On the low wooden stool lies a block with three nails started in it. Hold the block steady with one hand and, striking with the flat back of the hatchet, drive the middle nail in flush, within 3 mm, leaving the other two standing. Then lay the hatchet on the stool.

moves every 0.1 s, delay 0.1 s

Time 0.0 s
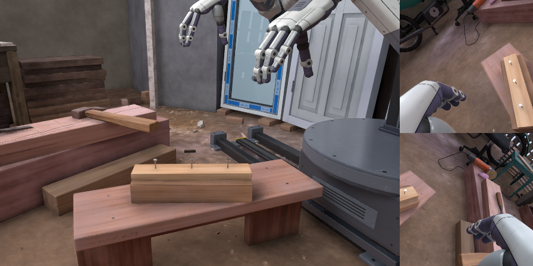C519 R506512482500600500409500458096t515488623i521606624m504606625r487607622l472604602e574491556 L541523403500600500591500542096t515512623i521394624m504394625r487393622l472396602e626526397

hold
B500495500
B500482500
B500466500
B500454500
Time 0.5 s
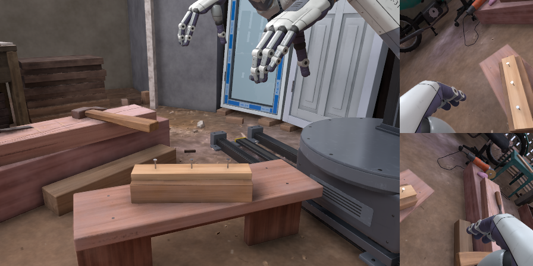C519 R503512488500600501409500458096t515488623i521606624m504606625r487607622l472604602e571491562 L539523409500600500591500542096t515512623i521394624m504394625r487393622l472396602e624526403

B500452500
B500460500
B500476500
hold
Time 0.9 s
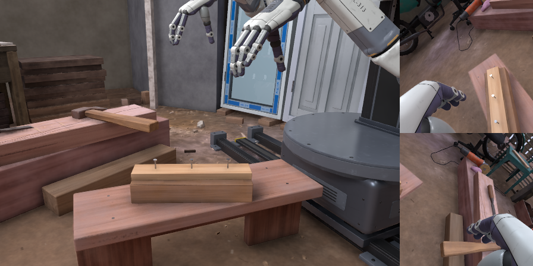C519 R496512503500600500409500458096t515488623i521606624m504606625r487607622l472604602e564491577 L532523425500600500591500542096t515512623i521394624m504394625r487393622l472396602e617526418

hold
hold
hold
hold
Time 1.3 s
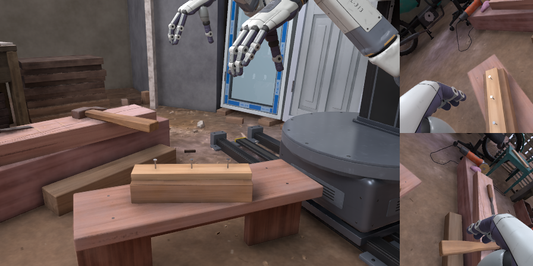C519 R496512503500600500409500458096t515488623i521606624m504606625r487607622l472604602e564491577 L532523424500600500591500542096t515512623i521394624m504394625r487393622l472396602e617526417

hold
R496499501499499501500 L499498500500502500500e496500494
R491498503498497502500 L497495499500505500500e491500487
R482497506497493503500 L494489498500510500500e483500476
R474495509496490504500 L492485497500514500500e477498469
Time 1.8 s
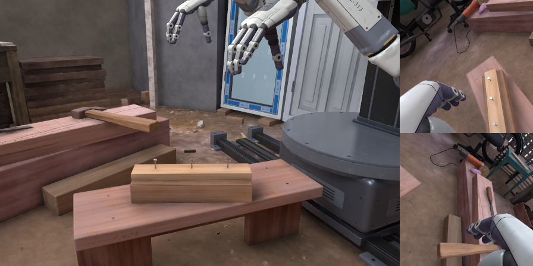C519 R493511503498600498411497455096t515488623i521606624m504606625r487607622l472604602e565490577 L531521424500600500593500536096t515512623i521394624m504394625r487393622l472396602e614526413

R465494512494487505500 L490480496500518500500e471496464
R460493513493485507500 L488479496500520500500e469493462
R456492515492484508500 L487477496500521500500e467489458
R455492515492484508500 L487477496500521500500e467484455
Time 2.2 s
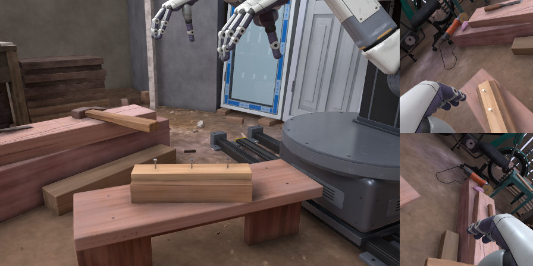C519 R479509508491599489422486439096t515488623i521606624m504606625r487607622l472604602e562487579 L527513422500600500599500512096t515512623i521394624m504394625r487393622l472396602e602523399

R455494515492484508500 L488477496500521500500e468481453
R455497515492484508500 L488477496501521500500e469477452
R456500515492484508500 L487477496501521500500e472474454
R455502515492484508500 L487477496501521500500e474470455
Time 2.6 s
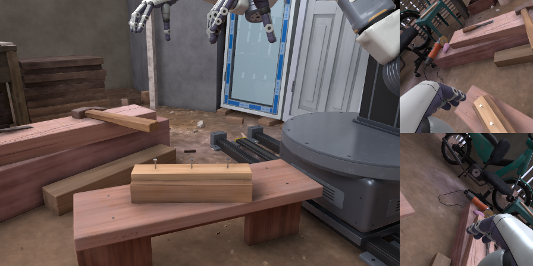C519 R461507513486596476438472427096t515488623i521606624m504606625r487607622l472604602e553485578 L522504421500600500599500484096t515512623i521394624m504394625r487393622l472396602e591515381

R456504514492484508500 L487477496500521500500e477468458
R457504514492485507500 L488478496500521500500e479471467
R461504513493486507500 L488480496501522500500e482477479
R466504511495488506500 L488483496501522500500
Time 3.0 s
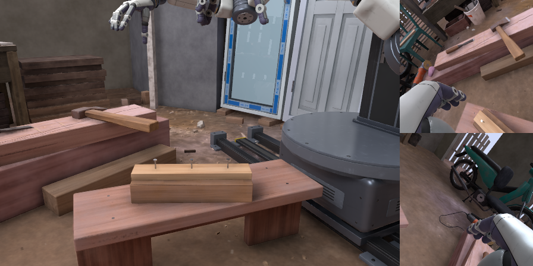C519 R445508518483591463456459420096t515488623i521606624m504606625r487607622l472604602e540487569 L517496419500600499590500457096t515512623i521394624m504394625r487393622l472396602e582504368

R476503508496491505500 L488488496501521500500
R485501505498495503500 L488492496500521500500
R493501503499498501500 L488498496500521500500
L487500496500521500500
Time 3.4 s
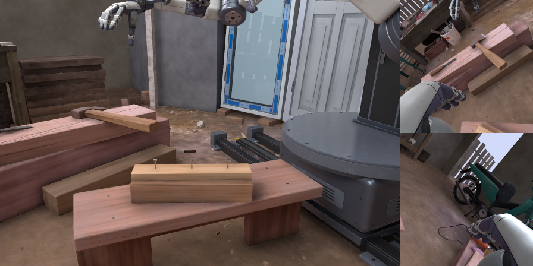C519 R438509520483589458466455418096t515488623i521606624m504606625r487607622l472604602e532487563 L513493418500600499575500434096t515512623i521394624m504394625r487393622l472396602e578499365

R500501500500500500500 L487502496501521500500
R500500500 L487502496500521500500
L488502496500521500500
L488502496500521500500
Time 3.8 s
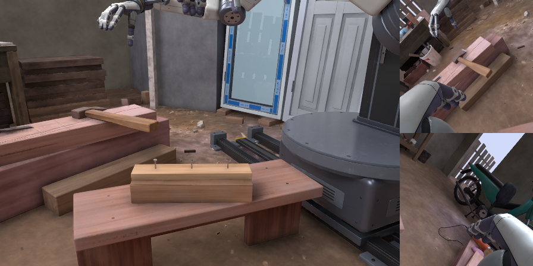C519 R438509520483589458466454418096t515488623i521606624m504606625r487607622l472604602e531487563 L508493416500600500554500416096t515512623i521394624m504394625r487393622l472396602e574495364

L488502496500521500500
L487502496500521500500e487481495
L487502497500521500500e487478494
L488502496500521500500e486476493
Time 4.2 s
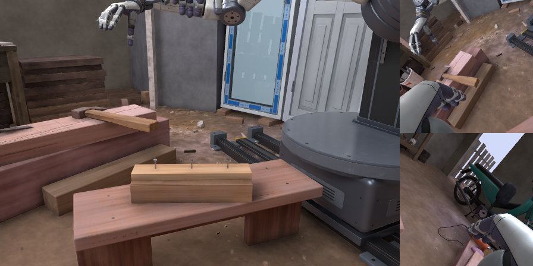C519 R438509520483589458466455418096t515488623i521606624m504606625r487607622l472604602e531487563 L503494415500600500529500404096t515512623i521394624m504394625r487393622l472396602e569488363

L489502496500519500500e487479496
L490501496500517500500e488482498
L492500498500512500500e491485499
L495501499500508500500e494489499
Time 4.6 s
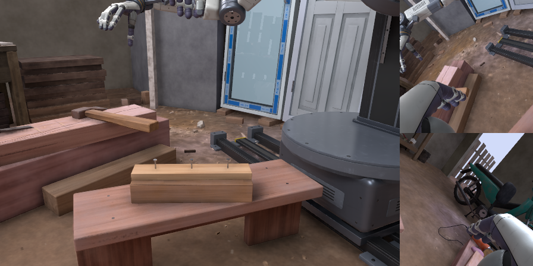C519 R438509520483589458466455418096t515488623i521606624m504606625r487607622l472604602e531487563 L499495413500600500506500400096t515512623i521394624m504394625r487393622l472396602e565481362

hold
hold
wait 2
R500502500 L500502500
R500507500e500509499 L500506500e500507499
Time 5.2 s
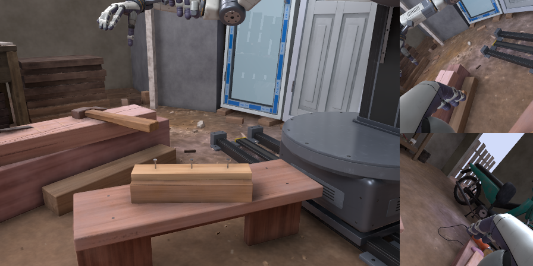C519 R438509520483589458466455418096t515488623i521606624m504606625r487607622l472604602e532487563 L499495413500600500503500400096t515512623i521394624m504394625r487393622l472396602e564480362

R500513500e500515499 L500512500e500513499
R500519500e500520500 L500518500e500519500
R500522500e500521500 L500522500e500522500
R500527500e500525499 L500527500e501526500
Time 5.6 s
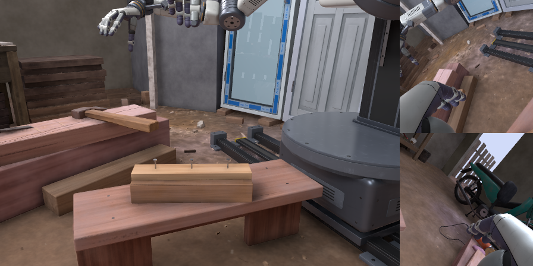C519 R438515520483589458466454418096t515488623i521606624m504606625r487607622l472604602e532494563 L499501413500600500503500400096t515512623i521394624m504394625r487393622l472396602e564486362

R500530500e500527498 L500531500e502528500
R500528500e500526499 L500528500e501526500
R500525500e500524500 L500526500e501525500
R500525500e500524500 L500524500e500524500
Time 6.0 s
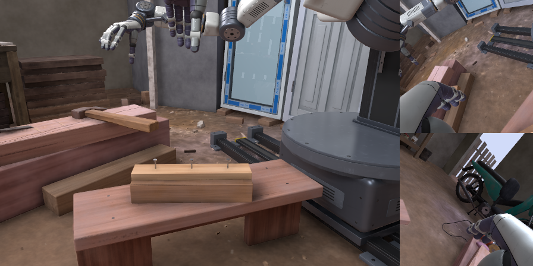C519 R438526520483589458466454418096t515488623i521606624m504606625r487607622l472604602e532504563 L499512413500600500503500400096t515512623i521394624m504394625r487393622l472396602e564496362

R500523500e500524500 L500524500e500524500
R500523500e500524500 L500523500e500524500
R500524500e500524500 L500524500e500524500
R500524500e500524500 L500524500e500524500
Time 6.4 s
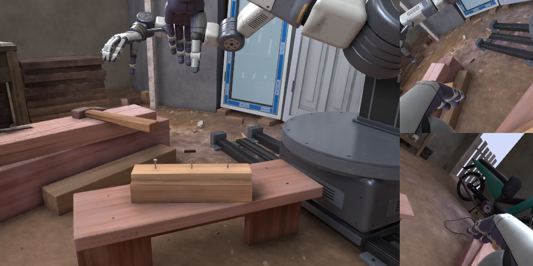C519 R438535520483589458466455418096t515488623i521606624m504606625r487607622l472604602e532513562 L499521413500600500503500400096t515512623i521394624m504394625r487393622l472396602e565505362

R500522500e500523500 L500522500e500523500
R500522500e500523500 L500522500e500523500
R500523500e500523500 L500522500e500523500
R500524500e500523500 L500524500e500523500
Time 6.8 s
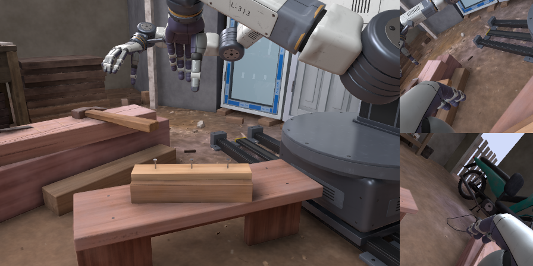C519 R438544520483589458466455418096t515488623i521606624m504606625r487607622l472604602e532522562 L499530413500600500503500400096t515512623i521394624m504394625r487393622l472396602e565514362

R500523500e500523500 L500523500e500523500
R500523500e500523500 L500523500e500523500
R500523500e500523500 L500523500e500523500
R500522500e500523500 L500522500e500523500
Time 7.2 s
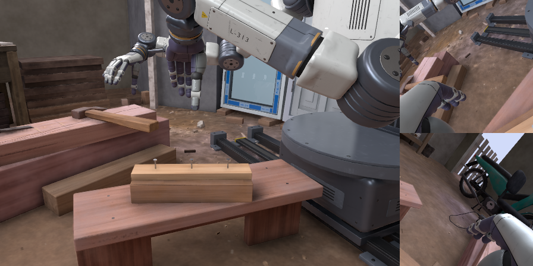C519 R438553520483589458466455418096t515488623i521606624m504606625r487607622l472604602e532530562 L499538413500600500503500400096t515512623i521394624m504394625r487393622l472396602e565523362

R500523500e500523500 L500523500e500523500
R500523500e500523500 L500523500e500523500
R500523500e500523500 L500523500e500523500
R500523500e500523500 L500523500e500523500
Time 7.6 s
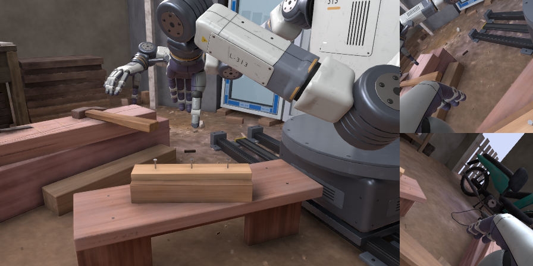C519 R438562520483589458466455418096t515488623i521606624m504606625r487607622l472604602e532539562 L499547413500600500503500400096t515512623i521394624m504394625r487393622l472396602e565531362

R500522500e500522501 L500522500e500522500
R500519500e500521501 L500519500e499521500
R500513500e499518502 L500513500e498517499
R500508500 L500508500
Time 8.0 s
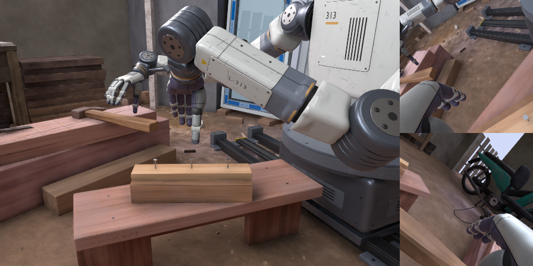C519 R438569520483589458466455418096t515488623i521606624m504606625r487607622l472604602e532547563 L499555413500600500503500400096t515512623i521394624m504394625r487393622l472396602e564539362

hold
hold
L500501500
R500501500
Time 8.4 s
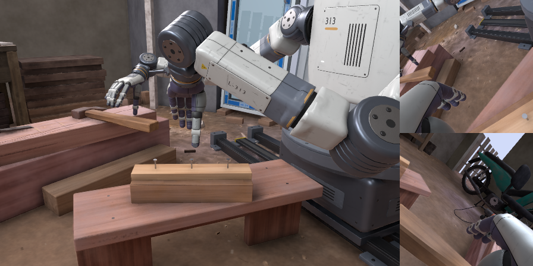C519 R438570520483589458466455418096t515488623i521606624m504606625r487607622l472604602e532548563 L499555413500600500503500400096t515512623i521394624m504394625r487393622l472396602e564540362

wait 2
R500502498 L500505500
R501505495 L500511500500501500500
R503512490 L500523500
R503517486500499500500 L501533500
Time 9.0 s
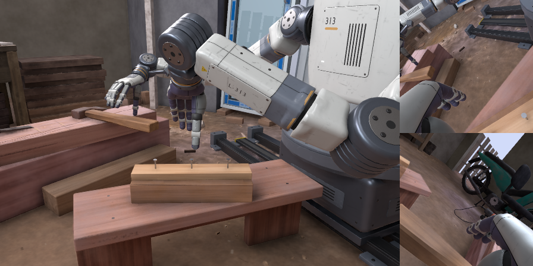C519 R438571518483589458466454418096t515488623i521606624m504606625r487607622l472604602e532549562 L499558413500600500503500400096t515512623i521394624m504394625r487393622l472396602e565542362

R502523483 L501541500501501500500
R500526481 L501543499
R498528483 L500538499500501500500
R497528485 L500532500
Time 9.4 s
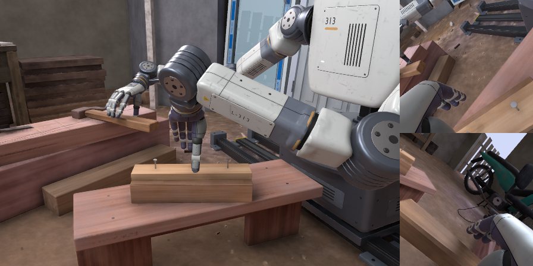C519 R439579512483589458466454418096t515488623i521606624m504606625r487607622l472604602e532554558 L499573413500600501502501400096t515512623i521394624m504394625r487393622l472396602e569548363

R496525488 L500524500
R496522489 L500519500
R497517492 L500513500
R498513494 L500508500t500496501i500504501m500505500r500505500l500503502
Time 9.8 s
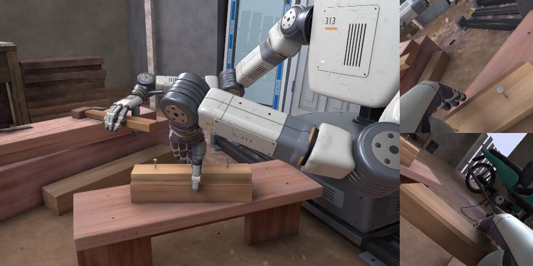C519 R437588507483589458466454418096t515488623i521606624m504606625r487607622l472604602e531557553 L499582413500600500501500400096t515512623i521394624m504394625r487393622l472396602e570551364

R499508496 L500503500t500489501i500512501m500512500r500512500l500509505
R499506497 L500501500i500507501m500512500r500512500
Lt500496500i500499500m500505500r500505500l500503502
Lt500494501i500502501m500501500l501503501
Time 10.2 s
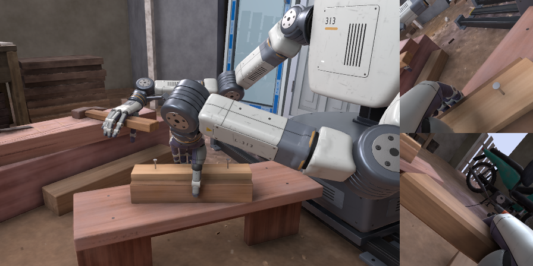C519 R437591506483589458466454418096t515488623i521606624m504606625r487607622l472604602e530557552 L499583413500600500501500400088t515505624i521402625m504403625r487403621l472404606e571551364

Lt500481502i500511501m500503500r500502500
Lt500467501i499518501m500507500r500504500l500502501
Lt500462500i500516501m500509500r500505501l499500500
Lt500465500i500513501m500507500l499501500
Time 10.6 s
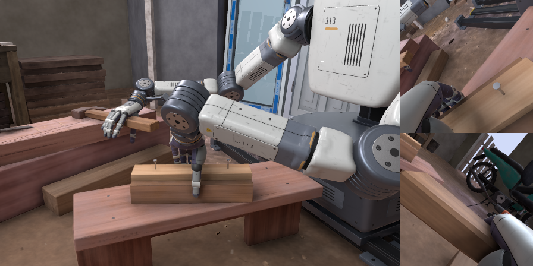C519 R437591506483589458466455418096t515488623i521606624m504606625r487607622l472604602e531557552 L499583413500600500501500400085t516504624i521404625m504404625r487404621l472405607e571551364

L500496500500500500500t500469501i500512502l500502501
L500493500t499471501r501504500
L500490501500497500500t499472501i500512502r501503500l500501500
L499488502500494501500t498470500i500514501l500502501
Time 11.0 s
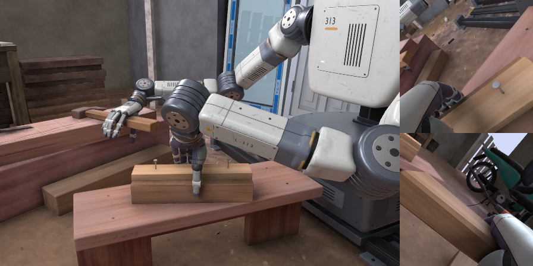C519 R437592506483589458466455418096t515488623i521606624m504606625r487607622l472604602e531557552 L499582413500600500501500400086t517503625i521403626m504403625r487403622l472405607e571551364

L499489502500489501500t498467500i500515502m500508500r500504500
L499493503501485500500l500499500
L499494504501482500500l500501500
L498496505500482500500
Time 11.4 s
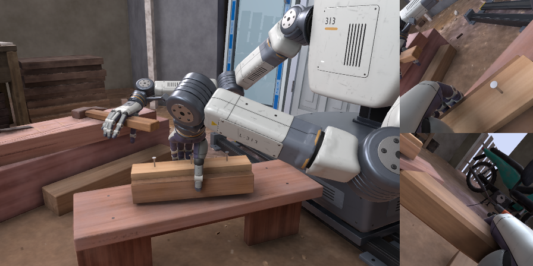C519 R437592506483589458466455418096t515488623i521606624m504606625r487607622l472604602e531557552 L499580414500600500517500401085t516503625i521402625m504403625r487403621l472405607e573553363

L498498503500484501500t498467500i500517502m501509500r500506501
L499502502500489501500t498466500m501510500l500499500
L500504501500494500500
L500505501t498472501i500513502m500507500r500504500
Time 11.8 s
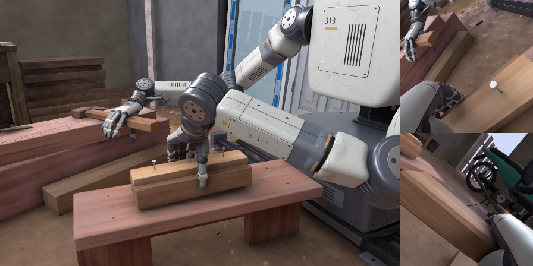C519 R437592506483589458466455418096t515488623i521606624m504606625r487607622l472604602e531557552 L498581415500600501535501406085t516503625i521403626m504403626r487403622l472406607e576555362

L500505501t499490501i500505501m500503500r500502500
L500504500t500501500i500499500m500499500r500499500
Lt500503500i500498500m500497500r500497500l500499499
Lt500504500i500496500m500495500r500496500l500497498
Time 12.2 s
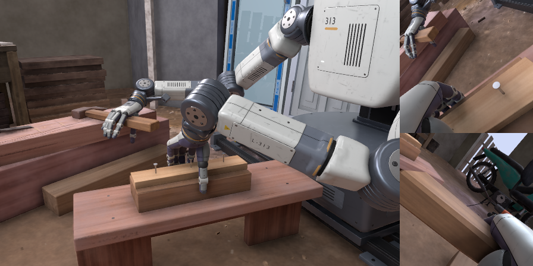C519 R437592506483589458466455418096t515488623i521606624m504606625r487607622l472604602e531557552 L498583415500600500535501407089t516506624i521401625m504402626r487402622l473405607e577556363

Lt499506499i500496500m500492500r500491500l500491496
Lt499505499i500495499r500494500l500490495
Lt499504499i500496499r500495500l499493496
Lt499501500l499495497
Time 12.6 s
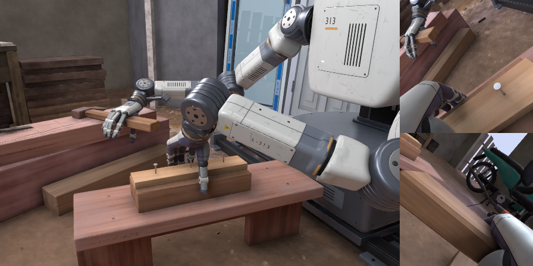C519 R437592506483589458466455418096t515488623i521606624m504606625r487607622l472604602e531557552 L498582415500600500535501406096t516513623i521396625m504394626r487394622l473398604e576556363

L500495500i500499500l499498499
L500488500l499500500
L500477500l499500500
L500469500
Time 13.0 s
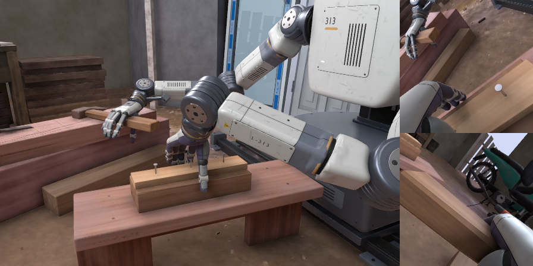C519 R437592506483589458466454418096t515488623i521606624m504606625r487607622l472604602e531557552 L498580415500600500535500406096t515513623i521394624m504394626r487393622l472396602e575554362

Ri500499500 L500462500l500499500
L501460500l501500500
L500464500
Ri500501500 L500471500
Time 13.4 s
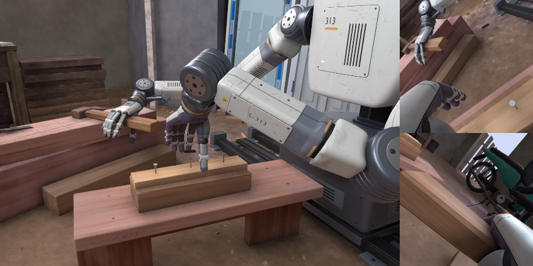C519 R437592506483589458466455418096t515488623i521605624m504606625r487607622l472604602e531557552 L498566415500600500535500406096t515513623i521394624m504394626r487393622l472396603e571549361

L500483500l499498499
hold
Ll499498499
hold
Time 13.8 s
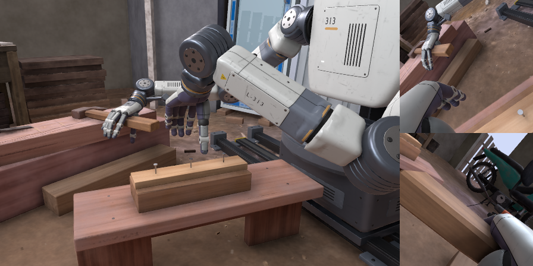C519 R437592506483589458466455418096t515488623i521606624m504606625r487607622l472604602e531557552 L498560415500600500535500406096t515512623i521394624m504394626r487393622l472395602e570547360

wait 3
Ri499500500m500487500r500495501
Ri497500500m500461491r500472499l501485506
Rm501444468r501440477l505454502
Rm502454454r502441452l507437478
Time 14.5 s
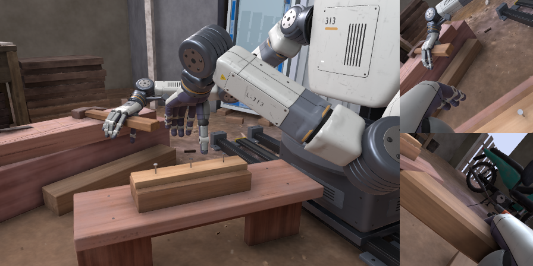C519 R437592506483589458466455418083t515488623i519606624m504567615r485574619l473585609e531557552 L498560415500600500535500406096t515512623i521394624m504394626r487393622l472395602e570547360

Ri498500500m502477460r505466447l506453454
Ri497500500r503492468l504481457
Rm500500494r500500492l500501477
Rm500499497r500500496l501502488
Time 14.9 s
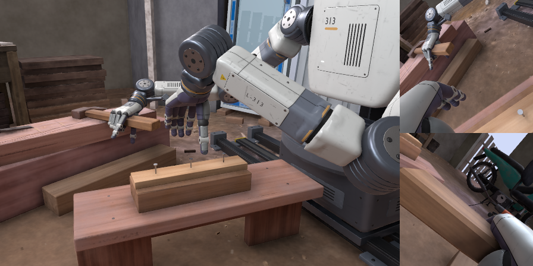C519 R437592506483589458466455417072t515488623i516606624m506544577r491539573l478538570e531558552 L498560415500600500535500406096t515512623i521394624m504394626r487393622l472395602e570547360

Rm500500497r499500495l501502487
Ri500496501r499501492
Rm500500498r500502493l501502489
R500497500i500494501
R500494500i500492501
R500490501
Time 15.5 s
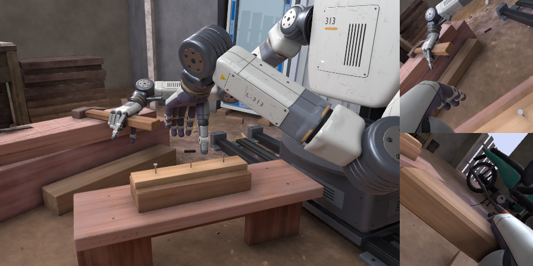C519 R437591506483589458466454418068t515488623i516598625m506544576r490539572l478537570e530557552 L498560415500600500535500406096t515512623i521394624m504394626r487393622l472395602e570547360

R500485501t500503501i500498501
R499480501t500517504i500488502m500500497
R499476500t501530505i501475501
R499475500t500534503i501467498m500499497
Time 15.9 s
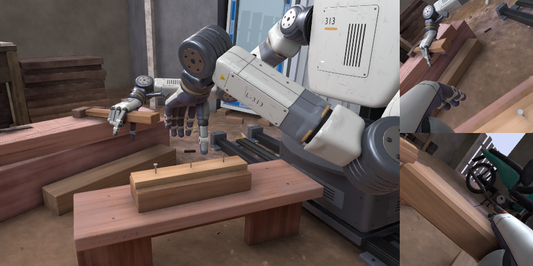C519 R437586506486589456465454419049t515500626i516585627m506544575r491539572l479537570e530556553 L498560415500600500535500406096t515512623i521394624m504394626r487393622l472395602e570547360

R500474501504500504500t500526501m500499497
R500479502i501486498
R499485501505500505500i501492500m500499496
Ri501493500
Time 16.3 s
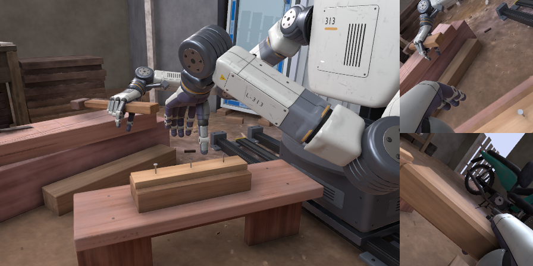C519 R437579506485589457465454418029t516513627i516570626m506543575r491539572l479537570e530554555 L498560415500600500535500406096t515512623i521394624m504394626r487393622l472395602e570547360

hold
hold
R500496501504500505500i501490499
hold
hold
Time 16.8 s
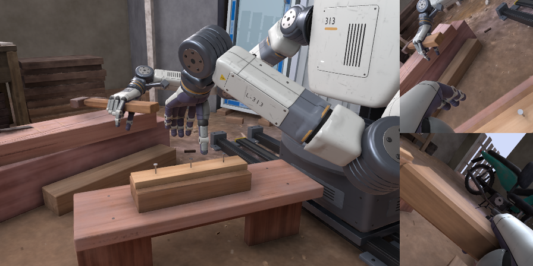C519 R437579506484589457466454418029t516513627i516571627m506543575r491539572l479537570e530554555 L498560415500600500535500406096t515512623i521394624m504394626r487393622l472395602e570547360

R500497501504500504500
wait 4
R500496501504500504500
hold
hold
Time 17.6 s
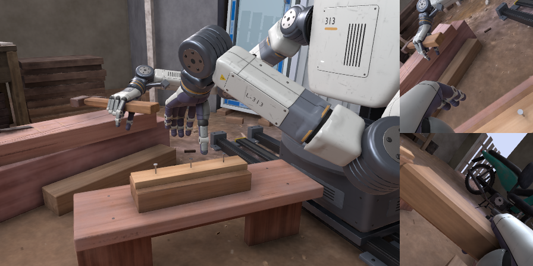C519 R437579506484589458466455417029t516513627i516571627m506543575r491539572l479537570e530554556 L498560415500600500535500406096t515512623i521394624m504394626r487393622l472395602e570547360

R500497500
hold
hold
hold
hold
hold
Rt498513500i501491499
hold
hold
hold
hold
hold
hold
hold
hold
hold
Rt500513500i501492499
hold
hold
hold
hold
hold
hold
hold
hold
hold
Ri501494500
hold
hold
Ri500491499
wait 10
Lt504498501i500498499
Lt531479502i501489495m500492499r500498499
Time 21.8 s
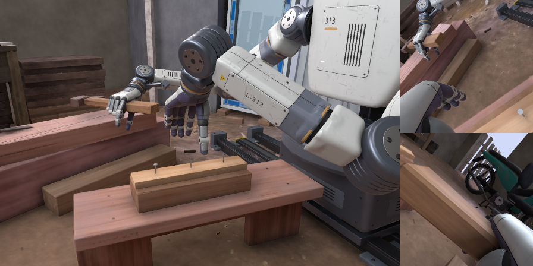C519 R437579506484589458466455417028t515514627i516571627m506543575r491539572l479537570e530554556 L498560415500600500535500406096t515512623i521394624m504394626r487393622l472395602e570547360

Lt556449491i503479489m500480496r499488496l498497498
Lt555421471i505469478m500463484r497475487l494491493
Lt520411454i504477482m500467483r496473484l490484486
Lt486429459i502487488m500479486r496475481l490484485
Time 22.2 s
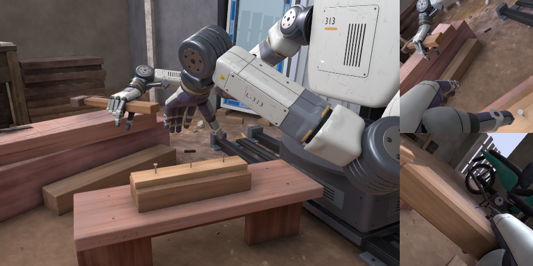C519 R437579506484589458466455417028t515514627i516571627m506543575r491539572l479537570e530554556 L498560415500600500535500406059t580436599i525366607m504359613r485370611l467389598e570547360

Li501493493m500490491r498486488
Ri501493500 Lt489489494i500496496m500494494r499497497l497497497
Lt496505506i495514512m500514510r500507506l499498498
Lt494520513i491550527m499566519r502543521l502518512
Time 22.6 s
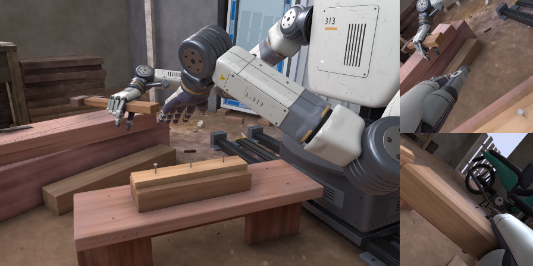C519 R437579506484589458466455417029t515514627i516573627m506543575r491539572l479537570e530554556 L498560415500600500535500406028t560400577i525363604m504352607r483360602l461380589e570547360

Ri501489499 Lt484533512i492578523m501600490r505586503l509557513
Lt472543502i496570510m502584461r507589466l515578485
Lt470539493m502541453r506555449l513560459
Lt480525493r503517461l510524462
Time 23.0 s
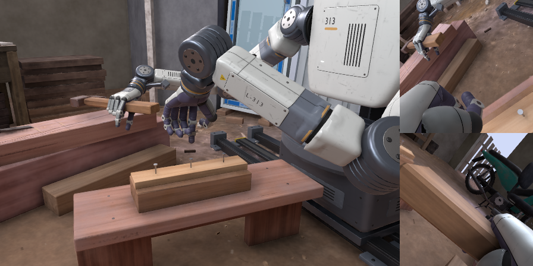C519 R437579506484589458466455417029t515513627i516572627m506543575r491539572l479537570e530554556 L498560415500600500535500406000t533443585i517443627m505455584r490457582l474459580e570547360

Lt490512496i500503499l504503483
Lt496503498i500503499m500500497r500501495l501500494
R500495501 Lt497502499i500504499r500500498l500500496
R500492500 Lt498502499
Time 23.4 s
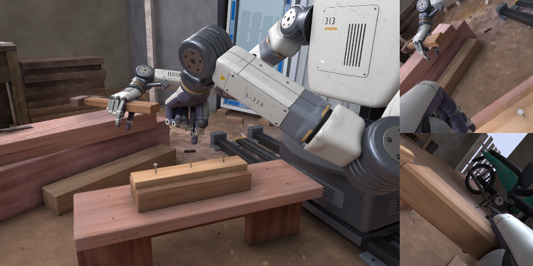C519 R437579506484589458466455417029t515513627i516572627m506543575r491539572l479537570e530554556 L498560415500600500535500406000t522455581i517450625m506456575r490460567l478461561e570547360

R501488499505498506500 Li500502500
R502484497507496508500
R505482495509493511500 L501499500500499501500
R507483492511490512500 L502499500500497501500
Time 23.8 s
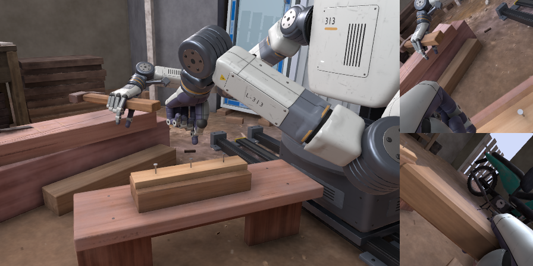C519 R438575505481590461472457414029t515513627i516572627m506543575r491539572l479537570e530553557 L498560415500600500536500407000t521456580i517452624m506456575r490460566l478461560e570547360

R509484490513487514500 L504499501500494501500i500501500
R510485488514486515500e497491507 L507499502501489501500i500500501
R510485488514486516500e497492506 L509498503501485502500
R510486489513487516500e498492507 L511498503502482503500
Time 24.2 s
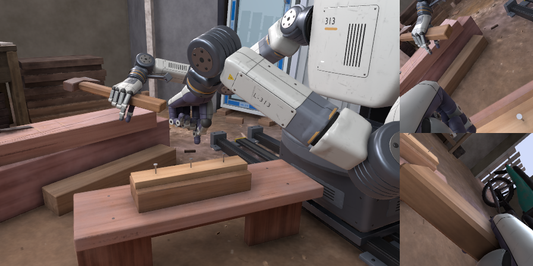C519 R441571501474592469493467406029t515513627i516572627m506543575r491539572l479537570e529550558 L500560416498600501547502412000t521456580i517453624m506456575r490460566l478461560e573550359

R510486488513486516500e497492505 L512498504501480503500
R510485488513486516500e496492504 L513498504502479503500
R510485487513486516500e496492503 L512498504501479503500
R510486488513487515500e496492503 L512499503502480503500
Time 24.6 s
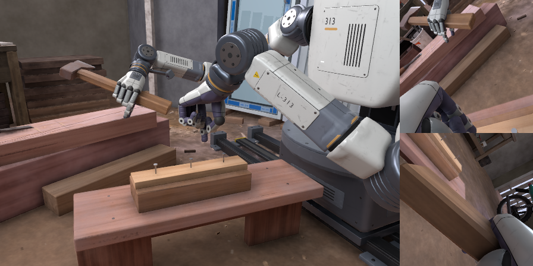C519 R444567497464590477515481403029t515513627i516572627m506543575r491539572l479537570e527548559 L505559417494600502569505427000t521456580i517453624m506456575r490460566l478461560e580554357

R509486488512487515500e495492503 L512498504501480503500
R509485487511486515500e495492502 L513499504501479502500
R509485487511486515500e495492502 L513499505501479502500
R509485487510486515500t500513500i501492499e494492501 L513498505501479503500
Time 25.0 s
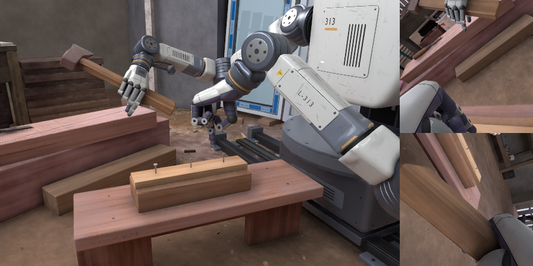C519 R447563492454587482534499406029t515513627i516572627m506543575r491539572l479538570e525545559 L509559419491600501585509448000t521456580i517453624m506456575r490460566l478461560e584558358

R509486487510486515500e494493500 L513499505501479503500
R509486486509487515500e494493499 L512498504501480503500
R509486486509487515500e494493498 L512498504501480503500
R509486486509487514500e493493497 L512498504501480503500
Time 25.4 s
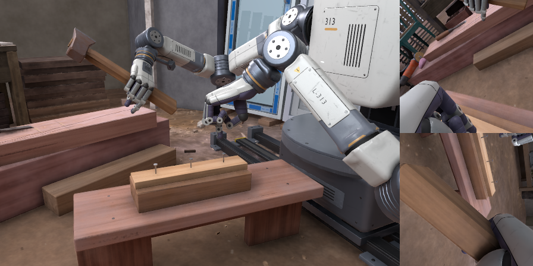C519 R450558487443581485549518415028t515514627i517571627m506543575r491539572l479538570e523542559 L514558420486599500595513473000t521456580i517453624m506456575r490460566l478461560e586562362

R509487485509486514500e492494496 L513499505501479502500
R509487485509486514500e492494495 L512498505501479502500
R509487485509486514500e492495494 L513498505501479503500
R509487485508487513500e492494494 L512498504501480503500
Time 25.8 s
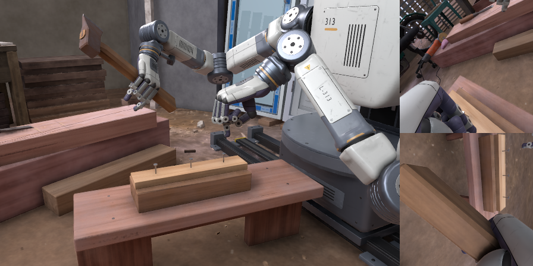C519 R453554481433573484559538429028t515514627i517571627m506543575r491539572l479538570e519540557 L518558422483599497599517501000t521456580i517453624m506456575r490460566l478461560e584566368

R509488484508487513500 L512499504501480503500
R509488484507487513500 L511499504501480503500e492503516
R509488484507486513500 L510502506501482503500e501514529
R509489484507487512500 L508507504501485502500e517528546
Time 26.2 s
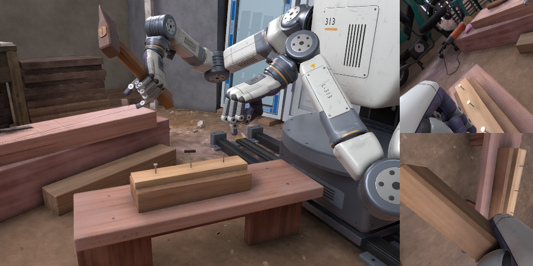C519 R456550475426564481562556446028t515514627i517571627m506543575r491539572l479538570e516538554 L522558423480598494594521526000t521456580i517453624m506456575r490460566l478461560e583569375

R510490483508487511500 L507514503501490500500e523528539
R510490483508487511500 L505520500500494500500e521515512
R510490483507487511500 L502524500499497500500e517506493
R510491483507487511500 L501525500e517505491
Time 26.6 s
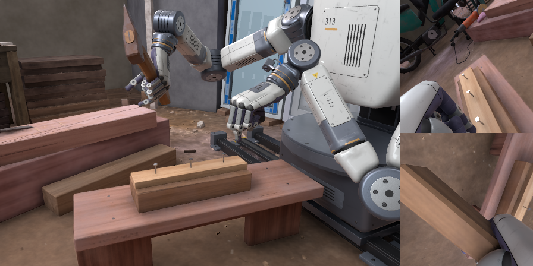C519 R459547469420555475560572466028t515514627i517571627m506543575r491539572l479538570e513537550 L524564424480598493591521535000t521456580i517453624m506456575r490460566l478461560e591576384

R510492483507487510500 L500521500
R511492482507486510500t502513500i500493499 L500515500
R511492482506487510500 L500511500
R510493484505488509500 L500512500
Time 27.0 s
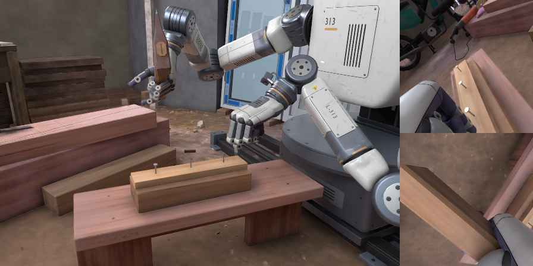C519 R463544462417546468552584487028t516514627i516570626m506543575r491539572l479538570e510536546 L524571424481598493591520536000t521456580i517453624m506456575r490460566l478461560e596578382

R508495486504490506500 L500514500
R506496490502493503500 L500512500
R504496494500496500500 L501509500500500500500
hold
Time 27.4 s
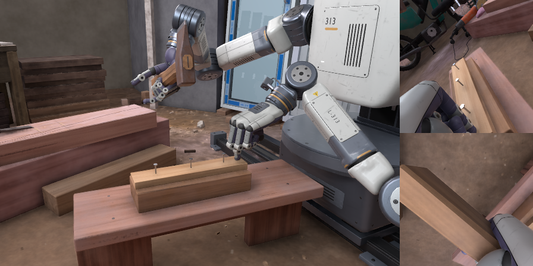C519 R465543458417541462545589499027t516514627i516570626m506543575r491539572l479538570e508535543 L524573424479598493591522536000t521456580i518454624m506456575r490460566l478461560e598579381

hold
R500499500 Li499497501
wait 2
R504504500501502499500 Li499497501
R509515501507504503500
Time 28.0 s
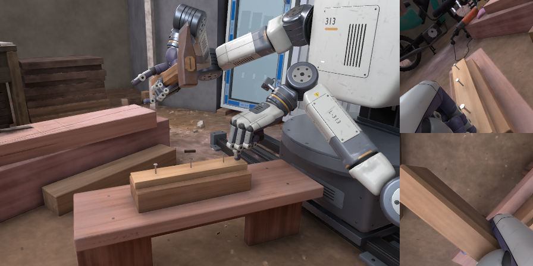C519 R465543458416541463544590500027t516514627i516570626m506543575r491539572l479538570e508535542 L524573424479597493591522536000t521456580i517453624m506456575r490460566l478461560e598579381

R505568501519501503500 Li499496501
R497621502529496500500
R498565503514498497500
R506449499486502498500
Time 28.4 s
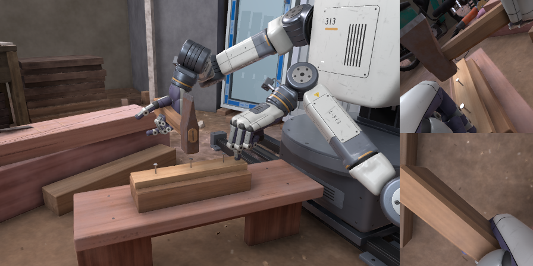C519 R465573458415546475540588524026t517516627i516572626m506543575r491539572l479537569e510543538 L524574424479597493591522536000t521457580i517454624m506456575r490460566l478461560e598579381

R506454501489501499500 Lt500499500i499495502
R496544500509497498500
R498551503510498495500e506515493 Li499496501
R504451499487502499500e497491501
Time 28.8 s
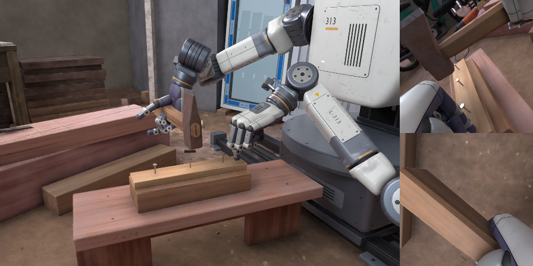C519 R465573458415547474541588524025t517517627i516572626m506543575r491539572l479537569e510543539 L524573424479597493591522536000t521456580i517452625m506456575r490460566l478461560e598579381

R505452500490501500500e497490503 Li500498501
R496545499509497498500 Li500497501
R497551502510498496500 Li500501500
R505450499486503500500 Li500498500
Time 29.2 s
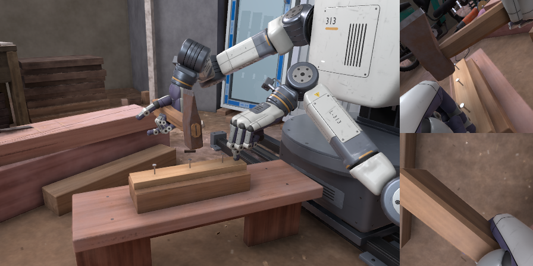C519 R465573458416547474542588524024t517518627i516572626m506542575r491539572l479537569e510543538 L524573424479597493591522536000t521456580i517451625m506456575r490460566l478461560e598579381

R505451500490502501500 Li500499500
R497544499510497498500
R497551502510497495500
R504451499486502499500e496488503
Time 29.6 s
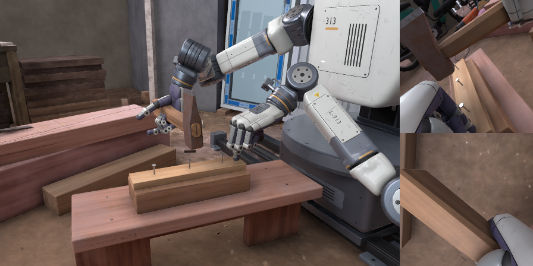C519 R465573458416547474541588524024t518518627i516572626m506542575r491539572l479537569e510543539 L524574424479597493591522536000t521456580i517451625m506456575r490460566l478461560e598579381

R505451500489502501500e497490502
R497544499510497499500
R498551502510498496500
R504451499487503499500 Li500499500
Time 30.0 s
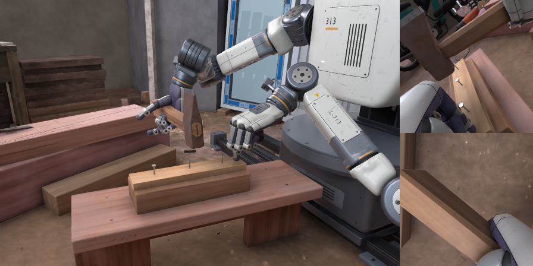C519 R466573458416547474541588524023t518519627i516572626m506542575r490539572l478537569e510544539 L524574424479597493591523536000t521456580i517451625m506456575r490460566l478461560e598579381

R504451500490502500500t498508500
R496543499510497498500
R498551502510497496500
R504450499486503500500e496489502
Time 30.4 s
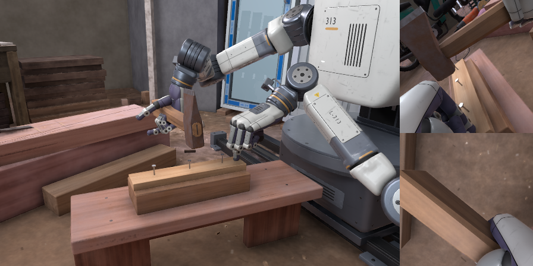C519 R466573458416547474542588524024t517518628i516572626m506542575r490539572l478537569e510543539 L524574424479597493591523536000t521456580i517451625m506456575r490460566l478461560e598579381

R505451500489502501500
R496546499510497498500 Li500499500
R497551502510497496500 Li500501500
R504448499486503500500
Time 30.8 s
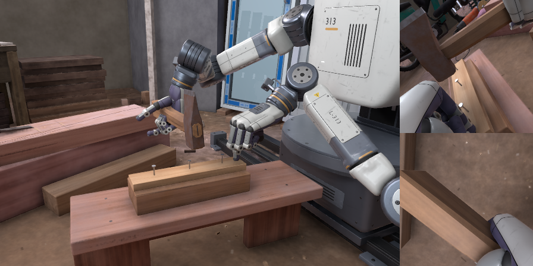C519 R466574458416547474541588524024t517518628i516572626m506542575r490539572l478537569e510543539 L524574423479597492590523536000t521456580i517451625m506456575r490460566l478461560e598579381

R505449500490502500500t499508500i502489499
R497544499510497498500 Li500501499
R498550501510498496500e505514491 Li500503499
R504449499486503500500e497490502
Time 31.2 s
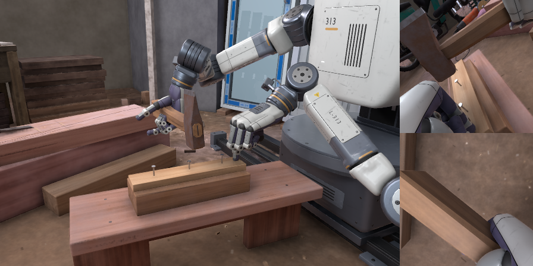C519 R466573458416547474541588524025t517517628i517570626m506542575r490539572l478537569e510543539 L524574423479597492590523536000t521456580i517451625m506456575r490460566l478461560e598579381

R504450500490502501500 Li500502499
R496544499510497498500i500495499
R498550501509497496500
R504448499486502500500
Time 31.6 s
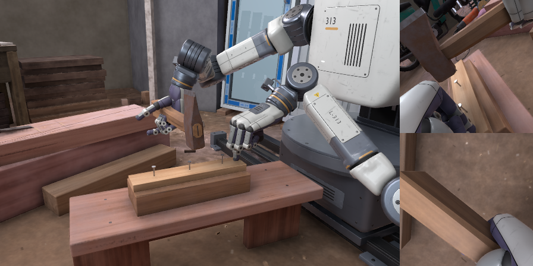C519 R466574458416547474542588524025t517517628i516571626m506542575r490539572l478537569e510543538 L524574423479597492590523536000t521456580i517452625m506456575r490460566l478461560e598579381

R504449500489502501500t499510499i501491499
R497542499510497498500 Li500500499
R498550501510498496500e505515492
R504449499486503500500e496490501 Li500499500
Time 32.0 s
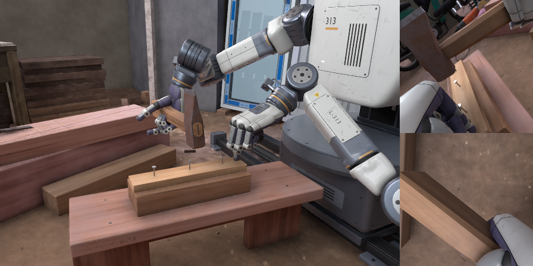C519 R466574458416548474542587526020t516520627i517568626m506542575r490539572l478538569e510543539 L524574424479597493590523536000t521456580i517452624m506456575r490460566l478461560e598579381

R503447499488503501500t499506500r500501494
R496540499508497498500 Li500498500
R498549501509498495500l501501490 Li500498500
R505447499486503500500 Li499497500
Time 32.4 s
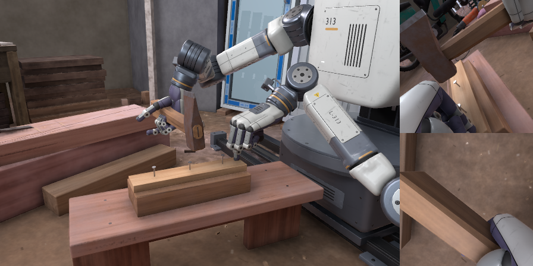C519 R466575459416548474542587526021t515519627i517567626m506542575r490540573l478538570e510544538 L524574424479597493591522536000t521456580i517452624m506456575r490460566l478461560e598579381

R503445499487503501500 Li499496501
R497541499508497497500
R497549502509498495500e506515494 Li499497500
R504448498486503500500 Li499496500
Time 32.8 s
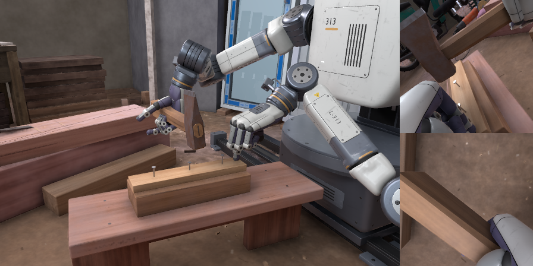C519 R466575459416548475542587527021t515518627i517567626m506542575r490540573l478538570e510544538 L524574424479597493591522536000t521456580i517451625m506456575r490460566l478461560e598579381

R503444499486503501500
R497543499508497497500
R498549502508498495500
R505444498485503500500
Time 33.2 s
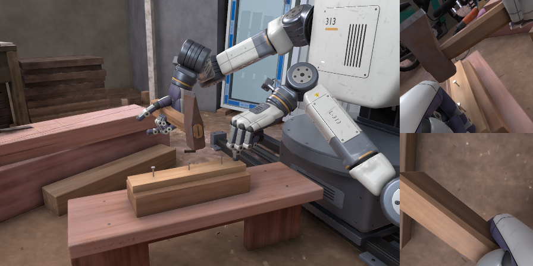C519 R466575459416548475541587527021t515519627i517567626m506542575r490540573l478538570e510544538 L524574424479597493591523536000t521456580i517450625m506456575r490460566l478461560e598579381

R509387498473505502500
R507427497480502499500e494482503
hold
R500494499
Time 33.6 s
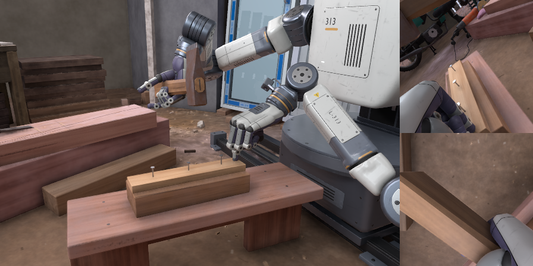C519 R468547458413539469540592506021t515518627i517566626m506542575r490540573l478538570e508537541 L524574424479597493591523536000t521456580i517449625m506456575r490460566l478461560e598579381

hold
hold
hold
R500498500 Li500499500
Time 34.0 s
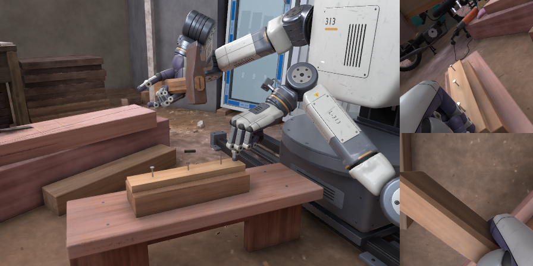C519 R468546458413538469538592506021t515518627i517566626m506542575r490540573l478538570e508537540 L524574424479597493591523536000t521456580i517448626m506456575r490460566l478461560e598579381

hold
hold
hold
hold
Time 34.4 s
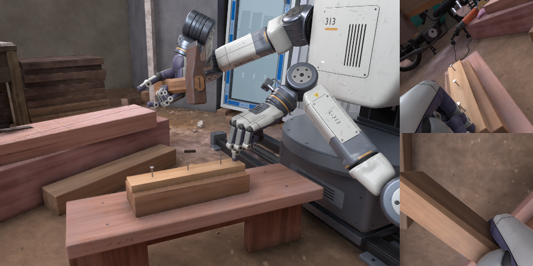C519 R468546458413538469538592506021t515518627i517566626m506542575r490540573l478538570e508537541 L524574424479597493591523536000t521456580i517448626m506456575r490460566l478461560e598579381

Li500500499
hold
hold
Li500501499
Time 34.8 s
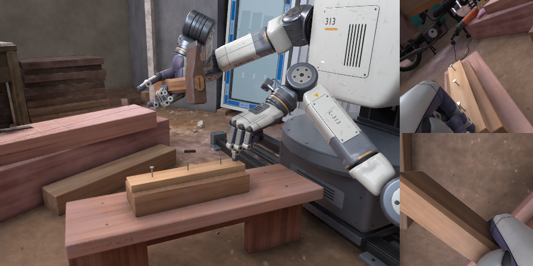C519 R468546458413538469538592506021t515518627i517566626m506542575r490540573l478538570e508537541 L524574424479597493591523536000t521456580i517448626m506456575r490460566l478461560e598579381

hold
hold
hold
Li500502499
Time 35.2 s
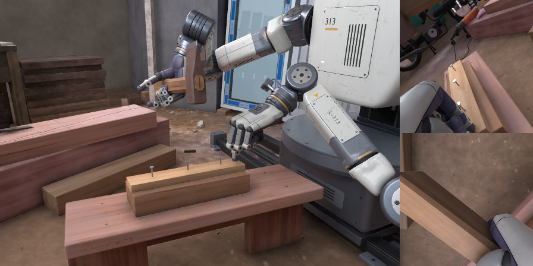C519 R468546458413538469538592506021t515518627i517566626m506542575r490540573l478538570e508537541 L524574424479597493591523536000t521456580i517448626m506456575r490460566l478461560e598579381

hold
hold
hold
hold
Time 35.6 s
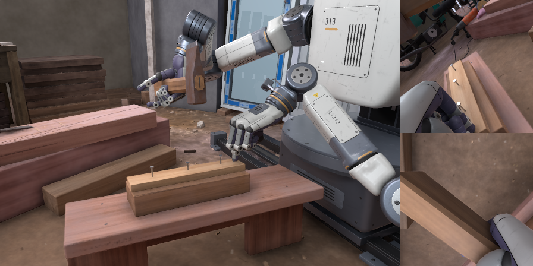C519 R468546458413538469538592506021t515518627i517566626m506542575r490540573l478538570e508537541 L524574424479597493591523536000t521456580i517449625m506456575r490460566l478461560e598579381

hold
Rt499508500
hold
Li500502499
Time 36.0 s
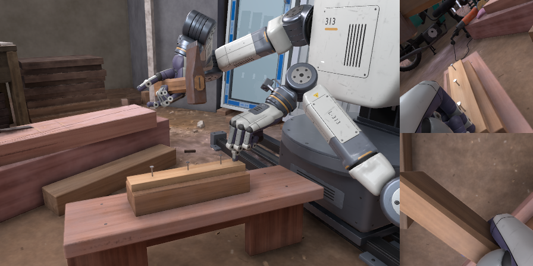C519 R468546458413538469538592506022t514517627i517566626m506542575r490540573l478538570e508537541 L524574424479597493591522536000t521456580i517449625m506456575r490460566l478461560e598579381

hold
hold
hold
hold
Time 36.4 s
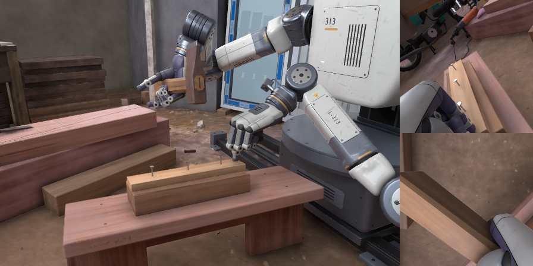C519 R468546458413538469538592506023t514516627i517566626m506542575r490540573l478538570e508537541 L524574424479597493591522536000t521456580i517450625m506456575r490460566l478461560e598579381

hold
hold
hold
hold
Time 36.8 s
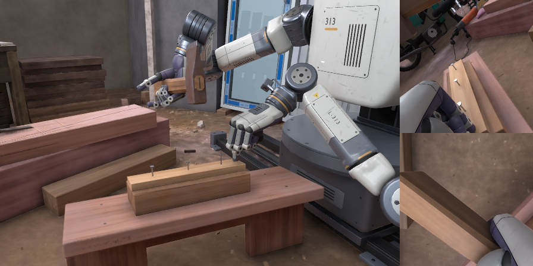C519 R468546458413538469538592506023t514516627i517566626m506542575r490540573l478538570e508537541 L524574424479597493591522536000t521456580i517450625m506456575r490460566l478461560e598579381

hold
L502506498i500500499
L503506496
L504506494
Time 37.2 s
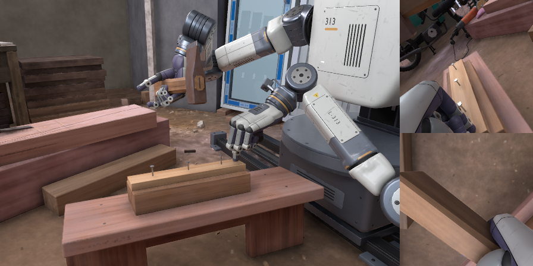C519 R468546458413538469538592506023t514516627i517566626m506542575r490540573l478538570e508537541 L524574424479598493591522536000t521456580i517450625m506456575r490460566l478461560e599579381

L504506494i500499500
L503505495
L502503497
L501497499
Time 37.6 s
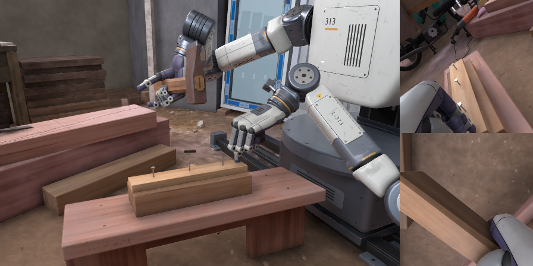C519 R468546458413538469538592506023t514516627i517566626m506542575r490540573l478538570e508537541 L525574422479598493591522536000t521456580i517450625m506456575r490460566l478461560e600579379

L501492498
L500491491500498499500i499497500
L499495484500496500500i500499500
L499505486
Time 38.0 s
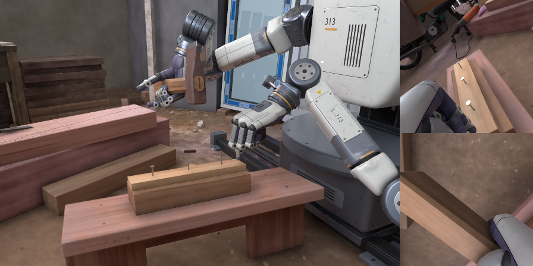C519 R468546458413538469538592506023t514516627i517566626m506542575r490540573l478538570e507537540 L525572419481598492590521538000t521456580i517453624m506456575r490460566l478461560e598578379

L499512493i500499500e510500491
Rt501510500 L500514499i500499500
L500511500i500499500
Li500499500
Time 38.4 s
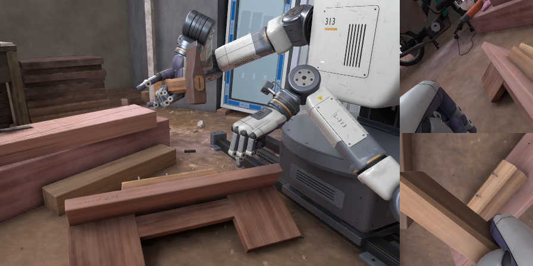C519 R468546458413538469538592506023t514516627i517566626m506542575r490540573l478538570e507537541 L524576417481598492590521539000t521456580i518454624m506456575r490460566l478461560e602578377

Li500499500
L500500500
Li500499500
hold
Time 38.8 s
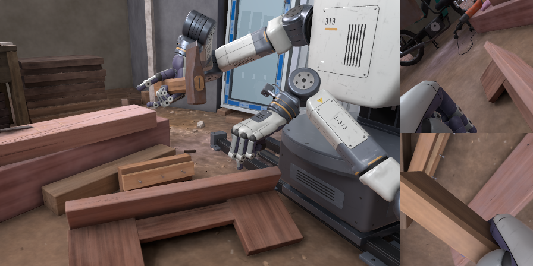C519 R468546458413538469538592506023t514516627i517566626m506542575r490540573l478538570e508537541 L524577417481598492590521539000t521456580i518455624m506456575r490460566l478461560e602578377

hold
Li499500500
hold
Li500498501
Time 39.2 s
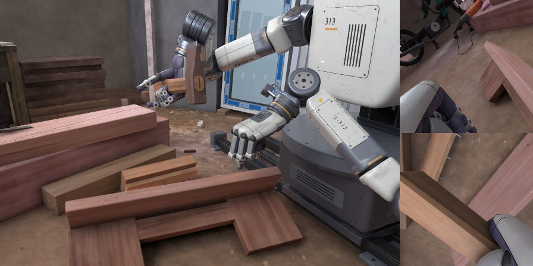C519 R468546458413538469538592506023t514516627i517566626m506542575r490540573l478538570e508537541 L524577417481598492590521539000t521456580i518455624m506456575r490460566l478461560e602578377

Li500498501
Li500498501
hold
hold
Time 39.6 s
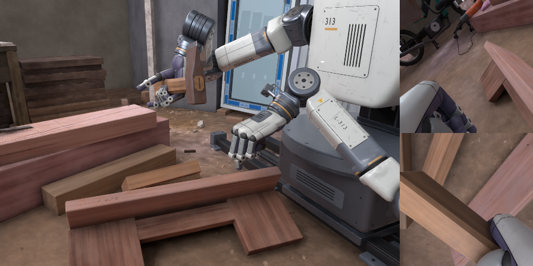C519 R468546458413538469538592506023t514516627i517566626m506542575r490540573l478538570e508537541 L524577417481598492590521539000t521456580i518453624m506456575r490460566l478461560e602578377

hold
R501495500e500497499 L500496500e500496500
R501488500e500490499 L500489500e500489500
R501478500e499481499 L500480500e499481500
R500471500e498475499 L500473500e497477501
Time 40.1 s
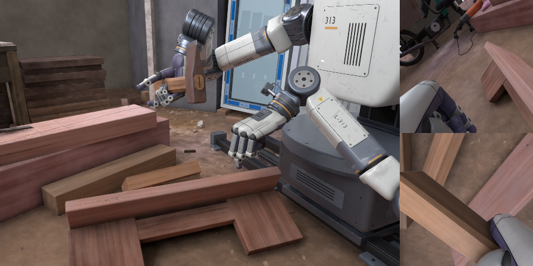C519 R468544458413538469538592506023t514516627i517566626m506542575r490540573l478538570e507533540 L524574417481598492590521539000t521456580i518452624m506456575r490460566l478461560e602575377

R501469500e498474498 L500471500e496476501
R501473500e499476499 L500474500e498477501
R501476500e500477500 L500476500e500477500
R501477500e500477500 L500478500e501477500
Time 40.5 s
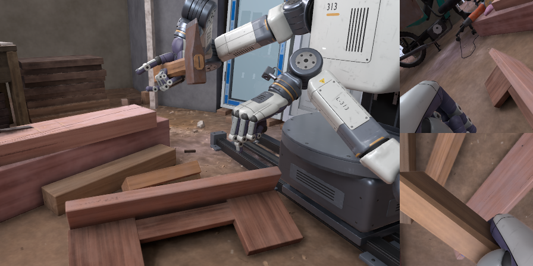C519 R468533458413538469538592506023t514516627i517566626m506542575r490540573l478538570e507524540 L524564417481598492590521539000t521456580i518452624m506456575r490460566l478461560e601566377

R500478500e500478500 L500479500e501477500
R501479500e501478501 L500481500e503478499
R501485500e502482502 L501486500e505480498
Le504488499
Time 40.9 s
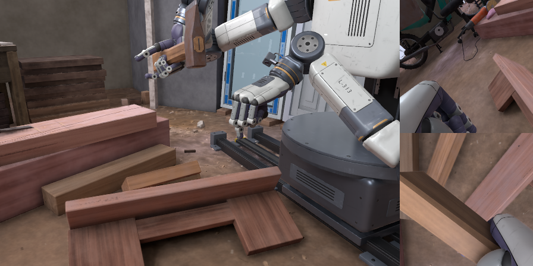C519 R468525458413538469539592506023t514516627i517566626m506542575r490540573l478538570e507516540 L524556417481598492590521539000t521456580i518452624m506456575r490460566l478461560e602558377

hold
hold
hold
hold
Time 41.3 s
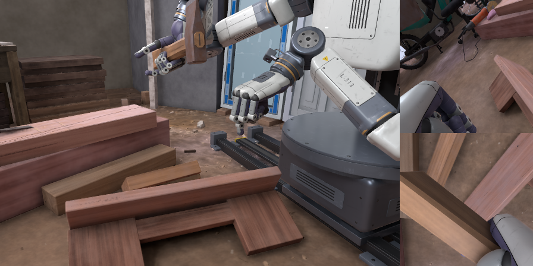C519 R468525458413538469538592506023t514516627i517566626m506542575r490540573l478538570e508515541 L524555417481598492590521539000t521456580i518452624m506456575r490460566l478461560e602557377

R500497500
B500495500
B500485500
B500472500
B500460501
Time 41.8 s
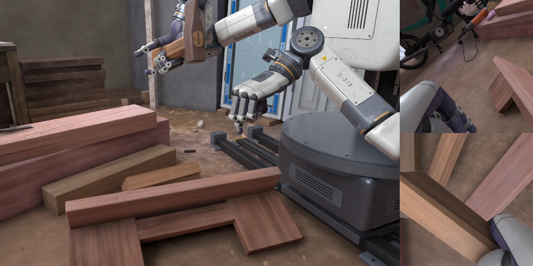C519 R466525461413538469538592506023t514516627i517566626m506542575r490540573l478538570e505515545 L523555420481598492590521539000t521456580i518452624m506456575r490460566l478461560e600557381

B500449501
B500440501
B500435500
B500432501
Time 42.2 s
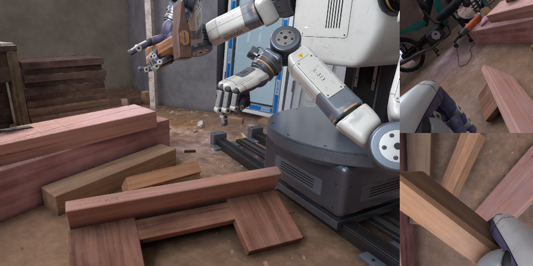C519 R457525480413538469538592506023t514516627i517566626m506542575r490540573l478538570e495515566 L514555440481598492590521539000t521456580i518452624m506456575r490460566l478461560e591557402

B500431501
B500433501
B500436500
B500443500
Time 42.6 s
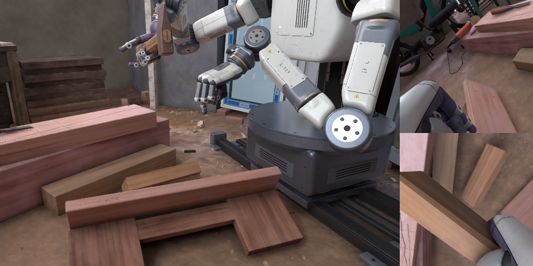C519 R446525506413538469538592506023t514516627i517566626m506542575r490540573l478538570e484515591 L503555465481598492590521539000t521456580i518452624m506456575r490460566l478461560e579557428

B500451501
B500461501
B499472501
B499485500
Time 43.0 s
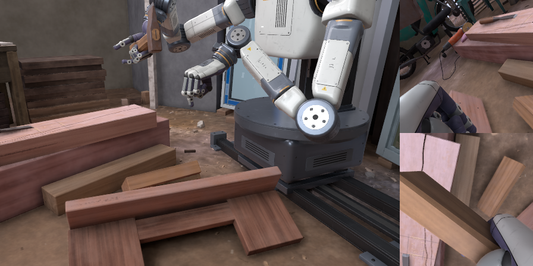C519 R437525523413538468538592506023t514516627i517566626m506542575r490540573l478538570e477515607 L495555482481598492590521539000t521456580i518452624m506456575r490460566l478461560e572557443

hold
hold
hold
hold
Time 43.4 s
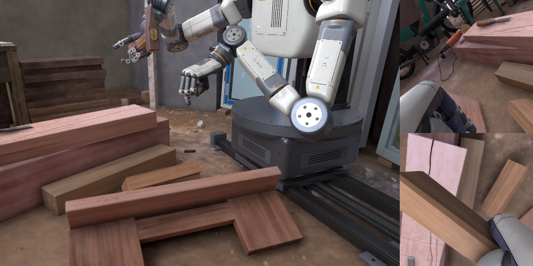C519 R437525525413538468538592506023t514516627i517566626m506542575r490540573l478538570e476515608 L494555484481598492590521539000t521456580i518452624m506456575r490460566l478461560e572557444

hold
Li500499500
Lt499500508i499491503m500501504r500501501
Lt498509529i499473505m500498520r500502513l501502505
Lt495533542i501454502m498477541r498490539l500499527
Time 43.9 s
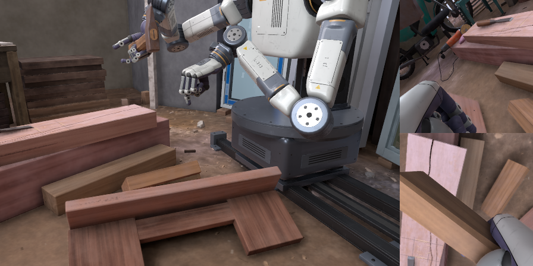C519 R437525525413538469538592506023t514516627i517566626m506542575r490540573l478538570e476515608 L494555484481598492590521539000t521455585i517447626m506457577r490460567l478461560e572557444

Lt495551534i503456498m498445544r496453553l497475546
Lt496545516i504472497m499448529r496436540l493439538
Lt498528500i503484496m500465509r499444515l494438516
Lt500511497i502493498m500484500r501477500l498463498
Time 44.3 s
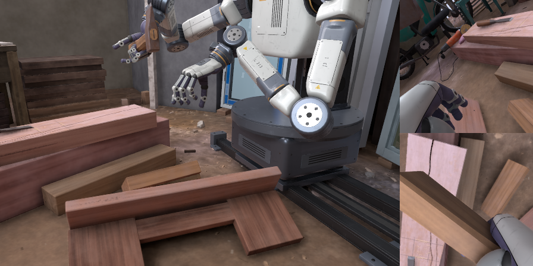C519 R437525525413538469538592506023t514516627i517566626m506542575r490540573l478538570e476515608 L494555484481598492590521539088t515505625i520399626m504406626r486410624l473422610e572557444

Lm500490500r501490498l500486494
Ll500494497
Lm500497500
Lm500500499r500499500
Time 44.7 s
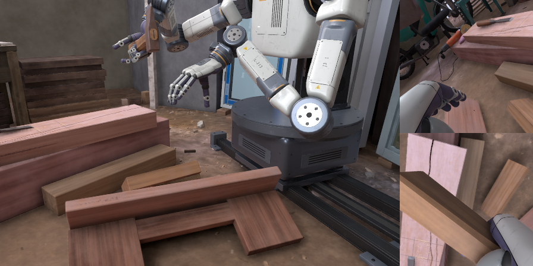C519 R437525525413538469538592506023t514516627i517566626m506542575r490540573l478538570e476515608 L494555484481598492590521539096t515512623i521394624m504394626r487393622l472397603e572557444

R499497503 L500500498501499500500
R497495508 L501501496502497500500t500498501i500502501m500502500r500502500l500501501
R493490518 L502502491504493501500
R489486528 L503503485506489502500t500496501m500503500r500502500
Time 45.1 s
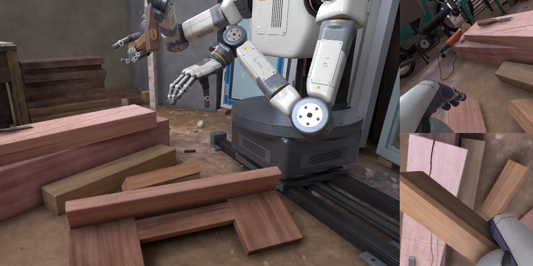C519 R436524527413538469538592506023t514516627i517566626m506542575r490540573l478538570e477514610 L494556483481598493589520542096t515512623i521395625m504395625r487394622l472397603e573558444

R485482538 L503504480508485502500i500502501m500503500r500503500l501501501
R481480544 L504505477509483502500t500496501i500503501m500502500l501500500
R480478548 L504505476510482502500t499496501r500504500l501503501
R479477549 L504506475511482502500t499498500i500499500m500501500r500501500l500501501
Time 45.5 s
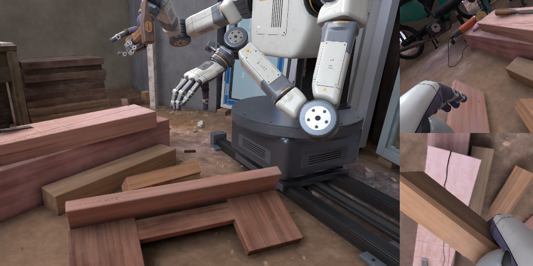C519 R430518541413538469538592506023t514516627i517566626m506542575r490540573l478538570e482507624 L495557476479598500578517560094t516507624i521399626m504398625r487397622l472398604e579559445

R479477549 L504506475511481502500t500498500i500502500m500505500r500504500l500502501
R479478549 L504506475510481502500t500497500i500502500r500505500e512503503
R481479545 L504506475510481502500t500497500m500505500
R484481540 L504506475510482502500t500496500i500500499m500505500r500505500l500502501
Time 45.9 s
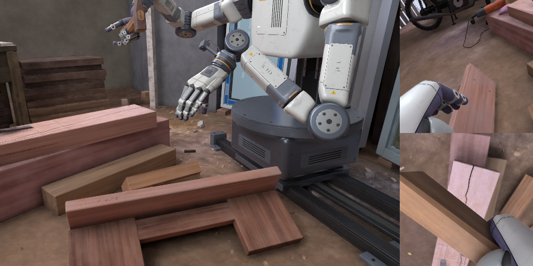C519 R421510560413538468539592506023t514516627i517566626m506542575r490540573l478538570e489499636 L496560467475597508561509579085t515503625i521404627m504402625r487403622l472400605e584561447

R488485529 L504507476511482502500i500495499m500501500r500502500l500504502
R492490521 L505508476511481502500t500500499i500492498m500501500l500501501
R496494510 L505512475510481502500t500497500i500502498m500503500r500503500l500501501
L505516475510481501500t500496500m500505500r500504500l500504502
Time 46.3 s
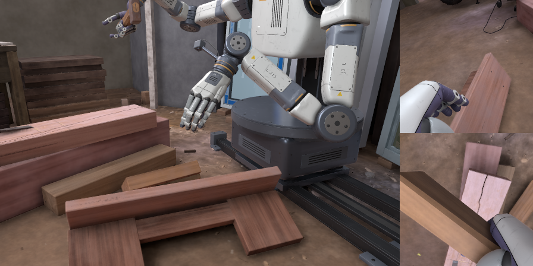C519 R417506570413538468539592506023t514516627i517566626m506542575r490540573l478538570e493495641 L498562458470594516540497592083t515501624i521400626m504405625r487405622l472403606e589562451

L504518475510482502500i500509499
R501498500 L504519476510482502500t500492500i500497500l500504502e512503508
L505521476510482502500t500499500i500497500m500501500r500501500l500501500e512502508
L505522476511481502500t500496500i500504500m500502500r500504500l500504501
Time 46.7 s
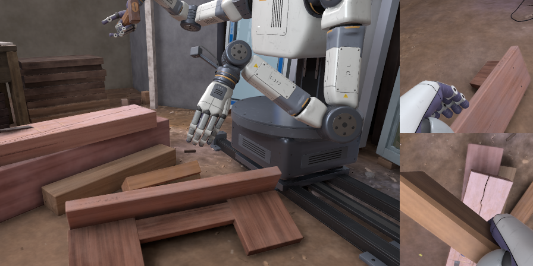C519 R417506571413538469538592506023t514516627i517566626m506542575r490540573l478538570e493495641 L499569449464591520517485597072t515494624i521406626m504409625r488409622l472408608e594564454

Rt502510500i500496500 L505522476511481502500t500501500i500500499m500501500r500501500l500502501
L504521476510481502500t500497500i500505500m500505500r500505500l500502500e506502507
L504521476510482502500i500504500e505500502
L505521476510482502500t500496500m500505500r500504500l500502499e505499497
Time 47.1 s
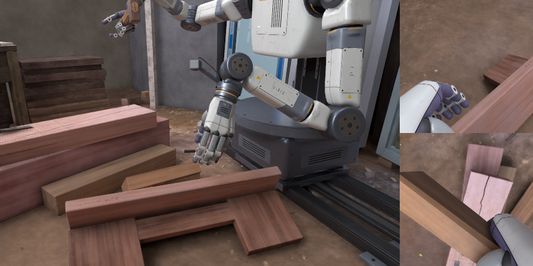C519 R417506571413538469538592506023t515516627i517567626m506542575r490540573l478538570e493495641 L501578440456587523494471596067t515493625i521409626m504413625r488413622l473414610e596564457

L505520477510483502500i500504500r500502500l499499499e504500499
L504518480509484502500i500504500m500502500r500502500l499498499e501501502
L503514485507488501500t500497500i500501500r500501500l499497498e500500502
L502509490504492500500t500492500i500503500m500503500l499497498e501499497
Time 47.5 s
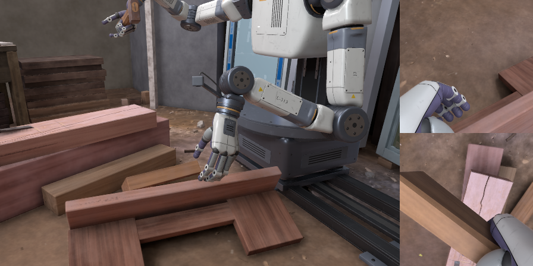C519 R417506571413538469538592506023t515516627i517567626m506542575r490540573l478538570e493495640 L502585432449582524474459587059t515490624i521415626m504416625r488416621l474417611e597564457

L501504494502496500500t499500500i501500500m500501500l499497498e501499495
Lt500502500i500502500e501500496
Lm500499500
Rt500510500i501494499 Lt500502500
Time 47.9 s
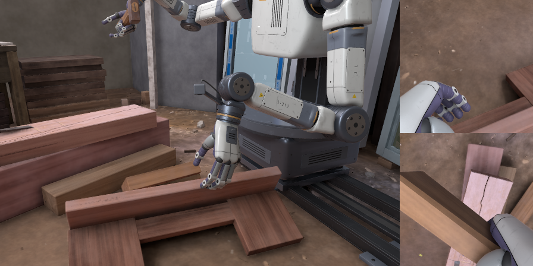C519 R417506571413538469538592506023t515516627i517567626m506542575r490540573l478538570e493495640 L502587430447582523470456585056t515488625i521416626m504418625r488416622l474418611e597564456

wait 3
R501498499
hold
L500499499
hold
hold
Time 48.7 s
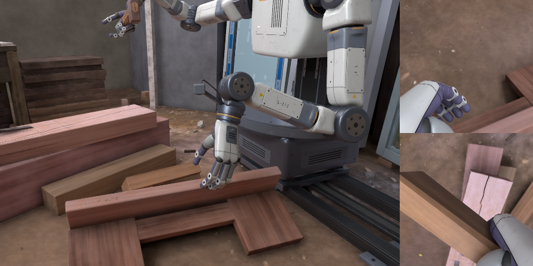C519 R417506571413538469538592506024t515516627i517567626m506542575r490540573l478538570e493495640 L502586429447582523470457585057t515489625i521417626m504417625r488416622l474418611e597564456

hold
L495505501499499500500t500498500m500501500r500501500l499498498
L490511502t500494500i500503500m500502500r500503500l499499498
L484519505t500497500i500501500m500501500e493498493
L483524506t500490499i500506500m500503500r500504500l500502499e493497490
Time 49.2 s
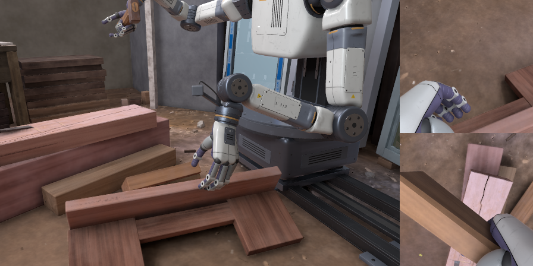C519 R417506571413538469538592506024t515516627i517566626m506542575r490540573l478538570e493495640 L500589430447582522469457585053t515486625i521419626m504418625r488418622l473417610e595564456

L482527507t500498500i500502500m500501500l500502500e491498494
L483527508t500491498i500506499m500504499r500505500l500505500e490501504
L485523507t500499500i500502500m500501500e490501504
L488518505t500491498i500506499m500503499r500505500l500505500e492500499
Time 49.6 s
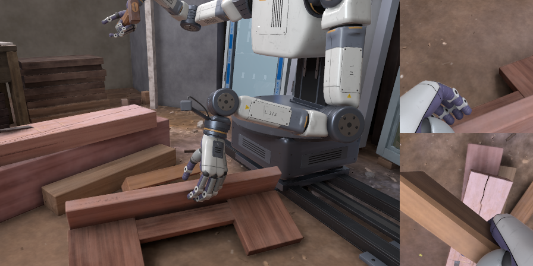C519 R417506571413538469538592506024t515516627i517566626m506542575r490540573l478538570e493495640 L493599432447582522469457585042t515479624i521423625m504421625r488423622l473421609e592564455

L492512503t500499501i500504500m500504500r500504500l500504500e495499496
L495507502t500499501i500505500r500505500l500505500
L498503501t500500501i500504500m500504500r500505500l500505500
Lt500497500i500504500m500504500r500505500l500505500
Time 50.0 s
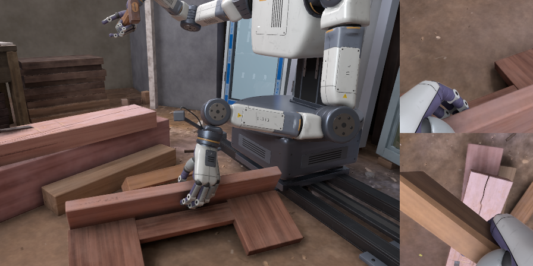C519 R417506571413538469538592506024t515516627i517567626m506542575r490540573l478538570e493495640 L490604434447582522469457585035t515477624i521429625m504425625r488428622l473427609e590563454

Lt500496500i500504500m500504500r500505500l500505500
Li500504500m500504500r500505500l500505500
Lt500501500i500499500m500504500r499500500l500505500
Lm500504501r500499500l500505500
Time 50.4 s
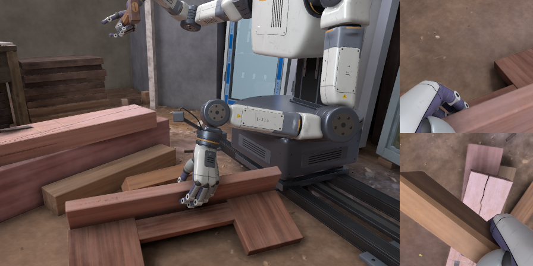C519 R417506570413538469538592506024t515516627i517566626m506542575r490540573l478538570e493495640 L490604434447582522469457585029t515475625i521432625m504430625r488433622l472433609e590563454

Lm500504501l500499500
Lm500504500
L501497498502500501500t501491498i500504499m500502499r500502499l500501500
L502495496504500502500t502479495i500510498m500505498r500503499
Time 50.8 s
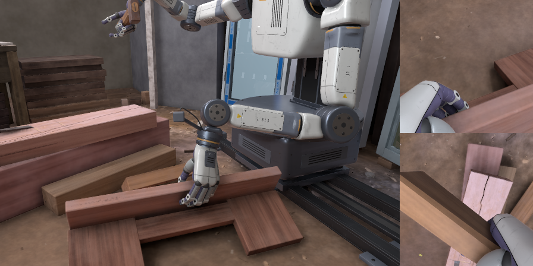C519 R417506570413538469538592506024t515516627i517567626m506542575r490540573l478538570e493495640 L490604434447582522469457585029t515475624i521430625m504433626r488431622l472432609e590563454

L502492495507500503500t503469489i500516496m500508496r500504499
R501497500 L503489496509499503500t503469488m500509496l501503499
L504486497511499504500t503468488i499516495m500511496r500505499
L504482500512499505500m500512496
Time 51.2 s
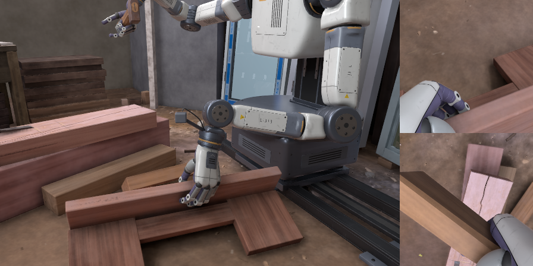C519 R417506570413539469539592506024t515516627i517567626m506542575r490540573l478538570e493495640 L491603433445578530470449580025t514472624i521433625m504432626r487431622l472432609e592564454

L503479502513499506500t505469487i499517495m501512496r501505499l501503500
L502477503514499507500r501506498l501503500
L503479502515499506500
L507476498515500506500
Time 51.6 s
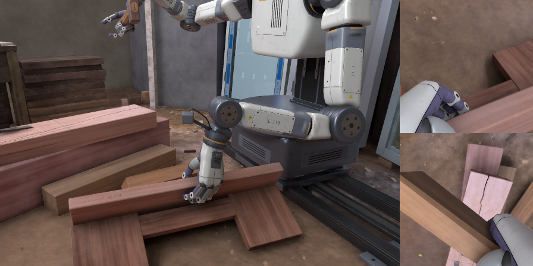C519 R417506570413539469539592506024t515516627i517566626m506542575r490540573l478538570e493495640 L492599435440568541474434571025t514470624i520431626m504430627r487429622l472431610e594564454

L508479490516500506500e507497491
L509482481516500507500r501506498e508496487
L510488474517499507500e506496485
L511490471518500507500e505496485
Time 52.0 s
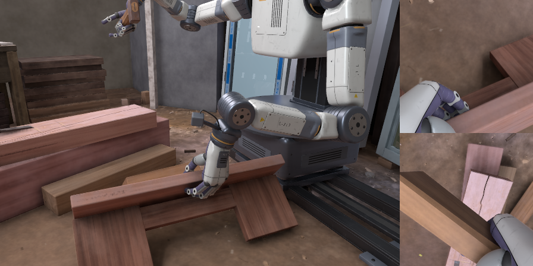C519 R416506570413539469539592506024t515516627i517566626m506542575r490540573l478538570e493495640 L495594432435554553479420556025t514469624i520430626m504428627r487428622l472430610e597563451

L511491470518500507500e502495484
L511492470519500507500r500506498l501503499e500494484
L511495471519500507500e498494485
L511498472518500506500e496494485
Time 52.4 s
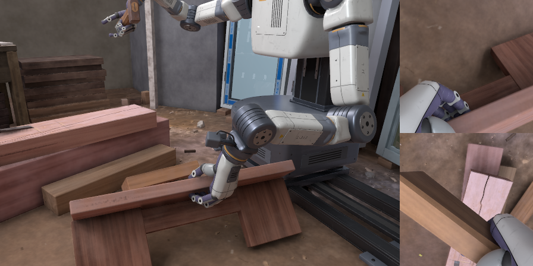C519 R417506570413538469539592506024t515516627i517567626m506542575r490540573l478538570e493495640 L498592421431536563486408537026t513469624i520430626m504428627r487427622l472429609e598561446

L510501474517500506500m500515495r500505499l500502500e494495486
L510503477516500505500e493495486
L510505478515499505500e492495487
L509506481514500504500e492495487
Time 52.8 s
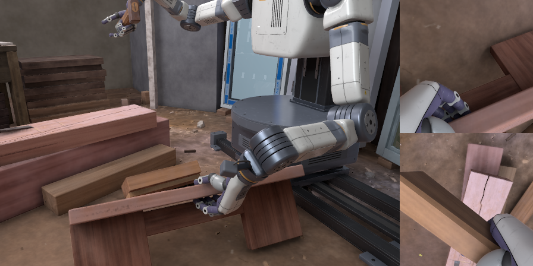C519 R417506570413538469539592506024t515516627i517566626m506542575r490540573l478538570e493495640 L502591412429517569494402519026t513471624i520432625m504430626r487428621l472430609e595559441

L507508485513500503500e491495488
L506508488511500502500t506468487i500516495m500512496
L506508492508500502500
L505508494507500501500m501510497r501502500l500501500
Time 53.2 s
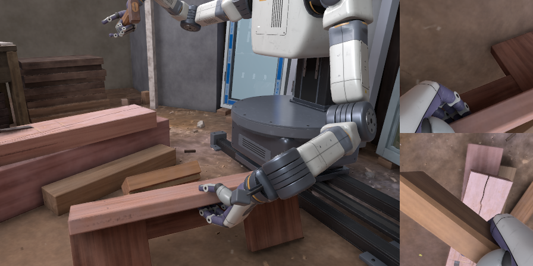C519 R417505571413538469538592506024t515516627i517567626m506542575r490540573l478538570e493495640 L504592406429505570499400506026t512473624i520433625m504431626r487430621l472431609e593557437

L504508497
L503507499504500500500
Li500514496l500502500
L503511502t505474491i500510497m500507498l500501500
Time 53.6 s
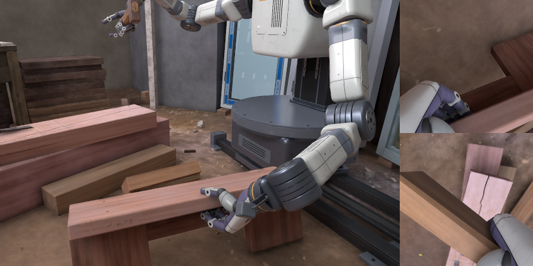C519 R417506571413538469538592506024t515516627i517567626m506542575r490540573l478538570e493495640 L504592404428501570501400502026t513473624i520433625m504431626r488430621l472431609e592557436

Lt501491498i500504499m500503499r500501500
Lt500501500i500499500m500499500r500499500l500498500
L503509504t500502499i500496500m500496500r500496500l500496500
Lt500502499i500493500m500493500r500493500l500494500
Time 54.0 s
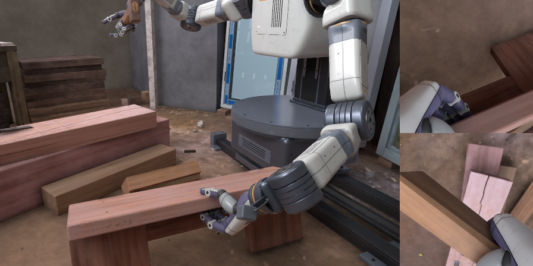C519 R417506571413538469538592506024t515516627i517566626m506542575r490540573l478538570e493495640 L504593404428500569501400501031t512478625i521434625m504431625r488430621l472431609e591557436

Lt502506499i500492500m500493500r500492500l500491500
Lt503505500i500494501r500497500
Lt504502500
Lt505496500
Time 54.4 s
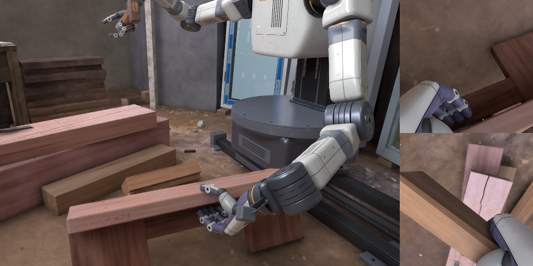C519 R417505571413538469538592506024t515516627i517566626m506542575r490540573l478538570e493495640 L504593404428500569502400501050t513489624i521425625m504424625r488423621l473422609e591557436

Lt502496500i500499500
Lt500497500
hold
hold
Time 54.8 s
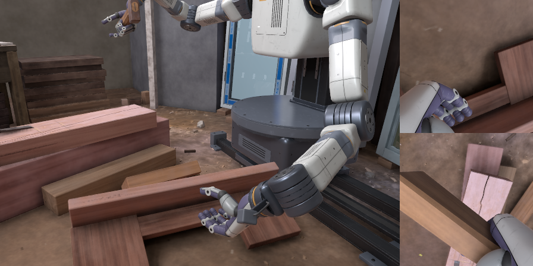C519 R417505570413538469538592506024t515516627i517567626m506542575r490540573l478538570e493495640 L505594405428500570500400500045t516483624i521424625m504424625r488423621l473421609e591557436

hold
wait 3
L500499501499501499500
L499497502497501498500t500501500i500499500m500499500r500499500l500499500
L498493504492502496500
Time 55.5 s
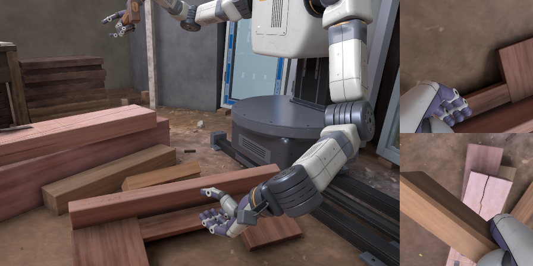C519 R417505570413538469538592506024t515516627i517566626m506542575r490540573l478538570e493495640 L505595405429501570499400501045t515483624i521424625m504424625r488423621l473421609e592557436

L497490506489503494500i500499500m500499500r500498500l500498500
L496487508485503492500m500499500l500499500
L496486510484504491500t500502500i500498500m500498500r500498500l500498500
L496485511483504490500l500499500
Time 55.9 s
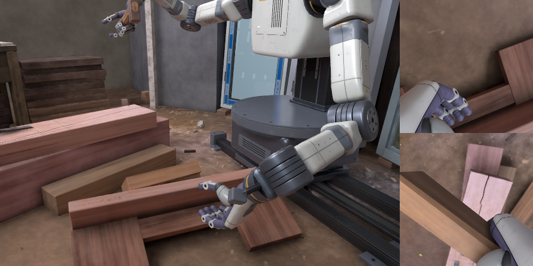C519 R417505570413538469538592506024t515516627i517566626m506542575r490540573l478538570e493495640 L504592408432518571491402516046t515484624i521423625m504422625r488422621l473420609e595557436

L495485511483504490500r500498500l500498500
L495485511483504490500m500499500l500499500
L495486512482505491500t500502500i500499500m500499500l500499500
L495487513482505491500l500499500
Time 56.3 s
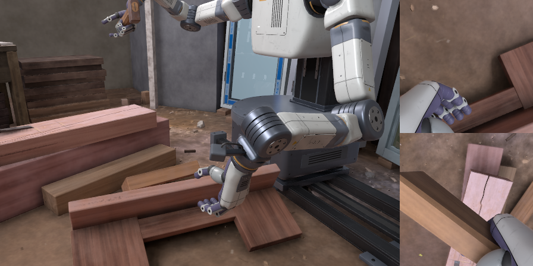C519 R417505570413538469538592506024t515516627i517567626m506542575r490540573l478538570e493495640 L502587412440543568480410539050t515485624i521421625m504421625r488420621l473418609e595556434

L495491515483504491500i500498500m500499500r500499500
L494494517483504490500i500499500
L494498519483504490500m500499500
L493501521483505490500
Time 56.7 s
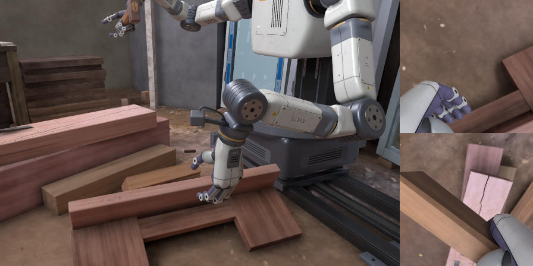C519 R417505570413538469538592506024t515516627i517566626m506542575r490540573l478538570e493495640 L501585417451564558472425559053t515487624i521420625m504420625r488419621l473417609e593555433

L493502522483504490500
L493503522484504490500
L493504522484504491500
L492509521486504492500
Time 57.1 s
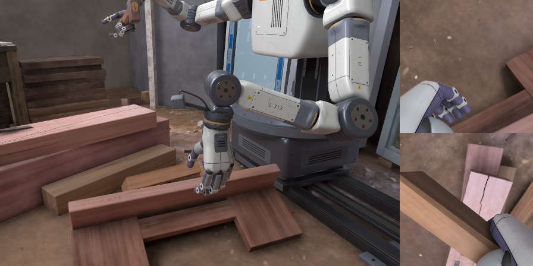C519 R417505570413538469538592506024t515516627i517567626m506542575r490540573l478538570e493495640 L499587425463582544467444576053t515487624i521420625m504419625r488419621l473417609e587555434

L492515520488503494500m500501500
L490523518493502496500
L490530516496501498500t500499500r500502500l500502500
L489533514t500494500i500503500m500501500e493504510
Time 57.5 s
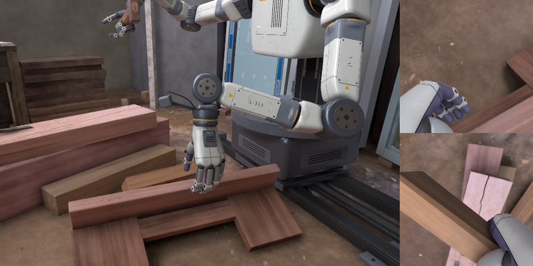C519 R417505570413538469538592506024t515516627i517567626m506542575r490540573l478538570e493495640 L495593431471590534466457584052t515487624i521420625m504420625r488419621l473417609e582557438

L490534513t500497500m500503500r500503500l500503500
L491529511t500493500i500504500
L493524509t500499500m500503500r500502500l500502500
L495516506t500496500i500503500
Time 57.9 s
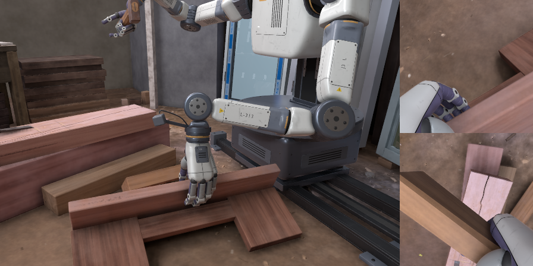C519 R417505570413538469538592506024t515516627i517566626m506542575r490540573l478538570e493495640 L492605436472590533466458584044t515482624i521423625m504422625r488422621l473420609e580558441

L497509504t500502500i500501500
hold
Li500499500
L500500500
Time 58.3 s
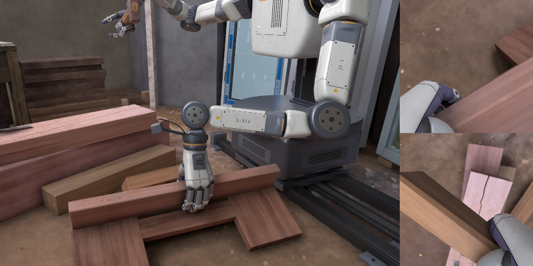C519 R417505570413538469538592506024t515516627i517567626m506542575r490540573l478538570e493495640 L491609437471590533466458584044t515483624i521424625m504424625r488423621l473421609e579558442

Lt500496500i500505500m500505500r500505500l500504500
hold
Lt500496500i500505500m500505500r500505500l500504500
Lt500496500i500506500m500505500r500505500l500504500
Li500505500m500505500r500505500l500504500
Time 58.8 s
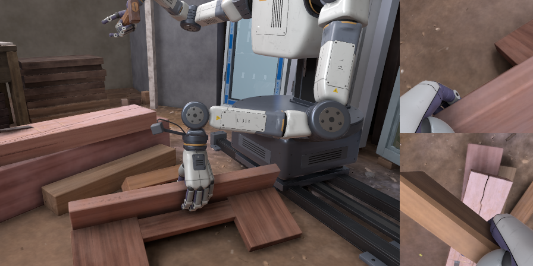C519 R417505570413538469538592506024t515516627i517566626m506542575r490540573l478538570e493495640 L491609437471590533466458584035t515479624i521430626m504429625r488428621l473425609e579558442

Lt500497500i500506500m500505500r500505500l500504500
Lt500497500i500506500m500505500r500505500l499504500
Lt500496500i500501500m500505500r500505500l499505500
Lt500494499i500504499m500502499r500507500l500509500
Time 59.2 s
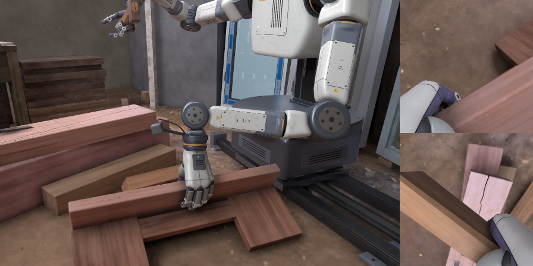C519 R417505570413538469538592506024t515516627i517566626m506542575r490540573l478538570e493495640 L491609437471590533466458584027t515477624i521435626m504434626r488434622l472430609e579558442

Lt501482495i500510496m500504497r500502499l500507500
Lt503471490i500516494m500507496r500504499
Lt503468489i499517494m500508497r500505498
Lt503468488i499518494m500509497r500505499l501503499
Ll501504499
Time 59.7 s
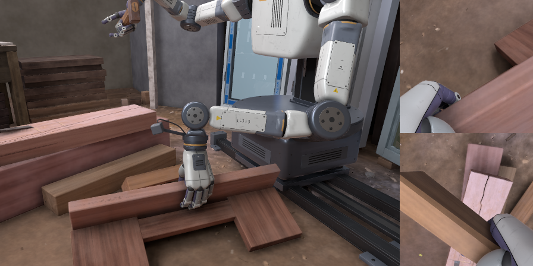C519 R417505570413538469538592506024t515516627i517567626m506542575r490540573l478538570e493495640 L491609437471590533467458584024t515474624i521436625m504435625r487435622l472436609e579558442

hold
Ll500503499
L500499499503499501500
L501499498508499503500
L501499497513499505500
L501499497515499506500
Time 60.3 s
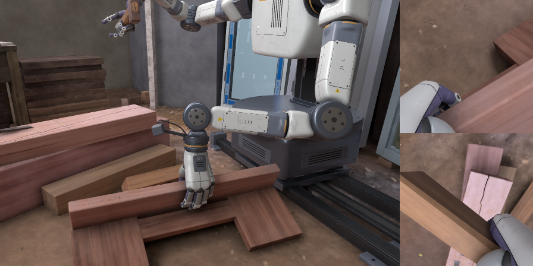C519 R417506570413538469538592506024t515516627i517566626m506542575r490540573l478538570e493495640 L491609437469586540468450581024t515475624i521436625m504436625r487436622l472436609e581558442

L500498499513500505500
L499497504m501508498l500501500
L498497510
L496497517502500501500
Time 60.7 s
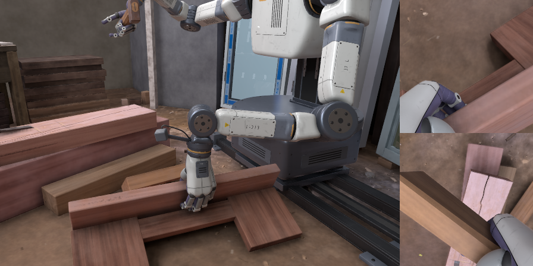C519 R417506570413538469539592506024t515516627i517566626m506542575r490540573l478538570e493495640 L491609437466581548470442576025t515475624i521436625m504435625r487435622l472437609e583559442

L494497523
L493498527503501501500
L492498529e495502509
L492498528503501502500r501506498
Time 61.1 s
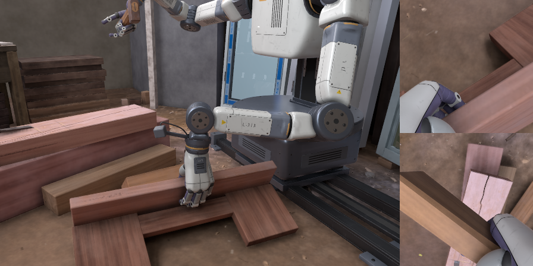C519 R417505570413538469538592506024t515516627i517566626m506542575r490540573l478538570e493495640 L489609443467581548470443576024t516474624i521435625m505434625r487435622l472437609e581559444

L493498527
L494498523503501502500
L496498517
L496498512503501501500
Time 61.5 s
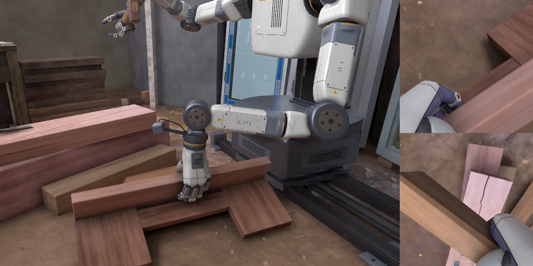C519 R417506570413538469538592506024t515516627i517566626m506542575r490540573l478538570e493495640 L488609449467581548471442576024t516474624i521435625m505434625r488435622l472437609e580560447

L497498509
hold
hold
L499498502505498501500
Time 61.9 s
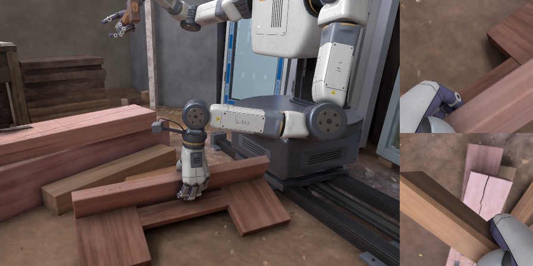C519 R417506571413538469538592506024t515516627i517566626m506542575r490540573l478538570e493495640 L487609451467581549471442576025t516474624i521435625m505435625r488435622l472437609e579560447

L500498498508496501500
L501497495511497502500
L502495493513498504500
L504493489515499506500
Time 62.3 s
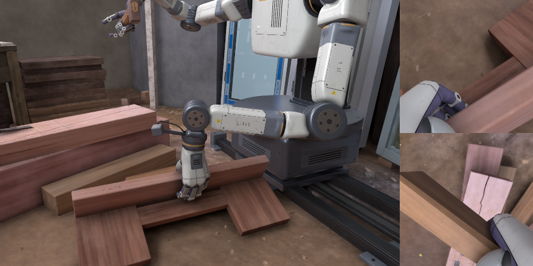C519 R417506571413538469539592506024t515516627i517566626m506542575r490540573l478538570e493495640 L487608451465576555470435570026t515476624i521436625m505435625r488435622l472437609e580560447

L505492486517499507500
L506491484518500507500
L507492483518500507500
L508491483517500507500
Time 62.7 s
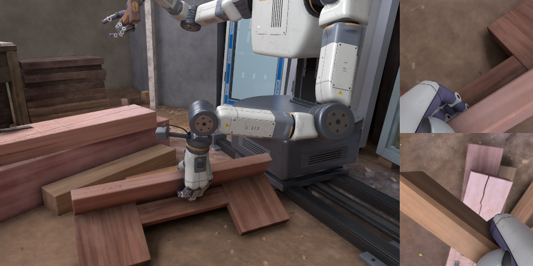C519 R417505571413538469538592506024t515516627i517566626m506542575r490540573l478538570e493495640 L488604447460564565474424559026t515476624i521436625m505435625r488435621l472437609e583560445

L508491482517499507500
L509490481516500507500t503467488i499517494r500505498l501500500
L510489479515500506500
L511489477515500506500
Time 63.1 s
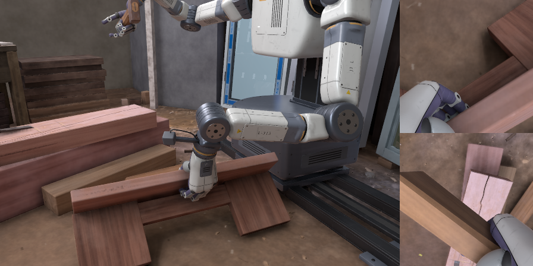C519 R417506571413538469538592506024t515516627i517566626m506542575r490540573l478538570e493495640 L491600441456553573479415549026t515476624i521436625m505435625r488435621l473437609e587559442

L512489475515500506500
L513489473515500506500
L513490472514500506500
L513491472513500505500
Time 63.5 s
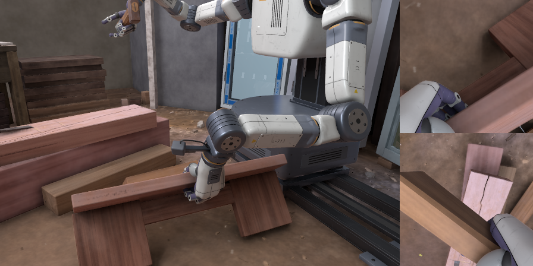C519 R417506570413538469539592506024t515516627i517566626m506542575r490540573l478538570e493495640 L495597433453538580485408535025t515475624i521436625m505435625r488435621l473437609e590558438

L513492472512500505500
L513493471511500505500
L513495471511500505500
L512497472511500504500
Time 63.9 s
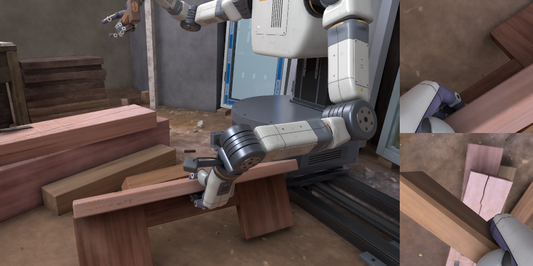C519 R417505570413538469538592506024t515516627i517566626m506542575r490540573l478538570e493495640 L499594424451524584491403522025t515474624i521435625m505434626r488435621l473436609e591556435

L511498474511500504500
L511499476509500504500
L510500478508500504500
L508501481507500503500
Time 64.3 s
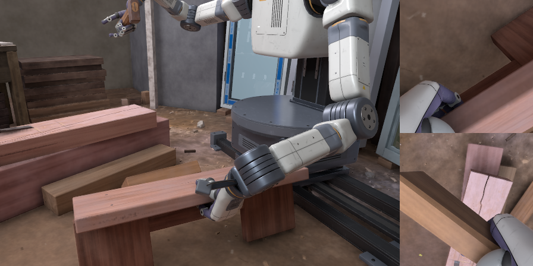C519 R417505570413538469538592506024t515516627i517566626m506542575r490540573l478538570e493495640 L503594416450510586497401509024t515474624i521435625m504434626r487434621l473436609e589554431

L507501483507500502500
L506501487506500501500t504470489i500519494m500511496
L504501490504500501500
L503500494502500501500
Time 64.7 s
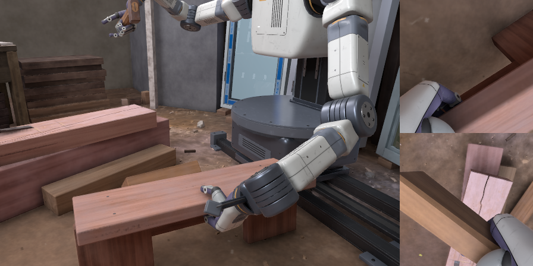C519 R417505570413538469538592506024t515516627i517566626m506542575r490540573l478538570e493495640 L505595411450501586500400501024t515473624i522435626m504434626r487434622l473435609e586552428

L502500496501500500500t503477493i499514496m500508497r501504499
Lt501492498i499505499m500503499r500501500l500501500
L500499499t500501500i500499500m500499500r500499500l500499500
Lt500503500i500497500m500497500r500497500l500497500
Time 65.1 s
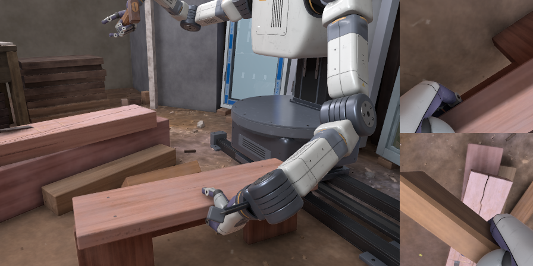C519 R417505570413538469538592506024t515516627i517566626m506542575r490540573l478538570e493495640 L505595410450500586500400500027t515474624i521433626m504433626r488433622l473434609e586551428

Lt500505500i500495500m500495500r500495500l500496500
Lt500509500i500491499m500491499r500494499l501492500
Lt500506501i500493499m500494499r500494500l500490500
Lt500502500i500497499m500497499l499493500
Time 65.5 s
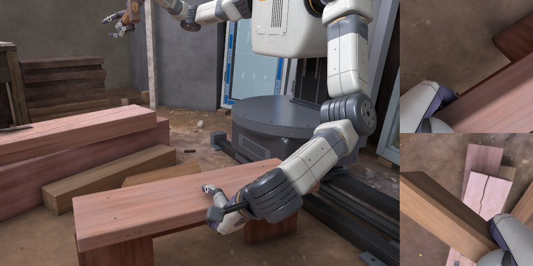C519 R417505570413538469538592506024t515516627i517566626m506542575r490540573l478538570e493495640 L505595410450501586500400501042t515482624i521425625m504425625r488426621l474426609e586551427

Lt500499501l499496500
Lt500499500
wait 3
Ll499500499
hold
hold
L502500498t500502500i500498500m500497500r500498500l500498500
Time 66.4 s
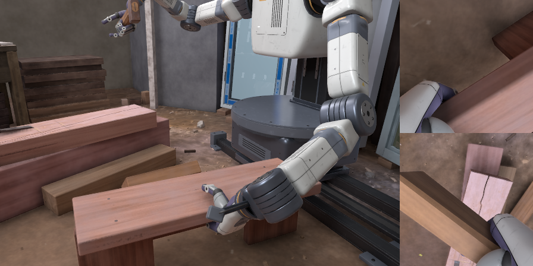C519 R417505570413538469538592506024t515516627i517566626m506542575r490540573l478538570e493495640 L505595410450501587500400500041t515481624i521425625m504425625r488425622l472422609e586551427

L504500493t500507500i500494500m500492500r500493500l501494501
L509500485i500494500m500490500
L513499477i500495500m500493500r500495500l501495500
L518499468t500505500i500495500m500496500r500495500
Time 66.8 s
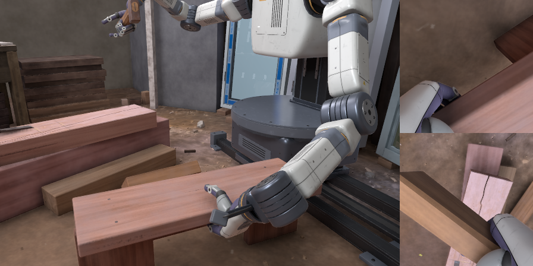C519 R417505571413538469538592506024t515516627i517566626m506542575r490540573l478538570e493495640 L508595405450500587500400500055t515487624i521419625m504416625r488418622l473416609e586549425

L521498462t500505500i500495500m500497500r500495500l500495500
L522497461500501501500t500505500i500495500m500497500r500495500l500498501
L521495463499502502500t500505500i500496500m500497500r500496500l500496500
L517486469498505504500t500503500
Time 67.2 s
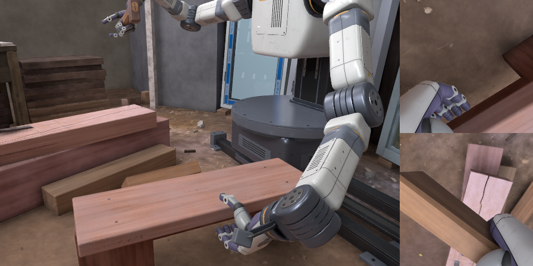C519 R417505570413538469538592506024t515516627i517566626m506542575r490540573l478538570e493495640 L516594391451500587501400500065t515493624i521413625m504413625r488412622l473412609e582541416

L512477478496508506500t500502500i500498500m500498500r500498500l500497499
L505468488494511509500t500501500l499497499
L501463497493513511500t500502500i500498500r500499500
L497462505493514513500t500501500m500499500
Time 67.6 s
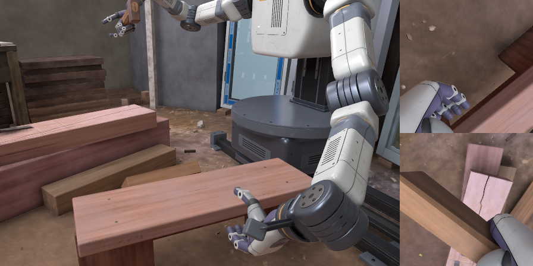C519 R417505570413538469538592506024t515516627i517567626m506542575r490540573l478538570e493495640 L519583386462501593512401506069t515495624i521411625m504411625r487411622l473410609e582536411

L494464512493515513500t500501500m500499500r500499500l500498499e512501499
L489468520493515513500t500501500e514501498
L487472526493515513500i500499500m500499500r500498500e516499497
L485476530493514513500t500501500e514499497
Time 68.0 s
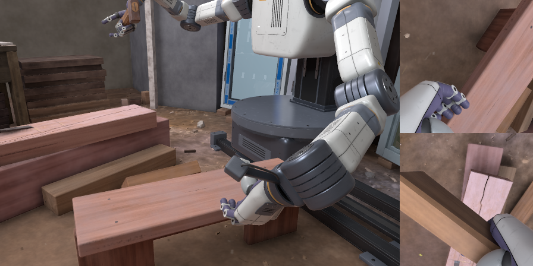C519 R417506571413538469538592506024t515516627i517566626m506542575r490540573l478538570e493495640 L517571392480506598530405512071t515496624i521410625m504410625r487409622l474411609e587537411

L485480532493515513500t500502500m500498500l499496499e510500499
L485484532493515513500t500501500e503503502
L484488533493515513500t500501500i499499500r500499500l499496499
L484490533494514513500t500501500
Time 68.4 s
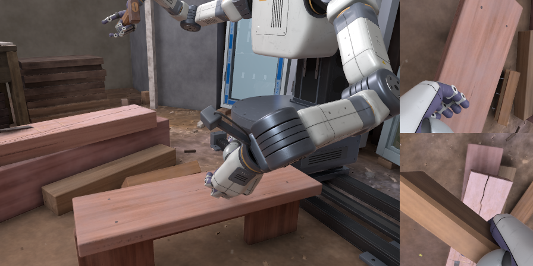C519 R417506570413538469538592506024t515516627i517566626m506542575r490540573l478538570e493495640 L511565405498514599548413513074t515497624i521409625m504408625r487408622l473408608e589537411

L484492533493514513500i500498500m500499500l500498499
L484494533493515513500t500501500
L484496534493515513500t500501500m500499500r500499500
L485498534493515513500t500501500
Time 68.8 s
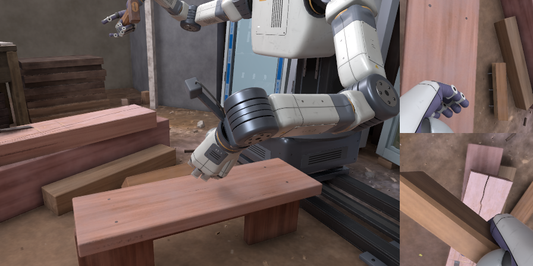C519 R417505570413538469538592506024t515516627i517566626m506542575r490540573l478538570e493495640 L506563417514524596564424510076t515499624i521407625m504408625r487408622l473406607e586540414

L485499534493515513500t500502500i500499500m500499500r500498500
L485500534493515513500t500501500
L484500534493514513500t500501500i500499500m500498500l500499500
L485500534493514513500i500499500
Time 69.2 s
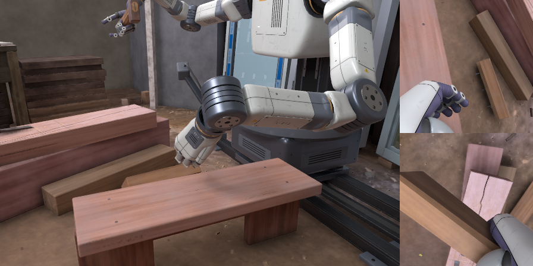C519 R417505570413538469538592506024t515516627i517566626m506542575r490540573l478538570e493495640 L501563430528536589577436502079t515500624i521407625m504407625r487406622l473405607e582543418

L485500534493514513500t500501500i500499500r500499500l500499500
L486500534493515513500l500499500
L486501534492515513500t500501500i500499500m500499500r500499500
L486502534492515514500
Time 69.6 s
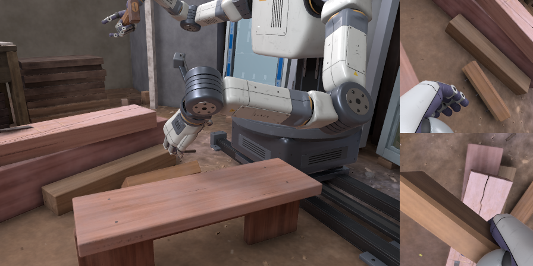C519 R417505570413538469538592506024t515516627i517567626m506542575r490540573l478538570e493495640 L495564442537550578586450492081t515501624i521406625m504405625r487405622l473404607e577545421

L486504534493514513500t500501500i500498500m500499500r500499500l499499499
L486505535493515513500
L486505535493514513500t500501500m500499500r500498500l500498499
L486506535492515513500
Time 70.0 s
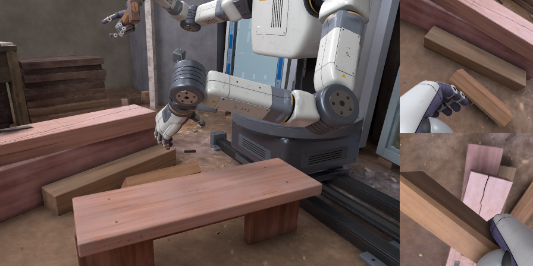C519 R417505570413538469538592506024t515516627i517566626m506542575r490540573l478538570e493495640 L490566455541564565591463479083t515502624i521404625m504405625r487404622l472403606e572546425

L486508535493514513500t500501500i500499500m500498500l500499500
L486509535493515513500
L487510535493515513500t500502500r500499499
L487509534493515513500
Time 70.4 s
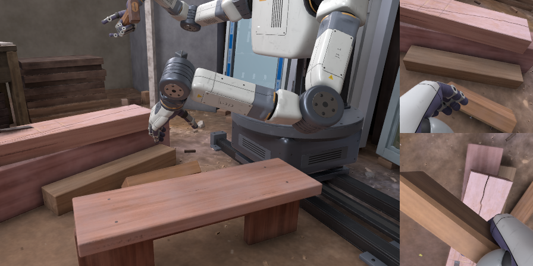C519 R417505570413538469538592506024t515516627i517567626m506542575r490540573l478538570e493495640 L485570467540576550590476464086t515503624i521403625m504403625r487403622l472402606e566548430

L487510535493514513500i500499500m500499500r500499500l500499500
Rt502511500i500495499 L487510535493514513500
L488512535492514514500t501501500i500499500m500499500r500499500
L488515535492515514500
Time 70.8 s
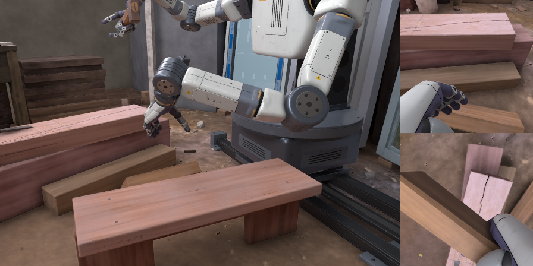C519 R417505570413538469538592506023t515516627i517566626m506542575r490540573l478538570e493495640 L479575480535587535585486449088t515505624i521402625m504402625r487401622l472403606e561549436

L488519534493515513500i500499500m500499500r500499500l500498499
L487524534493515513500
L488528533493514513500t500501500i500499500m500498500r500499500l500497499
L490530530493514513500
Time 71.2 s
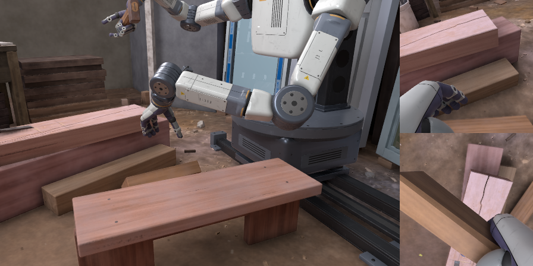C519 R417505570413538469538592506023t515516627i517566626m506542575r490540573l478538570e493495640 L474584492525595520575494434090t515506624i521401625m504401625r487400622l473401605e556550443

L493531525493515513500t500501500i500499500r500499500
L497531516492515514500
L500531510493514513500t500501500m500499500r500499500
L502529504493513512500
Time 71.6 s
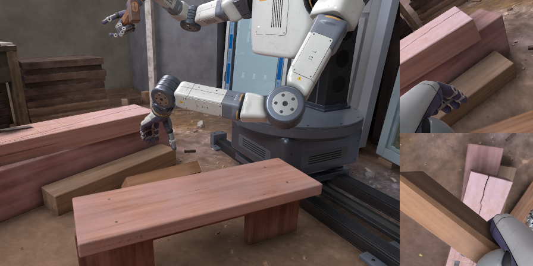C519 R417505570413538469538592506023t515516627i517566626m506542575r490540573l478538570e493495640 L472596499511599507561499421093t515507624i522399625m504400625r487399622l473400604e555551447

Rt500511499 L502525502495512510500
L501518501496508508500
L501512500497505505500
hold
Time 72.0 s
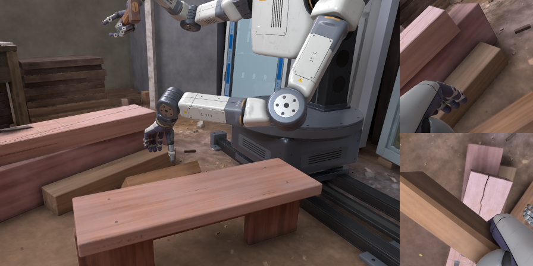C519 R417505570413538469538592506019t515520627i517566626m506542575r490540573l478538570e493495640 L472604499501600500552500414093t515508624i522399625m504399625r487399622l473400604e557552448

Rt500505500i500495499 L500501500500501501500
hold
hold
hold
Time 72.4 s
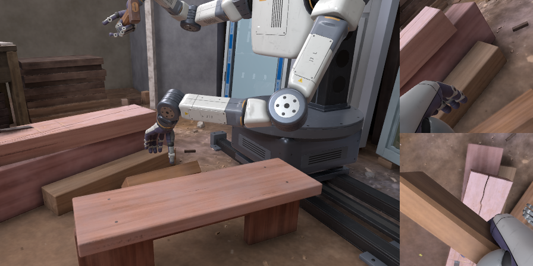C519 R417505570413538469538592506019t515519627i517565625m506542575r490540573l478538570e493495640 L472604499500600500551500414093t515508624i522399625m504399625r487399622l473400604e557553448

L503506499t500503499i499497499m500496500r500496500l499497498
L505514498500499500500t500504499i500496499m500495500r500494500l499496498
L505524498t500504499
Rt499507500 L502529500i500497500
L500532502m500499500
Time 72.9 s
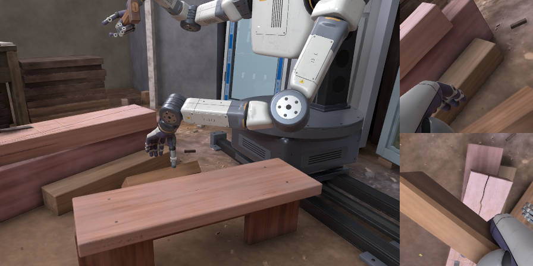C519 R417505570413538469538592506019t515519627i517565625m506542575r490540573l478538570e493495640 L473610499500600500551500414096t515512623i521396624m504394625r487393622l472396602e559554449

L499531502
L499526503
L499520503
L498512504
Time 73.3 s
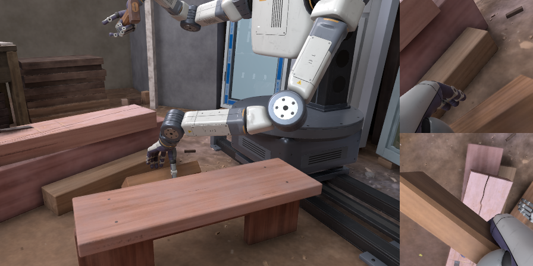C519 R417505571413538469538592506020t514518627i517565625m506542575r490540573l478538570e493495640 L473621500501600500551500414096t515512623i521394624m504394625r487393622l472396602e558555453

L496505505
L496500505
L497497504
L497494506
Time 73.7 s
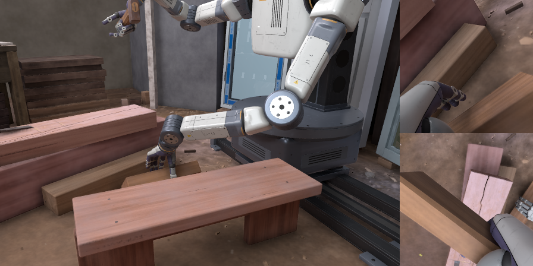C519 R417505570413538469538592506020t514518627i517565625m506542575r490540573l478538570e493495640 L472624501500600500551500414096t515514622i521394624m504394625r487393622l472396602e556554455

L496491508
L494490510t500497501
L494491510
L493492510t500496501
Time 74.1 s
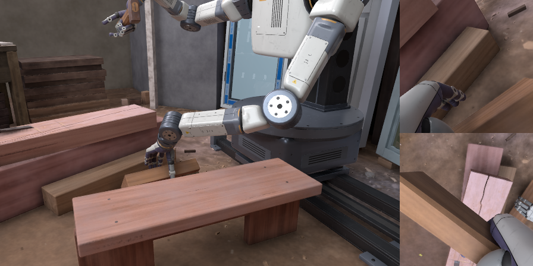C519 R417505570413538469538592506020t514518627i517565625m506542575r490540573l478538570e493495640 L470621504500600500551500414096t515514622i521394624m504394625r487393622l472396602e555554456

L494493511
L493493512
L493494511t500497501
L493495510t500499500
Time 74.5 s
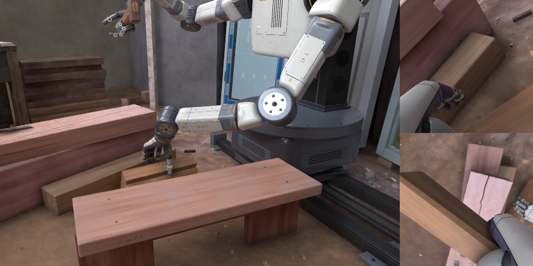C519 R417505571413538469538592506020t514518627i517565625m506542575r490540573l478538570e493495640 L468618508500600500551500414096t515511623i521394624m504394625r487393622l472396602e552553459

L494496510t500501500
L495498509t500502500
L496498506e495496501
L499497501e497496494
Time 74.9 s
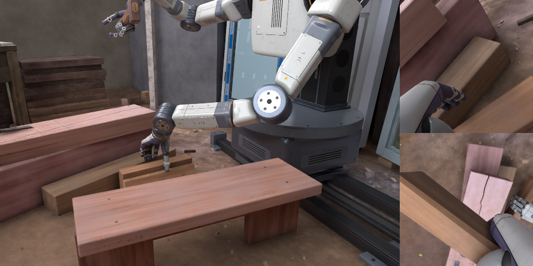C519 R417505570413538469538592506020t514518627i517565625m506542575r490540573l478538570e493495640 L466617512500600500551500414096t515512623i521394624m504394625r487393622l472396602e549552461

L503497495e501497488
L506499491e505500487
L506502490
L504503493
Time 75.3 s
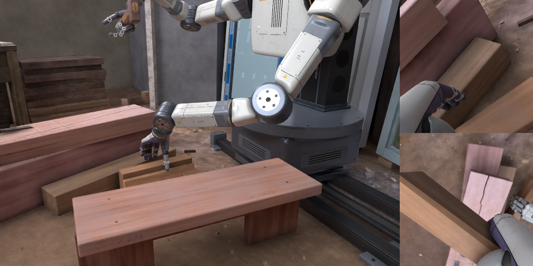C519 R417505570413538469538592506020t514518627i517565625m506542575r490540573l478538570e493495640 L467616510500600500551500414096t515512623i521394624m504394625r487393622l472396602e550551457

L502501497
hold
hold
hold
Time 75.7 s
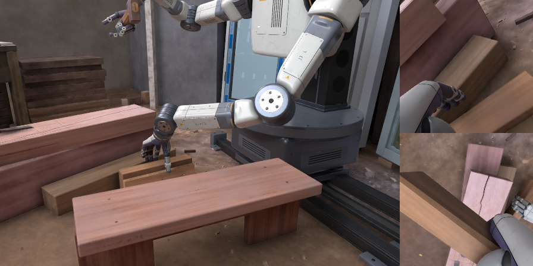C519 R417505571413538469538592506020t514518627i517565625m506542575r490540573l478538570e493495640 L467617509500600500551500414096t515512623i521394624m504394625r487393622l472396602e551551456

L501502499t500494501i500509501m500506500r501505500l501503502
L501504497
L502507495t500493501m500506500r500505500l500503502
L502508494i500505500m500506500r500505500l500502501
L502509495i500506500m500506500r500505500l500503501
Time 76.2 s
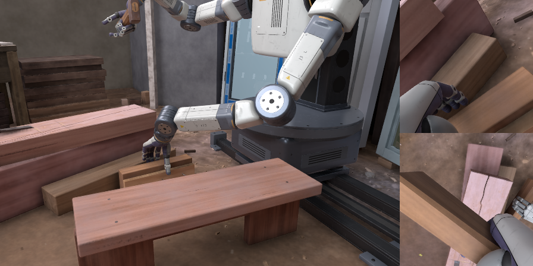C519 R417505570413538469538592506020t514518627i517565625m506542575r490540573l478538570e493495640 L468619507500600500551500414088t515505624i521404625m504401625r488400622l472400604e551552456

L502508497i500506500m500506500r500505500l500504502
L501507499i500506500m500505500r500505500l500505502
L500505501i500506500m500505500r500505500l500505502
Lt499499499i500506500m500505500r500505500l500503501
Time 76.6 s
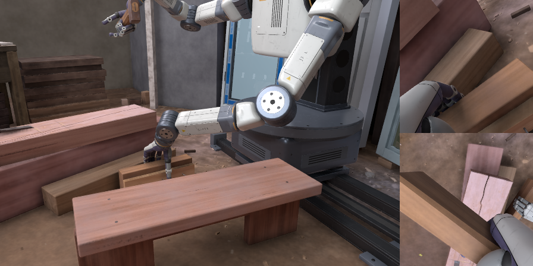C519 R417505570413538469538592506020t514518627i517565625m506542575r490540573l478538570e493495640 L469622507500600500551500414078t515503625i521412625m504408625r488406622l473406608e552552457

Lt500496499i500506500m500505500r500505500l500508502
Lt500495500i500505500m500505500r500505500l500508501
Lt500495500i500500501m500505500r500505500l500507501
Lt500494500i500499500m500505500r500505500l499500500
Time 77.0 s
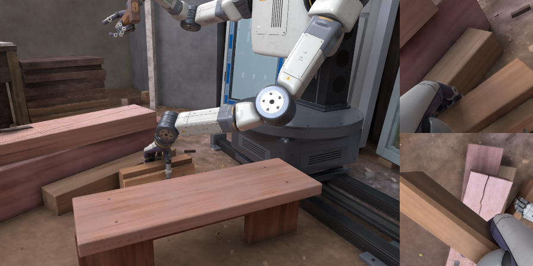C519 R417505570413538469538592506020t514518627i517565625m506542575r490540573l478538570e493495640 L468623507500600500551500414069t515499624i521415625m504415625r488412622l473415609e551552457

Lm500505500r500505500
Lt500495500i500499499m500499500r500505500l500498500
Lt500494500i500499500m500499500r500501500
Lt500494500
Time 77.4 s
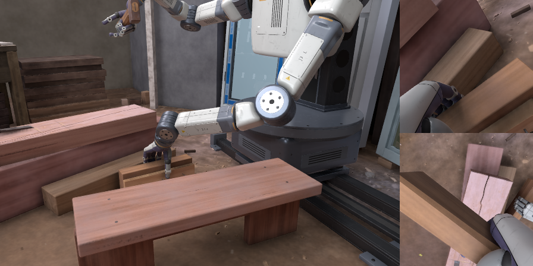C519 R417505570413538469538592506020t514518627i517565625m506542575r490540573l478538570e493495640 L468623507500600500551500414063t515492624i521414625m504415625r488416622l473413609e551552457

Lt500495500r500499500
L500497499t500495500
L500494500t500499500i500501500
L500487500t500488499i500507500m500504500r500502500l500501500
L500478500t501476496i500514499m500508499r500504500l500502500
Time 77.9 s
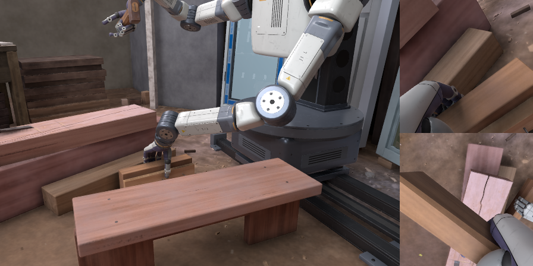C519 R417506570413538469538592506020t514518627i517565625m506542575r490540573l478538570e493495640 L469621507500600500551500414060t515488624i521414625m504414625r488414622l473413609e552552456

L500467498t502467492i500518498m500511498r500505500
L498456499t502469493r500505500l500502500
L498444497t502467492i499519498m501512498r500505499l500502500
L498440497
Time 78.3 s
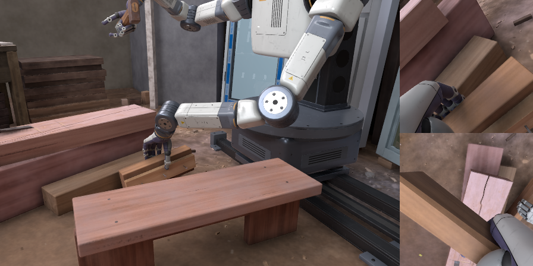C519 R417506570413538469538592506020t514518627i517565625m506542575r490540573l478538570e493495640 L469610506501600500551500414055t516486624i521415625m504415625r487416622l473415609e552551451

L498439493500499501500r500505499l500502500
L498440491500497501500m500511498r500505500
L499444485500495500500
L498445480500492500500
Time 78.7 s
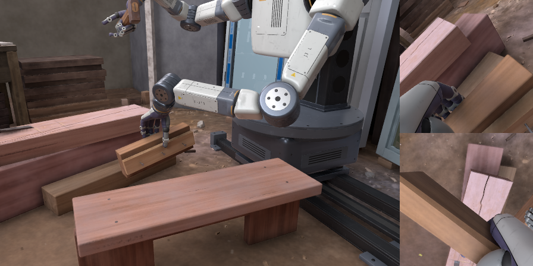C519 R417506570413538469538592506020t514518627i517565625m506542575r490540573l478538570e493495640 L468588503500600500553500416055t517486625i521416625m504416626r487417622l473417609e551547444

L498448473500490500500t500467491l500502500
L497450469500488500500
L497453464500487500500
L497458462500486500500
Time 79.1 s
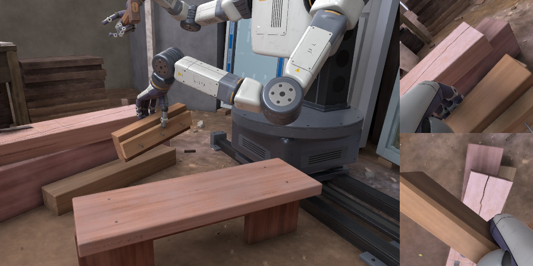C519 R417506570413538469538592506020t514518627i517565625m506542575r490540573l478538570e493495640 L467570493500600500564500423055t517486624i520416625m503416626r487417622l473418609e551543437

L498466457500486501500
L499474452499486500500t499467492r501505499l500502500
L499483448499486500500
L499487447500487500500
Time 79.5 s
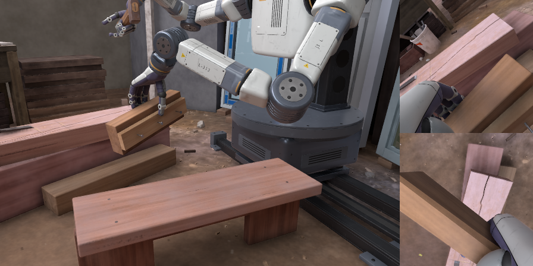C519 R417506570413538469538592506020t514518627i517565625m506542575r490540573l478538570e493495640 L467559476501600500577500437055t517486625i520416625m503416626r487417622l473418609e554540428

L500490450500488501500t498467491l500503500
L500492456500489501500
L500493469499492500500
L500495480499495500500t497466491i500518498r501505500l500501501
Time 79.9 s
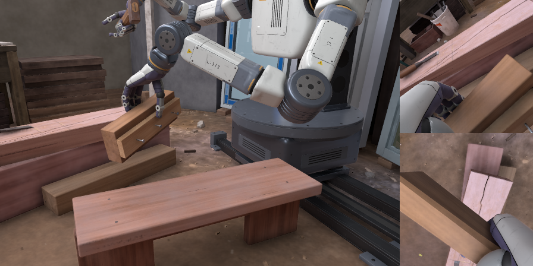C519 R417506570413538469538592506020t514518627i517565625m506542575r490540573l478538570e493495640 L467556458500600501586500450055t517486624i520416625m503416626r487417621l473419609e559538422

L500495491
hold
L500496500
hold
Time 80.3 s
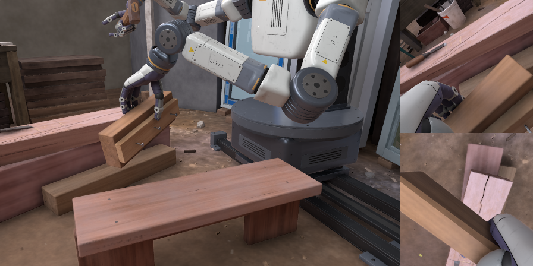C519 R417506570413538469539592506020t514518627i517565625m506542575r490540573l478538570e493495640 L467556454501600500588500452055t515486624i521416625m503416626r488416622l473417609e560537421

hold
Ll501501500 B500497496
B500487486
Rt501508500i501497500 B500472471
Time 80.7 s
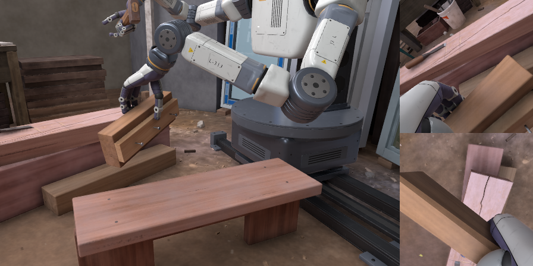C519 R417505574413538470538592506020t514518627i517565625m506542575r490540573l478538570e493495643 L465556458501600500587500451055t515486624i521416625m503416626r488416622l473417609e557537423

B501457457
B502446446
B504439440
B507439440
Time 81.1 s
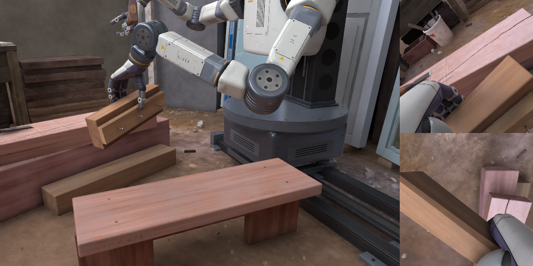C519 R415506617409538483539592500021t514518627i517566626m506542575r490540573l478538570e502495674 L446556495501600500579500439055t515486624i521416625m503416626r488416622l473417609e533537447

B509444443
B509452450
R501497499497500497500 B508464462
B506479477
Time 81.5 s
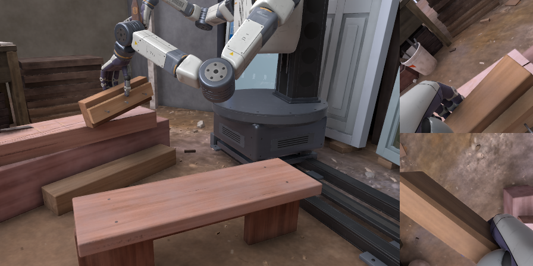C519 R418506659408538496539592494021t514518627i517566626m506542575r490540573l478538570e511495703 L431556534501600499569499428055t515486624i520416625m503416626r488416622l473417609e510537474

hold
hold
R502496499
hold
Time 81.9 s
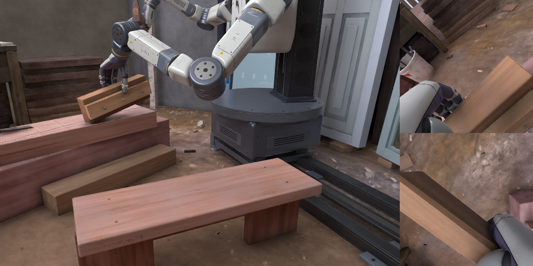C519 R418506662408539497539592494021t514518627i517566626m506542575r490540573l478538570e512495705 L429556537501600500568499427055t515486624i521416625m503416626r488416622l473417609e507537476

hold
Lt500467492r500505500l499502500
R501498500495500499500
hold
hold
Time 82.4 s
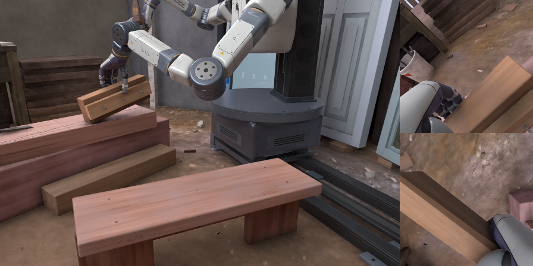C519 R418506663408538497538592494021t514518627i517566626m506542575r490540573l478538570e512495705 L429556537500600500568500427055t515486624i521416625m503416626r488416622l473417609e507537476

Ll500503500
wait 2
L500500500
L500505500
L501511500
L501514500
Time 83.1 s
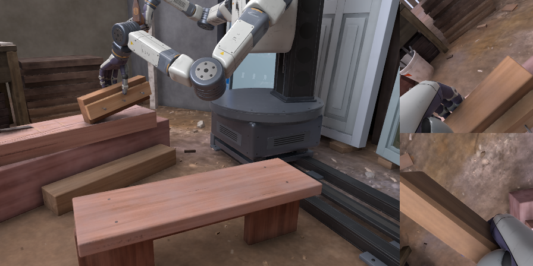C519 R418506663408538497538592494021t514518627i517566626m506542575r490540573l478538570e512495705 L429558537500600500568500427055t515486625i521416625m503416626r488417622l473418609e508538477

L501514499
L500513499
L500510499
L500508500
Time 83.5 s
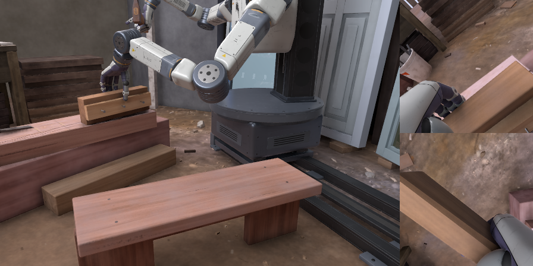C519 R418506663408538497538592494021t514518627i517566626m506542575r490540573l478538570e512495705 L429563537500600500568500427055t515487625i521417626m503417625r488417622l473418609e510540477

L500508500
L500509500
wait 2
L501503499
L500498500500500498500
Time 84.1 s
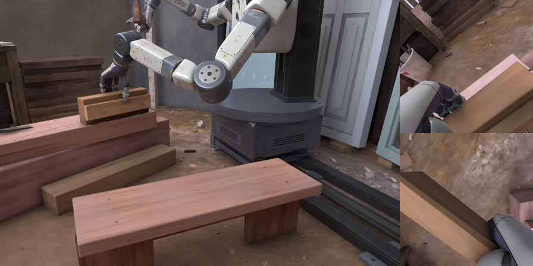C519 R418506663408538497538592494021t514518627i517566626m506542575r490540573l478538570e512495705 L429564537499600500568500427055t515488624i521417625m504418625r488418622l473418609e510540477

L498497502498500496500
L496496505495500494500
L493496508491500491500
L490496510488500488500
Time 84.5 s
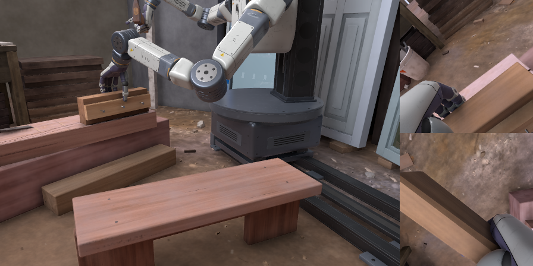C519 R418506663408538497538592494021t514518627i517566626m506542575r490540573l478538570e512495705 L428563538505600495568493427055t515487624i521417625m504417625r488418622l473418609e505537480

L489497511487500486500
L489498512486500486500
L489500512486500486500
L489501512486500486500t500465491i501516498m501509499r499504499l501502501
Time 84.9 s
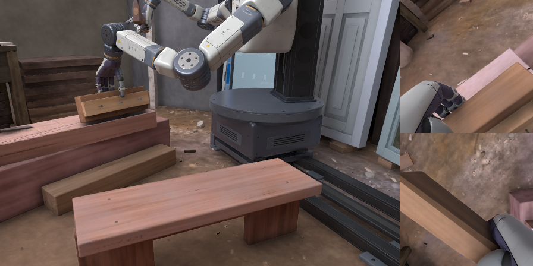C519 R418506663408538497538592494021t514518627i517566626m506542575r490540573l478538570e512495705 L425562541522595478565469430055t515487624i520417625m503417625r488418622l473419609e492529491

L489502511486500486500
L490506510487500487500t499473495i500512499m501507499r500503500
L492506508489500489500t499491499i500504500m500502500r500501500l499500500
L495506506492500492500t500501500i499499500m500499500r501499500l499499499
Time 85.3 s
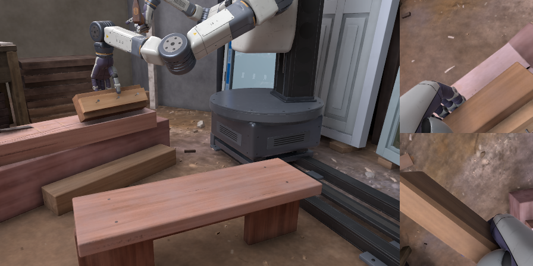C519 R418506663408538497538592494021t514518627i517566626m506542575r490540573l478538570e512495705 L421562545538584462558446438056t515488624i521417625m504418625r487418622l473419609e482519505

L498504503495500495500t500503500i500497500m500497500r500496500l499496499
Rt502509500i500495499 Lt500504500i500494500m500495500r500494500l500494499
L499501499t500517499i500482499m500484500r500486500l500487498
L498500500t501520499i500476497m500479500r500480500l500483495
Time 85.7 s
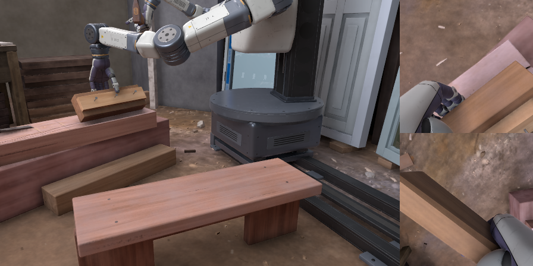C519 R418506663408538497538592494021t515518627i517565626m506542575r490540573l478538570e512495705 L421563546543579457554439442065t515492624i521412626m504413625r488413622l473413608e480516510

L497501501t500518498i500483497m500480499r500483500l499487495
L496502503t500508499i500494499m500491500l500492496
L496503504m500498500l500495497
L495504506i500503501m500502501l500498499
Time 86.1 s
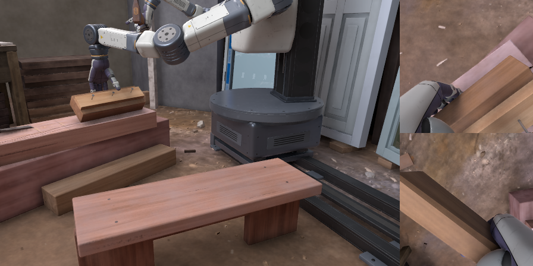C519 R418506663408538497538592494021t515518627i517565626m506542575r490540573l478538570e512495705 L419564547543579457554439442096t515513623i521390622m504392625r488394622l472396603e480516512

L495504506i501504501
L495505505i501504501
L496506504i500505502e497493504
L496506504i500507503e497492503
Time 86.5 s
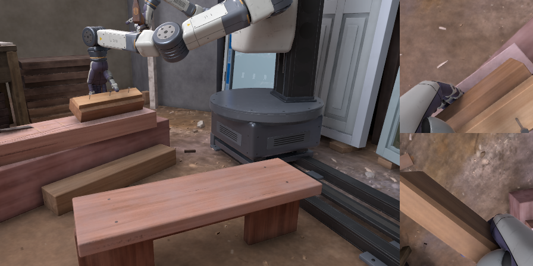C519 R418506663408538497538592494021t515518627i517565626m506542575r490540573l478538570e512495705 L417566549543579457554439442096t515512623i522392623m504394625r488394622l472396602e479514515

L497506503i500507502e498494502
L497505503e499496504
Rt500509500i500496500 L496503504i499507502e498493507
L493500507i499508503e497488513
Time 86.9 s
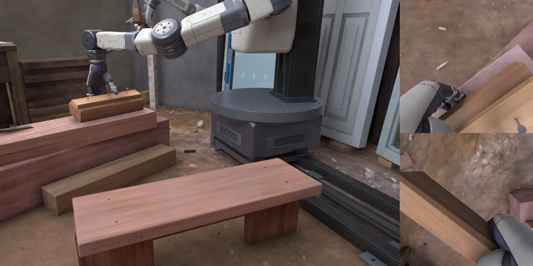C519 R418506663408538497538592494021t515518627i517565626m506542575r490540573l478538570e512495705 L416569550543579457554439442096t515512623i522395624m504394625r488393622l472396602e478511517

L492496508i499503501
L492493508501500501500i500497499
L494485506503500503500i500495498e498492494
L497477503506500506500i500493498e499497471
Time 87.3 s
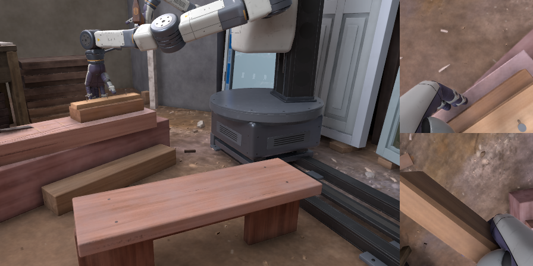C519 R418506663408538497538592494023t515517627i517567626m506542575r490540573l478538570e512495705 L413568553543580457554440441096t515512623i521401626m504394626r488393622l472396602e476507521

L502471497509500509500e502504450
L506469494512500511500e507510443
L509471491513500513500
L510475490513500512500
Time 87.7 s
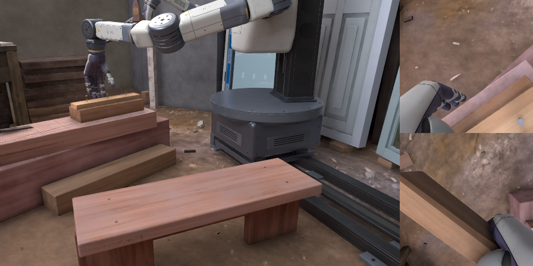C519 R418506663408538497538592494023t515517627i517567626m506542575r490540573l478538570e512495705 L414557552532589468561455435096t515512623i521395624m504394626r488393622l472396602e478509502

L509481491512500511500
L507487493509500508500
L505494497506500505500
L502497499
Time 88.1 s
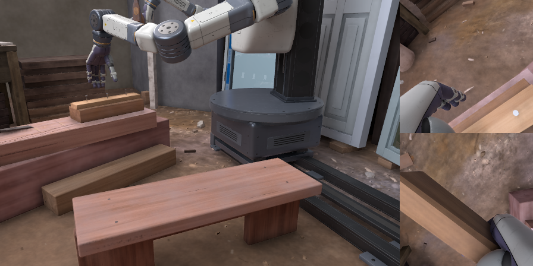C519 R418506663408538497538592494023t515517627i517567626m506542575r490540573l478538570e512495705 L416551550519596480566473430096t515512623i521395624m504394626r488393622l472396602e483514489

hold
hold
hold
Lt505497501i501497499m500499500
Lt533476502i502487494m500491499r500497499
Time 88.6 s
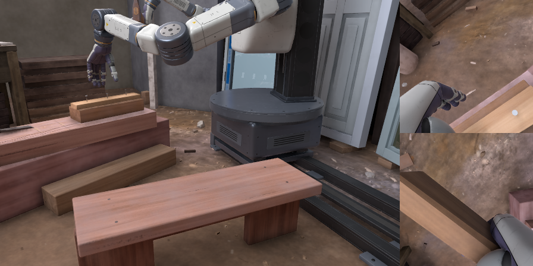C519 R418506663408538497538592494023t515517627i517567626m506542575r490540573l478538570e512495705 L416551550518597482566474429096t515512623i521395624m504394626r488393622l472396602e484514489

Lt557446489i504473484m500481495r499488496l497496497
Rt499510500 Lt553420469i505468477m501468487r497479490l494493495
Lt516411453i504476481m501464480r496470481l491487489
Lt487434461i502487487m501479487l491484486
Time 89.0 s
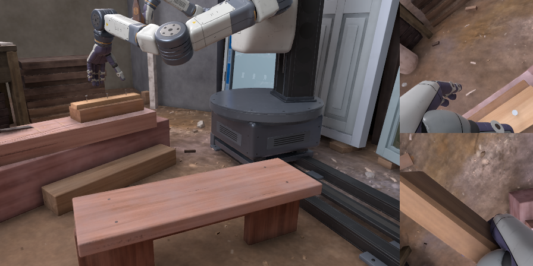C519 R418506663408538497538592494023t514516627i517567626m506542575r490540573l478538570e512495705 L416551550518597482566474429067t578449606i525367608m504367617r486377615l469393601e484514489

Lm500489491r498489491l493489489
Lt489491496i499500500m500498498r499498498
Lt495505506i494521516m499521513r500508507l499499498
Lt492520512i491553525m499570517r502548518l502520512
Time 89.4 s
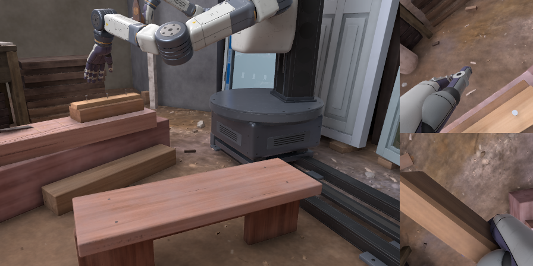C519 R418506663408538497538592494024t514515627i517567626m506542575r490540573l478538570e512495705 L416551550518597482566474429028t560400577i525363604m505351606r483361603l461382591e483514489

Lt482534511i492577519m501599483r505589497l510559508
Lt471543500i497567506m502579456r506586459l515576480
Lt473536494i501540497m503536453r506549450l512555457
Lt481523493i502517496l508521464
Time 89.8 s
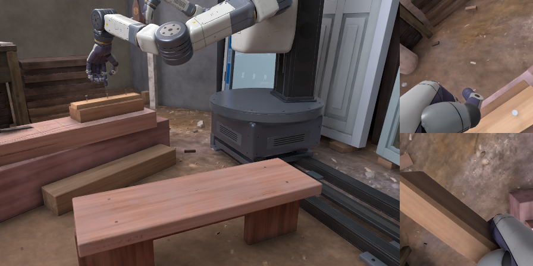C519 R418506663408538497538592494024t514515627i517567626m506542575r490540573l478538570e512495705 L416551550518597482566474429000t537438587i516442627m505454588r489457588l471454589e483514489

Lt490511497i500505499r500502491l503502485
Lt496504497i500503499r500500494l501500495
L501499500500499500500t497502498i499500500l501499496
L502499501500498501500t499501499i500501500
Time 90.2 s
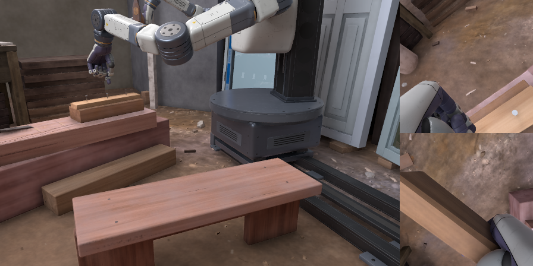C519 R418506663408538497538592494024t514515627i517567626m506542575r490540573l478538570e512495705 L416551550518597482566474429000t523455582i517452625m507457574r490460568l477462562e484514489

L504499502500494502500t499500499
Rt501511500 L506499503500490504500
L508498504501486506500
L510497506501483507500t499500500
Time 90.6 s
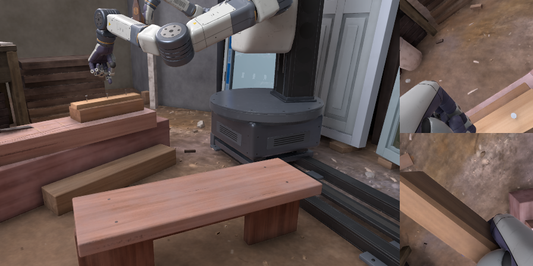C519 R418506663408538497538592494024t514515627i517567626m506542575r490540573l478538570e512495705 L418551551517597483573476436000t522455580i517452625m507457574r490460566l478461560e485516487

L512498507501482507500
L512498506501481507500
L512498506501481507500
L512497507501481507500
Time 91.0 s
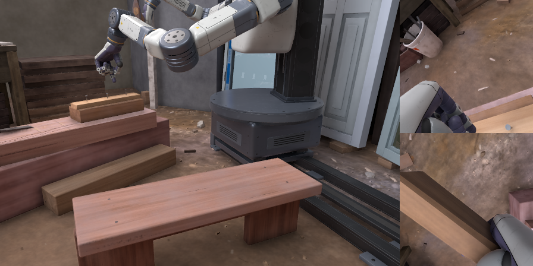C519 R418506663408538497538592494024t514515627i517567626m506542575r490540573l478538570e512495705 L422550553511599488588485455000t521455580i517452625m507457574r490460566l478461560e488520485

R499498498 L512497507501481507500
R495498494 L512498507501481508500
R487499487495499499500 L511498507501481508500
R478500480495498499500 L512498507501481507500e501507508
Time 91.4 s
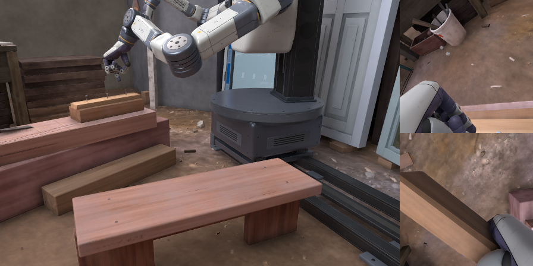C519 R417506662408538497538592494024t514515627i517567626m506542575r490540573l478538570e509497704 L426549556503600491597495478000t521455580i517452625m507457574r490460566l478461560e490524487

R469501472495497499500 L512498507501481507500e500506510
R463501465495496499500 L512498507501481507500
R460502462495496499500 L512498507501481507500
R459502460495496500500 L512498507501480507500
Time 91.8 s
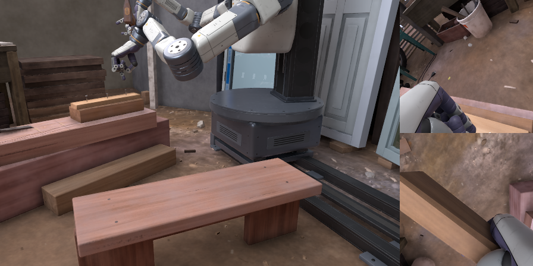C519 R405507651407537492538593494024t514515627i517567626m506542575r490540573l478538570e494503693 L430549559496600493600504503000t521455580i517452625m507457574r490460566l478461560e490526491

R458502460495496500500 L512498507501480507500
R459502460495496500500 L512498508500481507500
R461503460495496499500 L512499508501482507500
R465506460495496499500 L511500507501482507500
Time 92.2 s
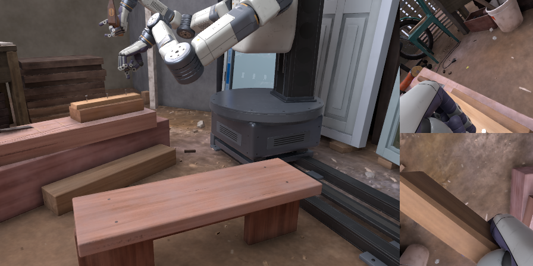C519 R389509635407535487536593496024t514515627i517567626m506542575r490540573l478538570e481504679 L434548561489599492595513528000t521455580i517452625m507457574r490460566l478461560e490530499

R474512459494495500500 L510503507501484506500e496498515
R484519458494495500500 L508507506500487505500e489485506
R494526456494495500500 L506514503500491504500e488482499
R501531455495495499500 L503521500500495502500e495493498
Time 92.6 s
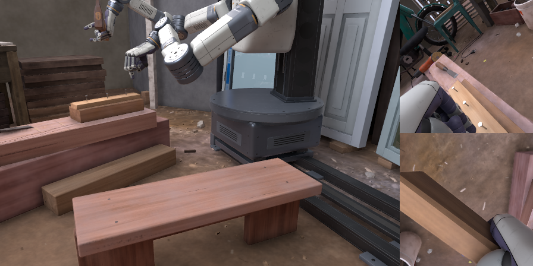C519 R379514620408533481535594496024t514515627i517567626m506542575r490540573l478538570e474507668 L437550564483598490586520546000t521455580i517452625m507457574r490460566l478461560e487527502

R506533456495494499500 L501525500500498500500e503505499
R507533456495494500500 L501524501e506509500
R507532458495495499500 L501519500500500500500
R506529462495495499500 L500513500
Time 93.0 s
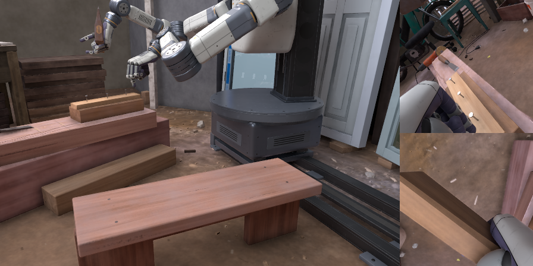C519 R381527603408530474532595497024t514515627i517567626m506542575r490540573l478538570e474515662 L438559564482598490585521549000t521455580i517452625m507457574r490460566l478461560e489529501

R505521470495496498500 L500510500
R504514481t502511500i500494499 L500513500
R502507489 L501514500
R501501496496499497500 L500510500
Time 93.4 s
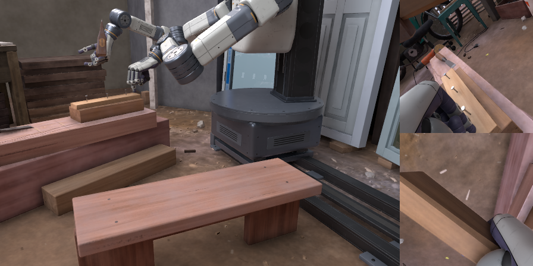C519 R382536592409529470531595497024t514515627i517566626m506542575r490540573l478538570e474519658 L438563564482598490584521549000t521455580i517452625m507457574r490460566l478461560e490531501

L501509500
R501499500
L501509500
R500499501497500496500
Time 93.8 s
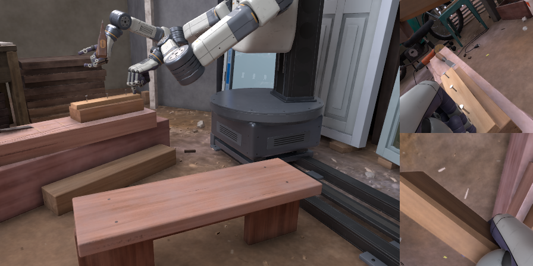C519 R383536591409529469531595497023t515516627i516566626m506542575r490540573l478538570e474519658 L438564564481598490584522549000t521455580i517452624m507457574r490460566l478461560e490531501

hold
R500499500
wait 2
Rt500511500
R500500501
hold
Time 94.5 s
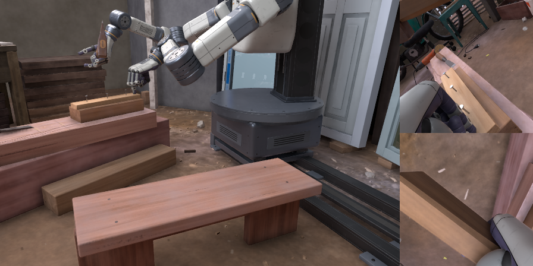C519 R383536591410529469532595498024t515516627i516566626m506542575r490540573l478538570e474519658 L438564564480598490584522549000t521455580i517452624m507457574r490460566l478461560e490531501

hold
R500499500497501496500
R501509501501501495500
R506566501518502495500
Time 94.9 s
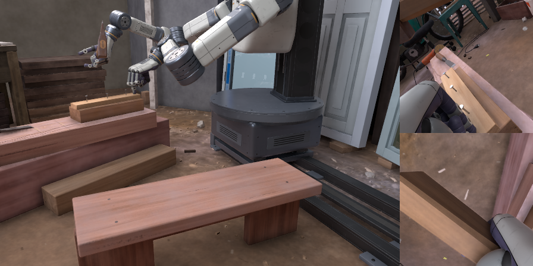C519 R383536592410530470532595498024t514515627i516566626m506542575r490540573l478538570e474519657 L438564564481598490584522549000t521455580i517452624m507457574r490460566l478461560e490531501

R511609501531502495500
R506545500510501496500e504514489
R496442499480499499500e499490513
R498471502492500499500t497509499i502492498m500499496
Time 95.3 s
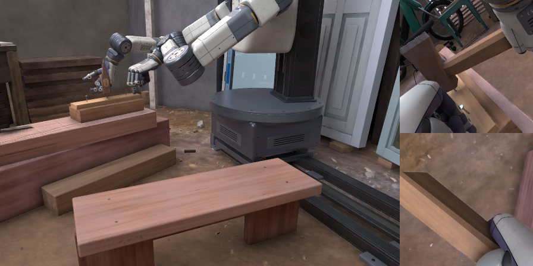C519 R384557592410538478535592516024t514516627i516567626m506542575r490540573l478538570e475523654 L438564564481598490584522549000t521455580i517453624m507457574r490460566l478461560e490531501

R506552500515500497500
R505539500508500495500
R495445500481499500500 Li500499500
R498468501492500500500
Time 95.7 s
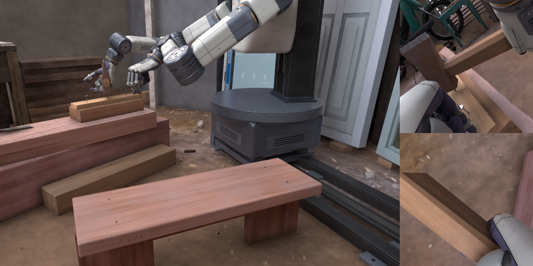C519 R384557592410538478535592516019t513519627i517565625m506542575r490540573l478538570e475522654 L438564564481598490584522549000t521455580i517453624m507457574r490460566l478461560e490531501

R506552500515500497500t502507500i500497500
R505540500508500495500
R495446500481500499500e500491513 Li499496501
R498469501492500500500t499505500i501493499
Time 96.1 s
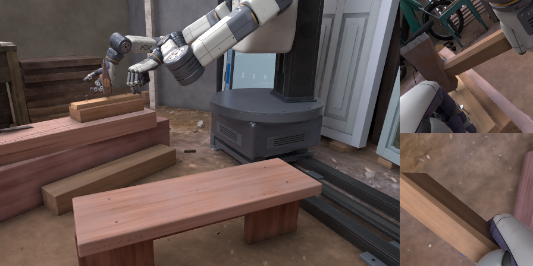C519 R384557592410538478535592516020t513519627i517565625m506542575r490540573l478538570e475522654 L437564564481598490584522549000t521455580i517452624m507457574r490460566l478461560e490531501

R506553500515500497500t501507500i500496499
R505540501508500495500
R495448500481500499500 Li501503499
R498469502492500500500 Li501504499
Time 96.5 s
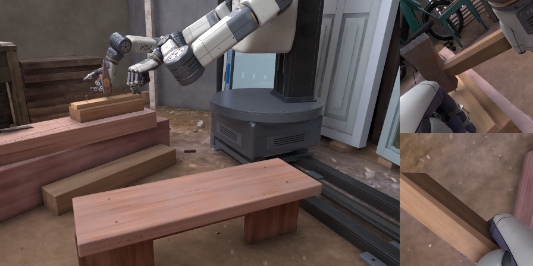C519 R385557592410538478535592516019t513518627i517564625m506542575r490540573l478538570e475522654 L438564564481598490584522549000t521455580i517451624m507457574r490460566l478461560e490531501

R506552500515500498500 Li501506498
R505540501508500496500
R495447500481500499500 Li500504498
R498470502492500499500e500495506 Li501504498
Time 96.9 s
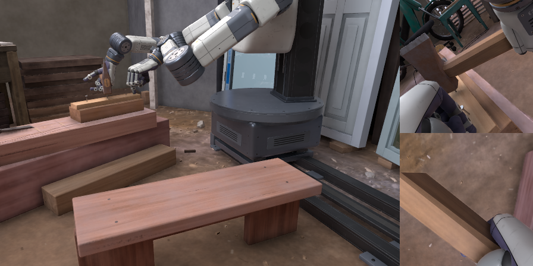C519 R384557592410537478535592516019t513519627i517564625m506542575r490540573l478538570e475522655 L437564564480598490584522550000t521455580i517453624m507457574r490460566l478461560e490531501

R507555499515500497500t502508500i500498500e503516480 Li501507497
R505541501508500495500e504512492 Li501504498
R494435500478500500500e497485517 Li501508497
R492402502471499500500t499504500i501493499 Li501505498
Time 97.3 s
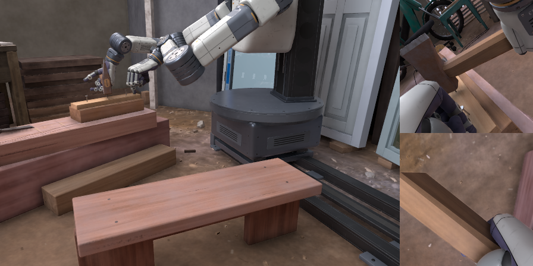C519 R384557592410538478535592516019t514519627i517566625m506542575r490540573l478538570e475522654 L437564564480598490584522550000t521455580i518454623m507457574r490460566l478461560e490531501

R496444499480499498500t501507500i500496500 Li501506498
Li502509496
R499502500 Li502509496
R501499499498500498500 Li501509495
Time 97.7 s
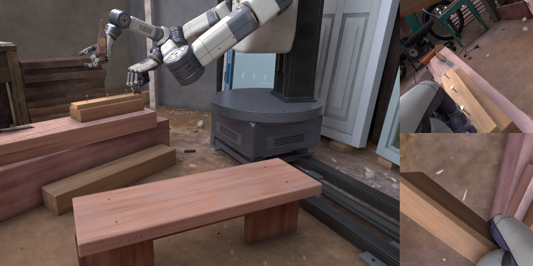C519 R383536592410531470533594497020t514519627i516566626m506541575r490540573l478538570e474519657 L437564564481598490584522550000t521455580i520457623m507457574r490460566l478461560e490531501

Li499507496
hold
L502503500
L502495500
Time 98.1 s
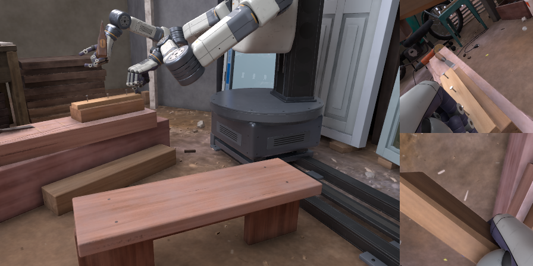C519 R383536592410530470532595498020t514519627i516566626m506541575r490540573l478538570e474519657 L437564564481598490584522550000t521455580i520462620m507457574r490460566l478461560e490531501

L502491500498500501500i501504499
L500490501496500506500i499499501
L500495502494500510500i499496502e496495504
L500501502493500512500i499497501e498497505
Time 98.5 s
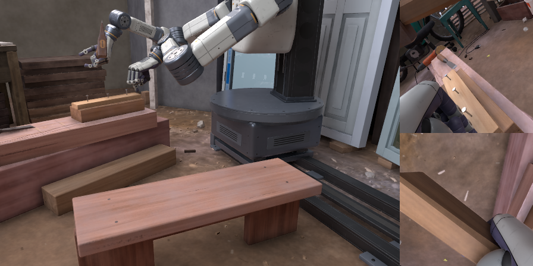C519 R383536592410531470533595498020t514519627i516566626m506541575r490540573l478538570e474519657 L438561564478597487583526549000t521457581i518458622m507457574r490460566l478461560e489530502

L501506502495500510500
L501510500497500505500i499494502
L500510500
L500507500
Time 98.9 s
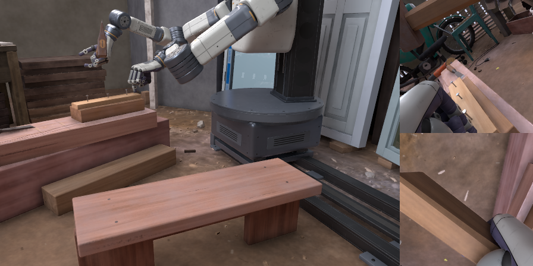C519 R383536592410531470533595498020t514519627i516566626m506541575r490540573l478538570e474519657 L437564564467593481580538547000t521456580i518455623m507457574r490460566l478461560e489531503

L500506500i500501500
Li500500501
Li500501500
Li500497501
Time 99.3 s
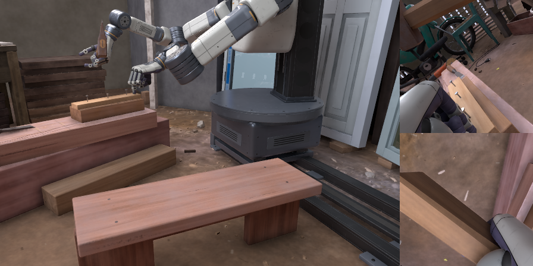C519 R383536592410530470532595498020t514519627i516566626m506541575r490540573l478538570e474519657 L437564565467593481580538547000t521456580i518454624m507457574r490460566l478461560e490531504

hold
hold
R501499501 Li499497501
R502511502500500497500
R507568503517501496500
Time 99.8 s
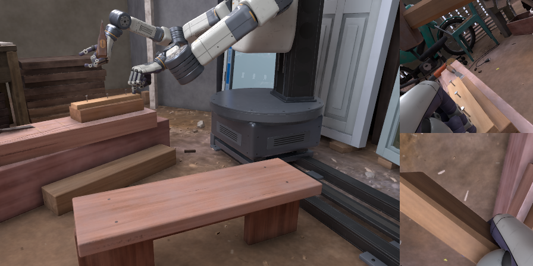C519 R383537592409530470532595499020t514519627i516566626m506541575r490540573l478538570e474519657 L437564565467593482580538547000t521456580i517452625m507457574r490460566l478461560e490531504

R511611502531502495500
R506544500510501496500
R496443499481499499500
R498470502492500499500t498506500i501492499
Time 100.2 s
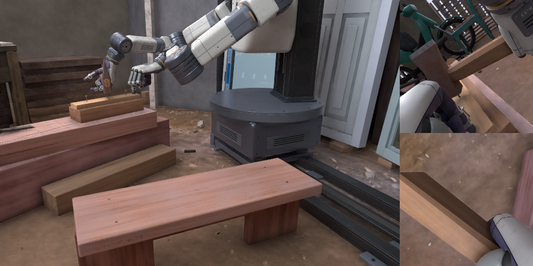C519 R384552593410536477534593512020t514518627i516566626m506541575r490540573l478538570e475522655 L437564565467593481580538547000t521456580i517451625m507457574r490460566l478461560e490531504

R506550499515500497500e502515481 Li500501500
R505538501507500495500e503512491
R495445499481499499500t501509500i501495499
R498468502492500500500
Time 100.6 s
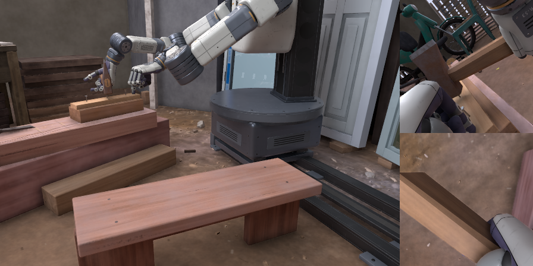C519 R384552593410536476534593511021t513517627i517565626m506541575r490540573l478538570e475523655 L437564565467592481580538547000t521456580i517451625m507457574r490460566l478461560e490531504

R507553499516500497500
R505540501508500496500 Li500502499
R495446500481499500500
R498469501492500500500t499506500i501492499 Li500502499
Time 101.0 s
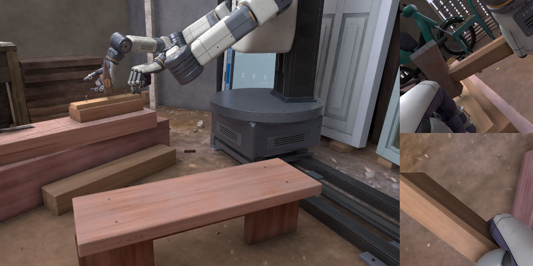C519 R384552593410536476534593511021t514518627i517566626m506541575r490540573l478538570e475522655 L437564565467592481580538547000t521456580i517450625m507457574r490460566l478461560e490531504

R506552499515501497500t501508499i500495499 Li501505499
R505539501508501495500e503512491 Li501504499
R495446500481500500500e500491513 Li501504499
R498470502492500500500t499504500i501494499
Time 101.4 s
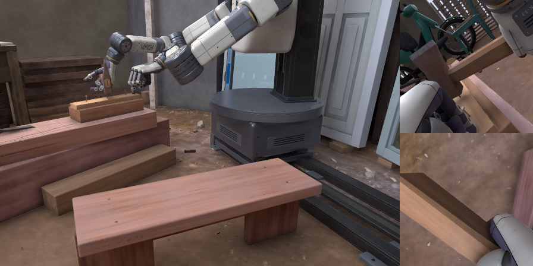C519 R384552593410536476534593511018t514520627i517564625m506541575r490540573l478538570e475523655 L437564564467592481580538547000t521456580i517451625m507457574r490460566l478461560e490531504

R506553500515500497500t500505501i500497500 Li500503499
R505541501508500495500
R496449500482499499500t500507500
R498470502492500500500i501493499
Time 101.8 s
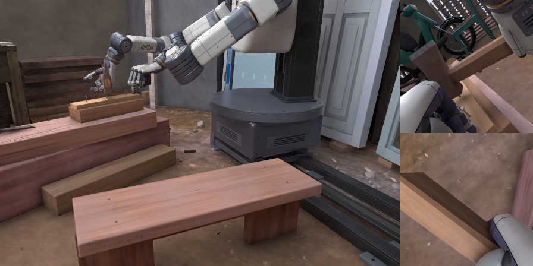C519 R384552593410535476534593511022t513517627i516566626m506541575r490540573l478538570e475522655 L437564565467592481580538547000t521456580i517452625m507457574r490460566l478461560e490531504

R507553500515501497500
R505541501508500495500e503512491
R495447500482499499500e499491512
R498471502492500499500
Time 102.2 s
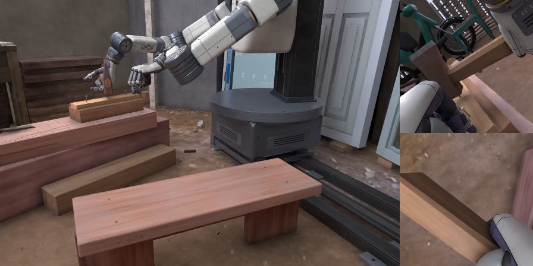C519 R384551593410535476534594511020t514518627i517565626m506541575r490540573l478538570e475523655 L437564564467592481580538547000t521456580i517452624m507457574r490460566l478461560e490531504

R507555500516501497500
R505542501508501495500
R495449500482500500500
R498470502492500500500t498506500
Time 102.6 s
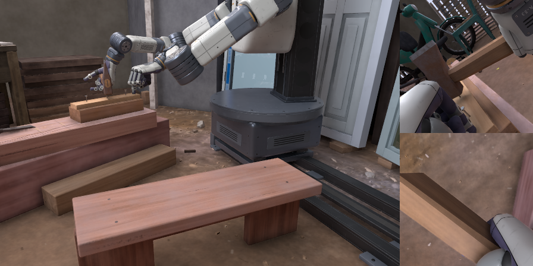C519 R384552593409535476534593511020t514518627i517564626m506541576r490540573l478538570e475522655 L437564564467593481580538547000t521456580i517453624m507457574r490460566l478461560e490531504

R507554499515500497500t502508500i500497500 Li500501500
R506541501508500495500
R496447500481499499500
R498470502492500499500t499506500i501492498e500495506
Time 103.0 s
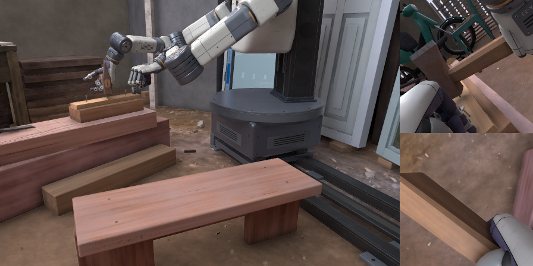C519 R384551593409535476534594511021t514518627i517566626m506541575r490540573l478538570e475522655 L437564564467593481580538547000t521456580i517453624m507457574r490460566l478461560e490531504

R507554499515500497500
R506542500508500495500t499507500i501495499
R496450500482499499500
R498470502492500499500 Li500499500
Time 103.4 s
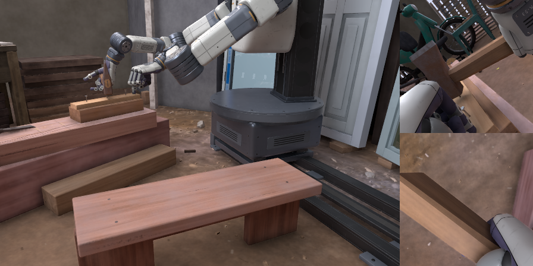C519 R384551593410535476534594511021t514517627i517565626m506541575r490540573l478539570e475522655 L437564564467593481580538547000t521456580i517453624m507457574r490460566l478461560e490531504

R507555499516501497500t502509500
R506543500508500495500
R496448500482499500500
R498470502491500499500t498506500i500492499 Li500499500
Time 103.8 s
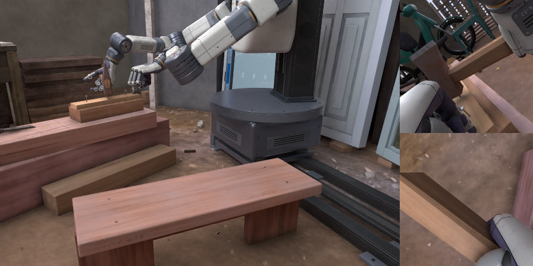C519 R384551593410535476534593511021t515518627i517566626m506541575r490540573l478539570e475522655 L437564564467593481580538547000t521456580i517453624m507457574r490460566l478461560e490531504

R507554499515501497500t501509499i500496499e503517480
R506542500508500495500e504514490
R496449500482499499500e499490513
R498470502492500499500t499504500i501493499
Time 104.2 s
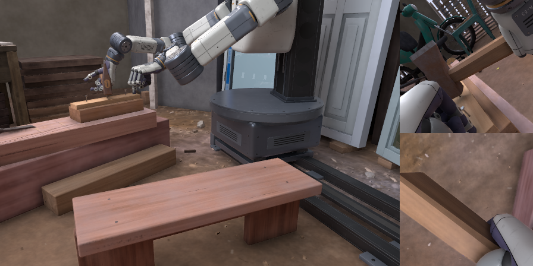C519 R384551593410535476534594511017t515521627i517565625m506541575r490540573l478539570e475523655 L437564564467593481580538547000t521456580i518454624m507457574r490460566l478461560e490531504

R507555499515501497500t501506500i500497500
R506541500508500495500t499504500 Li499499500
R496449499482499500500t500506500
R499470502492500499500t499504500i501494499
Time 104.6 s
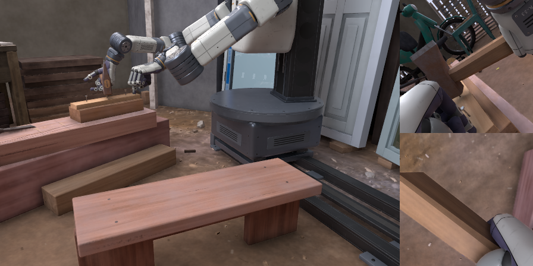C519 R384551593410535476534593512019t515519627i517565626m506541575r490540573l478539570e475522655 L437564564467593481580538547000t521456580i517454624m507457574r490460566l478461560e490531504

R507554500515500497500
R505541501507500495500 Li499498500
R494436499478499500500e500489515
R493402500471499500500
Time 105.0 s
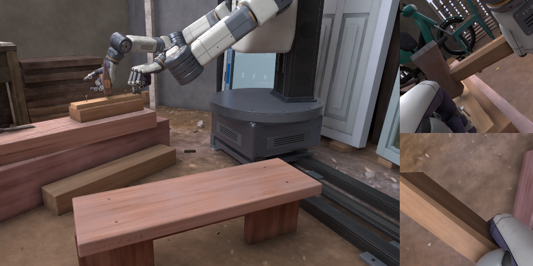C519 R384550593410535476533594510019t515519627i517564625m506541575r490540573l478539570e475522656 L437564565467593481580538547000t521456580i517454624m507457574r490460566l478461560e490531504

R497445498482498498500
R500495501494499496500 Li499497500
hold
hold
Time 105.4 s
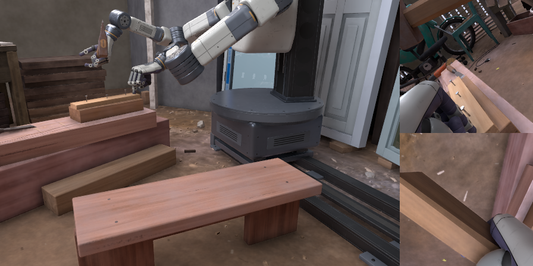C519 R383536592410531469533594498019t515519627i517565625m506541575r490540573l478538570e474519658 L437564565467593481580538547000t521456580i517453624m507457574r490460566l478461560e490531504

R499500499499501498500
R498511498503502497500 Li499497500
R504570499520503496500 Li499496501
R511614500532504496500
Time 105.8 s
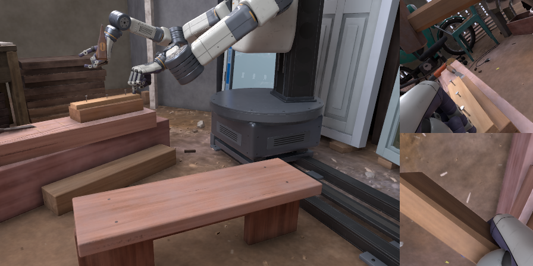C519 R382543592409533474532594506019t515519627i517565625m506541575r490540573l478538570e474520655 L437564565467593481580538547000t521456580i517453624m507457574r490460566l478461560e490531504

R506548501511502496500 Li499495501
R495439499480499499500 Li499494501
R498468501492499499500 Li499494501
R508555500515500498500t503508500i500497500 Li498493501
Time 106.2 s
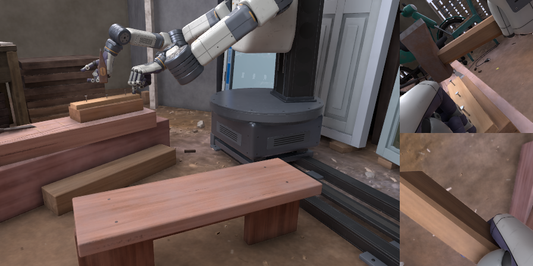C519 R382545592409533476532594509019t515519627i517565625m506541575r491539573l478537570e474520655 L437564565467593481580538547000t521456580i517452625m507457574r490460566l478461560e490531504

R506540501507500495500t501507500e504513491
R494443499481499499500e499490513 L500504499i498493501
R497467501492500500500t499504500i501492499 Li498493501
R507555500516501498500t502507500i501495499 Li498493501
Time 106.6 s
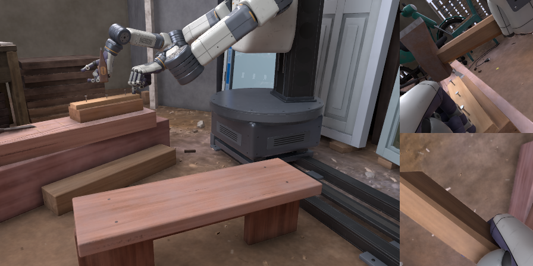C519 R382544592409533476532594508019t515519627i517566626m506541575r491539573l478538570e474520654 L438564565467593481580538547000t521456580i517450625m507457574r490460566l478461560e490531504

R506541501508500496500
R495444499482499500500 Li498493501
R498468501492500500500t498505500i500493499
R507555500515501498500t502508500i500497500
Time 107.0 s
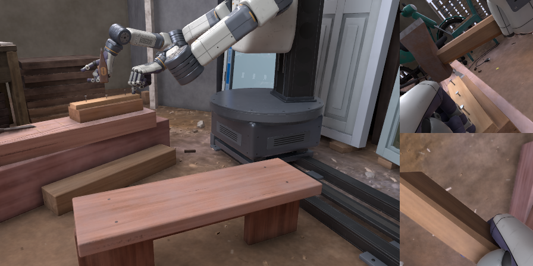C519 R382544592409533476532594508019t515519627i517565626m506541575r491539573l478538570e474520655 L438564565467593481580538547000t521456580i517449625m507457574r490460566l478461560e490531504

R506542501508500495500
R494444500482499500500
R498467501492500500500t498505500i501491499e499494507 Li499494501
R507555500515501498500t501507500i500495499
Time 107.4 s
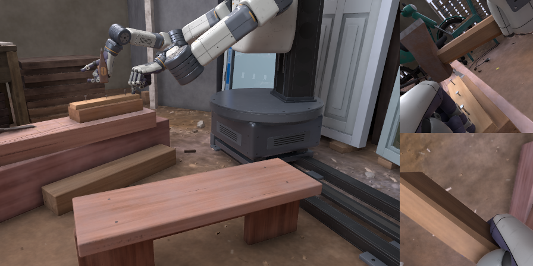C519 R382544592408533476531595508020t516519627i517567626m506541575r491539573l478538570e473520655 L438564565467593481580538547000t521456580i517449625m507457574r490460566l478461560e490531504

R506542501508500495500
R494444500481499499500
R498468502492500500500
R508557500516501498500
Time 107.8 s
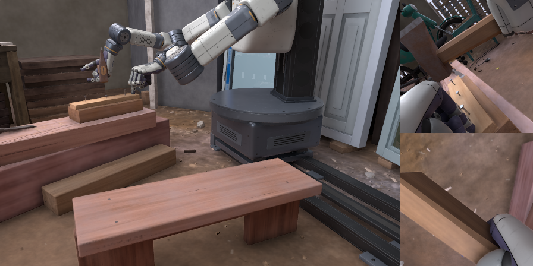C519 R382544592409533476532594508020t515519627i517566626m506541576r491539573l478538570e474520655 L437564565467593481580538547000t521456580i517448626m507457574r490460566l478461560e490531504

R506543501508500495500 Li499496500
R494444500482499499500
R498468502492500500500e499494507
R508558500516501498500
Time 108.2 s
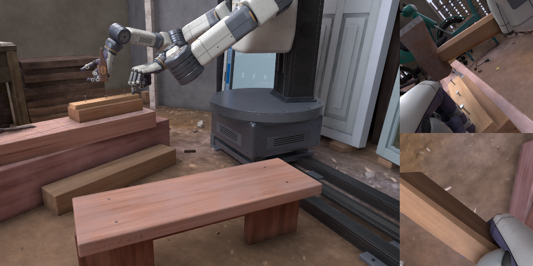C519 R382544592409533476532594508020t515519627i517566626m506541576r491539573l478538570e473520655 L437564564467593481580538547000t521456580i517449626m507457574r490460566l478461560e490531504

R506543501508500495500
R494445500482499499500 Li499496500
R498469502492500500500
R508559500516501498500 Li499497500
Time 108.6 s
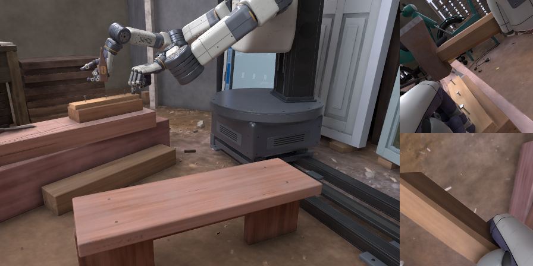C519 R382544592409533476532594508019t516519627i517566626m506541576r491539573l478538570e474520655 L437564564467593481580538547000t521456580i517449626m507457574r490460566l478461560e490531504

R506544501508500496500
R495446499482499499500
R498468502492500499500e499495507
R508557499516501497500e503518479
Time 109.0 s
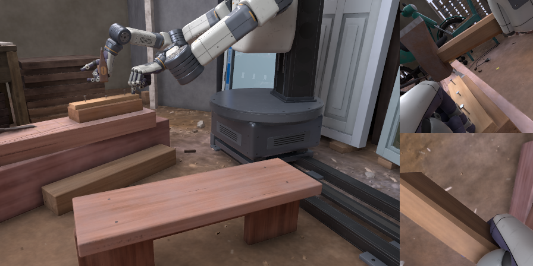C519 R382544592409533476532594508019t516519627i517566626m506541576r491539573l478538570e474520655 L437564564467592481580538547000t521456580i517449625m507457574r490460566l478461560e490531504

R506543501508500495500e504513491
R495446499482499500500e497486515
R498468502492500500500e498491509
R508558499516501498500 Li499497500
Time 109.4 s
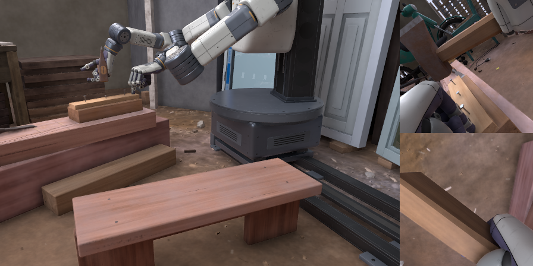C519 R382544592409533476532595508019t516519627i517566626m506541576r491539573l478538570e474520655 L437564564467592481580538547000t521456580i517449625m507457574r490460566l478461560e490531504

R506544501508500495500
R495445499482499499500
R498468501492500500500
R508558499516501498500
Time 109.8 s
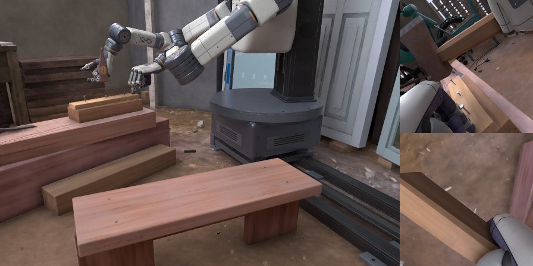C519 R382544592409533476532594508019t516519627i517566626m506541576r491539573l478538570e474520655 L437564564467592481580538547000t521456580i517449625m507457574r490460566l478461560e490531504

R506544501508500495500
R495446500482499499500 Li499497500
R498469501492499500500
R508558499516501497500e504518480
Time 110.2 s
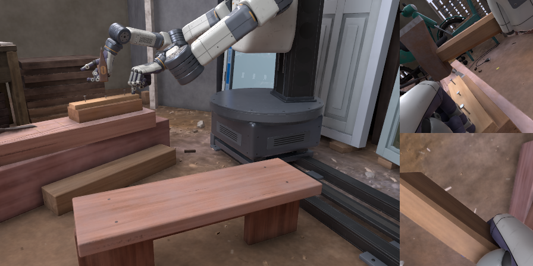C519 R382544592409533476532595508019t516519627i517566626m506541576r490539573l478538570e473519655 L437564564467592481580538547000t521456580i517449625m507457574r490460566l478461560e490531504

R506544501508500495500e504514490
R495446500482499499500e498489513
R498469502493500500500
R508558499516501498500
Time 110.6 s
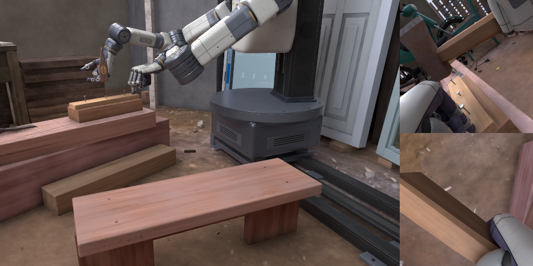C519 R382544592409533476532594508019t516519627i517566626m506541576r490539573l478538570e474520655 L437564564467592481580538547000t521456580i517449625m507457574r490460566l478461560e490531504

R506544500508500496500
R493433499478499500500
R491398501471498500500
R496441498
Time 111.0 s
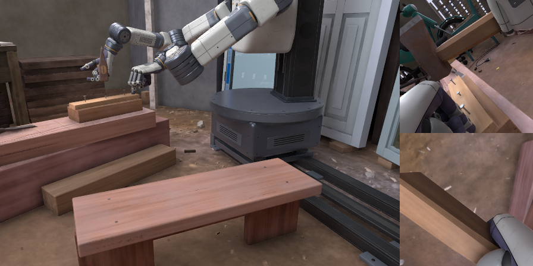C519 R382538592409531473532595501019t515519627i517565626m506541576r490540573l478538570e473518656 L437564564467593481580538547000t521456580i517449625m507457574r490460566l478461560e490531504

hold
hold
hold
R499501497499501497500
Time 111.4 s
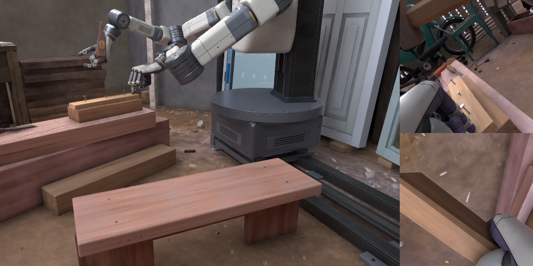C519 R382536592409531471533595500019t515519627i517565626m506541576r490540573l478538570e473518657 L437564564467593481580538547000t521456580i517449625m507457574r490460566l478461560e490531504

R500514494503501497500
R506573495520503497500
R512617499531503497500
R506546500510501497500e504515488
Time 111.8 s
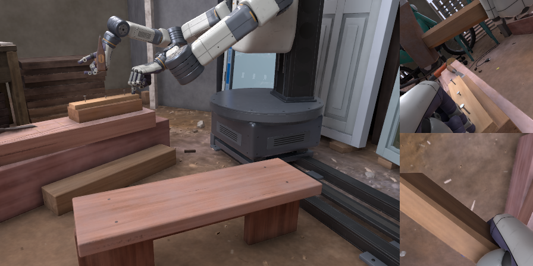C519 R383560591409538482534592522019t515519627i517565626m506541576r490540573l478538570e473523649 L437564564467593481580538547000t521456580i517449625m507457574r490460566l478461560e490531504

R495439499481499498500e497487513
R499469501492499499500t497505500i501492499
R507553500514501498500t501508500i500496500
R506540501507500496500
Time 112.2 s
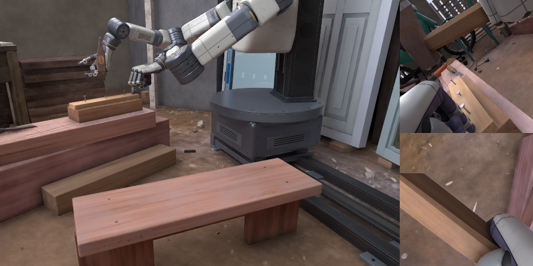C519 R383559591409538482535592520020t514518627i517566626m506541576r491539573l478538570e474523649 L437564564467592481580538547000t521456580i517449625m507457574r490460566l478461560e490531504

R494443499482499499500
R497468501493500500500
R507553499514501499500
R506541501508500496500
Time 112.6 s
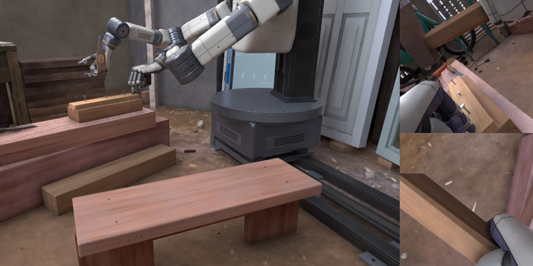C519 R383559591409538482535592520020t514519627i516567627m506541576r491539573l478538570e473523649 L437564564467592481580538547000t521456580i517450625m507457574r490460566l478461560e490531504

R494443499482498499500
R498467500493499500500e499494507
R508555499515501499500
R506542501508501496500 Li500498500
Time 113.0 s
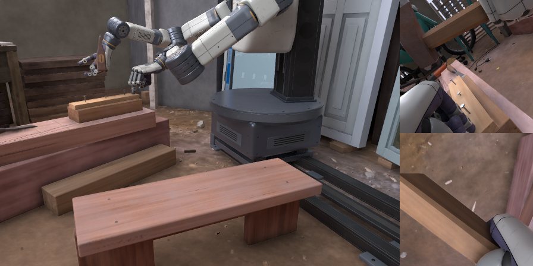C519 R384559591410538482535592520020t514519627i516567627m506541576r491539573l478538570e474523649 L437564564467592481580538547000t521456580i517450625m507457574r490460566l478461560e490531504

R494443500482499499500
R497468502493500500500i501492498
R508556500515501499500
R506542501508500496500
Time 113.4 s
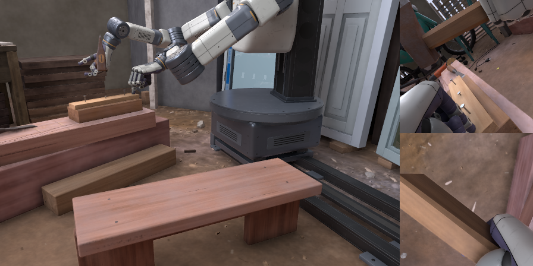C519 R383559591409538482535592520019t514519627i516565626m506541576r491539573l478538570e473523649 L437564564467592481580538547000t521456580i517450625m507457574r490460566l478461560e490531504

R494443499482498499500t502507500i501497500
R497469501493500500500
R508556500515501499500 Li499497500
R506542502508501496500e505514491
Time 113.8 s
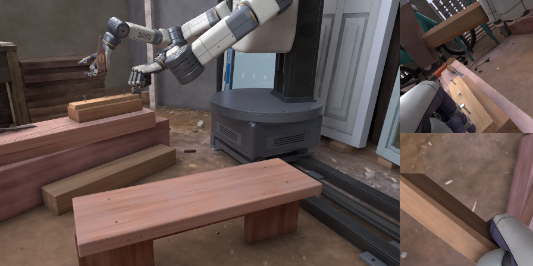C519 R383559591409538482534592520019t515520628i517567626m506541576r491540573l478538570e473522650 L437564564467592481580538547000t521456580i517450625m507457574r490460566l478461560e490531504

R494443500482499499500e498488513
R498470502493500500500t498505500i501492499
R508558500515501498500t501508499i500495499 Li499497500
R506543501508500496500 Li499497500
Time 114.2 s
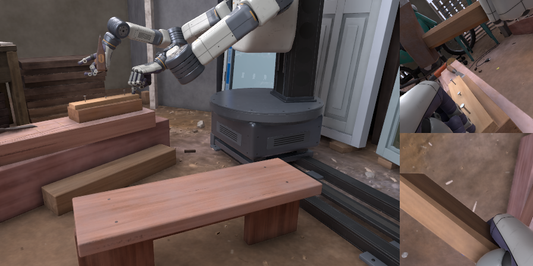C519 R383559591409538482534592520020t515519627i517566626m506541576r491540573l478538570e474523649 L437564564467592481580538547000t521456580i517450625m507457574r490460566l478461560e490531504

R494443499482498499500
R498469502493500500500t499503500i501493499 Li499496500
R508557500515501498500t501505501i500497500
R506543501508501495500t500504500
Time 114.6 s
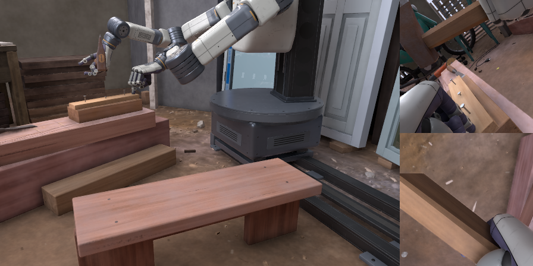C519 R383558591409538482534592520018t515520627i517565626m506541576r491539573l478538570e473522650 L437564564467592481580538547000t521456580i517450625m507457574r490460566l478461560e490531504

R494446499483499498500i500497500e497488512
R498470502492500500500i501493499
R508558500514501499500
R506542501507500496500
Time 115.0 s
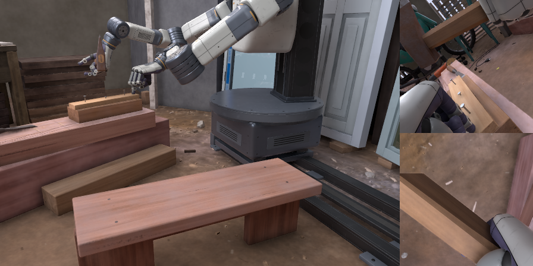C519 R383558591409538482534592519017t515521627i517565626m506541576r491539573l478538570e474523650 L437564564467592481580538547000t521456580i517450625m507457574r490460566l478461560e490531504

R495445499483498498500
R498469502493499499500
R508559500515501498500i500498499
R506544501508501496500i501496499
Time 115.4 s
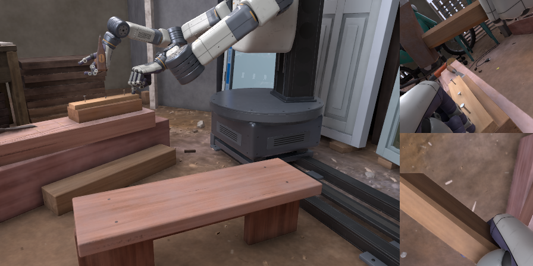C519 R383558591409538481534592520017t515521627i517565626m506541576r491539573l478538570e473522650 L437564564467592481580538547000t521456580i517449625m507457574r490460566l478461560e490531504

R495446499483499499500e498489512
R498469502493500500500
R508557500514501498500t502506500i500498500
R506543501507501496500
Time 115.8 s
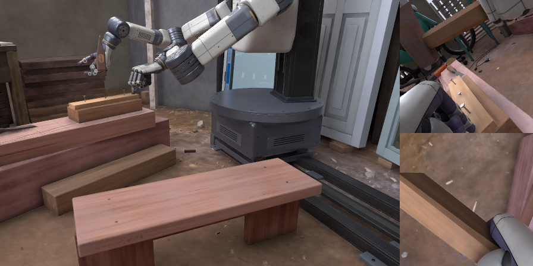C519 R383558591409538482534592520017t515521627i517565625m506541576r491539573l478538570e474523650 L437564564467592481580538547000t521456580i517449625m507457574r490460566l478461560e490531504

R494446499483499498500i500497500
R497470502493500499500t499503500i501493499
R508558499515501498500t501506500i500496499
R507543501507500496500
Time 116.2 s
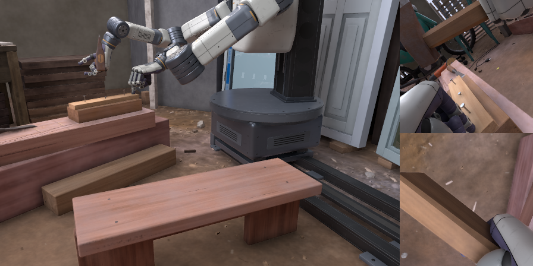C519 R383558591409538482535592520018t515520627i517565626m506541575r491539573l478538570e473522649 L437564564467592481580538547000t521456580i517449625m507457574r490460566l478461560e490531504

R495444499482498499500i500497500
R498469502493500500500t499504500i501494500e499495508
R508558499515501498500t502506500i500498500
R506545501508501496500i501495499
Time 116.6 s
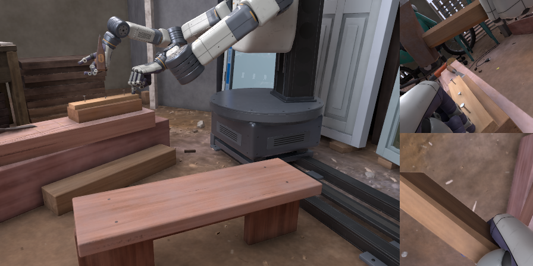C519 R383558591409538482534592520019t514520627i517566626m506541575r491540573l478538570e474523649 L437564564467592481580538547000t521456580i517449625m507457574r490460566l478461560e490531504

R493433499479498499500
R491398501473498499500t499505500i501493499
R496440497482498497500t502507500i500498500
R500494500494499496500
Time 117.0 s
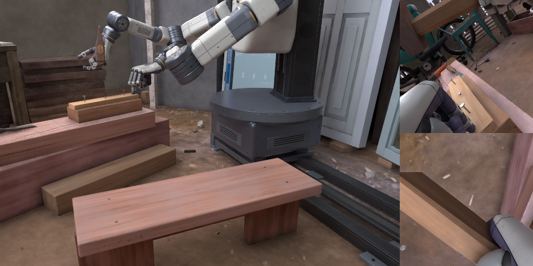C519 R382536590410533473534594502019t514519627i517565626m506541575r491540573l478538570e472517654 L437564564467593481580538547000t521456580i517449625m507457574r490460566l478461560e490531504

Li500498500
Ri500496499
hold
R501500499497501498500
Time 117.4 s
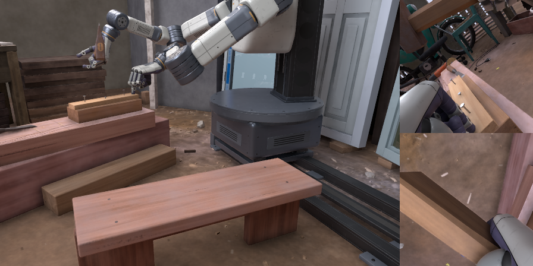C519 R381537590409532473533594503018t514520627i517565626m506541575r491540573l478538570e472517654 L437564564467593481580538547000t521456580i517449625m507457574r490460566l478461560e490531504

R500501497496501500500
R504540496506501501500
R511608499525503500500
R511594501521502498500
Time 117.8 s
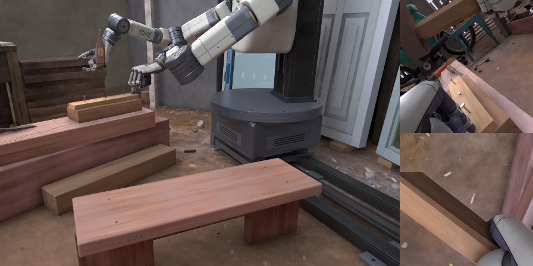C519 R382552589408532478529595514018t515520627i517565626m506541575r491539573l478538570e474522651 L437564564467593481580538547000t521456580i517449625m507457574r490460566l478461560e490531504

R500483500493500498500
R495438500484498499500
R502518500505500500500e502508490
R509562500t500506500e507520483 Li499498500
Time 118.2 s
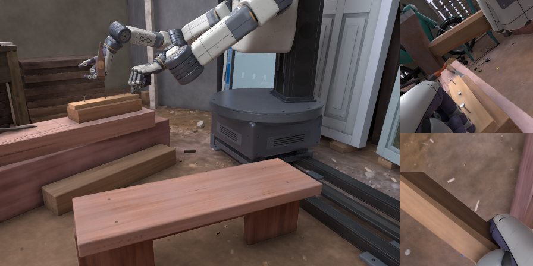C519 R382552589407531479529595514018t516520627i516566626m506541575r491539573l478538570e474522651 L437564564467592481580538547000t521456580i517449625m507457574r490460566l478461560e490531504

R500486501493499496500e500497504
R494437500484498499500t498504500e495483516
R502520501506501500500t501507500
R509563500514501497500
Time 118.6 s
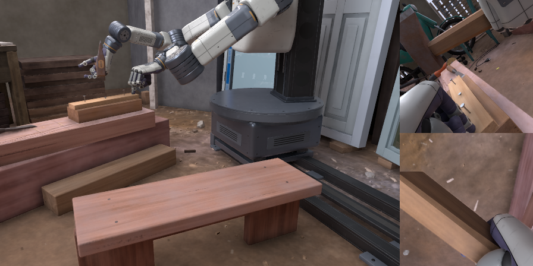C519 R382552589408532479530595513019t515519627i516566626m506541575r491540573l478538570e474523651 L437564564467592481580538547000t521456580i517450625m507457574r490460566l478461560e490531504

R499486500493499498500
R494438500484498500500t498505499
R502520500506501500500t501507500 Li499497500
R509563500515501497500
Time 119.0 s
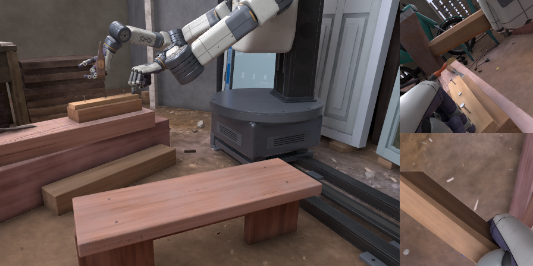C519 R382552589408532479529595513018t515521627i516566626m506541575r490540573l478538570e474522651 L437564564467592481580538547000t521456580i517450625m507457574r490460566l478461560e490531504

R499485500494499497500
R494438500485498500500t499505500
R502520501506500500500
R510564500514501497500 Li499497500
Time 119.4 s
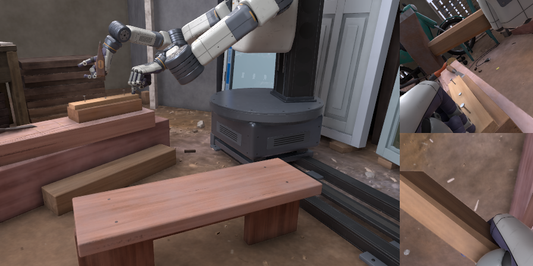C519 R382552589408532479529595514020t515519628i516566626m506541575r490540573l478538570e474522651 L437564564467592481580538547000t521456580i517450625m507457574r490460566l478461560e490531504

R499485500493499497500
R494438500484498500500
R502521500506501500500e503509490
R510565501514501497500e506522482
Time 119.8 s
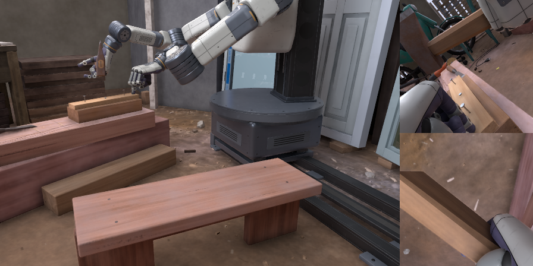C519 R382551589408531478529595513020t515519628i516566626m506541575r490540573l478538570e474522652 L437564564467592481580538547000t521456580i517449625m507457574r490460566l478461560e490531504

R499487500493499497500e500499503
R494438500484498500500e494483516
R502519500506501500500e500505492
R510564500515501497500e505517484 Li499497500
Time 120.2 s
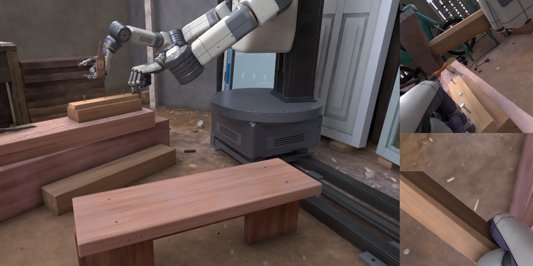C519 R382552589407531479529595513020t515519628i516566626m506541575r490540573l478538570e474523651 L437564564467592481580538547000t521456580i517449625m507457574r490460566l478461560e490531504

R499486500493499497500e499495505
R494438501484498500500
R502520501506501500500 Li499496500
R509564500514501496500
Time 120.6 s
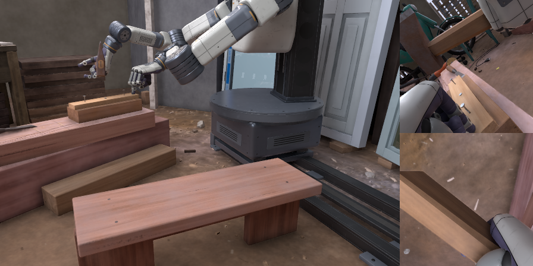C519 R382551590407531479529595513020t515519628i516566626m506541575r490540573l478538570e474523651 L437564564467592481580538547000t521456580i517449625m507457574r490460566l478461560e490531504

R499486500493499497500
R494438500484498500500
R502521500506501500500
R509565500515501496500
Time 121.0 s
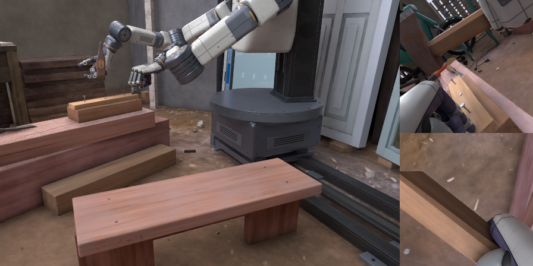C519 R382552589408531478529595513020t515519628i516566626m506541575r490540573l478538570e474522651 L437564564467592481580538547000t521456580i517449625m507457574r490460566l478461560e490531504

R499486500493499497500
R494438500484498500500
R502521500506501500500
R509565500514501497500e506521482
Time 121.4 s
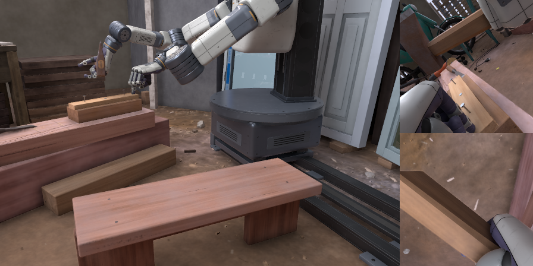C519 R382552589408531478529595513020t516519628i516566626m506541575r490540573l478538570e474522652 L437564564467592481580538547000t521456580i517449625m507457574r490460566l478461560e490531504

R499486500493499497500
R495438500484498499500
R502521501506501500500
R510566500515501497500
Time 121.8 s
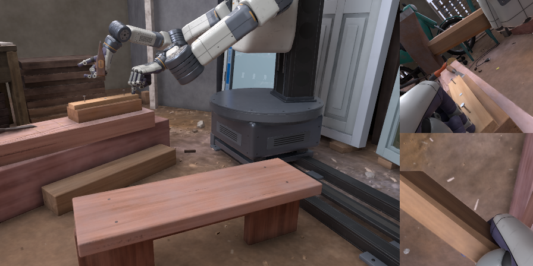C519 R382551589408531478529595513020t516519628i516566626m506541575r490540573l478538570e474522651 L437564564467592481580538547000t521456580i517449625m507457574r490460566l478461560e490531504

R499487500493500497500
R495438499484498499500
R502520500506501500500
R509565500514501497500
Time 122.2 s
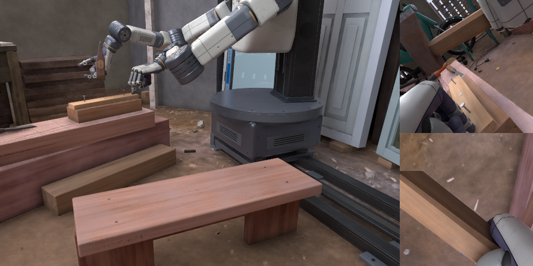C519 R382552589408532479529595514020t516519628i516566626m506541575r490540573l478538570e474522651 L437564564467592481580538547000t521456580i517449625m507457574r490460566l478461560e490531504

R499486500493499497500 Li499498500
R494438499484498499500
R502521500506501500500e502509489
R509566500514501497500e507522482
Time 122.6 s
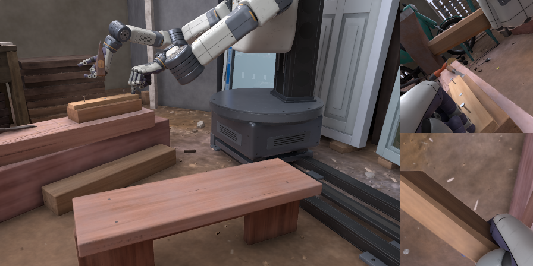C519 R382551589408531478529595513020t516519628i516566626m506541575r490540573l478538570e474522651 L437564564467592481580538547000t521456580i517449625m507457574r490460566l478461560e490531504

R500488500493499497500e500499504
R491400499474497499500e491472522
R492413498478498499500e491474517
R499470499
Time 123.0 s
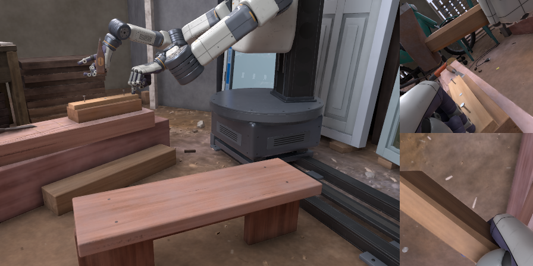C519 R381538589408529473529596502020t515518628i517566626m506541575r490540573l478538570e473519654 L437564564467593481580538547000t521456580i517449625m507457574r490460566l478461560e490531504

hold
R499499500
hold
hold
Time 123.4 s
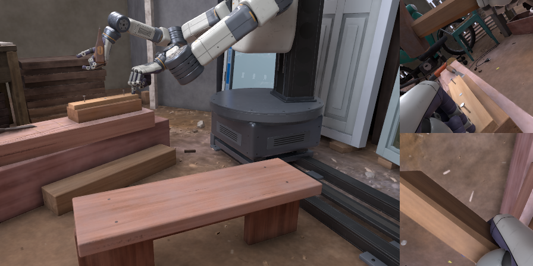C519 R381538589408529473529596503020t515518628i517566626m506541575r490540573l478538570e473519654 L437564564467593481580538547000t521456580i517449625m507457574r490460566l478461560e490531504

R500501499495500497500
R501514498498500497500
R507573499514502497500
R514617501527503497500
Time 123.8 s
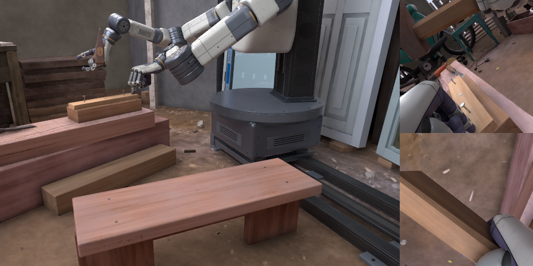C519 R381546589408530475529596507020t515518628i517566626m506541575r490540573l478538570e473521653 L437564564467593481580538547000t521456580i517449625m507457574r490460566l478461560e490531504

R507547501508501497500
R495441499482499498500
R498468501492499499500t497506499i501493499m500500496e498494507
R508552500513501498500t501508499
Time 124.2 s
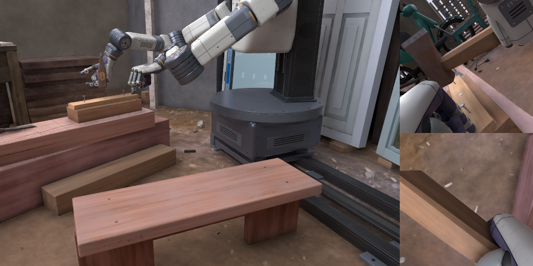C519 R381547589407529477528596508020t515519627i516566626m506541575r491539573l478538570e474521652 L437564564467593481580538547000t521456580i517449625m507457574r490460566l478461560e490531504

R507540501507500496500
R494443499484498499500
R497467500493499500500t499502500i501493499
R507554500513501498500t501505501i500497500
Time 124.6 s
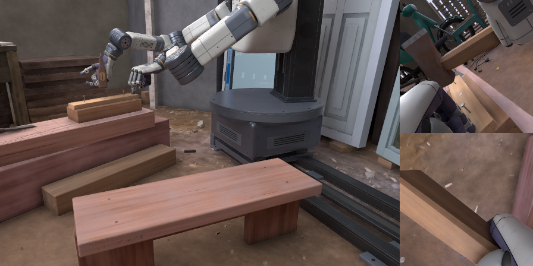C519 R381547589407529476528596509016t515521627i517565625m506540575r491539573l478537570e474522652 L437564564467593481580538547000t521456580i517450625m507457574r490460566l478461560e490531504

R506540501506501496500m500500495
R494442500483499499500t501507500 Li499496500
R498468500493499500500
R508555500514501498500e505518481
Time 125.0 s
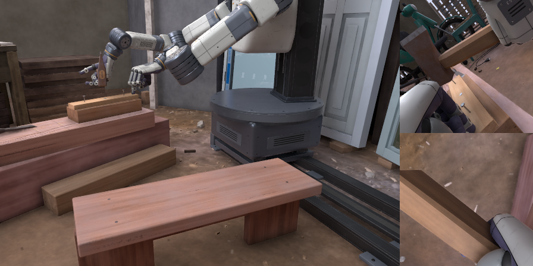C519 R381547589407529476528596508019t514519627i516566626m506540575r491539573l478538570e474521653 L437564564467593481580538547000t521456580i517449625m507457574r490460566l478461560e490531504

R506541501507500496500e505514491
R492431499480498498500e495483514
R490398500475498499500t499504500i501493499e490471522
R495439498483498498500t503507500i501496499e493482511
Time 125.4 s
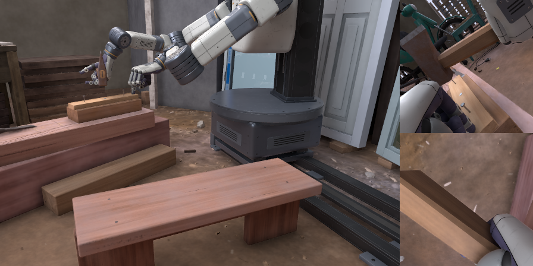C519 R381541588408529473529596503018t514520627i516565626m506540575r491539573l478538570e473520653 L437564564467593481580538547000t521456580i517449625m507457574r490460566l478461560e490531504

hold
R499500501
R500497500
hold
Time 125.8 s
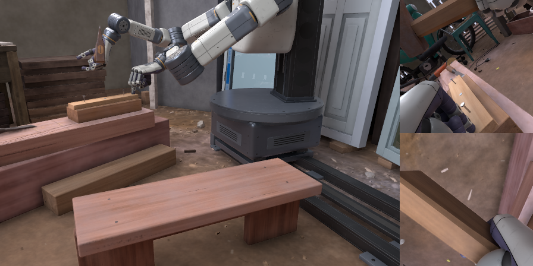C519 R381539588408529472529596501017t515520627i517564625m506540575r491539573l478538570e473519654 L437564564467593481580538547000t521456580i517449625m507457574r490460566l478461560e490531504

hold
R500497504 L501500499
R499495510 L501496498
R497491522 L500488498
R496487532 L500480499e494490498
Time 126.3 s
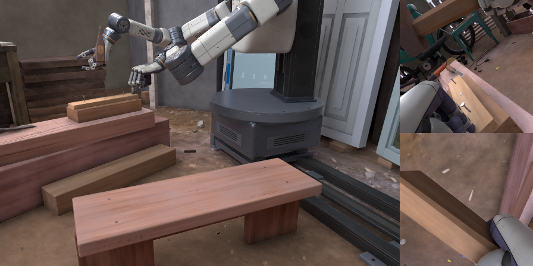C519 R381539591408529472529596502017t515520627i517564625m506540575r491539573l478538570e473519656 L437564564468593481580537547000t521456580i517450625m507457574r490460566l478461560e489531503

R496484542 L499474499500502500500i500499500
R497483547 L498474498500504499500i500501500
R503483550 L495478496500509498500
R510483550 L492485494499513496500
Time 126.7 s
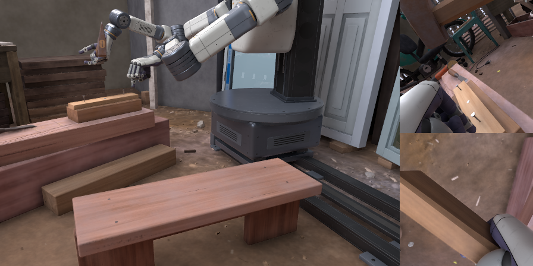C519 R379534606408529472529596502017t515520627i517564625m506540575r491539573l478538570e477515667 L437555563468593482582537544000t521456580i517452625m507457574r490460566l478461560e487526501

R520484548 L489491492499517495500i500501500
R525485547 L488494491499518494500i500501500
R529485546 L488495490499520494500e502484468
R529485545 L488495490499520494500e503483467
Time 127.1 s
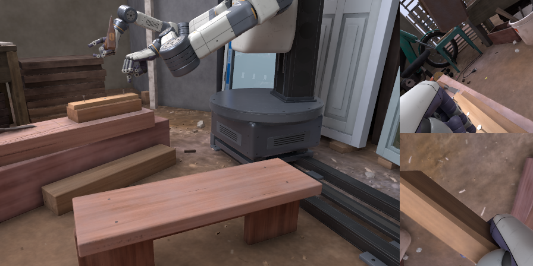C519 R386528625408529472529596501017t515520627i517564625m506540575r491539573l478538570e487512682 L433552561471595488592531525000t521456580i517452625m507457574r490460566l478461560e487521490

R527487540 L487496490499520494500e504483468
R523489534 L487497490500520494500e505484471
R517492525 L487496490500520494500
R511493516 L488496489500520494500
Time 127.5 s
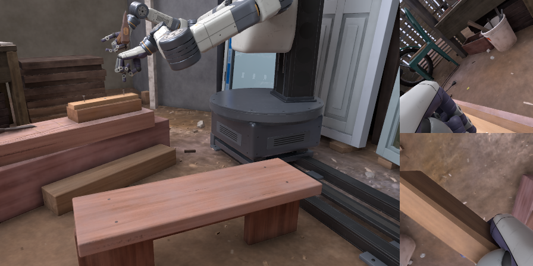C519 R396524639408528472529596501017t515520627i517564625m506540575r491539573l478538570e497508693 L428550557477597493597523499000t521456580i517453624m507457574r490460566l478461560e489515479

R506497507 L487496490499520494500
L487496490499520494500
L487496490499521494500
L487496490500520494500
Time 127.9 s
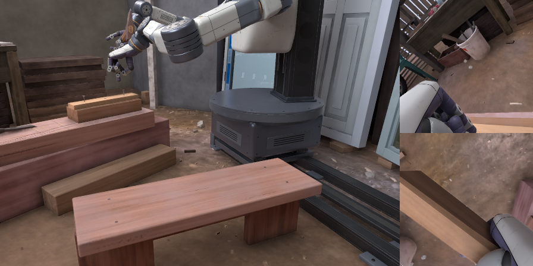C519 R398523642408528472529596501017t515520627i517564625m506540575r491539573l478538570e499508695 L424549554483599497595515473000t521456580i517453624m507457574r490460566l478461560e490509472

L487496490500520494500
L487496491499520494500
L487496490499520494500
L487496491499520494500
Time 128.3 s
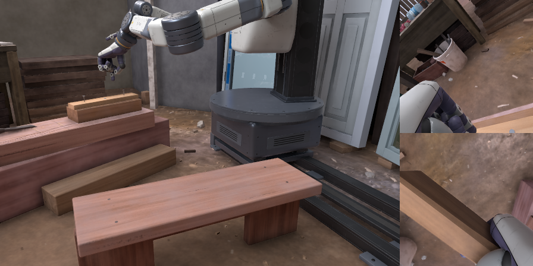C519 R398523642408529472529596501017t515520627i517564625m506540575r491539573l478538570e499508695 L419548550491600500586507449000t521456580i517453624m507457574r490460566l478461560e490504469

L488496491500518494500
L490497493500516495500e494490504
L493497495500512497500
L496498497500508498500
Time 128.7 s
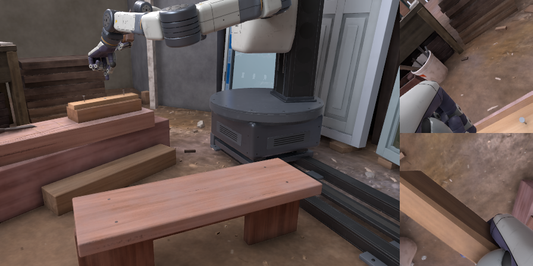C519 R398523642408529472529596502017t515520627i517564625m506540575r491539573l478538570e499508695 L415547547499600500572501431000t521456580i517453624m507457574r490460566l478461560e488500470

hold
hold
hold
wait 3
R501497500
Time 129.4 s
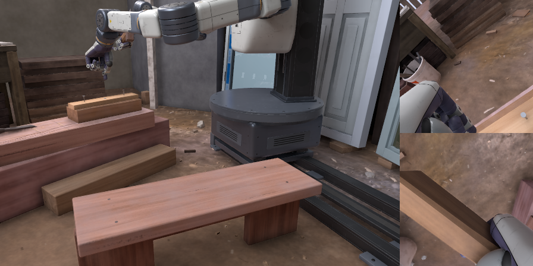C519 R398523642408529472529596501017t515520627i517564625m506540575r491539573l478538570e499508695 L414547546500600500569500427000t521456580i517453624m507457574r490460566l478461560e488500470

hold
hold
Lt500500502i499496501m500500501
Lt499502517i498482504m499499510r500501505l500501501
Lt497519538i498464504m498487533r499498526l500503514
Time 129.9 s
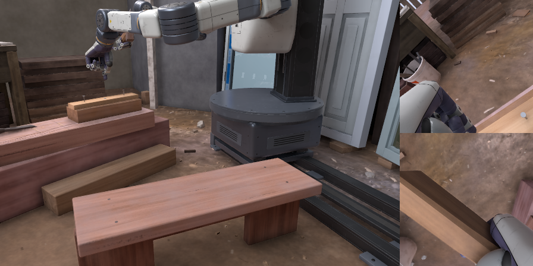C519 R398523642408529472529596501017t515520627i517564625m506540575r491539573l478538570e499508695 L414547546500600500569500428000t521456585i517449625m506457577r490460567l478461560e488500470

Lt494542541i502452501m497459547r498472551l498490538
Lt496552525i503461498m498446539r497444549l494457546
Lt498537507i502474496m500457518r499444528l494435528
L500499500t500519498i503487496m501478502r500464506l495447505
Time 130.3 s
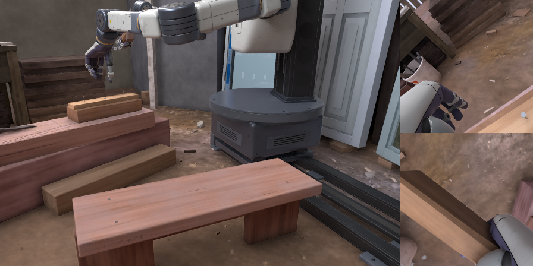C519 R398523642408529472529596501017t515520627i517564625m506540575r491539573l478538570e499508695 L414547546500600500569500428086t515505625i518401626m504407626r488413623l473424609e488500470

Lt500508498i503493498m500487499r500485499l500477495
Lr500490499l501493497
Lr500492499l501497499
Lr500495499
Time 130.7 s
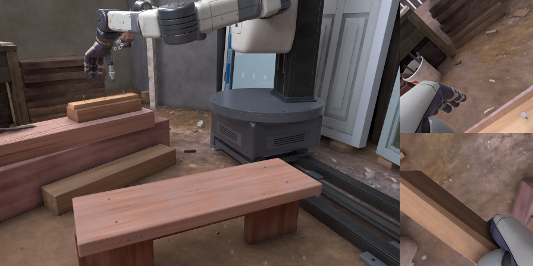C519 R398523642408529472529596501017t515520627i517564625m506540575r491539573l478538570e499508695 L414547546500600500569500428096t515512623i521394624m504394625r488395622l472398604e488500470

L500502500l499497499
L500506500
L501515500
L501526500
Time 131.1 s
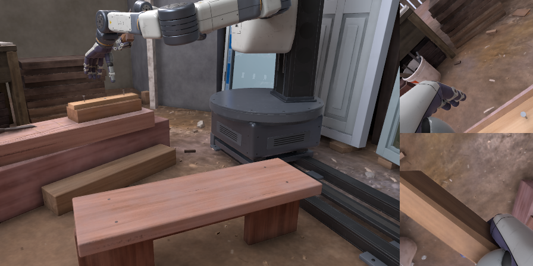C519 R398523642408529472529596501017t515520627i517564625m506540575r491539573l478538570e499508695 L414549546500600500569500428096t515513623i521394624m504394625r488393622l471396602e488501470

L502536500
L502540500l501500500
L502538500
L501533500
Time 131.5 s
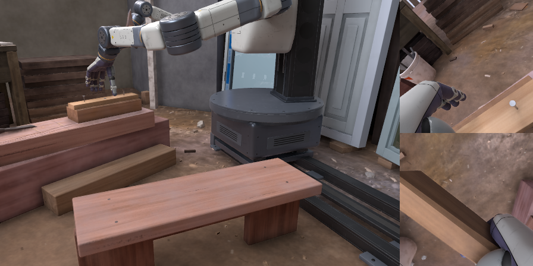C519 R398523642408529472529596501017t515520627i517564625m506540575r491539573l478538570e499508695 L415563546500600500569500427096t515513623i521394624m504394625r488393622l472395602e490508472

L500526500
L500520499
L500514500e501503502
L500509500
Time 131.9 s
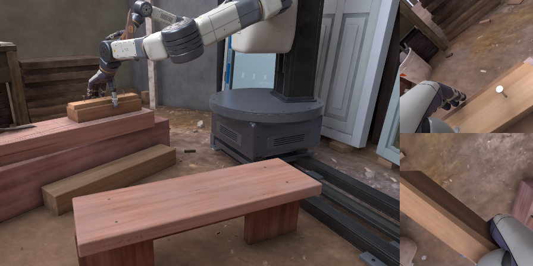C519 R398523642408529472529596501017t515520627i517564625m506540575r491539573l478538570e499508695 L415572546500600500569500428096t515513623i521394624m504394625r488393622l472396602e491512473

Rt501507500i500498500 L500504500
hold
L500500500
Lt500489501m500510500r500511500l500508504
Lt500488501m500512500r500512500l500509505
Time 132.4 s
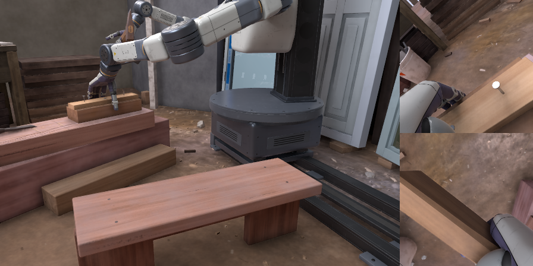C519 R398523642408529472529596501018t514519627i517565626m506540575r491539573l478538570e499507695 L415573546500600500569500428096t515512623i521394624m504394625r488393622l472396602e490512474

Lt500492501m500512500r500512500
Lt500499500i500501500m501500500r499500500l500502501
Lt500487502i500507502m500502500r500502500l500499500
Lt501472501i499513503m500505500r500503500
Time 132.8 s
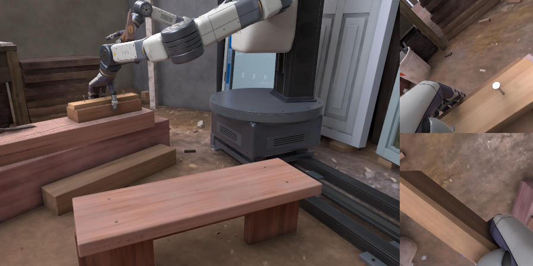C519 R398523642408529472529596501019t514519627i517565626m506540575r491539573l478538570e499507695 L415573547500600500569500427092t515505624i521395624m504402625r487402621l472404607e490512474

Lt501462499i499517504m500510500r501505501
Lr500506501l500501500
Lt501463498i500517504m500513500r500507501l500499500
Lr500506501
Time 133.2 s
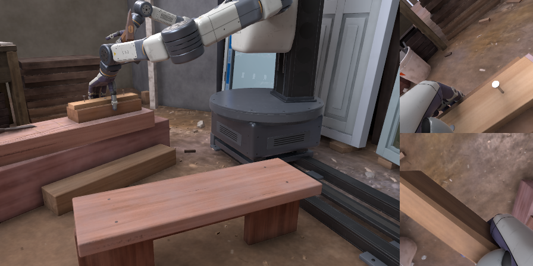C519 R398523642408529472529596501019t514519627i517565626m506540575r491539573l478538570e499507695 L415573546500600501569500427088t516502625i521397625m503402625r487402622l472401605e490512474

Li500519504r501506501l500502501
Ll500499499
hold
Lt500463498m501511500r501505500l500501501
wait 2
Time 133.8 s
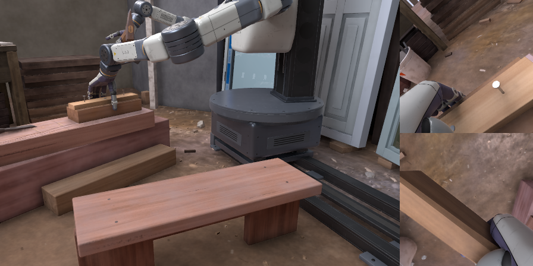C519 R398523642408529472529596501019t514519627i517565626m506540575r491539573l478538570e499507695 L415573546500600501569500428087t516502625i521397625m504402625r488402622l472402605e491512473

Lt499463497l500499500
Ll501500500
hold
Li500517504l500502501
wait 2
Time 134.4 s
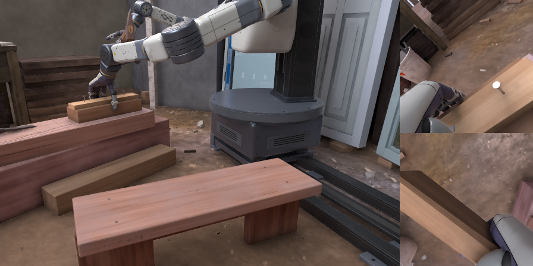C519 R398523642408529472529596501019t514519627i517565626m506540575r491539573l478538570e499507695 L415573546500600501569501428088t515503624i521397625m504403626r488403621l472404607e491512473

L500498501
L500496501
L500492501
L500487501
L499479501
L499473500
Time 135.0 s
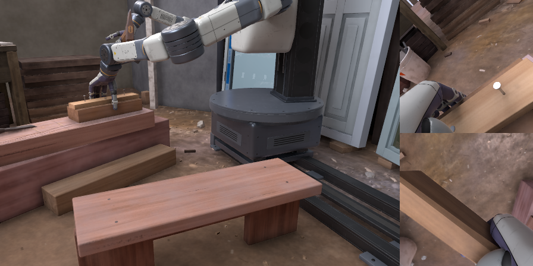C519 R398523642408529472529596502019t514519627i517565626m506540575r491539573l478538570e499507695 L415571547500600501569500428088t515503624i522397625m504403626r488403621l472404607e490511473

L499468499
L500468499
L499471500
L500479500
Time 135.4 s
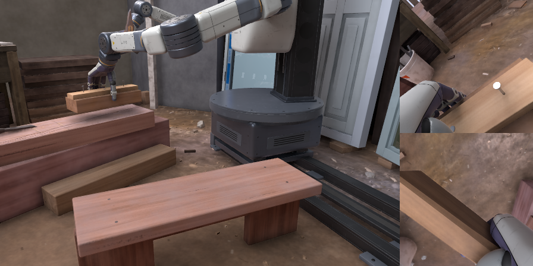C519 R398523642408529472529596501019t514519627i517565626m506540575r491539573l478538570e499507695 L415561546500600501569500428088t515503624i522397625m504403626r488403621l472404607e490507471

L501487501
hold
Lt501462498i499517504r500506501l501501500
hold
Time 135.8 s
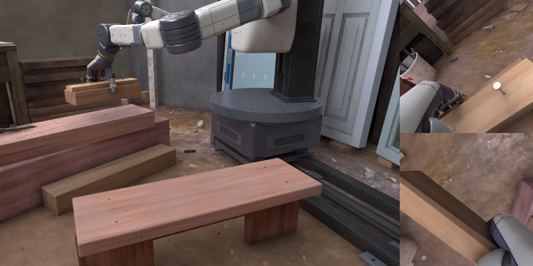C519 R398523642408529472529596501019t514519627i517565626m506540575r491539573l478538570e499507695 L415557546500600501569500428088t515503624i522397625m504403626r488403621l472404607e490506471

hold
L500496500r500505501l500499500 B500502501
L500496500499500501500 B498507503
B495515506
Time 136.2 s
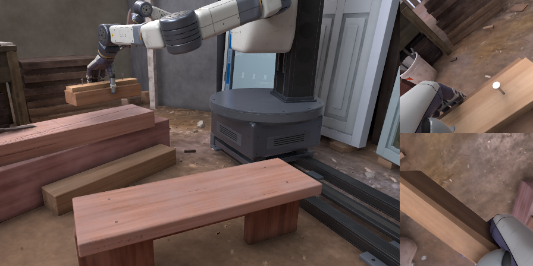C519 R397523641408529472529596501019t514519627i517565626m506540575r491539573l478538570e499507694 L415558546500600500569500428087t515502624i521398625m504403626r488403622l473403606e490505470

Lm500511499r500504500l499500500 B492524510
B489533513
R501497500 B487542517
B486549520
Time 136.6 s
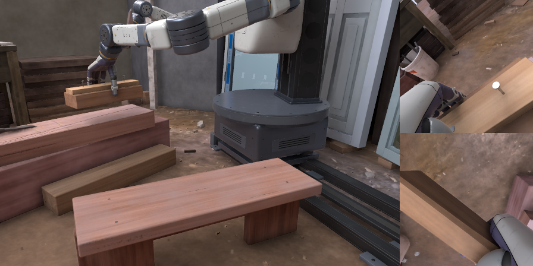C519 R400523626409529469529596502018t514519627i517565626m506540575r491539573l478538570e500507679 L421558531500600500571500430087t515502624i521398625m504403626r488402622l472403606e499505455

B485555522
B484561524
B483566526
B484569527
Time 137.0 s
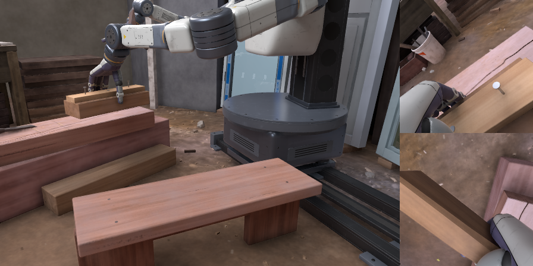C519 R406523593412529463529596504018t514519627i517565626m506540575r491539573l478538570e503507651 L433558499500600500576500435087t515502624i521398625m504403626r488402622l472403606e517505427

B486570528
B487571528
B487572529
B489572528
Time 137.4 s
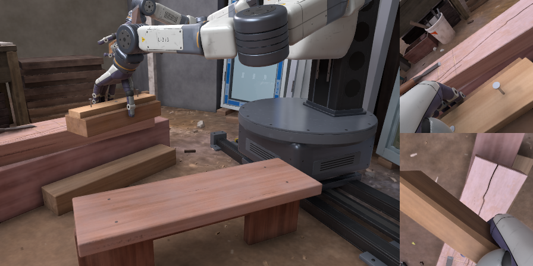C519 R415523551415529456529596507018t514519627i517565626m506540575r491539573l478538570e507507616 L449558460500600500581500441087t515502624i521398625m504403626r488402622l472403606e539505395

B492568526
B494563525
B495557523
Li499515503r501505501l500499500 B496551520
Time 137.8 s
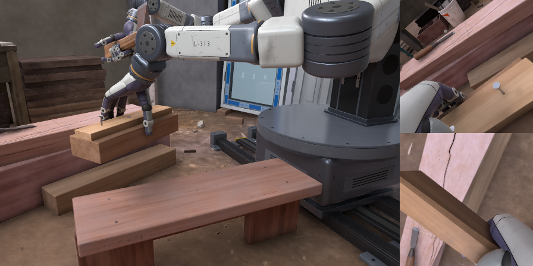C519 R425523512418529450528596509018t514519627i517565626m506540575r491539573l478538570e510507585 L465558423500600500585500447087t515502624i521398625m504403626r487402622l472403606e559505366

B498545517
B499537514
Lm500511500r501504500l500502501 B499528511
B499519508
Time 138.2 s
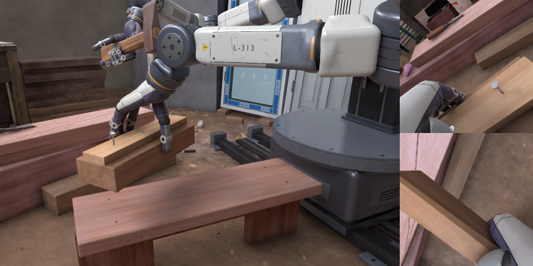C519 R431523487421529446528596510018t514519627i517565626m506540575r491539573l478538570e513507566 L476558401500600500587500451087t515502624i521398625m504402625r488402622l472403606e571505350

B500510504
hold
R501498501 Li500515503r500506501l500502501
hold
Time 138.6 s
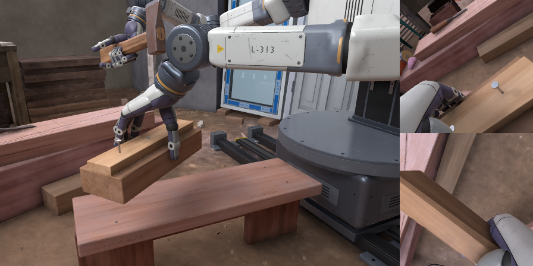C519 R433523482421529446528596511018t514519627i517565626m506540575r491539573l478538570e513507563 L478558396500600500588500452087t516502624i521398625m504402626r488402622l472404607e573505347

hold
hold
L502497501500502500500
L504499503500504500500
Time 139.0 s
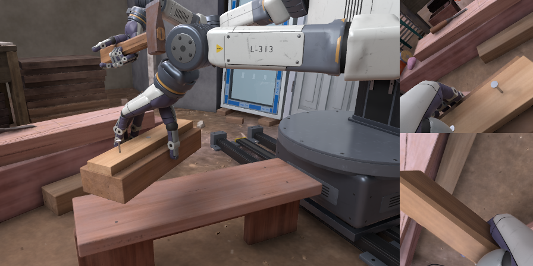C519 R433523482421529445528596510018t514519627i517565626m506540575r491539573l478538570e513507563 L478558396500600500588500452087t516502624i521399625m504402626r488402622l472405607e573505347

L507503506500508501500t499462497r501505500l501500500
L509506508500512501500
L512509510500515501500
L513510512500517501500m500512499l500501501
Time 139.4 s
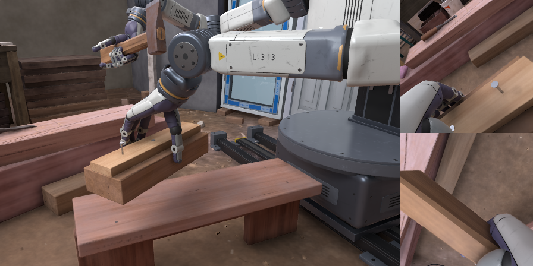C519 R433523482421529445528596510018t514519627i517565626m506540575r491539573l478538570e513507563 L481561399499600500580500440086t516501624i521398625m504402626r488402622l473404607e574508347

L514511513500518501500
L514511512500518501500
L514510512500518500500r500506501l499499500
L515511512500518500500
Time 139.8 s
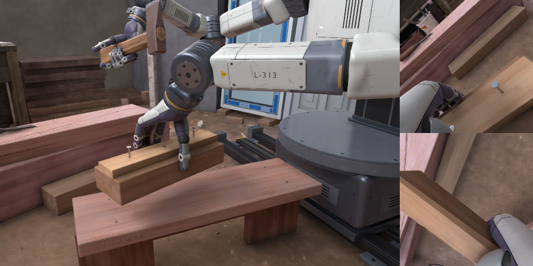C519 R433523482421529445528596510018t514519627i517565626m506540575r491539573l478538570e513507563 L487566403499600500564501423086t516501624i521398625m504402625r488402622l472404606e574511348

L514510513501518501500
L514511512501518501500t499463498l500502501
L513510511500517501500
L511508509500514500500
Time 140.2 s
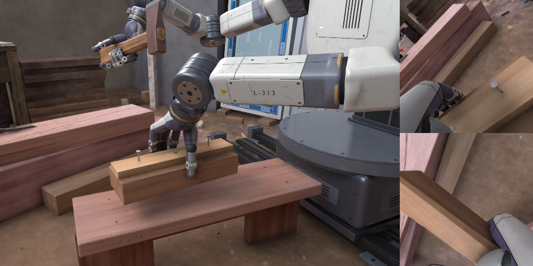C519 R433523482421529445528596510018t514519627i517565626m506540575r491539573l478538570e513507563 L492572408499600501544502410087t516501624i521398625m503402625r487402622l472404607e574515351

L508505507500510500500
L505502505500507500500
L502499502
hold
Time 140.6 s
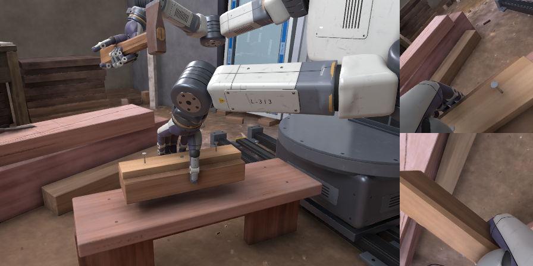C519 R433523482421529445528596510018t514519627i517565626m506540575r491539573l478538570e513507563 L494574410499600502534502406087t516501624i520398625m503402625r487402622l472404607e573517352

hold
hold
Lt498463497i501514503r501505501
hold
L500496501
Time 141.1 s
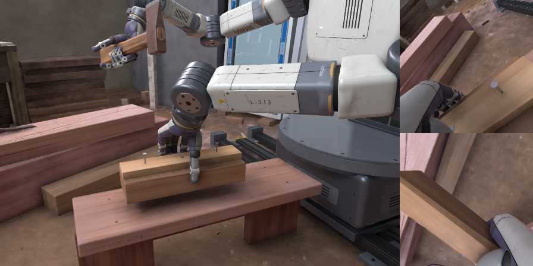C519 R433523482421529445528596510018t514519627i517565626m506540575r491539573l478538570e513507563 L494574410499600501534502406086t515501624i521398625m504402625r488401622l472404607e573517352

hold
hold
L499499500499500502500e499497499
L497503500498501503500e498499501
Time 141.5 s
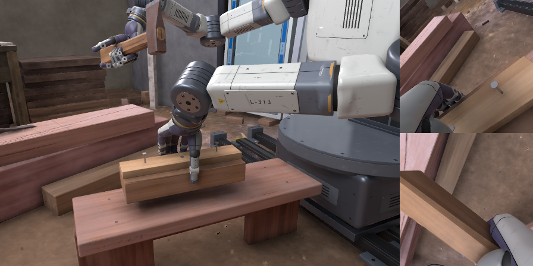C519 R433523482421529445528596510018t514519627i517565626m506540575r491539573l478538570e513507563 L494574410499600501534502406086t515501624i521398625m504402625r488401622l472404607e573517352

L496507499
L495510499
L497510499
L499508500
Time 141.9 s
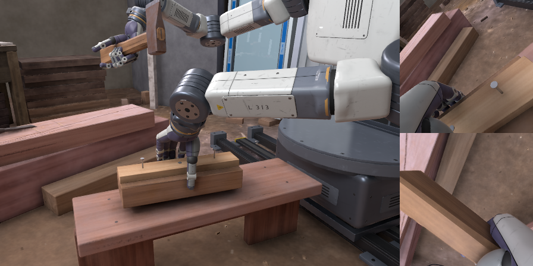C519 R433523482421529445528596510018t514519627i517565626m506540575r491539573l478538570e513507563 L492579410497600500533501406086t515501624i521398625m504402625r488401622l472404607e572518354

L500505500
L500502500
L500501500
L500501500t499472499i500511502m500510500r500504500l500501500
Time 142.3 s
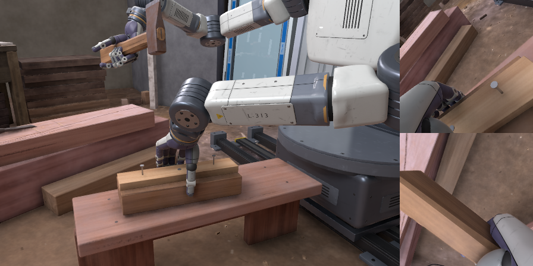C519 R433523482421529445528596510018t514519627i517565626m506540575r491539573l478538570e513507563 L492582410497600500533501406086t515501624i521398625m504402625r488401622l472404607e572519355

L500501501t500491501i500504501m500503500r500501500l500501500
Lt500501500i500499500m500499500r500499500l500499500
Lt500503500i500496499m500497500r500497500l499496498
Lt499504500i500497499m500494500r500495500l500495498
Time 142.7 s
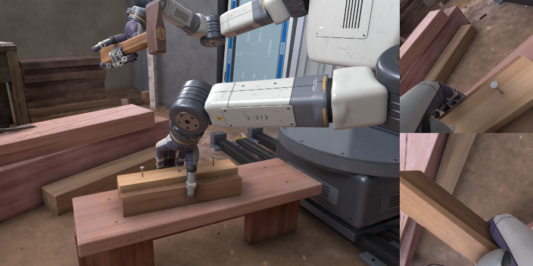C519 R433523482421529445527596510018t514519627i517565626m506540575r491539573l478538570e513507563 L492582410497600500533501406092t515505624i521395625m504400625r488400622l472404607e572520355

Lt500508499i500498499m500493500r500494500l500491495
L501500499t500508498
Lt500505499r500497500
Lt500501500l500499500
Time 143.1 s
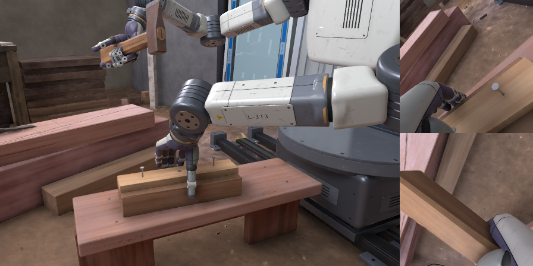C519 R433523482421529445527596510018t514519627i517565626m506540575r491539573l478538570e513507563 L492582410497600500533501406096t515513623i521396625m504394625r488394622l472395602e572520355

hold
Li500497499
Rt503507500
Li500497499
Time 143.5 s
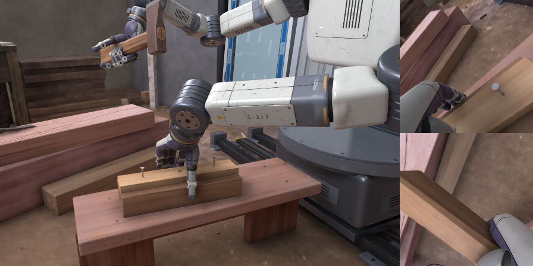C519 R433523482421529445527596510019t514519627i517565626m506540575r491539573l478538570e513507563 L492582410497600500533501406096t515512623i521394624m504394625r488393622l473397603e573520355

Li500499500
Li500501500
hold
hold
hold
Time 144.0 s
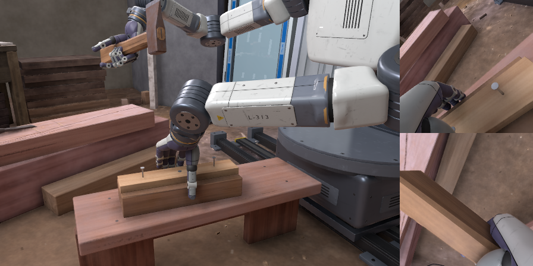C519 R433523482421529445527596510019t515519627i517565626m506540575r491539573l478538570e513507563 L492582410497600500533501406096t515512623i521394624m504394625r488393622l473397603e573520355

hold
R504499499499500494500 L500496500
R509501499501500493500 L500491500
R518503500503500489500t501507500 L500482500
R525506503506500486500 L500474500e499486492
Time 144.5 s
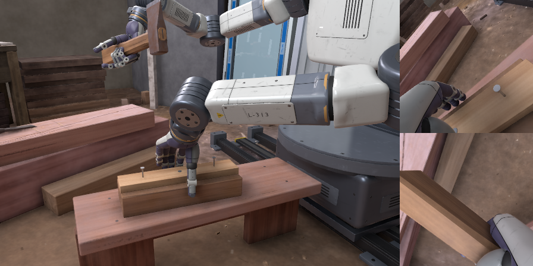C519 R436524482423534446531594514019t515519627i517565626m506540575r491539573l478538570e513507563 L492579410497600500533501406096t515512623i521394624m504394625r488393622l473397603e573519354

R532509506508500483500 L501466499e499482490
R536511507509500481500 L502462499e500481489
R538512508510500480500 L504460498e503482488
R538512508511500479500 L508459495e506482486
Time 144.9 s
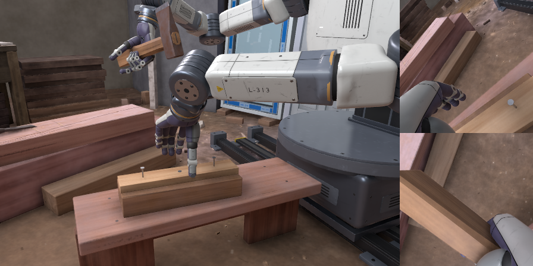C519 R449529484430554453548584526019t515518627i517565626m506540575r491539573l478538570e512506562 L493566410496600500533501406096t515512623i521394624m504394625r488393622l473397603e572512350

R539513507511500479500 L517460490500499499500e513483482
R539512506510500480500 L525461485e521482477
R539512506510500480500e495496495 L532462481e526481475
R538513506511500480500e494490497 L534463479500500499500
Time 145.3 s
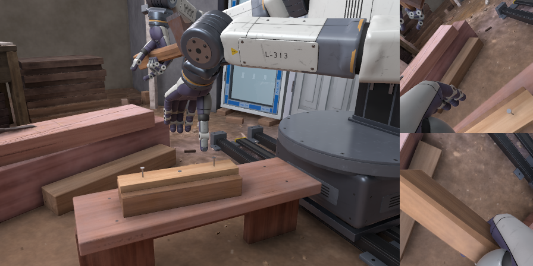C519 R463536488444574464564567538019t515519627i517565626m506540575r491539573l478538570e510505560 L501551405497600499534501406096t515512623i521394624m504394625r488393622l473397603e579505342

R539514505511500480500e493486497 L537463478
R540516503510500480500e492486494 L538463477500500498500
R542518498509501480500e491487491 L538463477
R544521492509501480500e488486486 L536464478500499498500
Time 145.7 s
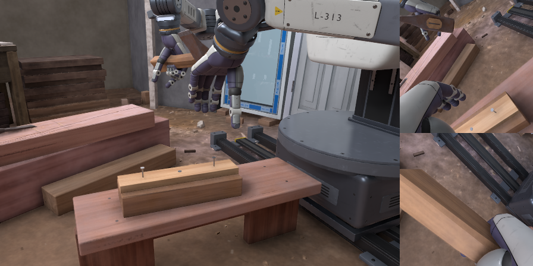C519 R479543489461590479576544548019t515519627i517566626m506540575r491539573l478538570e507500558 L515537396498600499534500406096t515512623i521394624m504394625r488393622l473397603e592498333

R546523487509500481500e486488481 L533468480
R547525484509500481500e485491477 L529472483
R547526484508500481500e485493473 L521480488
R547526483508500482500e487502470 L513487492
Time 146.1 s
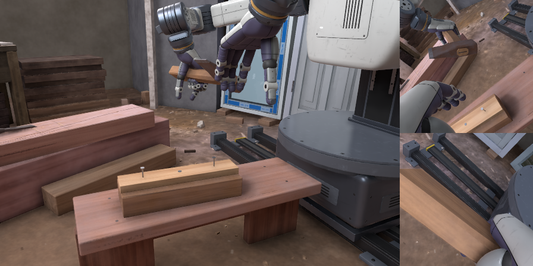C519 R497554485481598495583519552019t515519627i517566626m506540575r491539573l478538570e501497549 L527527390499600499535500406096t515512623i521394624m504394625r488393622l473397603e603493329

R548527483508500482500e489508468
R548527482508500482500t500507499e491513466
R547527483508500482500 L500500500
R546526483507500483500
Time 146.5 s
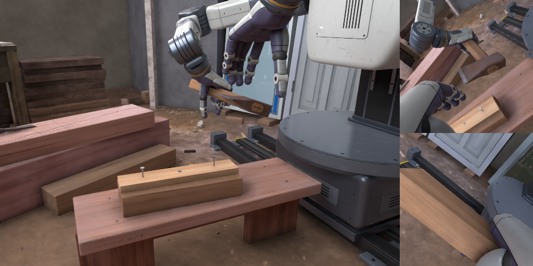C519 R515565479501599512585493553017t515521627i517566626m506540575r491539573l478538570e497501534 L528525389499600500535500406096t515512623i521394624m504394625r488393622l473397603e604492329

R543527484506500484500t499504500i500494499
R539528484505501485500
R529529486503501487500
R521529488501500490500i501496499
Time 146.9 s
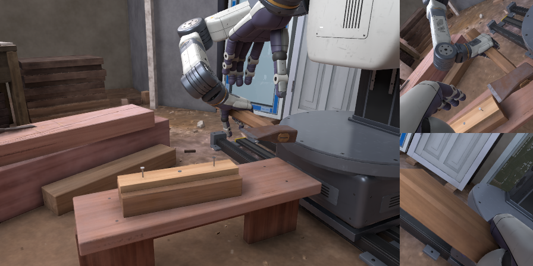C519 R531576474518595525582471549017t515521627i516565626m506540575r491539573l478538570e499513522 L528525389499600499535500406096t515512623i521394624m504394625r488393622l473397603e604492329

R514528490499500493500
R509524492498500495500
R505517494497500496500e503508491
R503510496e501503495
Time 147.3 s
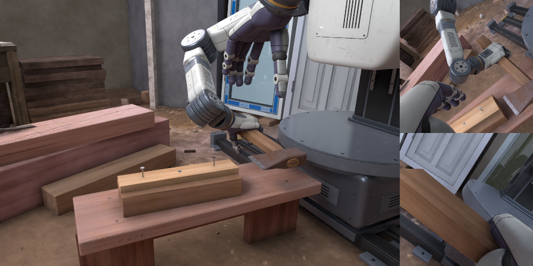C519 R535587471525592530580463547017t515521627i517565625m506540575r491539573l478538570e502521515 L528525389499600499535500406096t515512623i521394624m504394625r488393622l473397603e604492329

R501503498495500498500e499499499
hold
hold
hold
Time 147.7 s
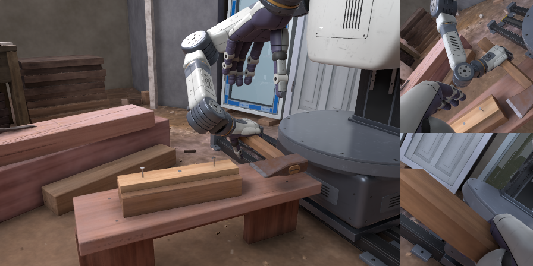C519 R536588470526592530580462547017t515521627i517565625m506540575r491539573l478538570e502521513 L528525389499600500535500406096t515512623i521394624m504394625r488393622l473397603e604492329

R500497500494500500500
R500497499494500501500
R500497499494500501500 L501500500
R499497499
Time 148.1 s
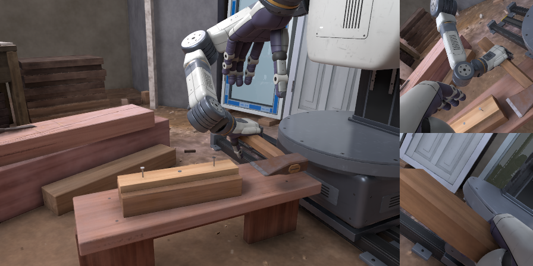C519 R536588470524593529580465548017t515521627i517565625m506540575r491539573l478538570e502520514 L528525389499600500535500406096t515512623i521394624m504394625r488393622l473397603e604492329

hold
R499497500494500499500 L500500500
hold
hold
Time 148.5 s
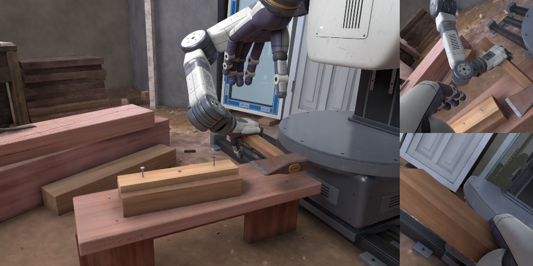C519 R536588470523593528580465548017t515521627i517565625m506540575r491539573l478538570e501520515 L528525389499600500535500406096t515512623i521394624m504394625r488393622l473397603e605492329

R500500500
R500504501
R499510502495500498500
R499515503494500497500
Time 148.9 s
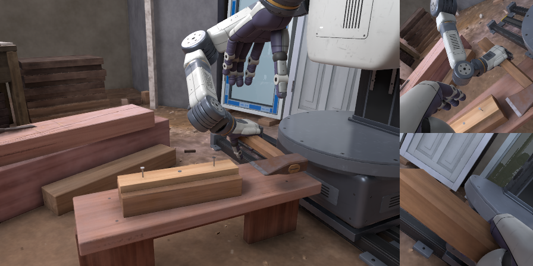C519 R536590471524593528580465548017t515521627i517565625m506540575r491539573l478538570e502521515 L528525389499600500535500406096t515512623i521394624m504394625r488393622l473397603e605492329

R499519504494500497500
R499520504494500497500
R499516502
R499512501495500498500
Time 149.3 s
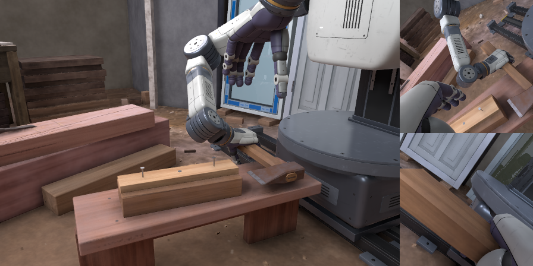C519 R535598472526593526579464549017t515521627i517565625m506540575r491539573l478538570e504525514 L528525389499600500535500406096t515512623i521394624m504394625r488393622l473397603e604492329

R500507500
R500503500
hold
hold
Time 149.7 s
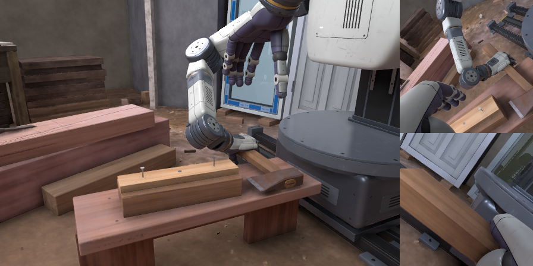C519 R535601472527593526579463549017t515521627i517565625m506540575r491539573l478538570e505526514 L528525389499600500535500406096t515512623i521394624m504394625r488393622l473397603e604492329

hold
R500500500500500500500t500503500i500499500m500500496r499501494l501501490
Rt500496500i500508502m500500507r499500498
Rt500485500i502523503m498514533r499503519l502499504
R499499500497500500500t500474498i502526501m497542548r496529545l499510527
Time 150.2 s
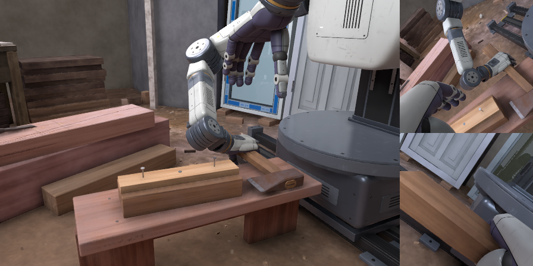C519 R535601472527592528579463548028t514515627i517576628m506540586r490539577l478538571e505527513 L528525389499600499535500406096t515512623i521394624m504394625r488393622l473397603e605492329

Rt501476497i503523499m498562540r496557547l494540538
Rt501482496i503518497m500552518r497557528l492564525
Ri502513497r501541505l495551507
Rm500510499l499526495
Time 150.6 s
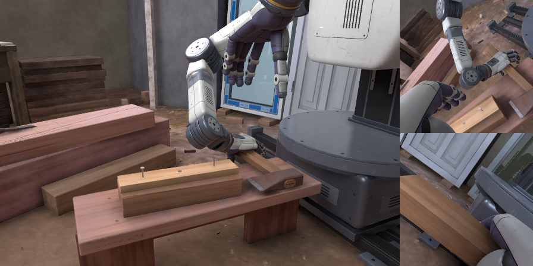C519 R535601472527593526579464549096t515490624i521602625m504602626r486598623l471595607e505526514 L528525389499600500535500406096t515512623i521394624m504394625r488393622l473397603e605492329

Rr501509498l501510495
hold
R499498500
R498492498
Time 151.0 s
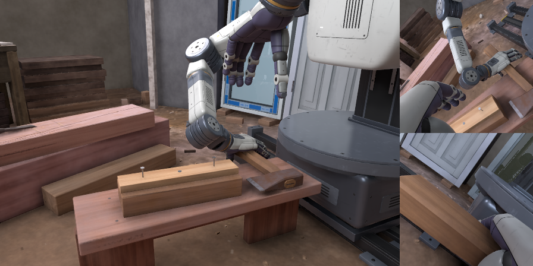C519 R535601472527593526579464549096t515488623i521606624m504606625r487607621l472604602e505526514 L528525389499600500535500406096t515512623i521394624m504394625r488393622l473397603e605492329

R496485496
R494479494
R493478494
R494481495
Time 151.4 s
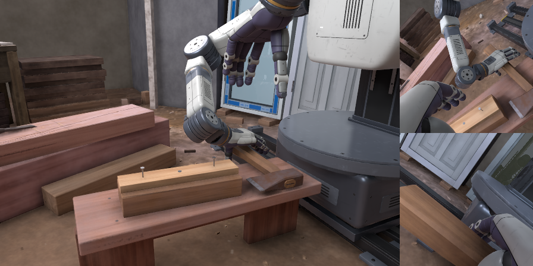C519 R533594470526593526579464549096t515488623i521606624m504606625r487607621l472605602e503523514 L528525389499600500535500406096t515512623i521394624m504394625r488393622l473397603e605492329

R496487496
R498493498
hold
hold
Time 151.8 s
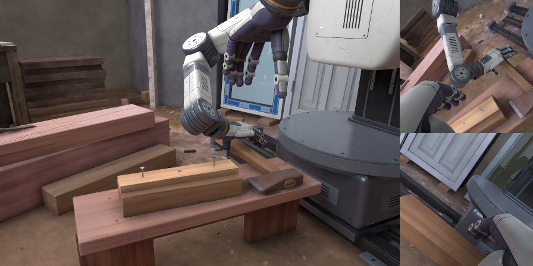C519 R532590470527593526579464549096t515488623i521606624m504606625r487607621l472605602e502522514 L528525389499600499535500406096t515512623i521394624m504394625r488393622l473397603e605492329

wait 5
R497500503
R493500507498501501500
R486500514496502502500e496491518
R481501519494503503500e496489525
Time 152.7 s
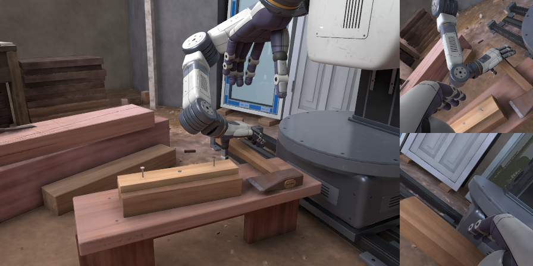C519 R530590472526594524580466549096t515488623i521606624m504606625r487607621l472605602e502521517 L528525389499600500535500406096t515512623i521394624m504394625r488393622l473397603e605492329

R475501523494503504500e496486530
R473501523493503504500
R468500517494503504500
R466500509496502502500
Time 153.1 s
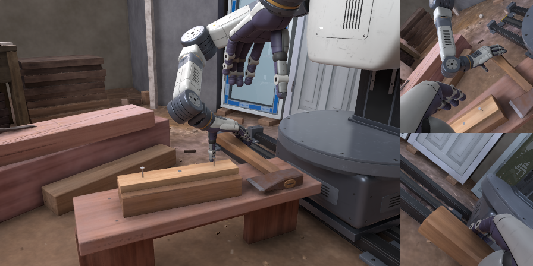C519 R520591479522597514584474548096t515488623i520607624m504606625r487607621l472605602e501516528 L528525389499600500535500406096t515512623i521394624m504394625r488393622l473397603e604492329

R463500498498501501500
R463501489
R463500482499500501500i501499501
R463500478e495497466
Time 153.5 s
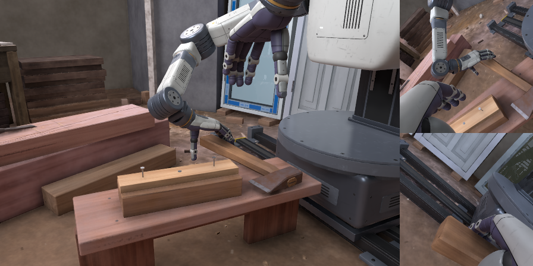C519 R506591477521597512584475548096t515488623i521607624m504606625r487607621l472605602e500515523 L528525389499600499535500406096t515512623i521394624m504394625r488393622l473397603e604492329

R465499476i501498501
R468498476500500501500
R473492479499501502500r500499500
R478484485499502503500
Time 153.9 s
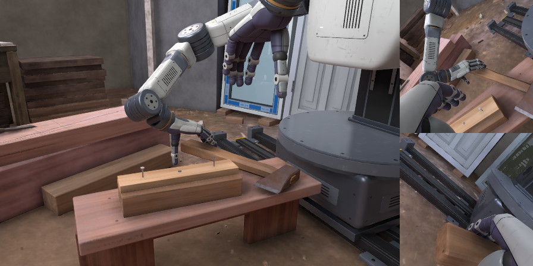C519 R493590468521597511585476548096t515488623i522605624m504606625r488608621l472605602e499514510 L528525389499600499535500406096t515512623i521394624m504394625r488393622l473397603e604492329

R483475494498503505500i499501500
R486468502497505506500r500499501
R486467511497508507500e492477531
R483468517497511507500
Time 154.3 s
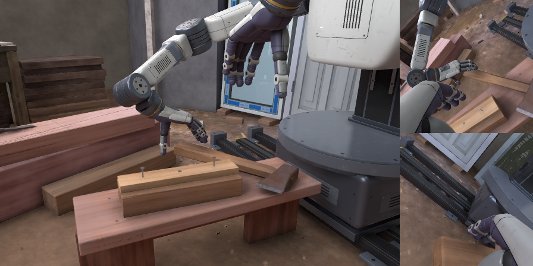C519 R487579467514599507589484543096t515488623i521604625m504606625r488607622l472605602e496508515 L528525389499600500535500406096t515512623i521394624m504394625r488393622l473397603e604492329

R478473523498514507500
R474478526498517506500
R471481528499519505500
R470482529499520505500
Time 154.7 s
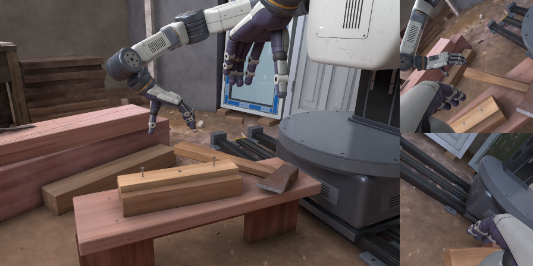C519 R478570476507600502597493524096t515488623i521604625m504606625r488606622l472605602e496502527 L528525389499600500535500406096t515512623i521394624m504394625r488393622l473397603e605492329

R472482527499519505500
R475485523499516505500e503487522
R483489516499511504500
R489494511500507502500
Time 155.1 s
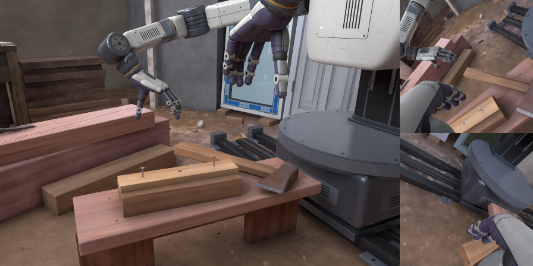C519 R468564485501600500600499503096t515488623i521604625m504606625r488606622l472605602e497498536 L528525389499600500535500406096t515512623i521394624m504394625r488393622l473397603e605492329

R495497505500504501500
hold
hold
R500500500
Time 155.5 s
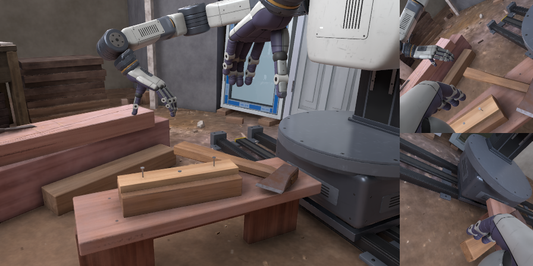C519 R467563486500600500600500499096t515488623i521604625m504606625r488606622l472605602e497497537 L528525389499600500535500406096t515512623i521394624m504394625r488393622l473397603e604492329

hold
hold
hold
hold
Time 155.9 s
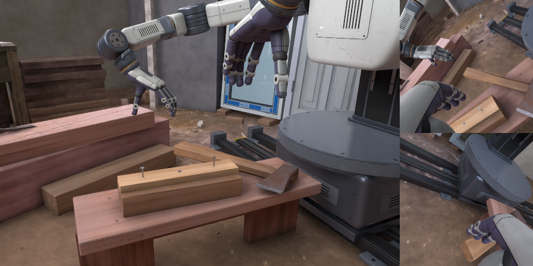C519 R467563486500600500600500499096t515488623i521604625m504606625r488606622l472605602e497497537 L528525389499600499535500406096t515512623i521394624m504394625r488393622l473397603e604492329

hold
hold
hold
hold
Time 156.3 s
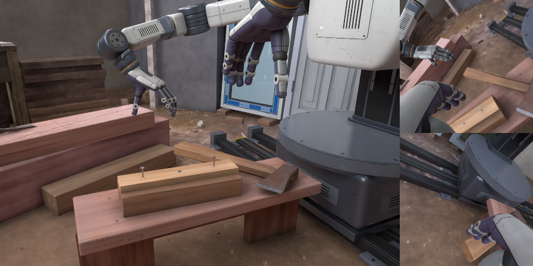C519 R467563486500600500600500499096t515488623i521604625m504606625r488606622l472605602e497497537 L528525389499600499535500406096t515512623i521394624m504394625r488393622l473397603e604492329

done
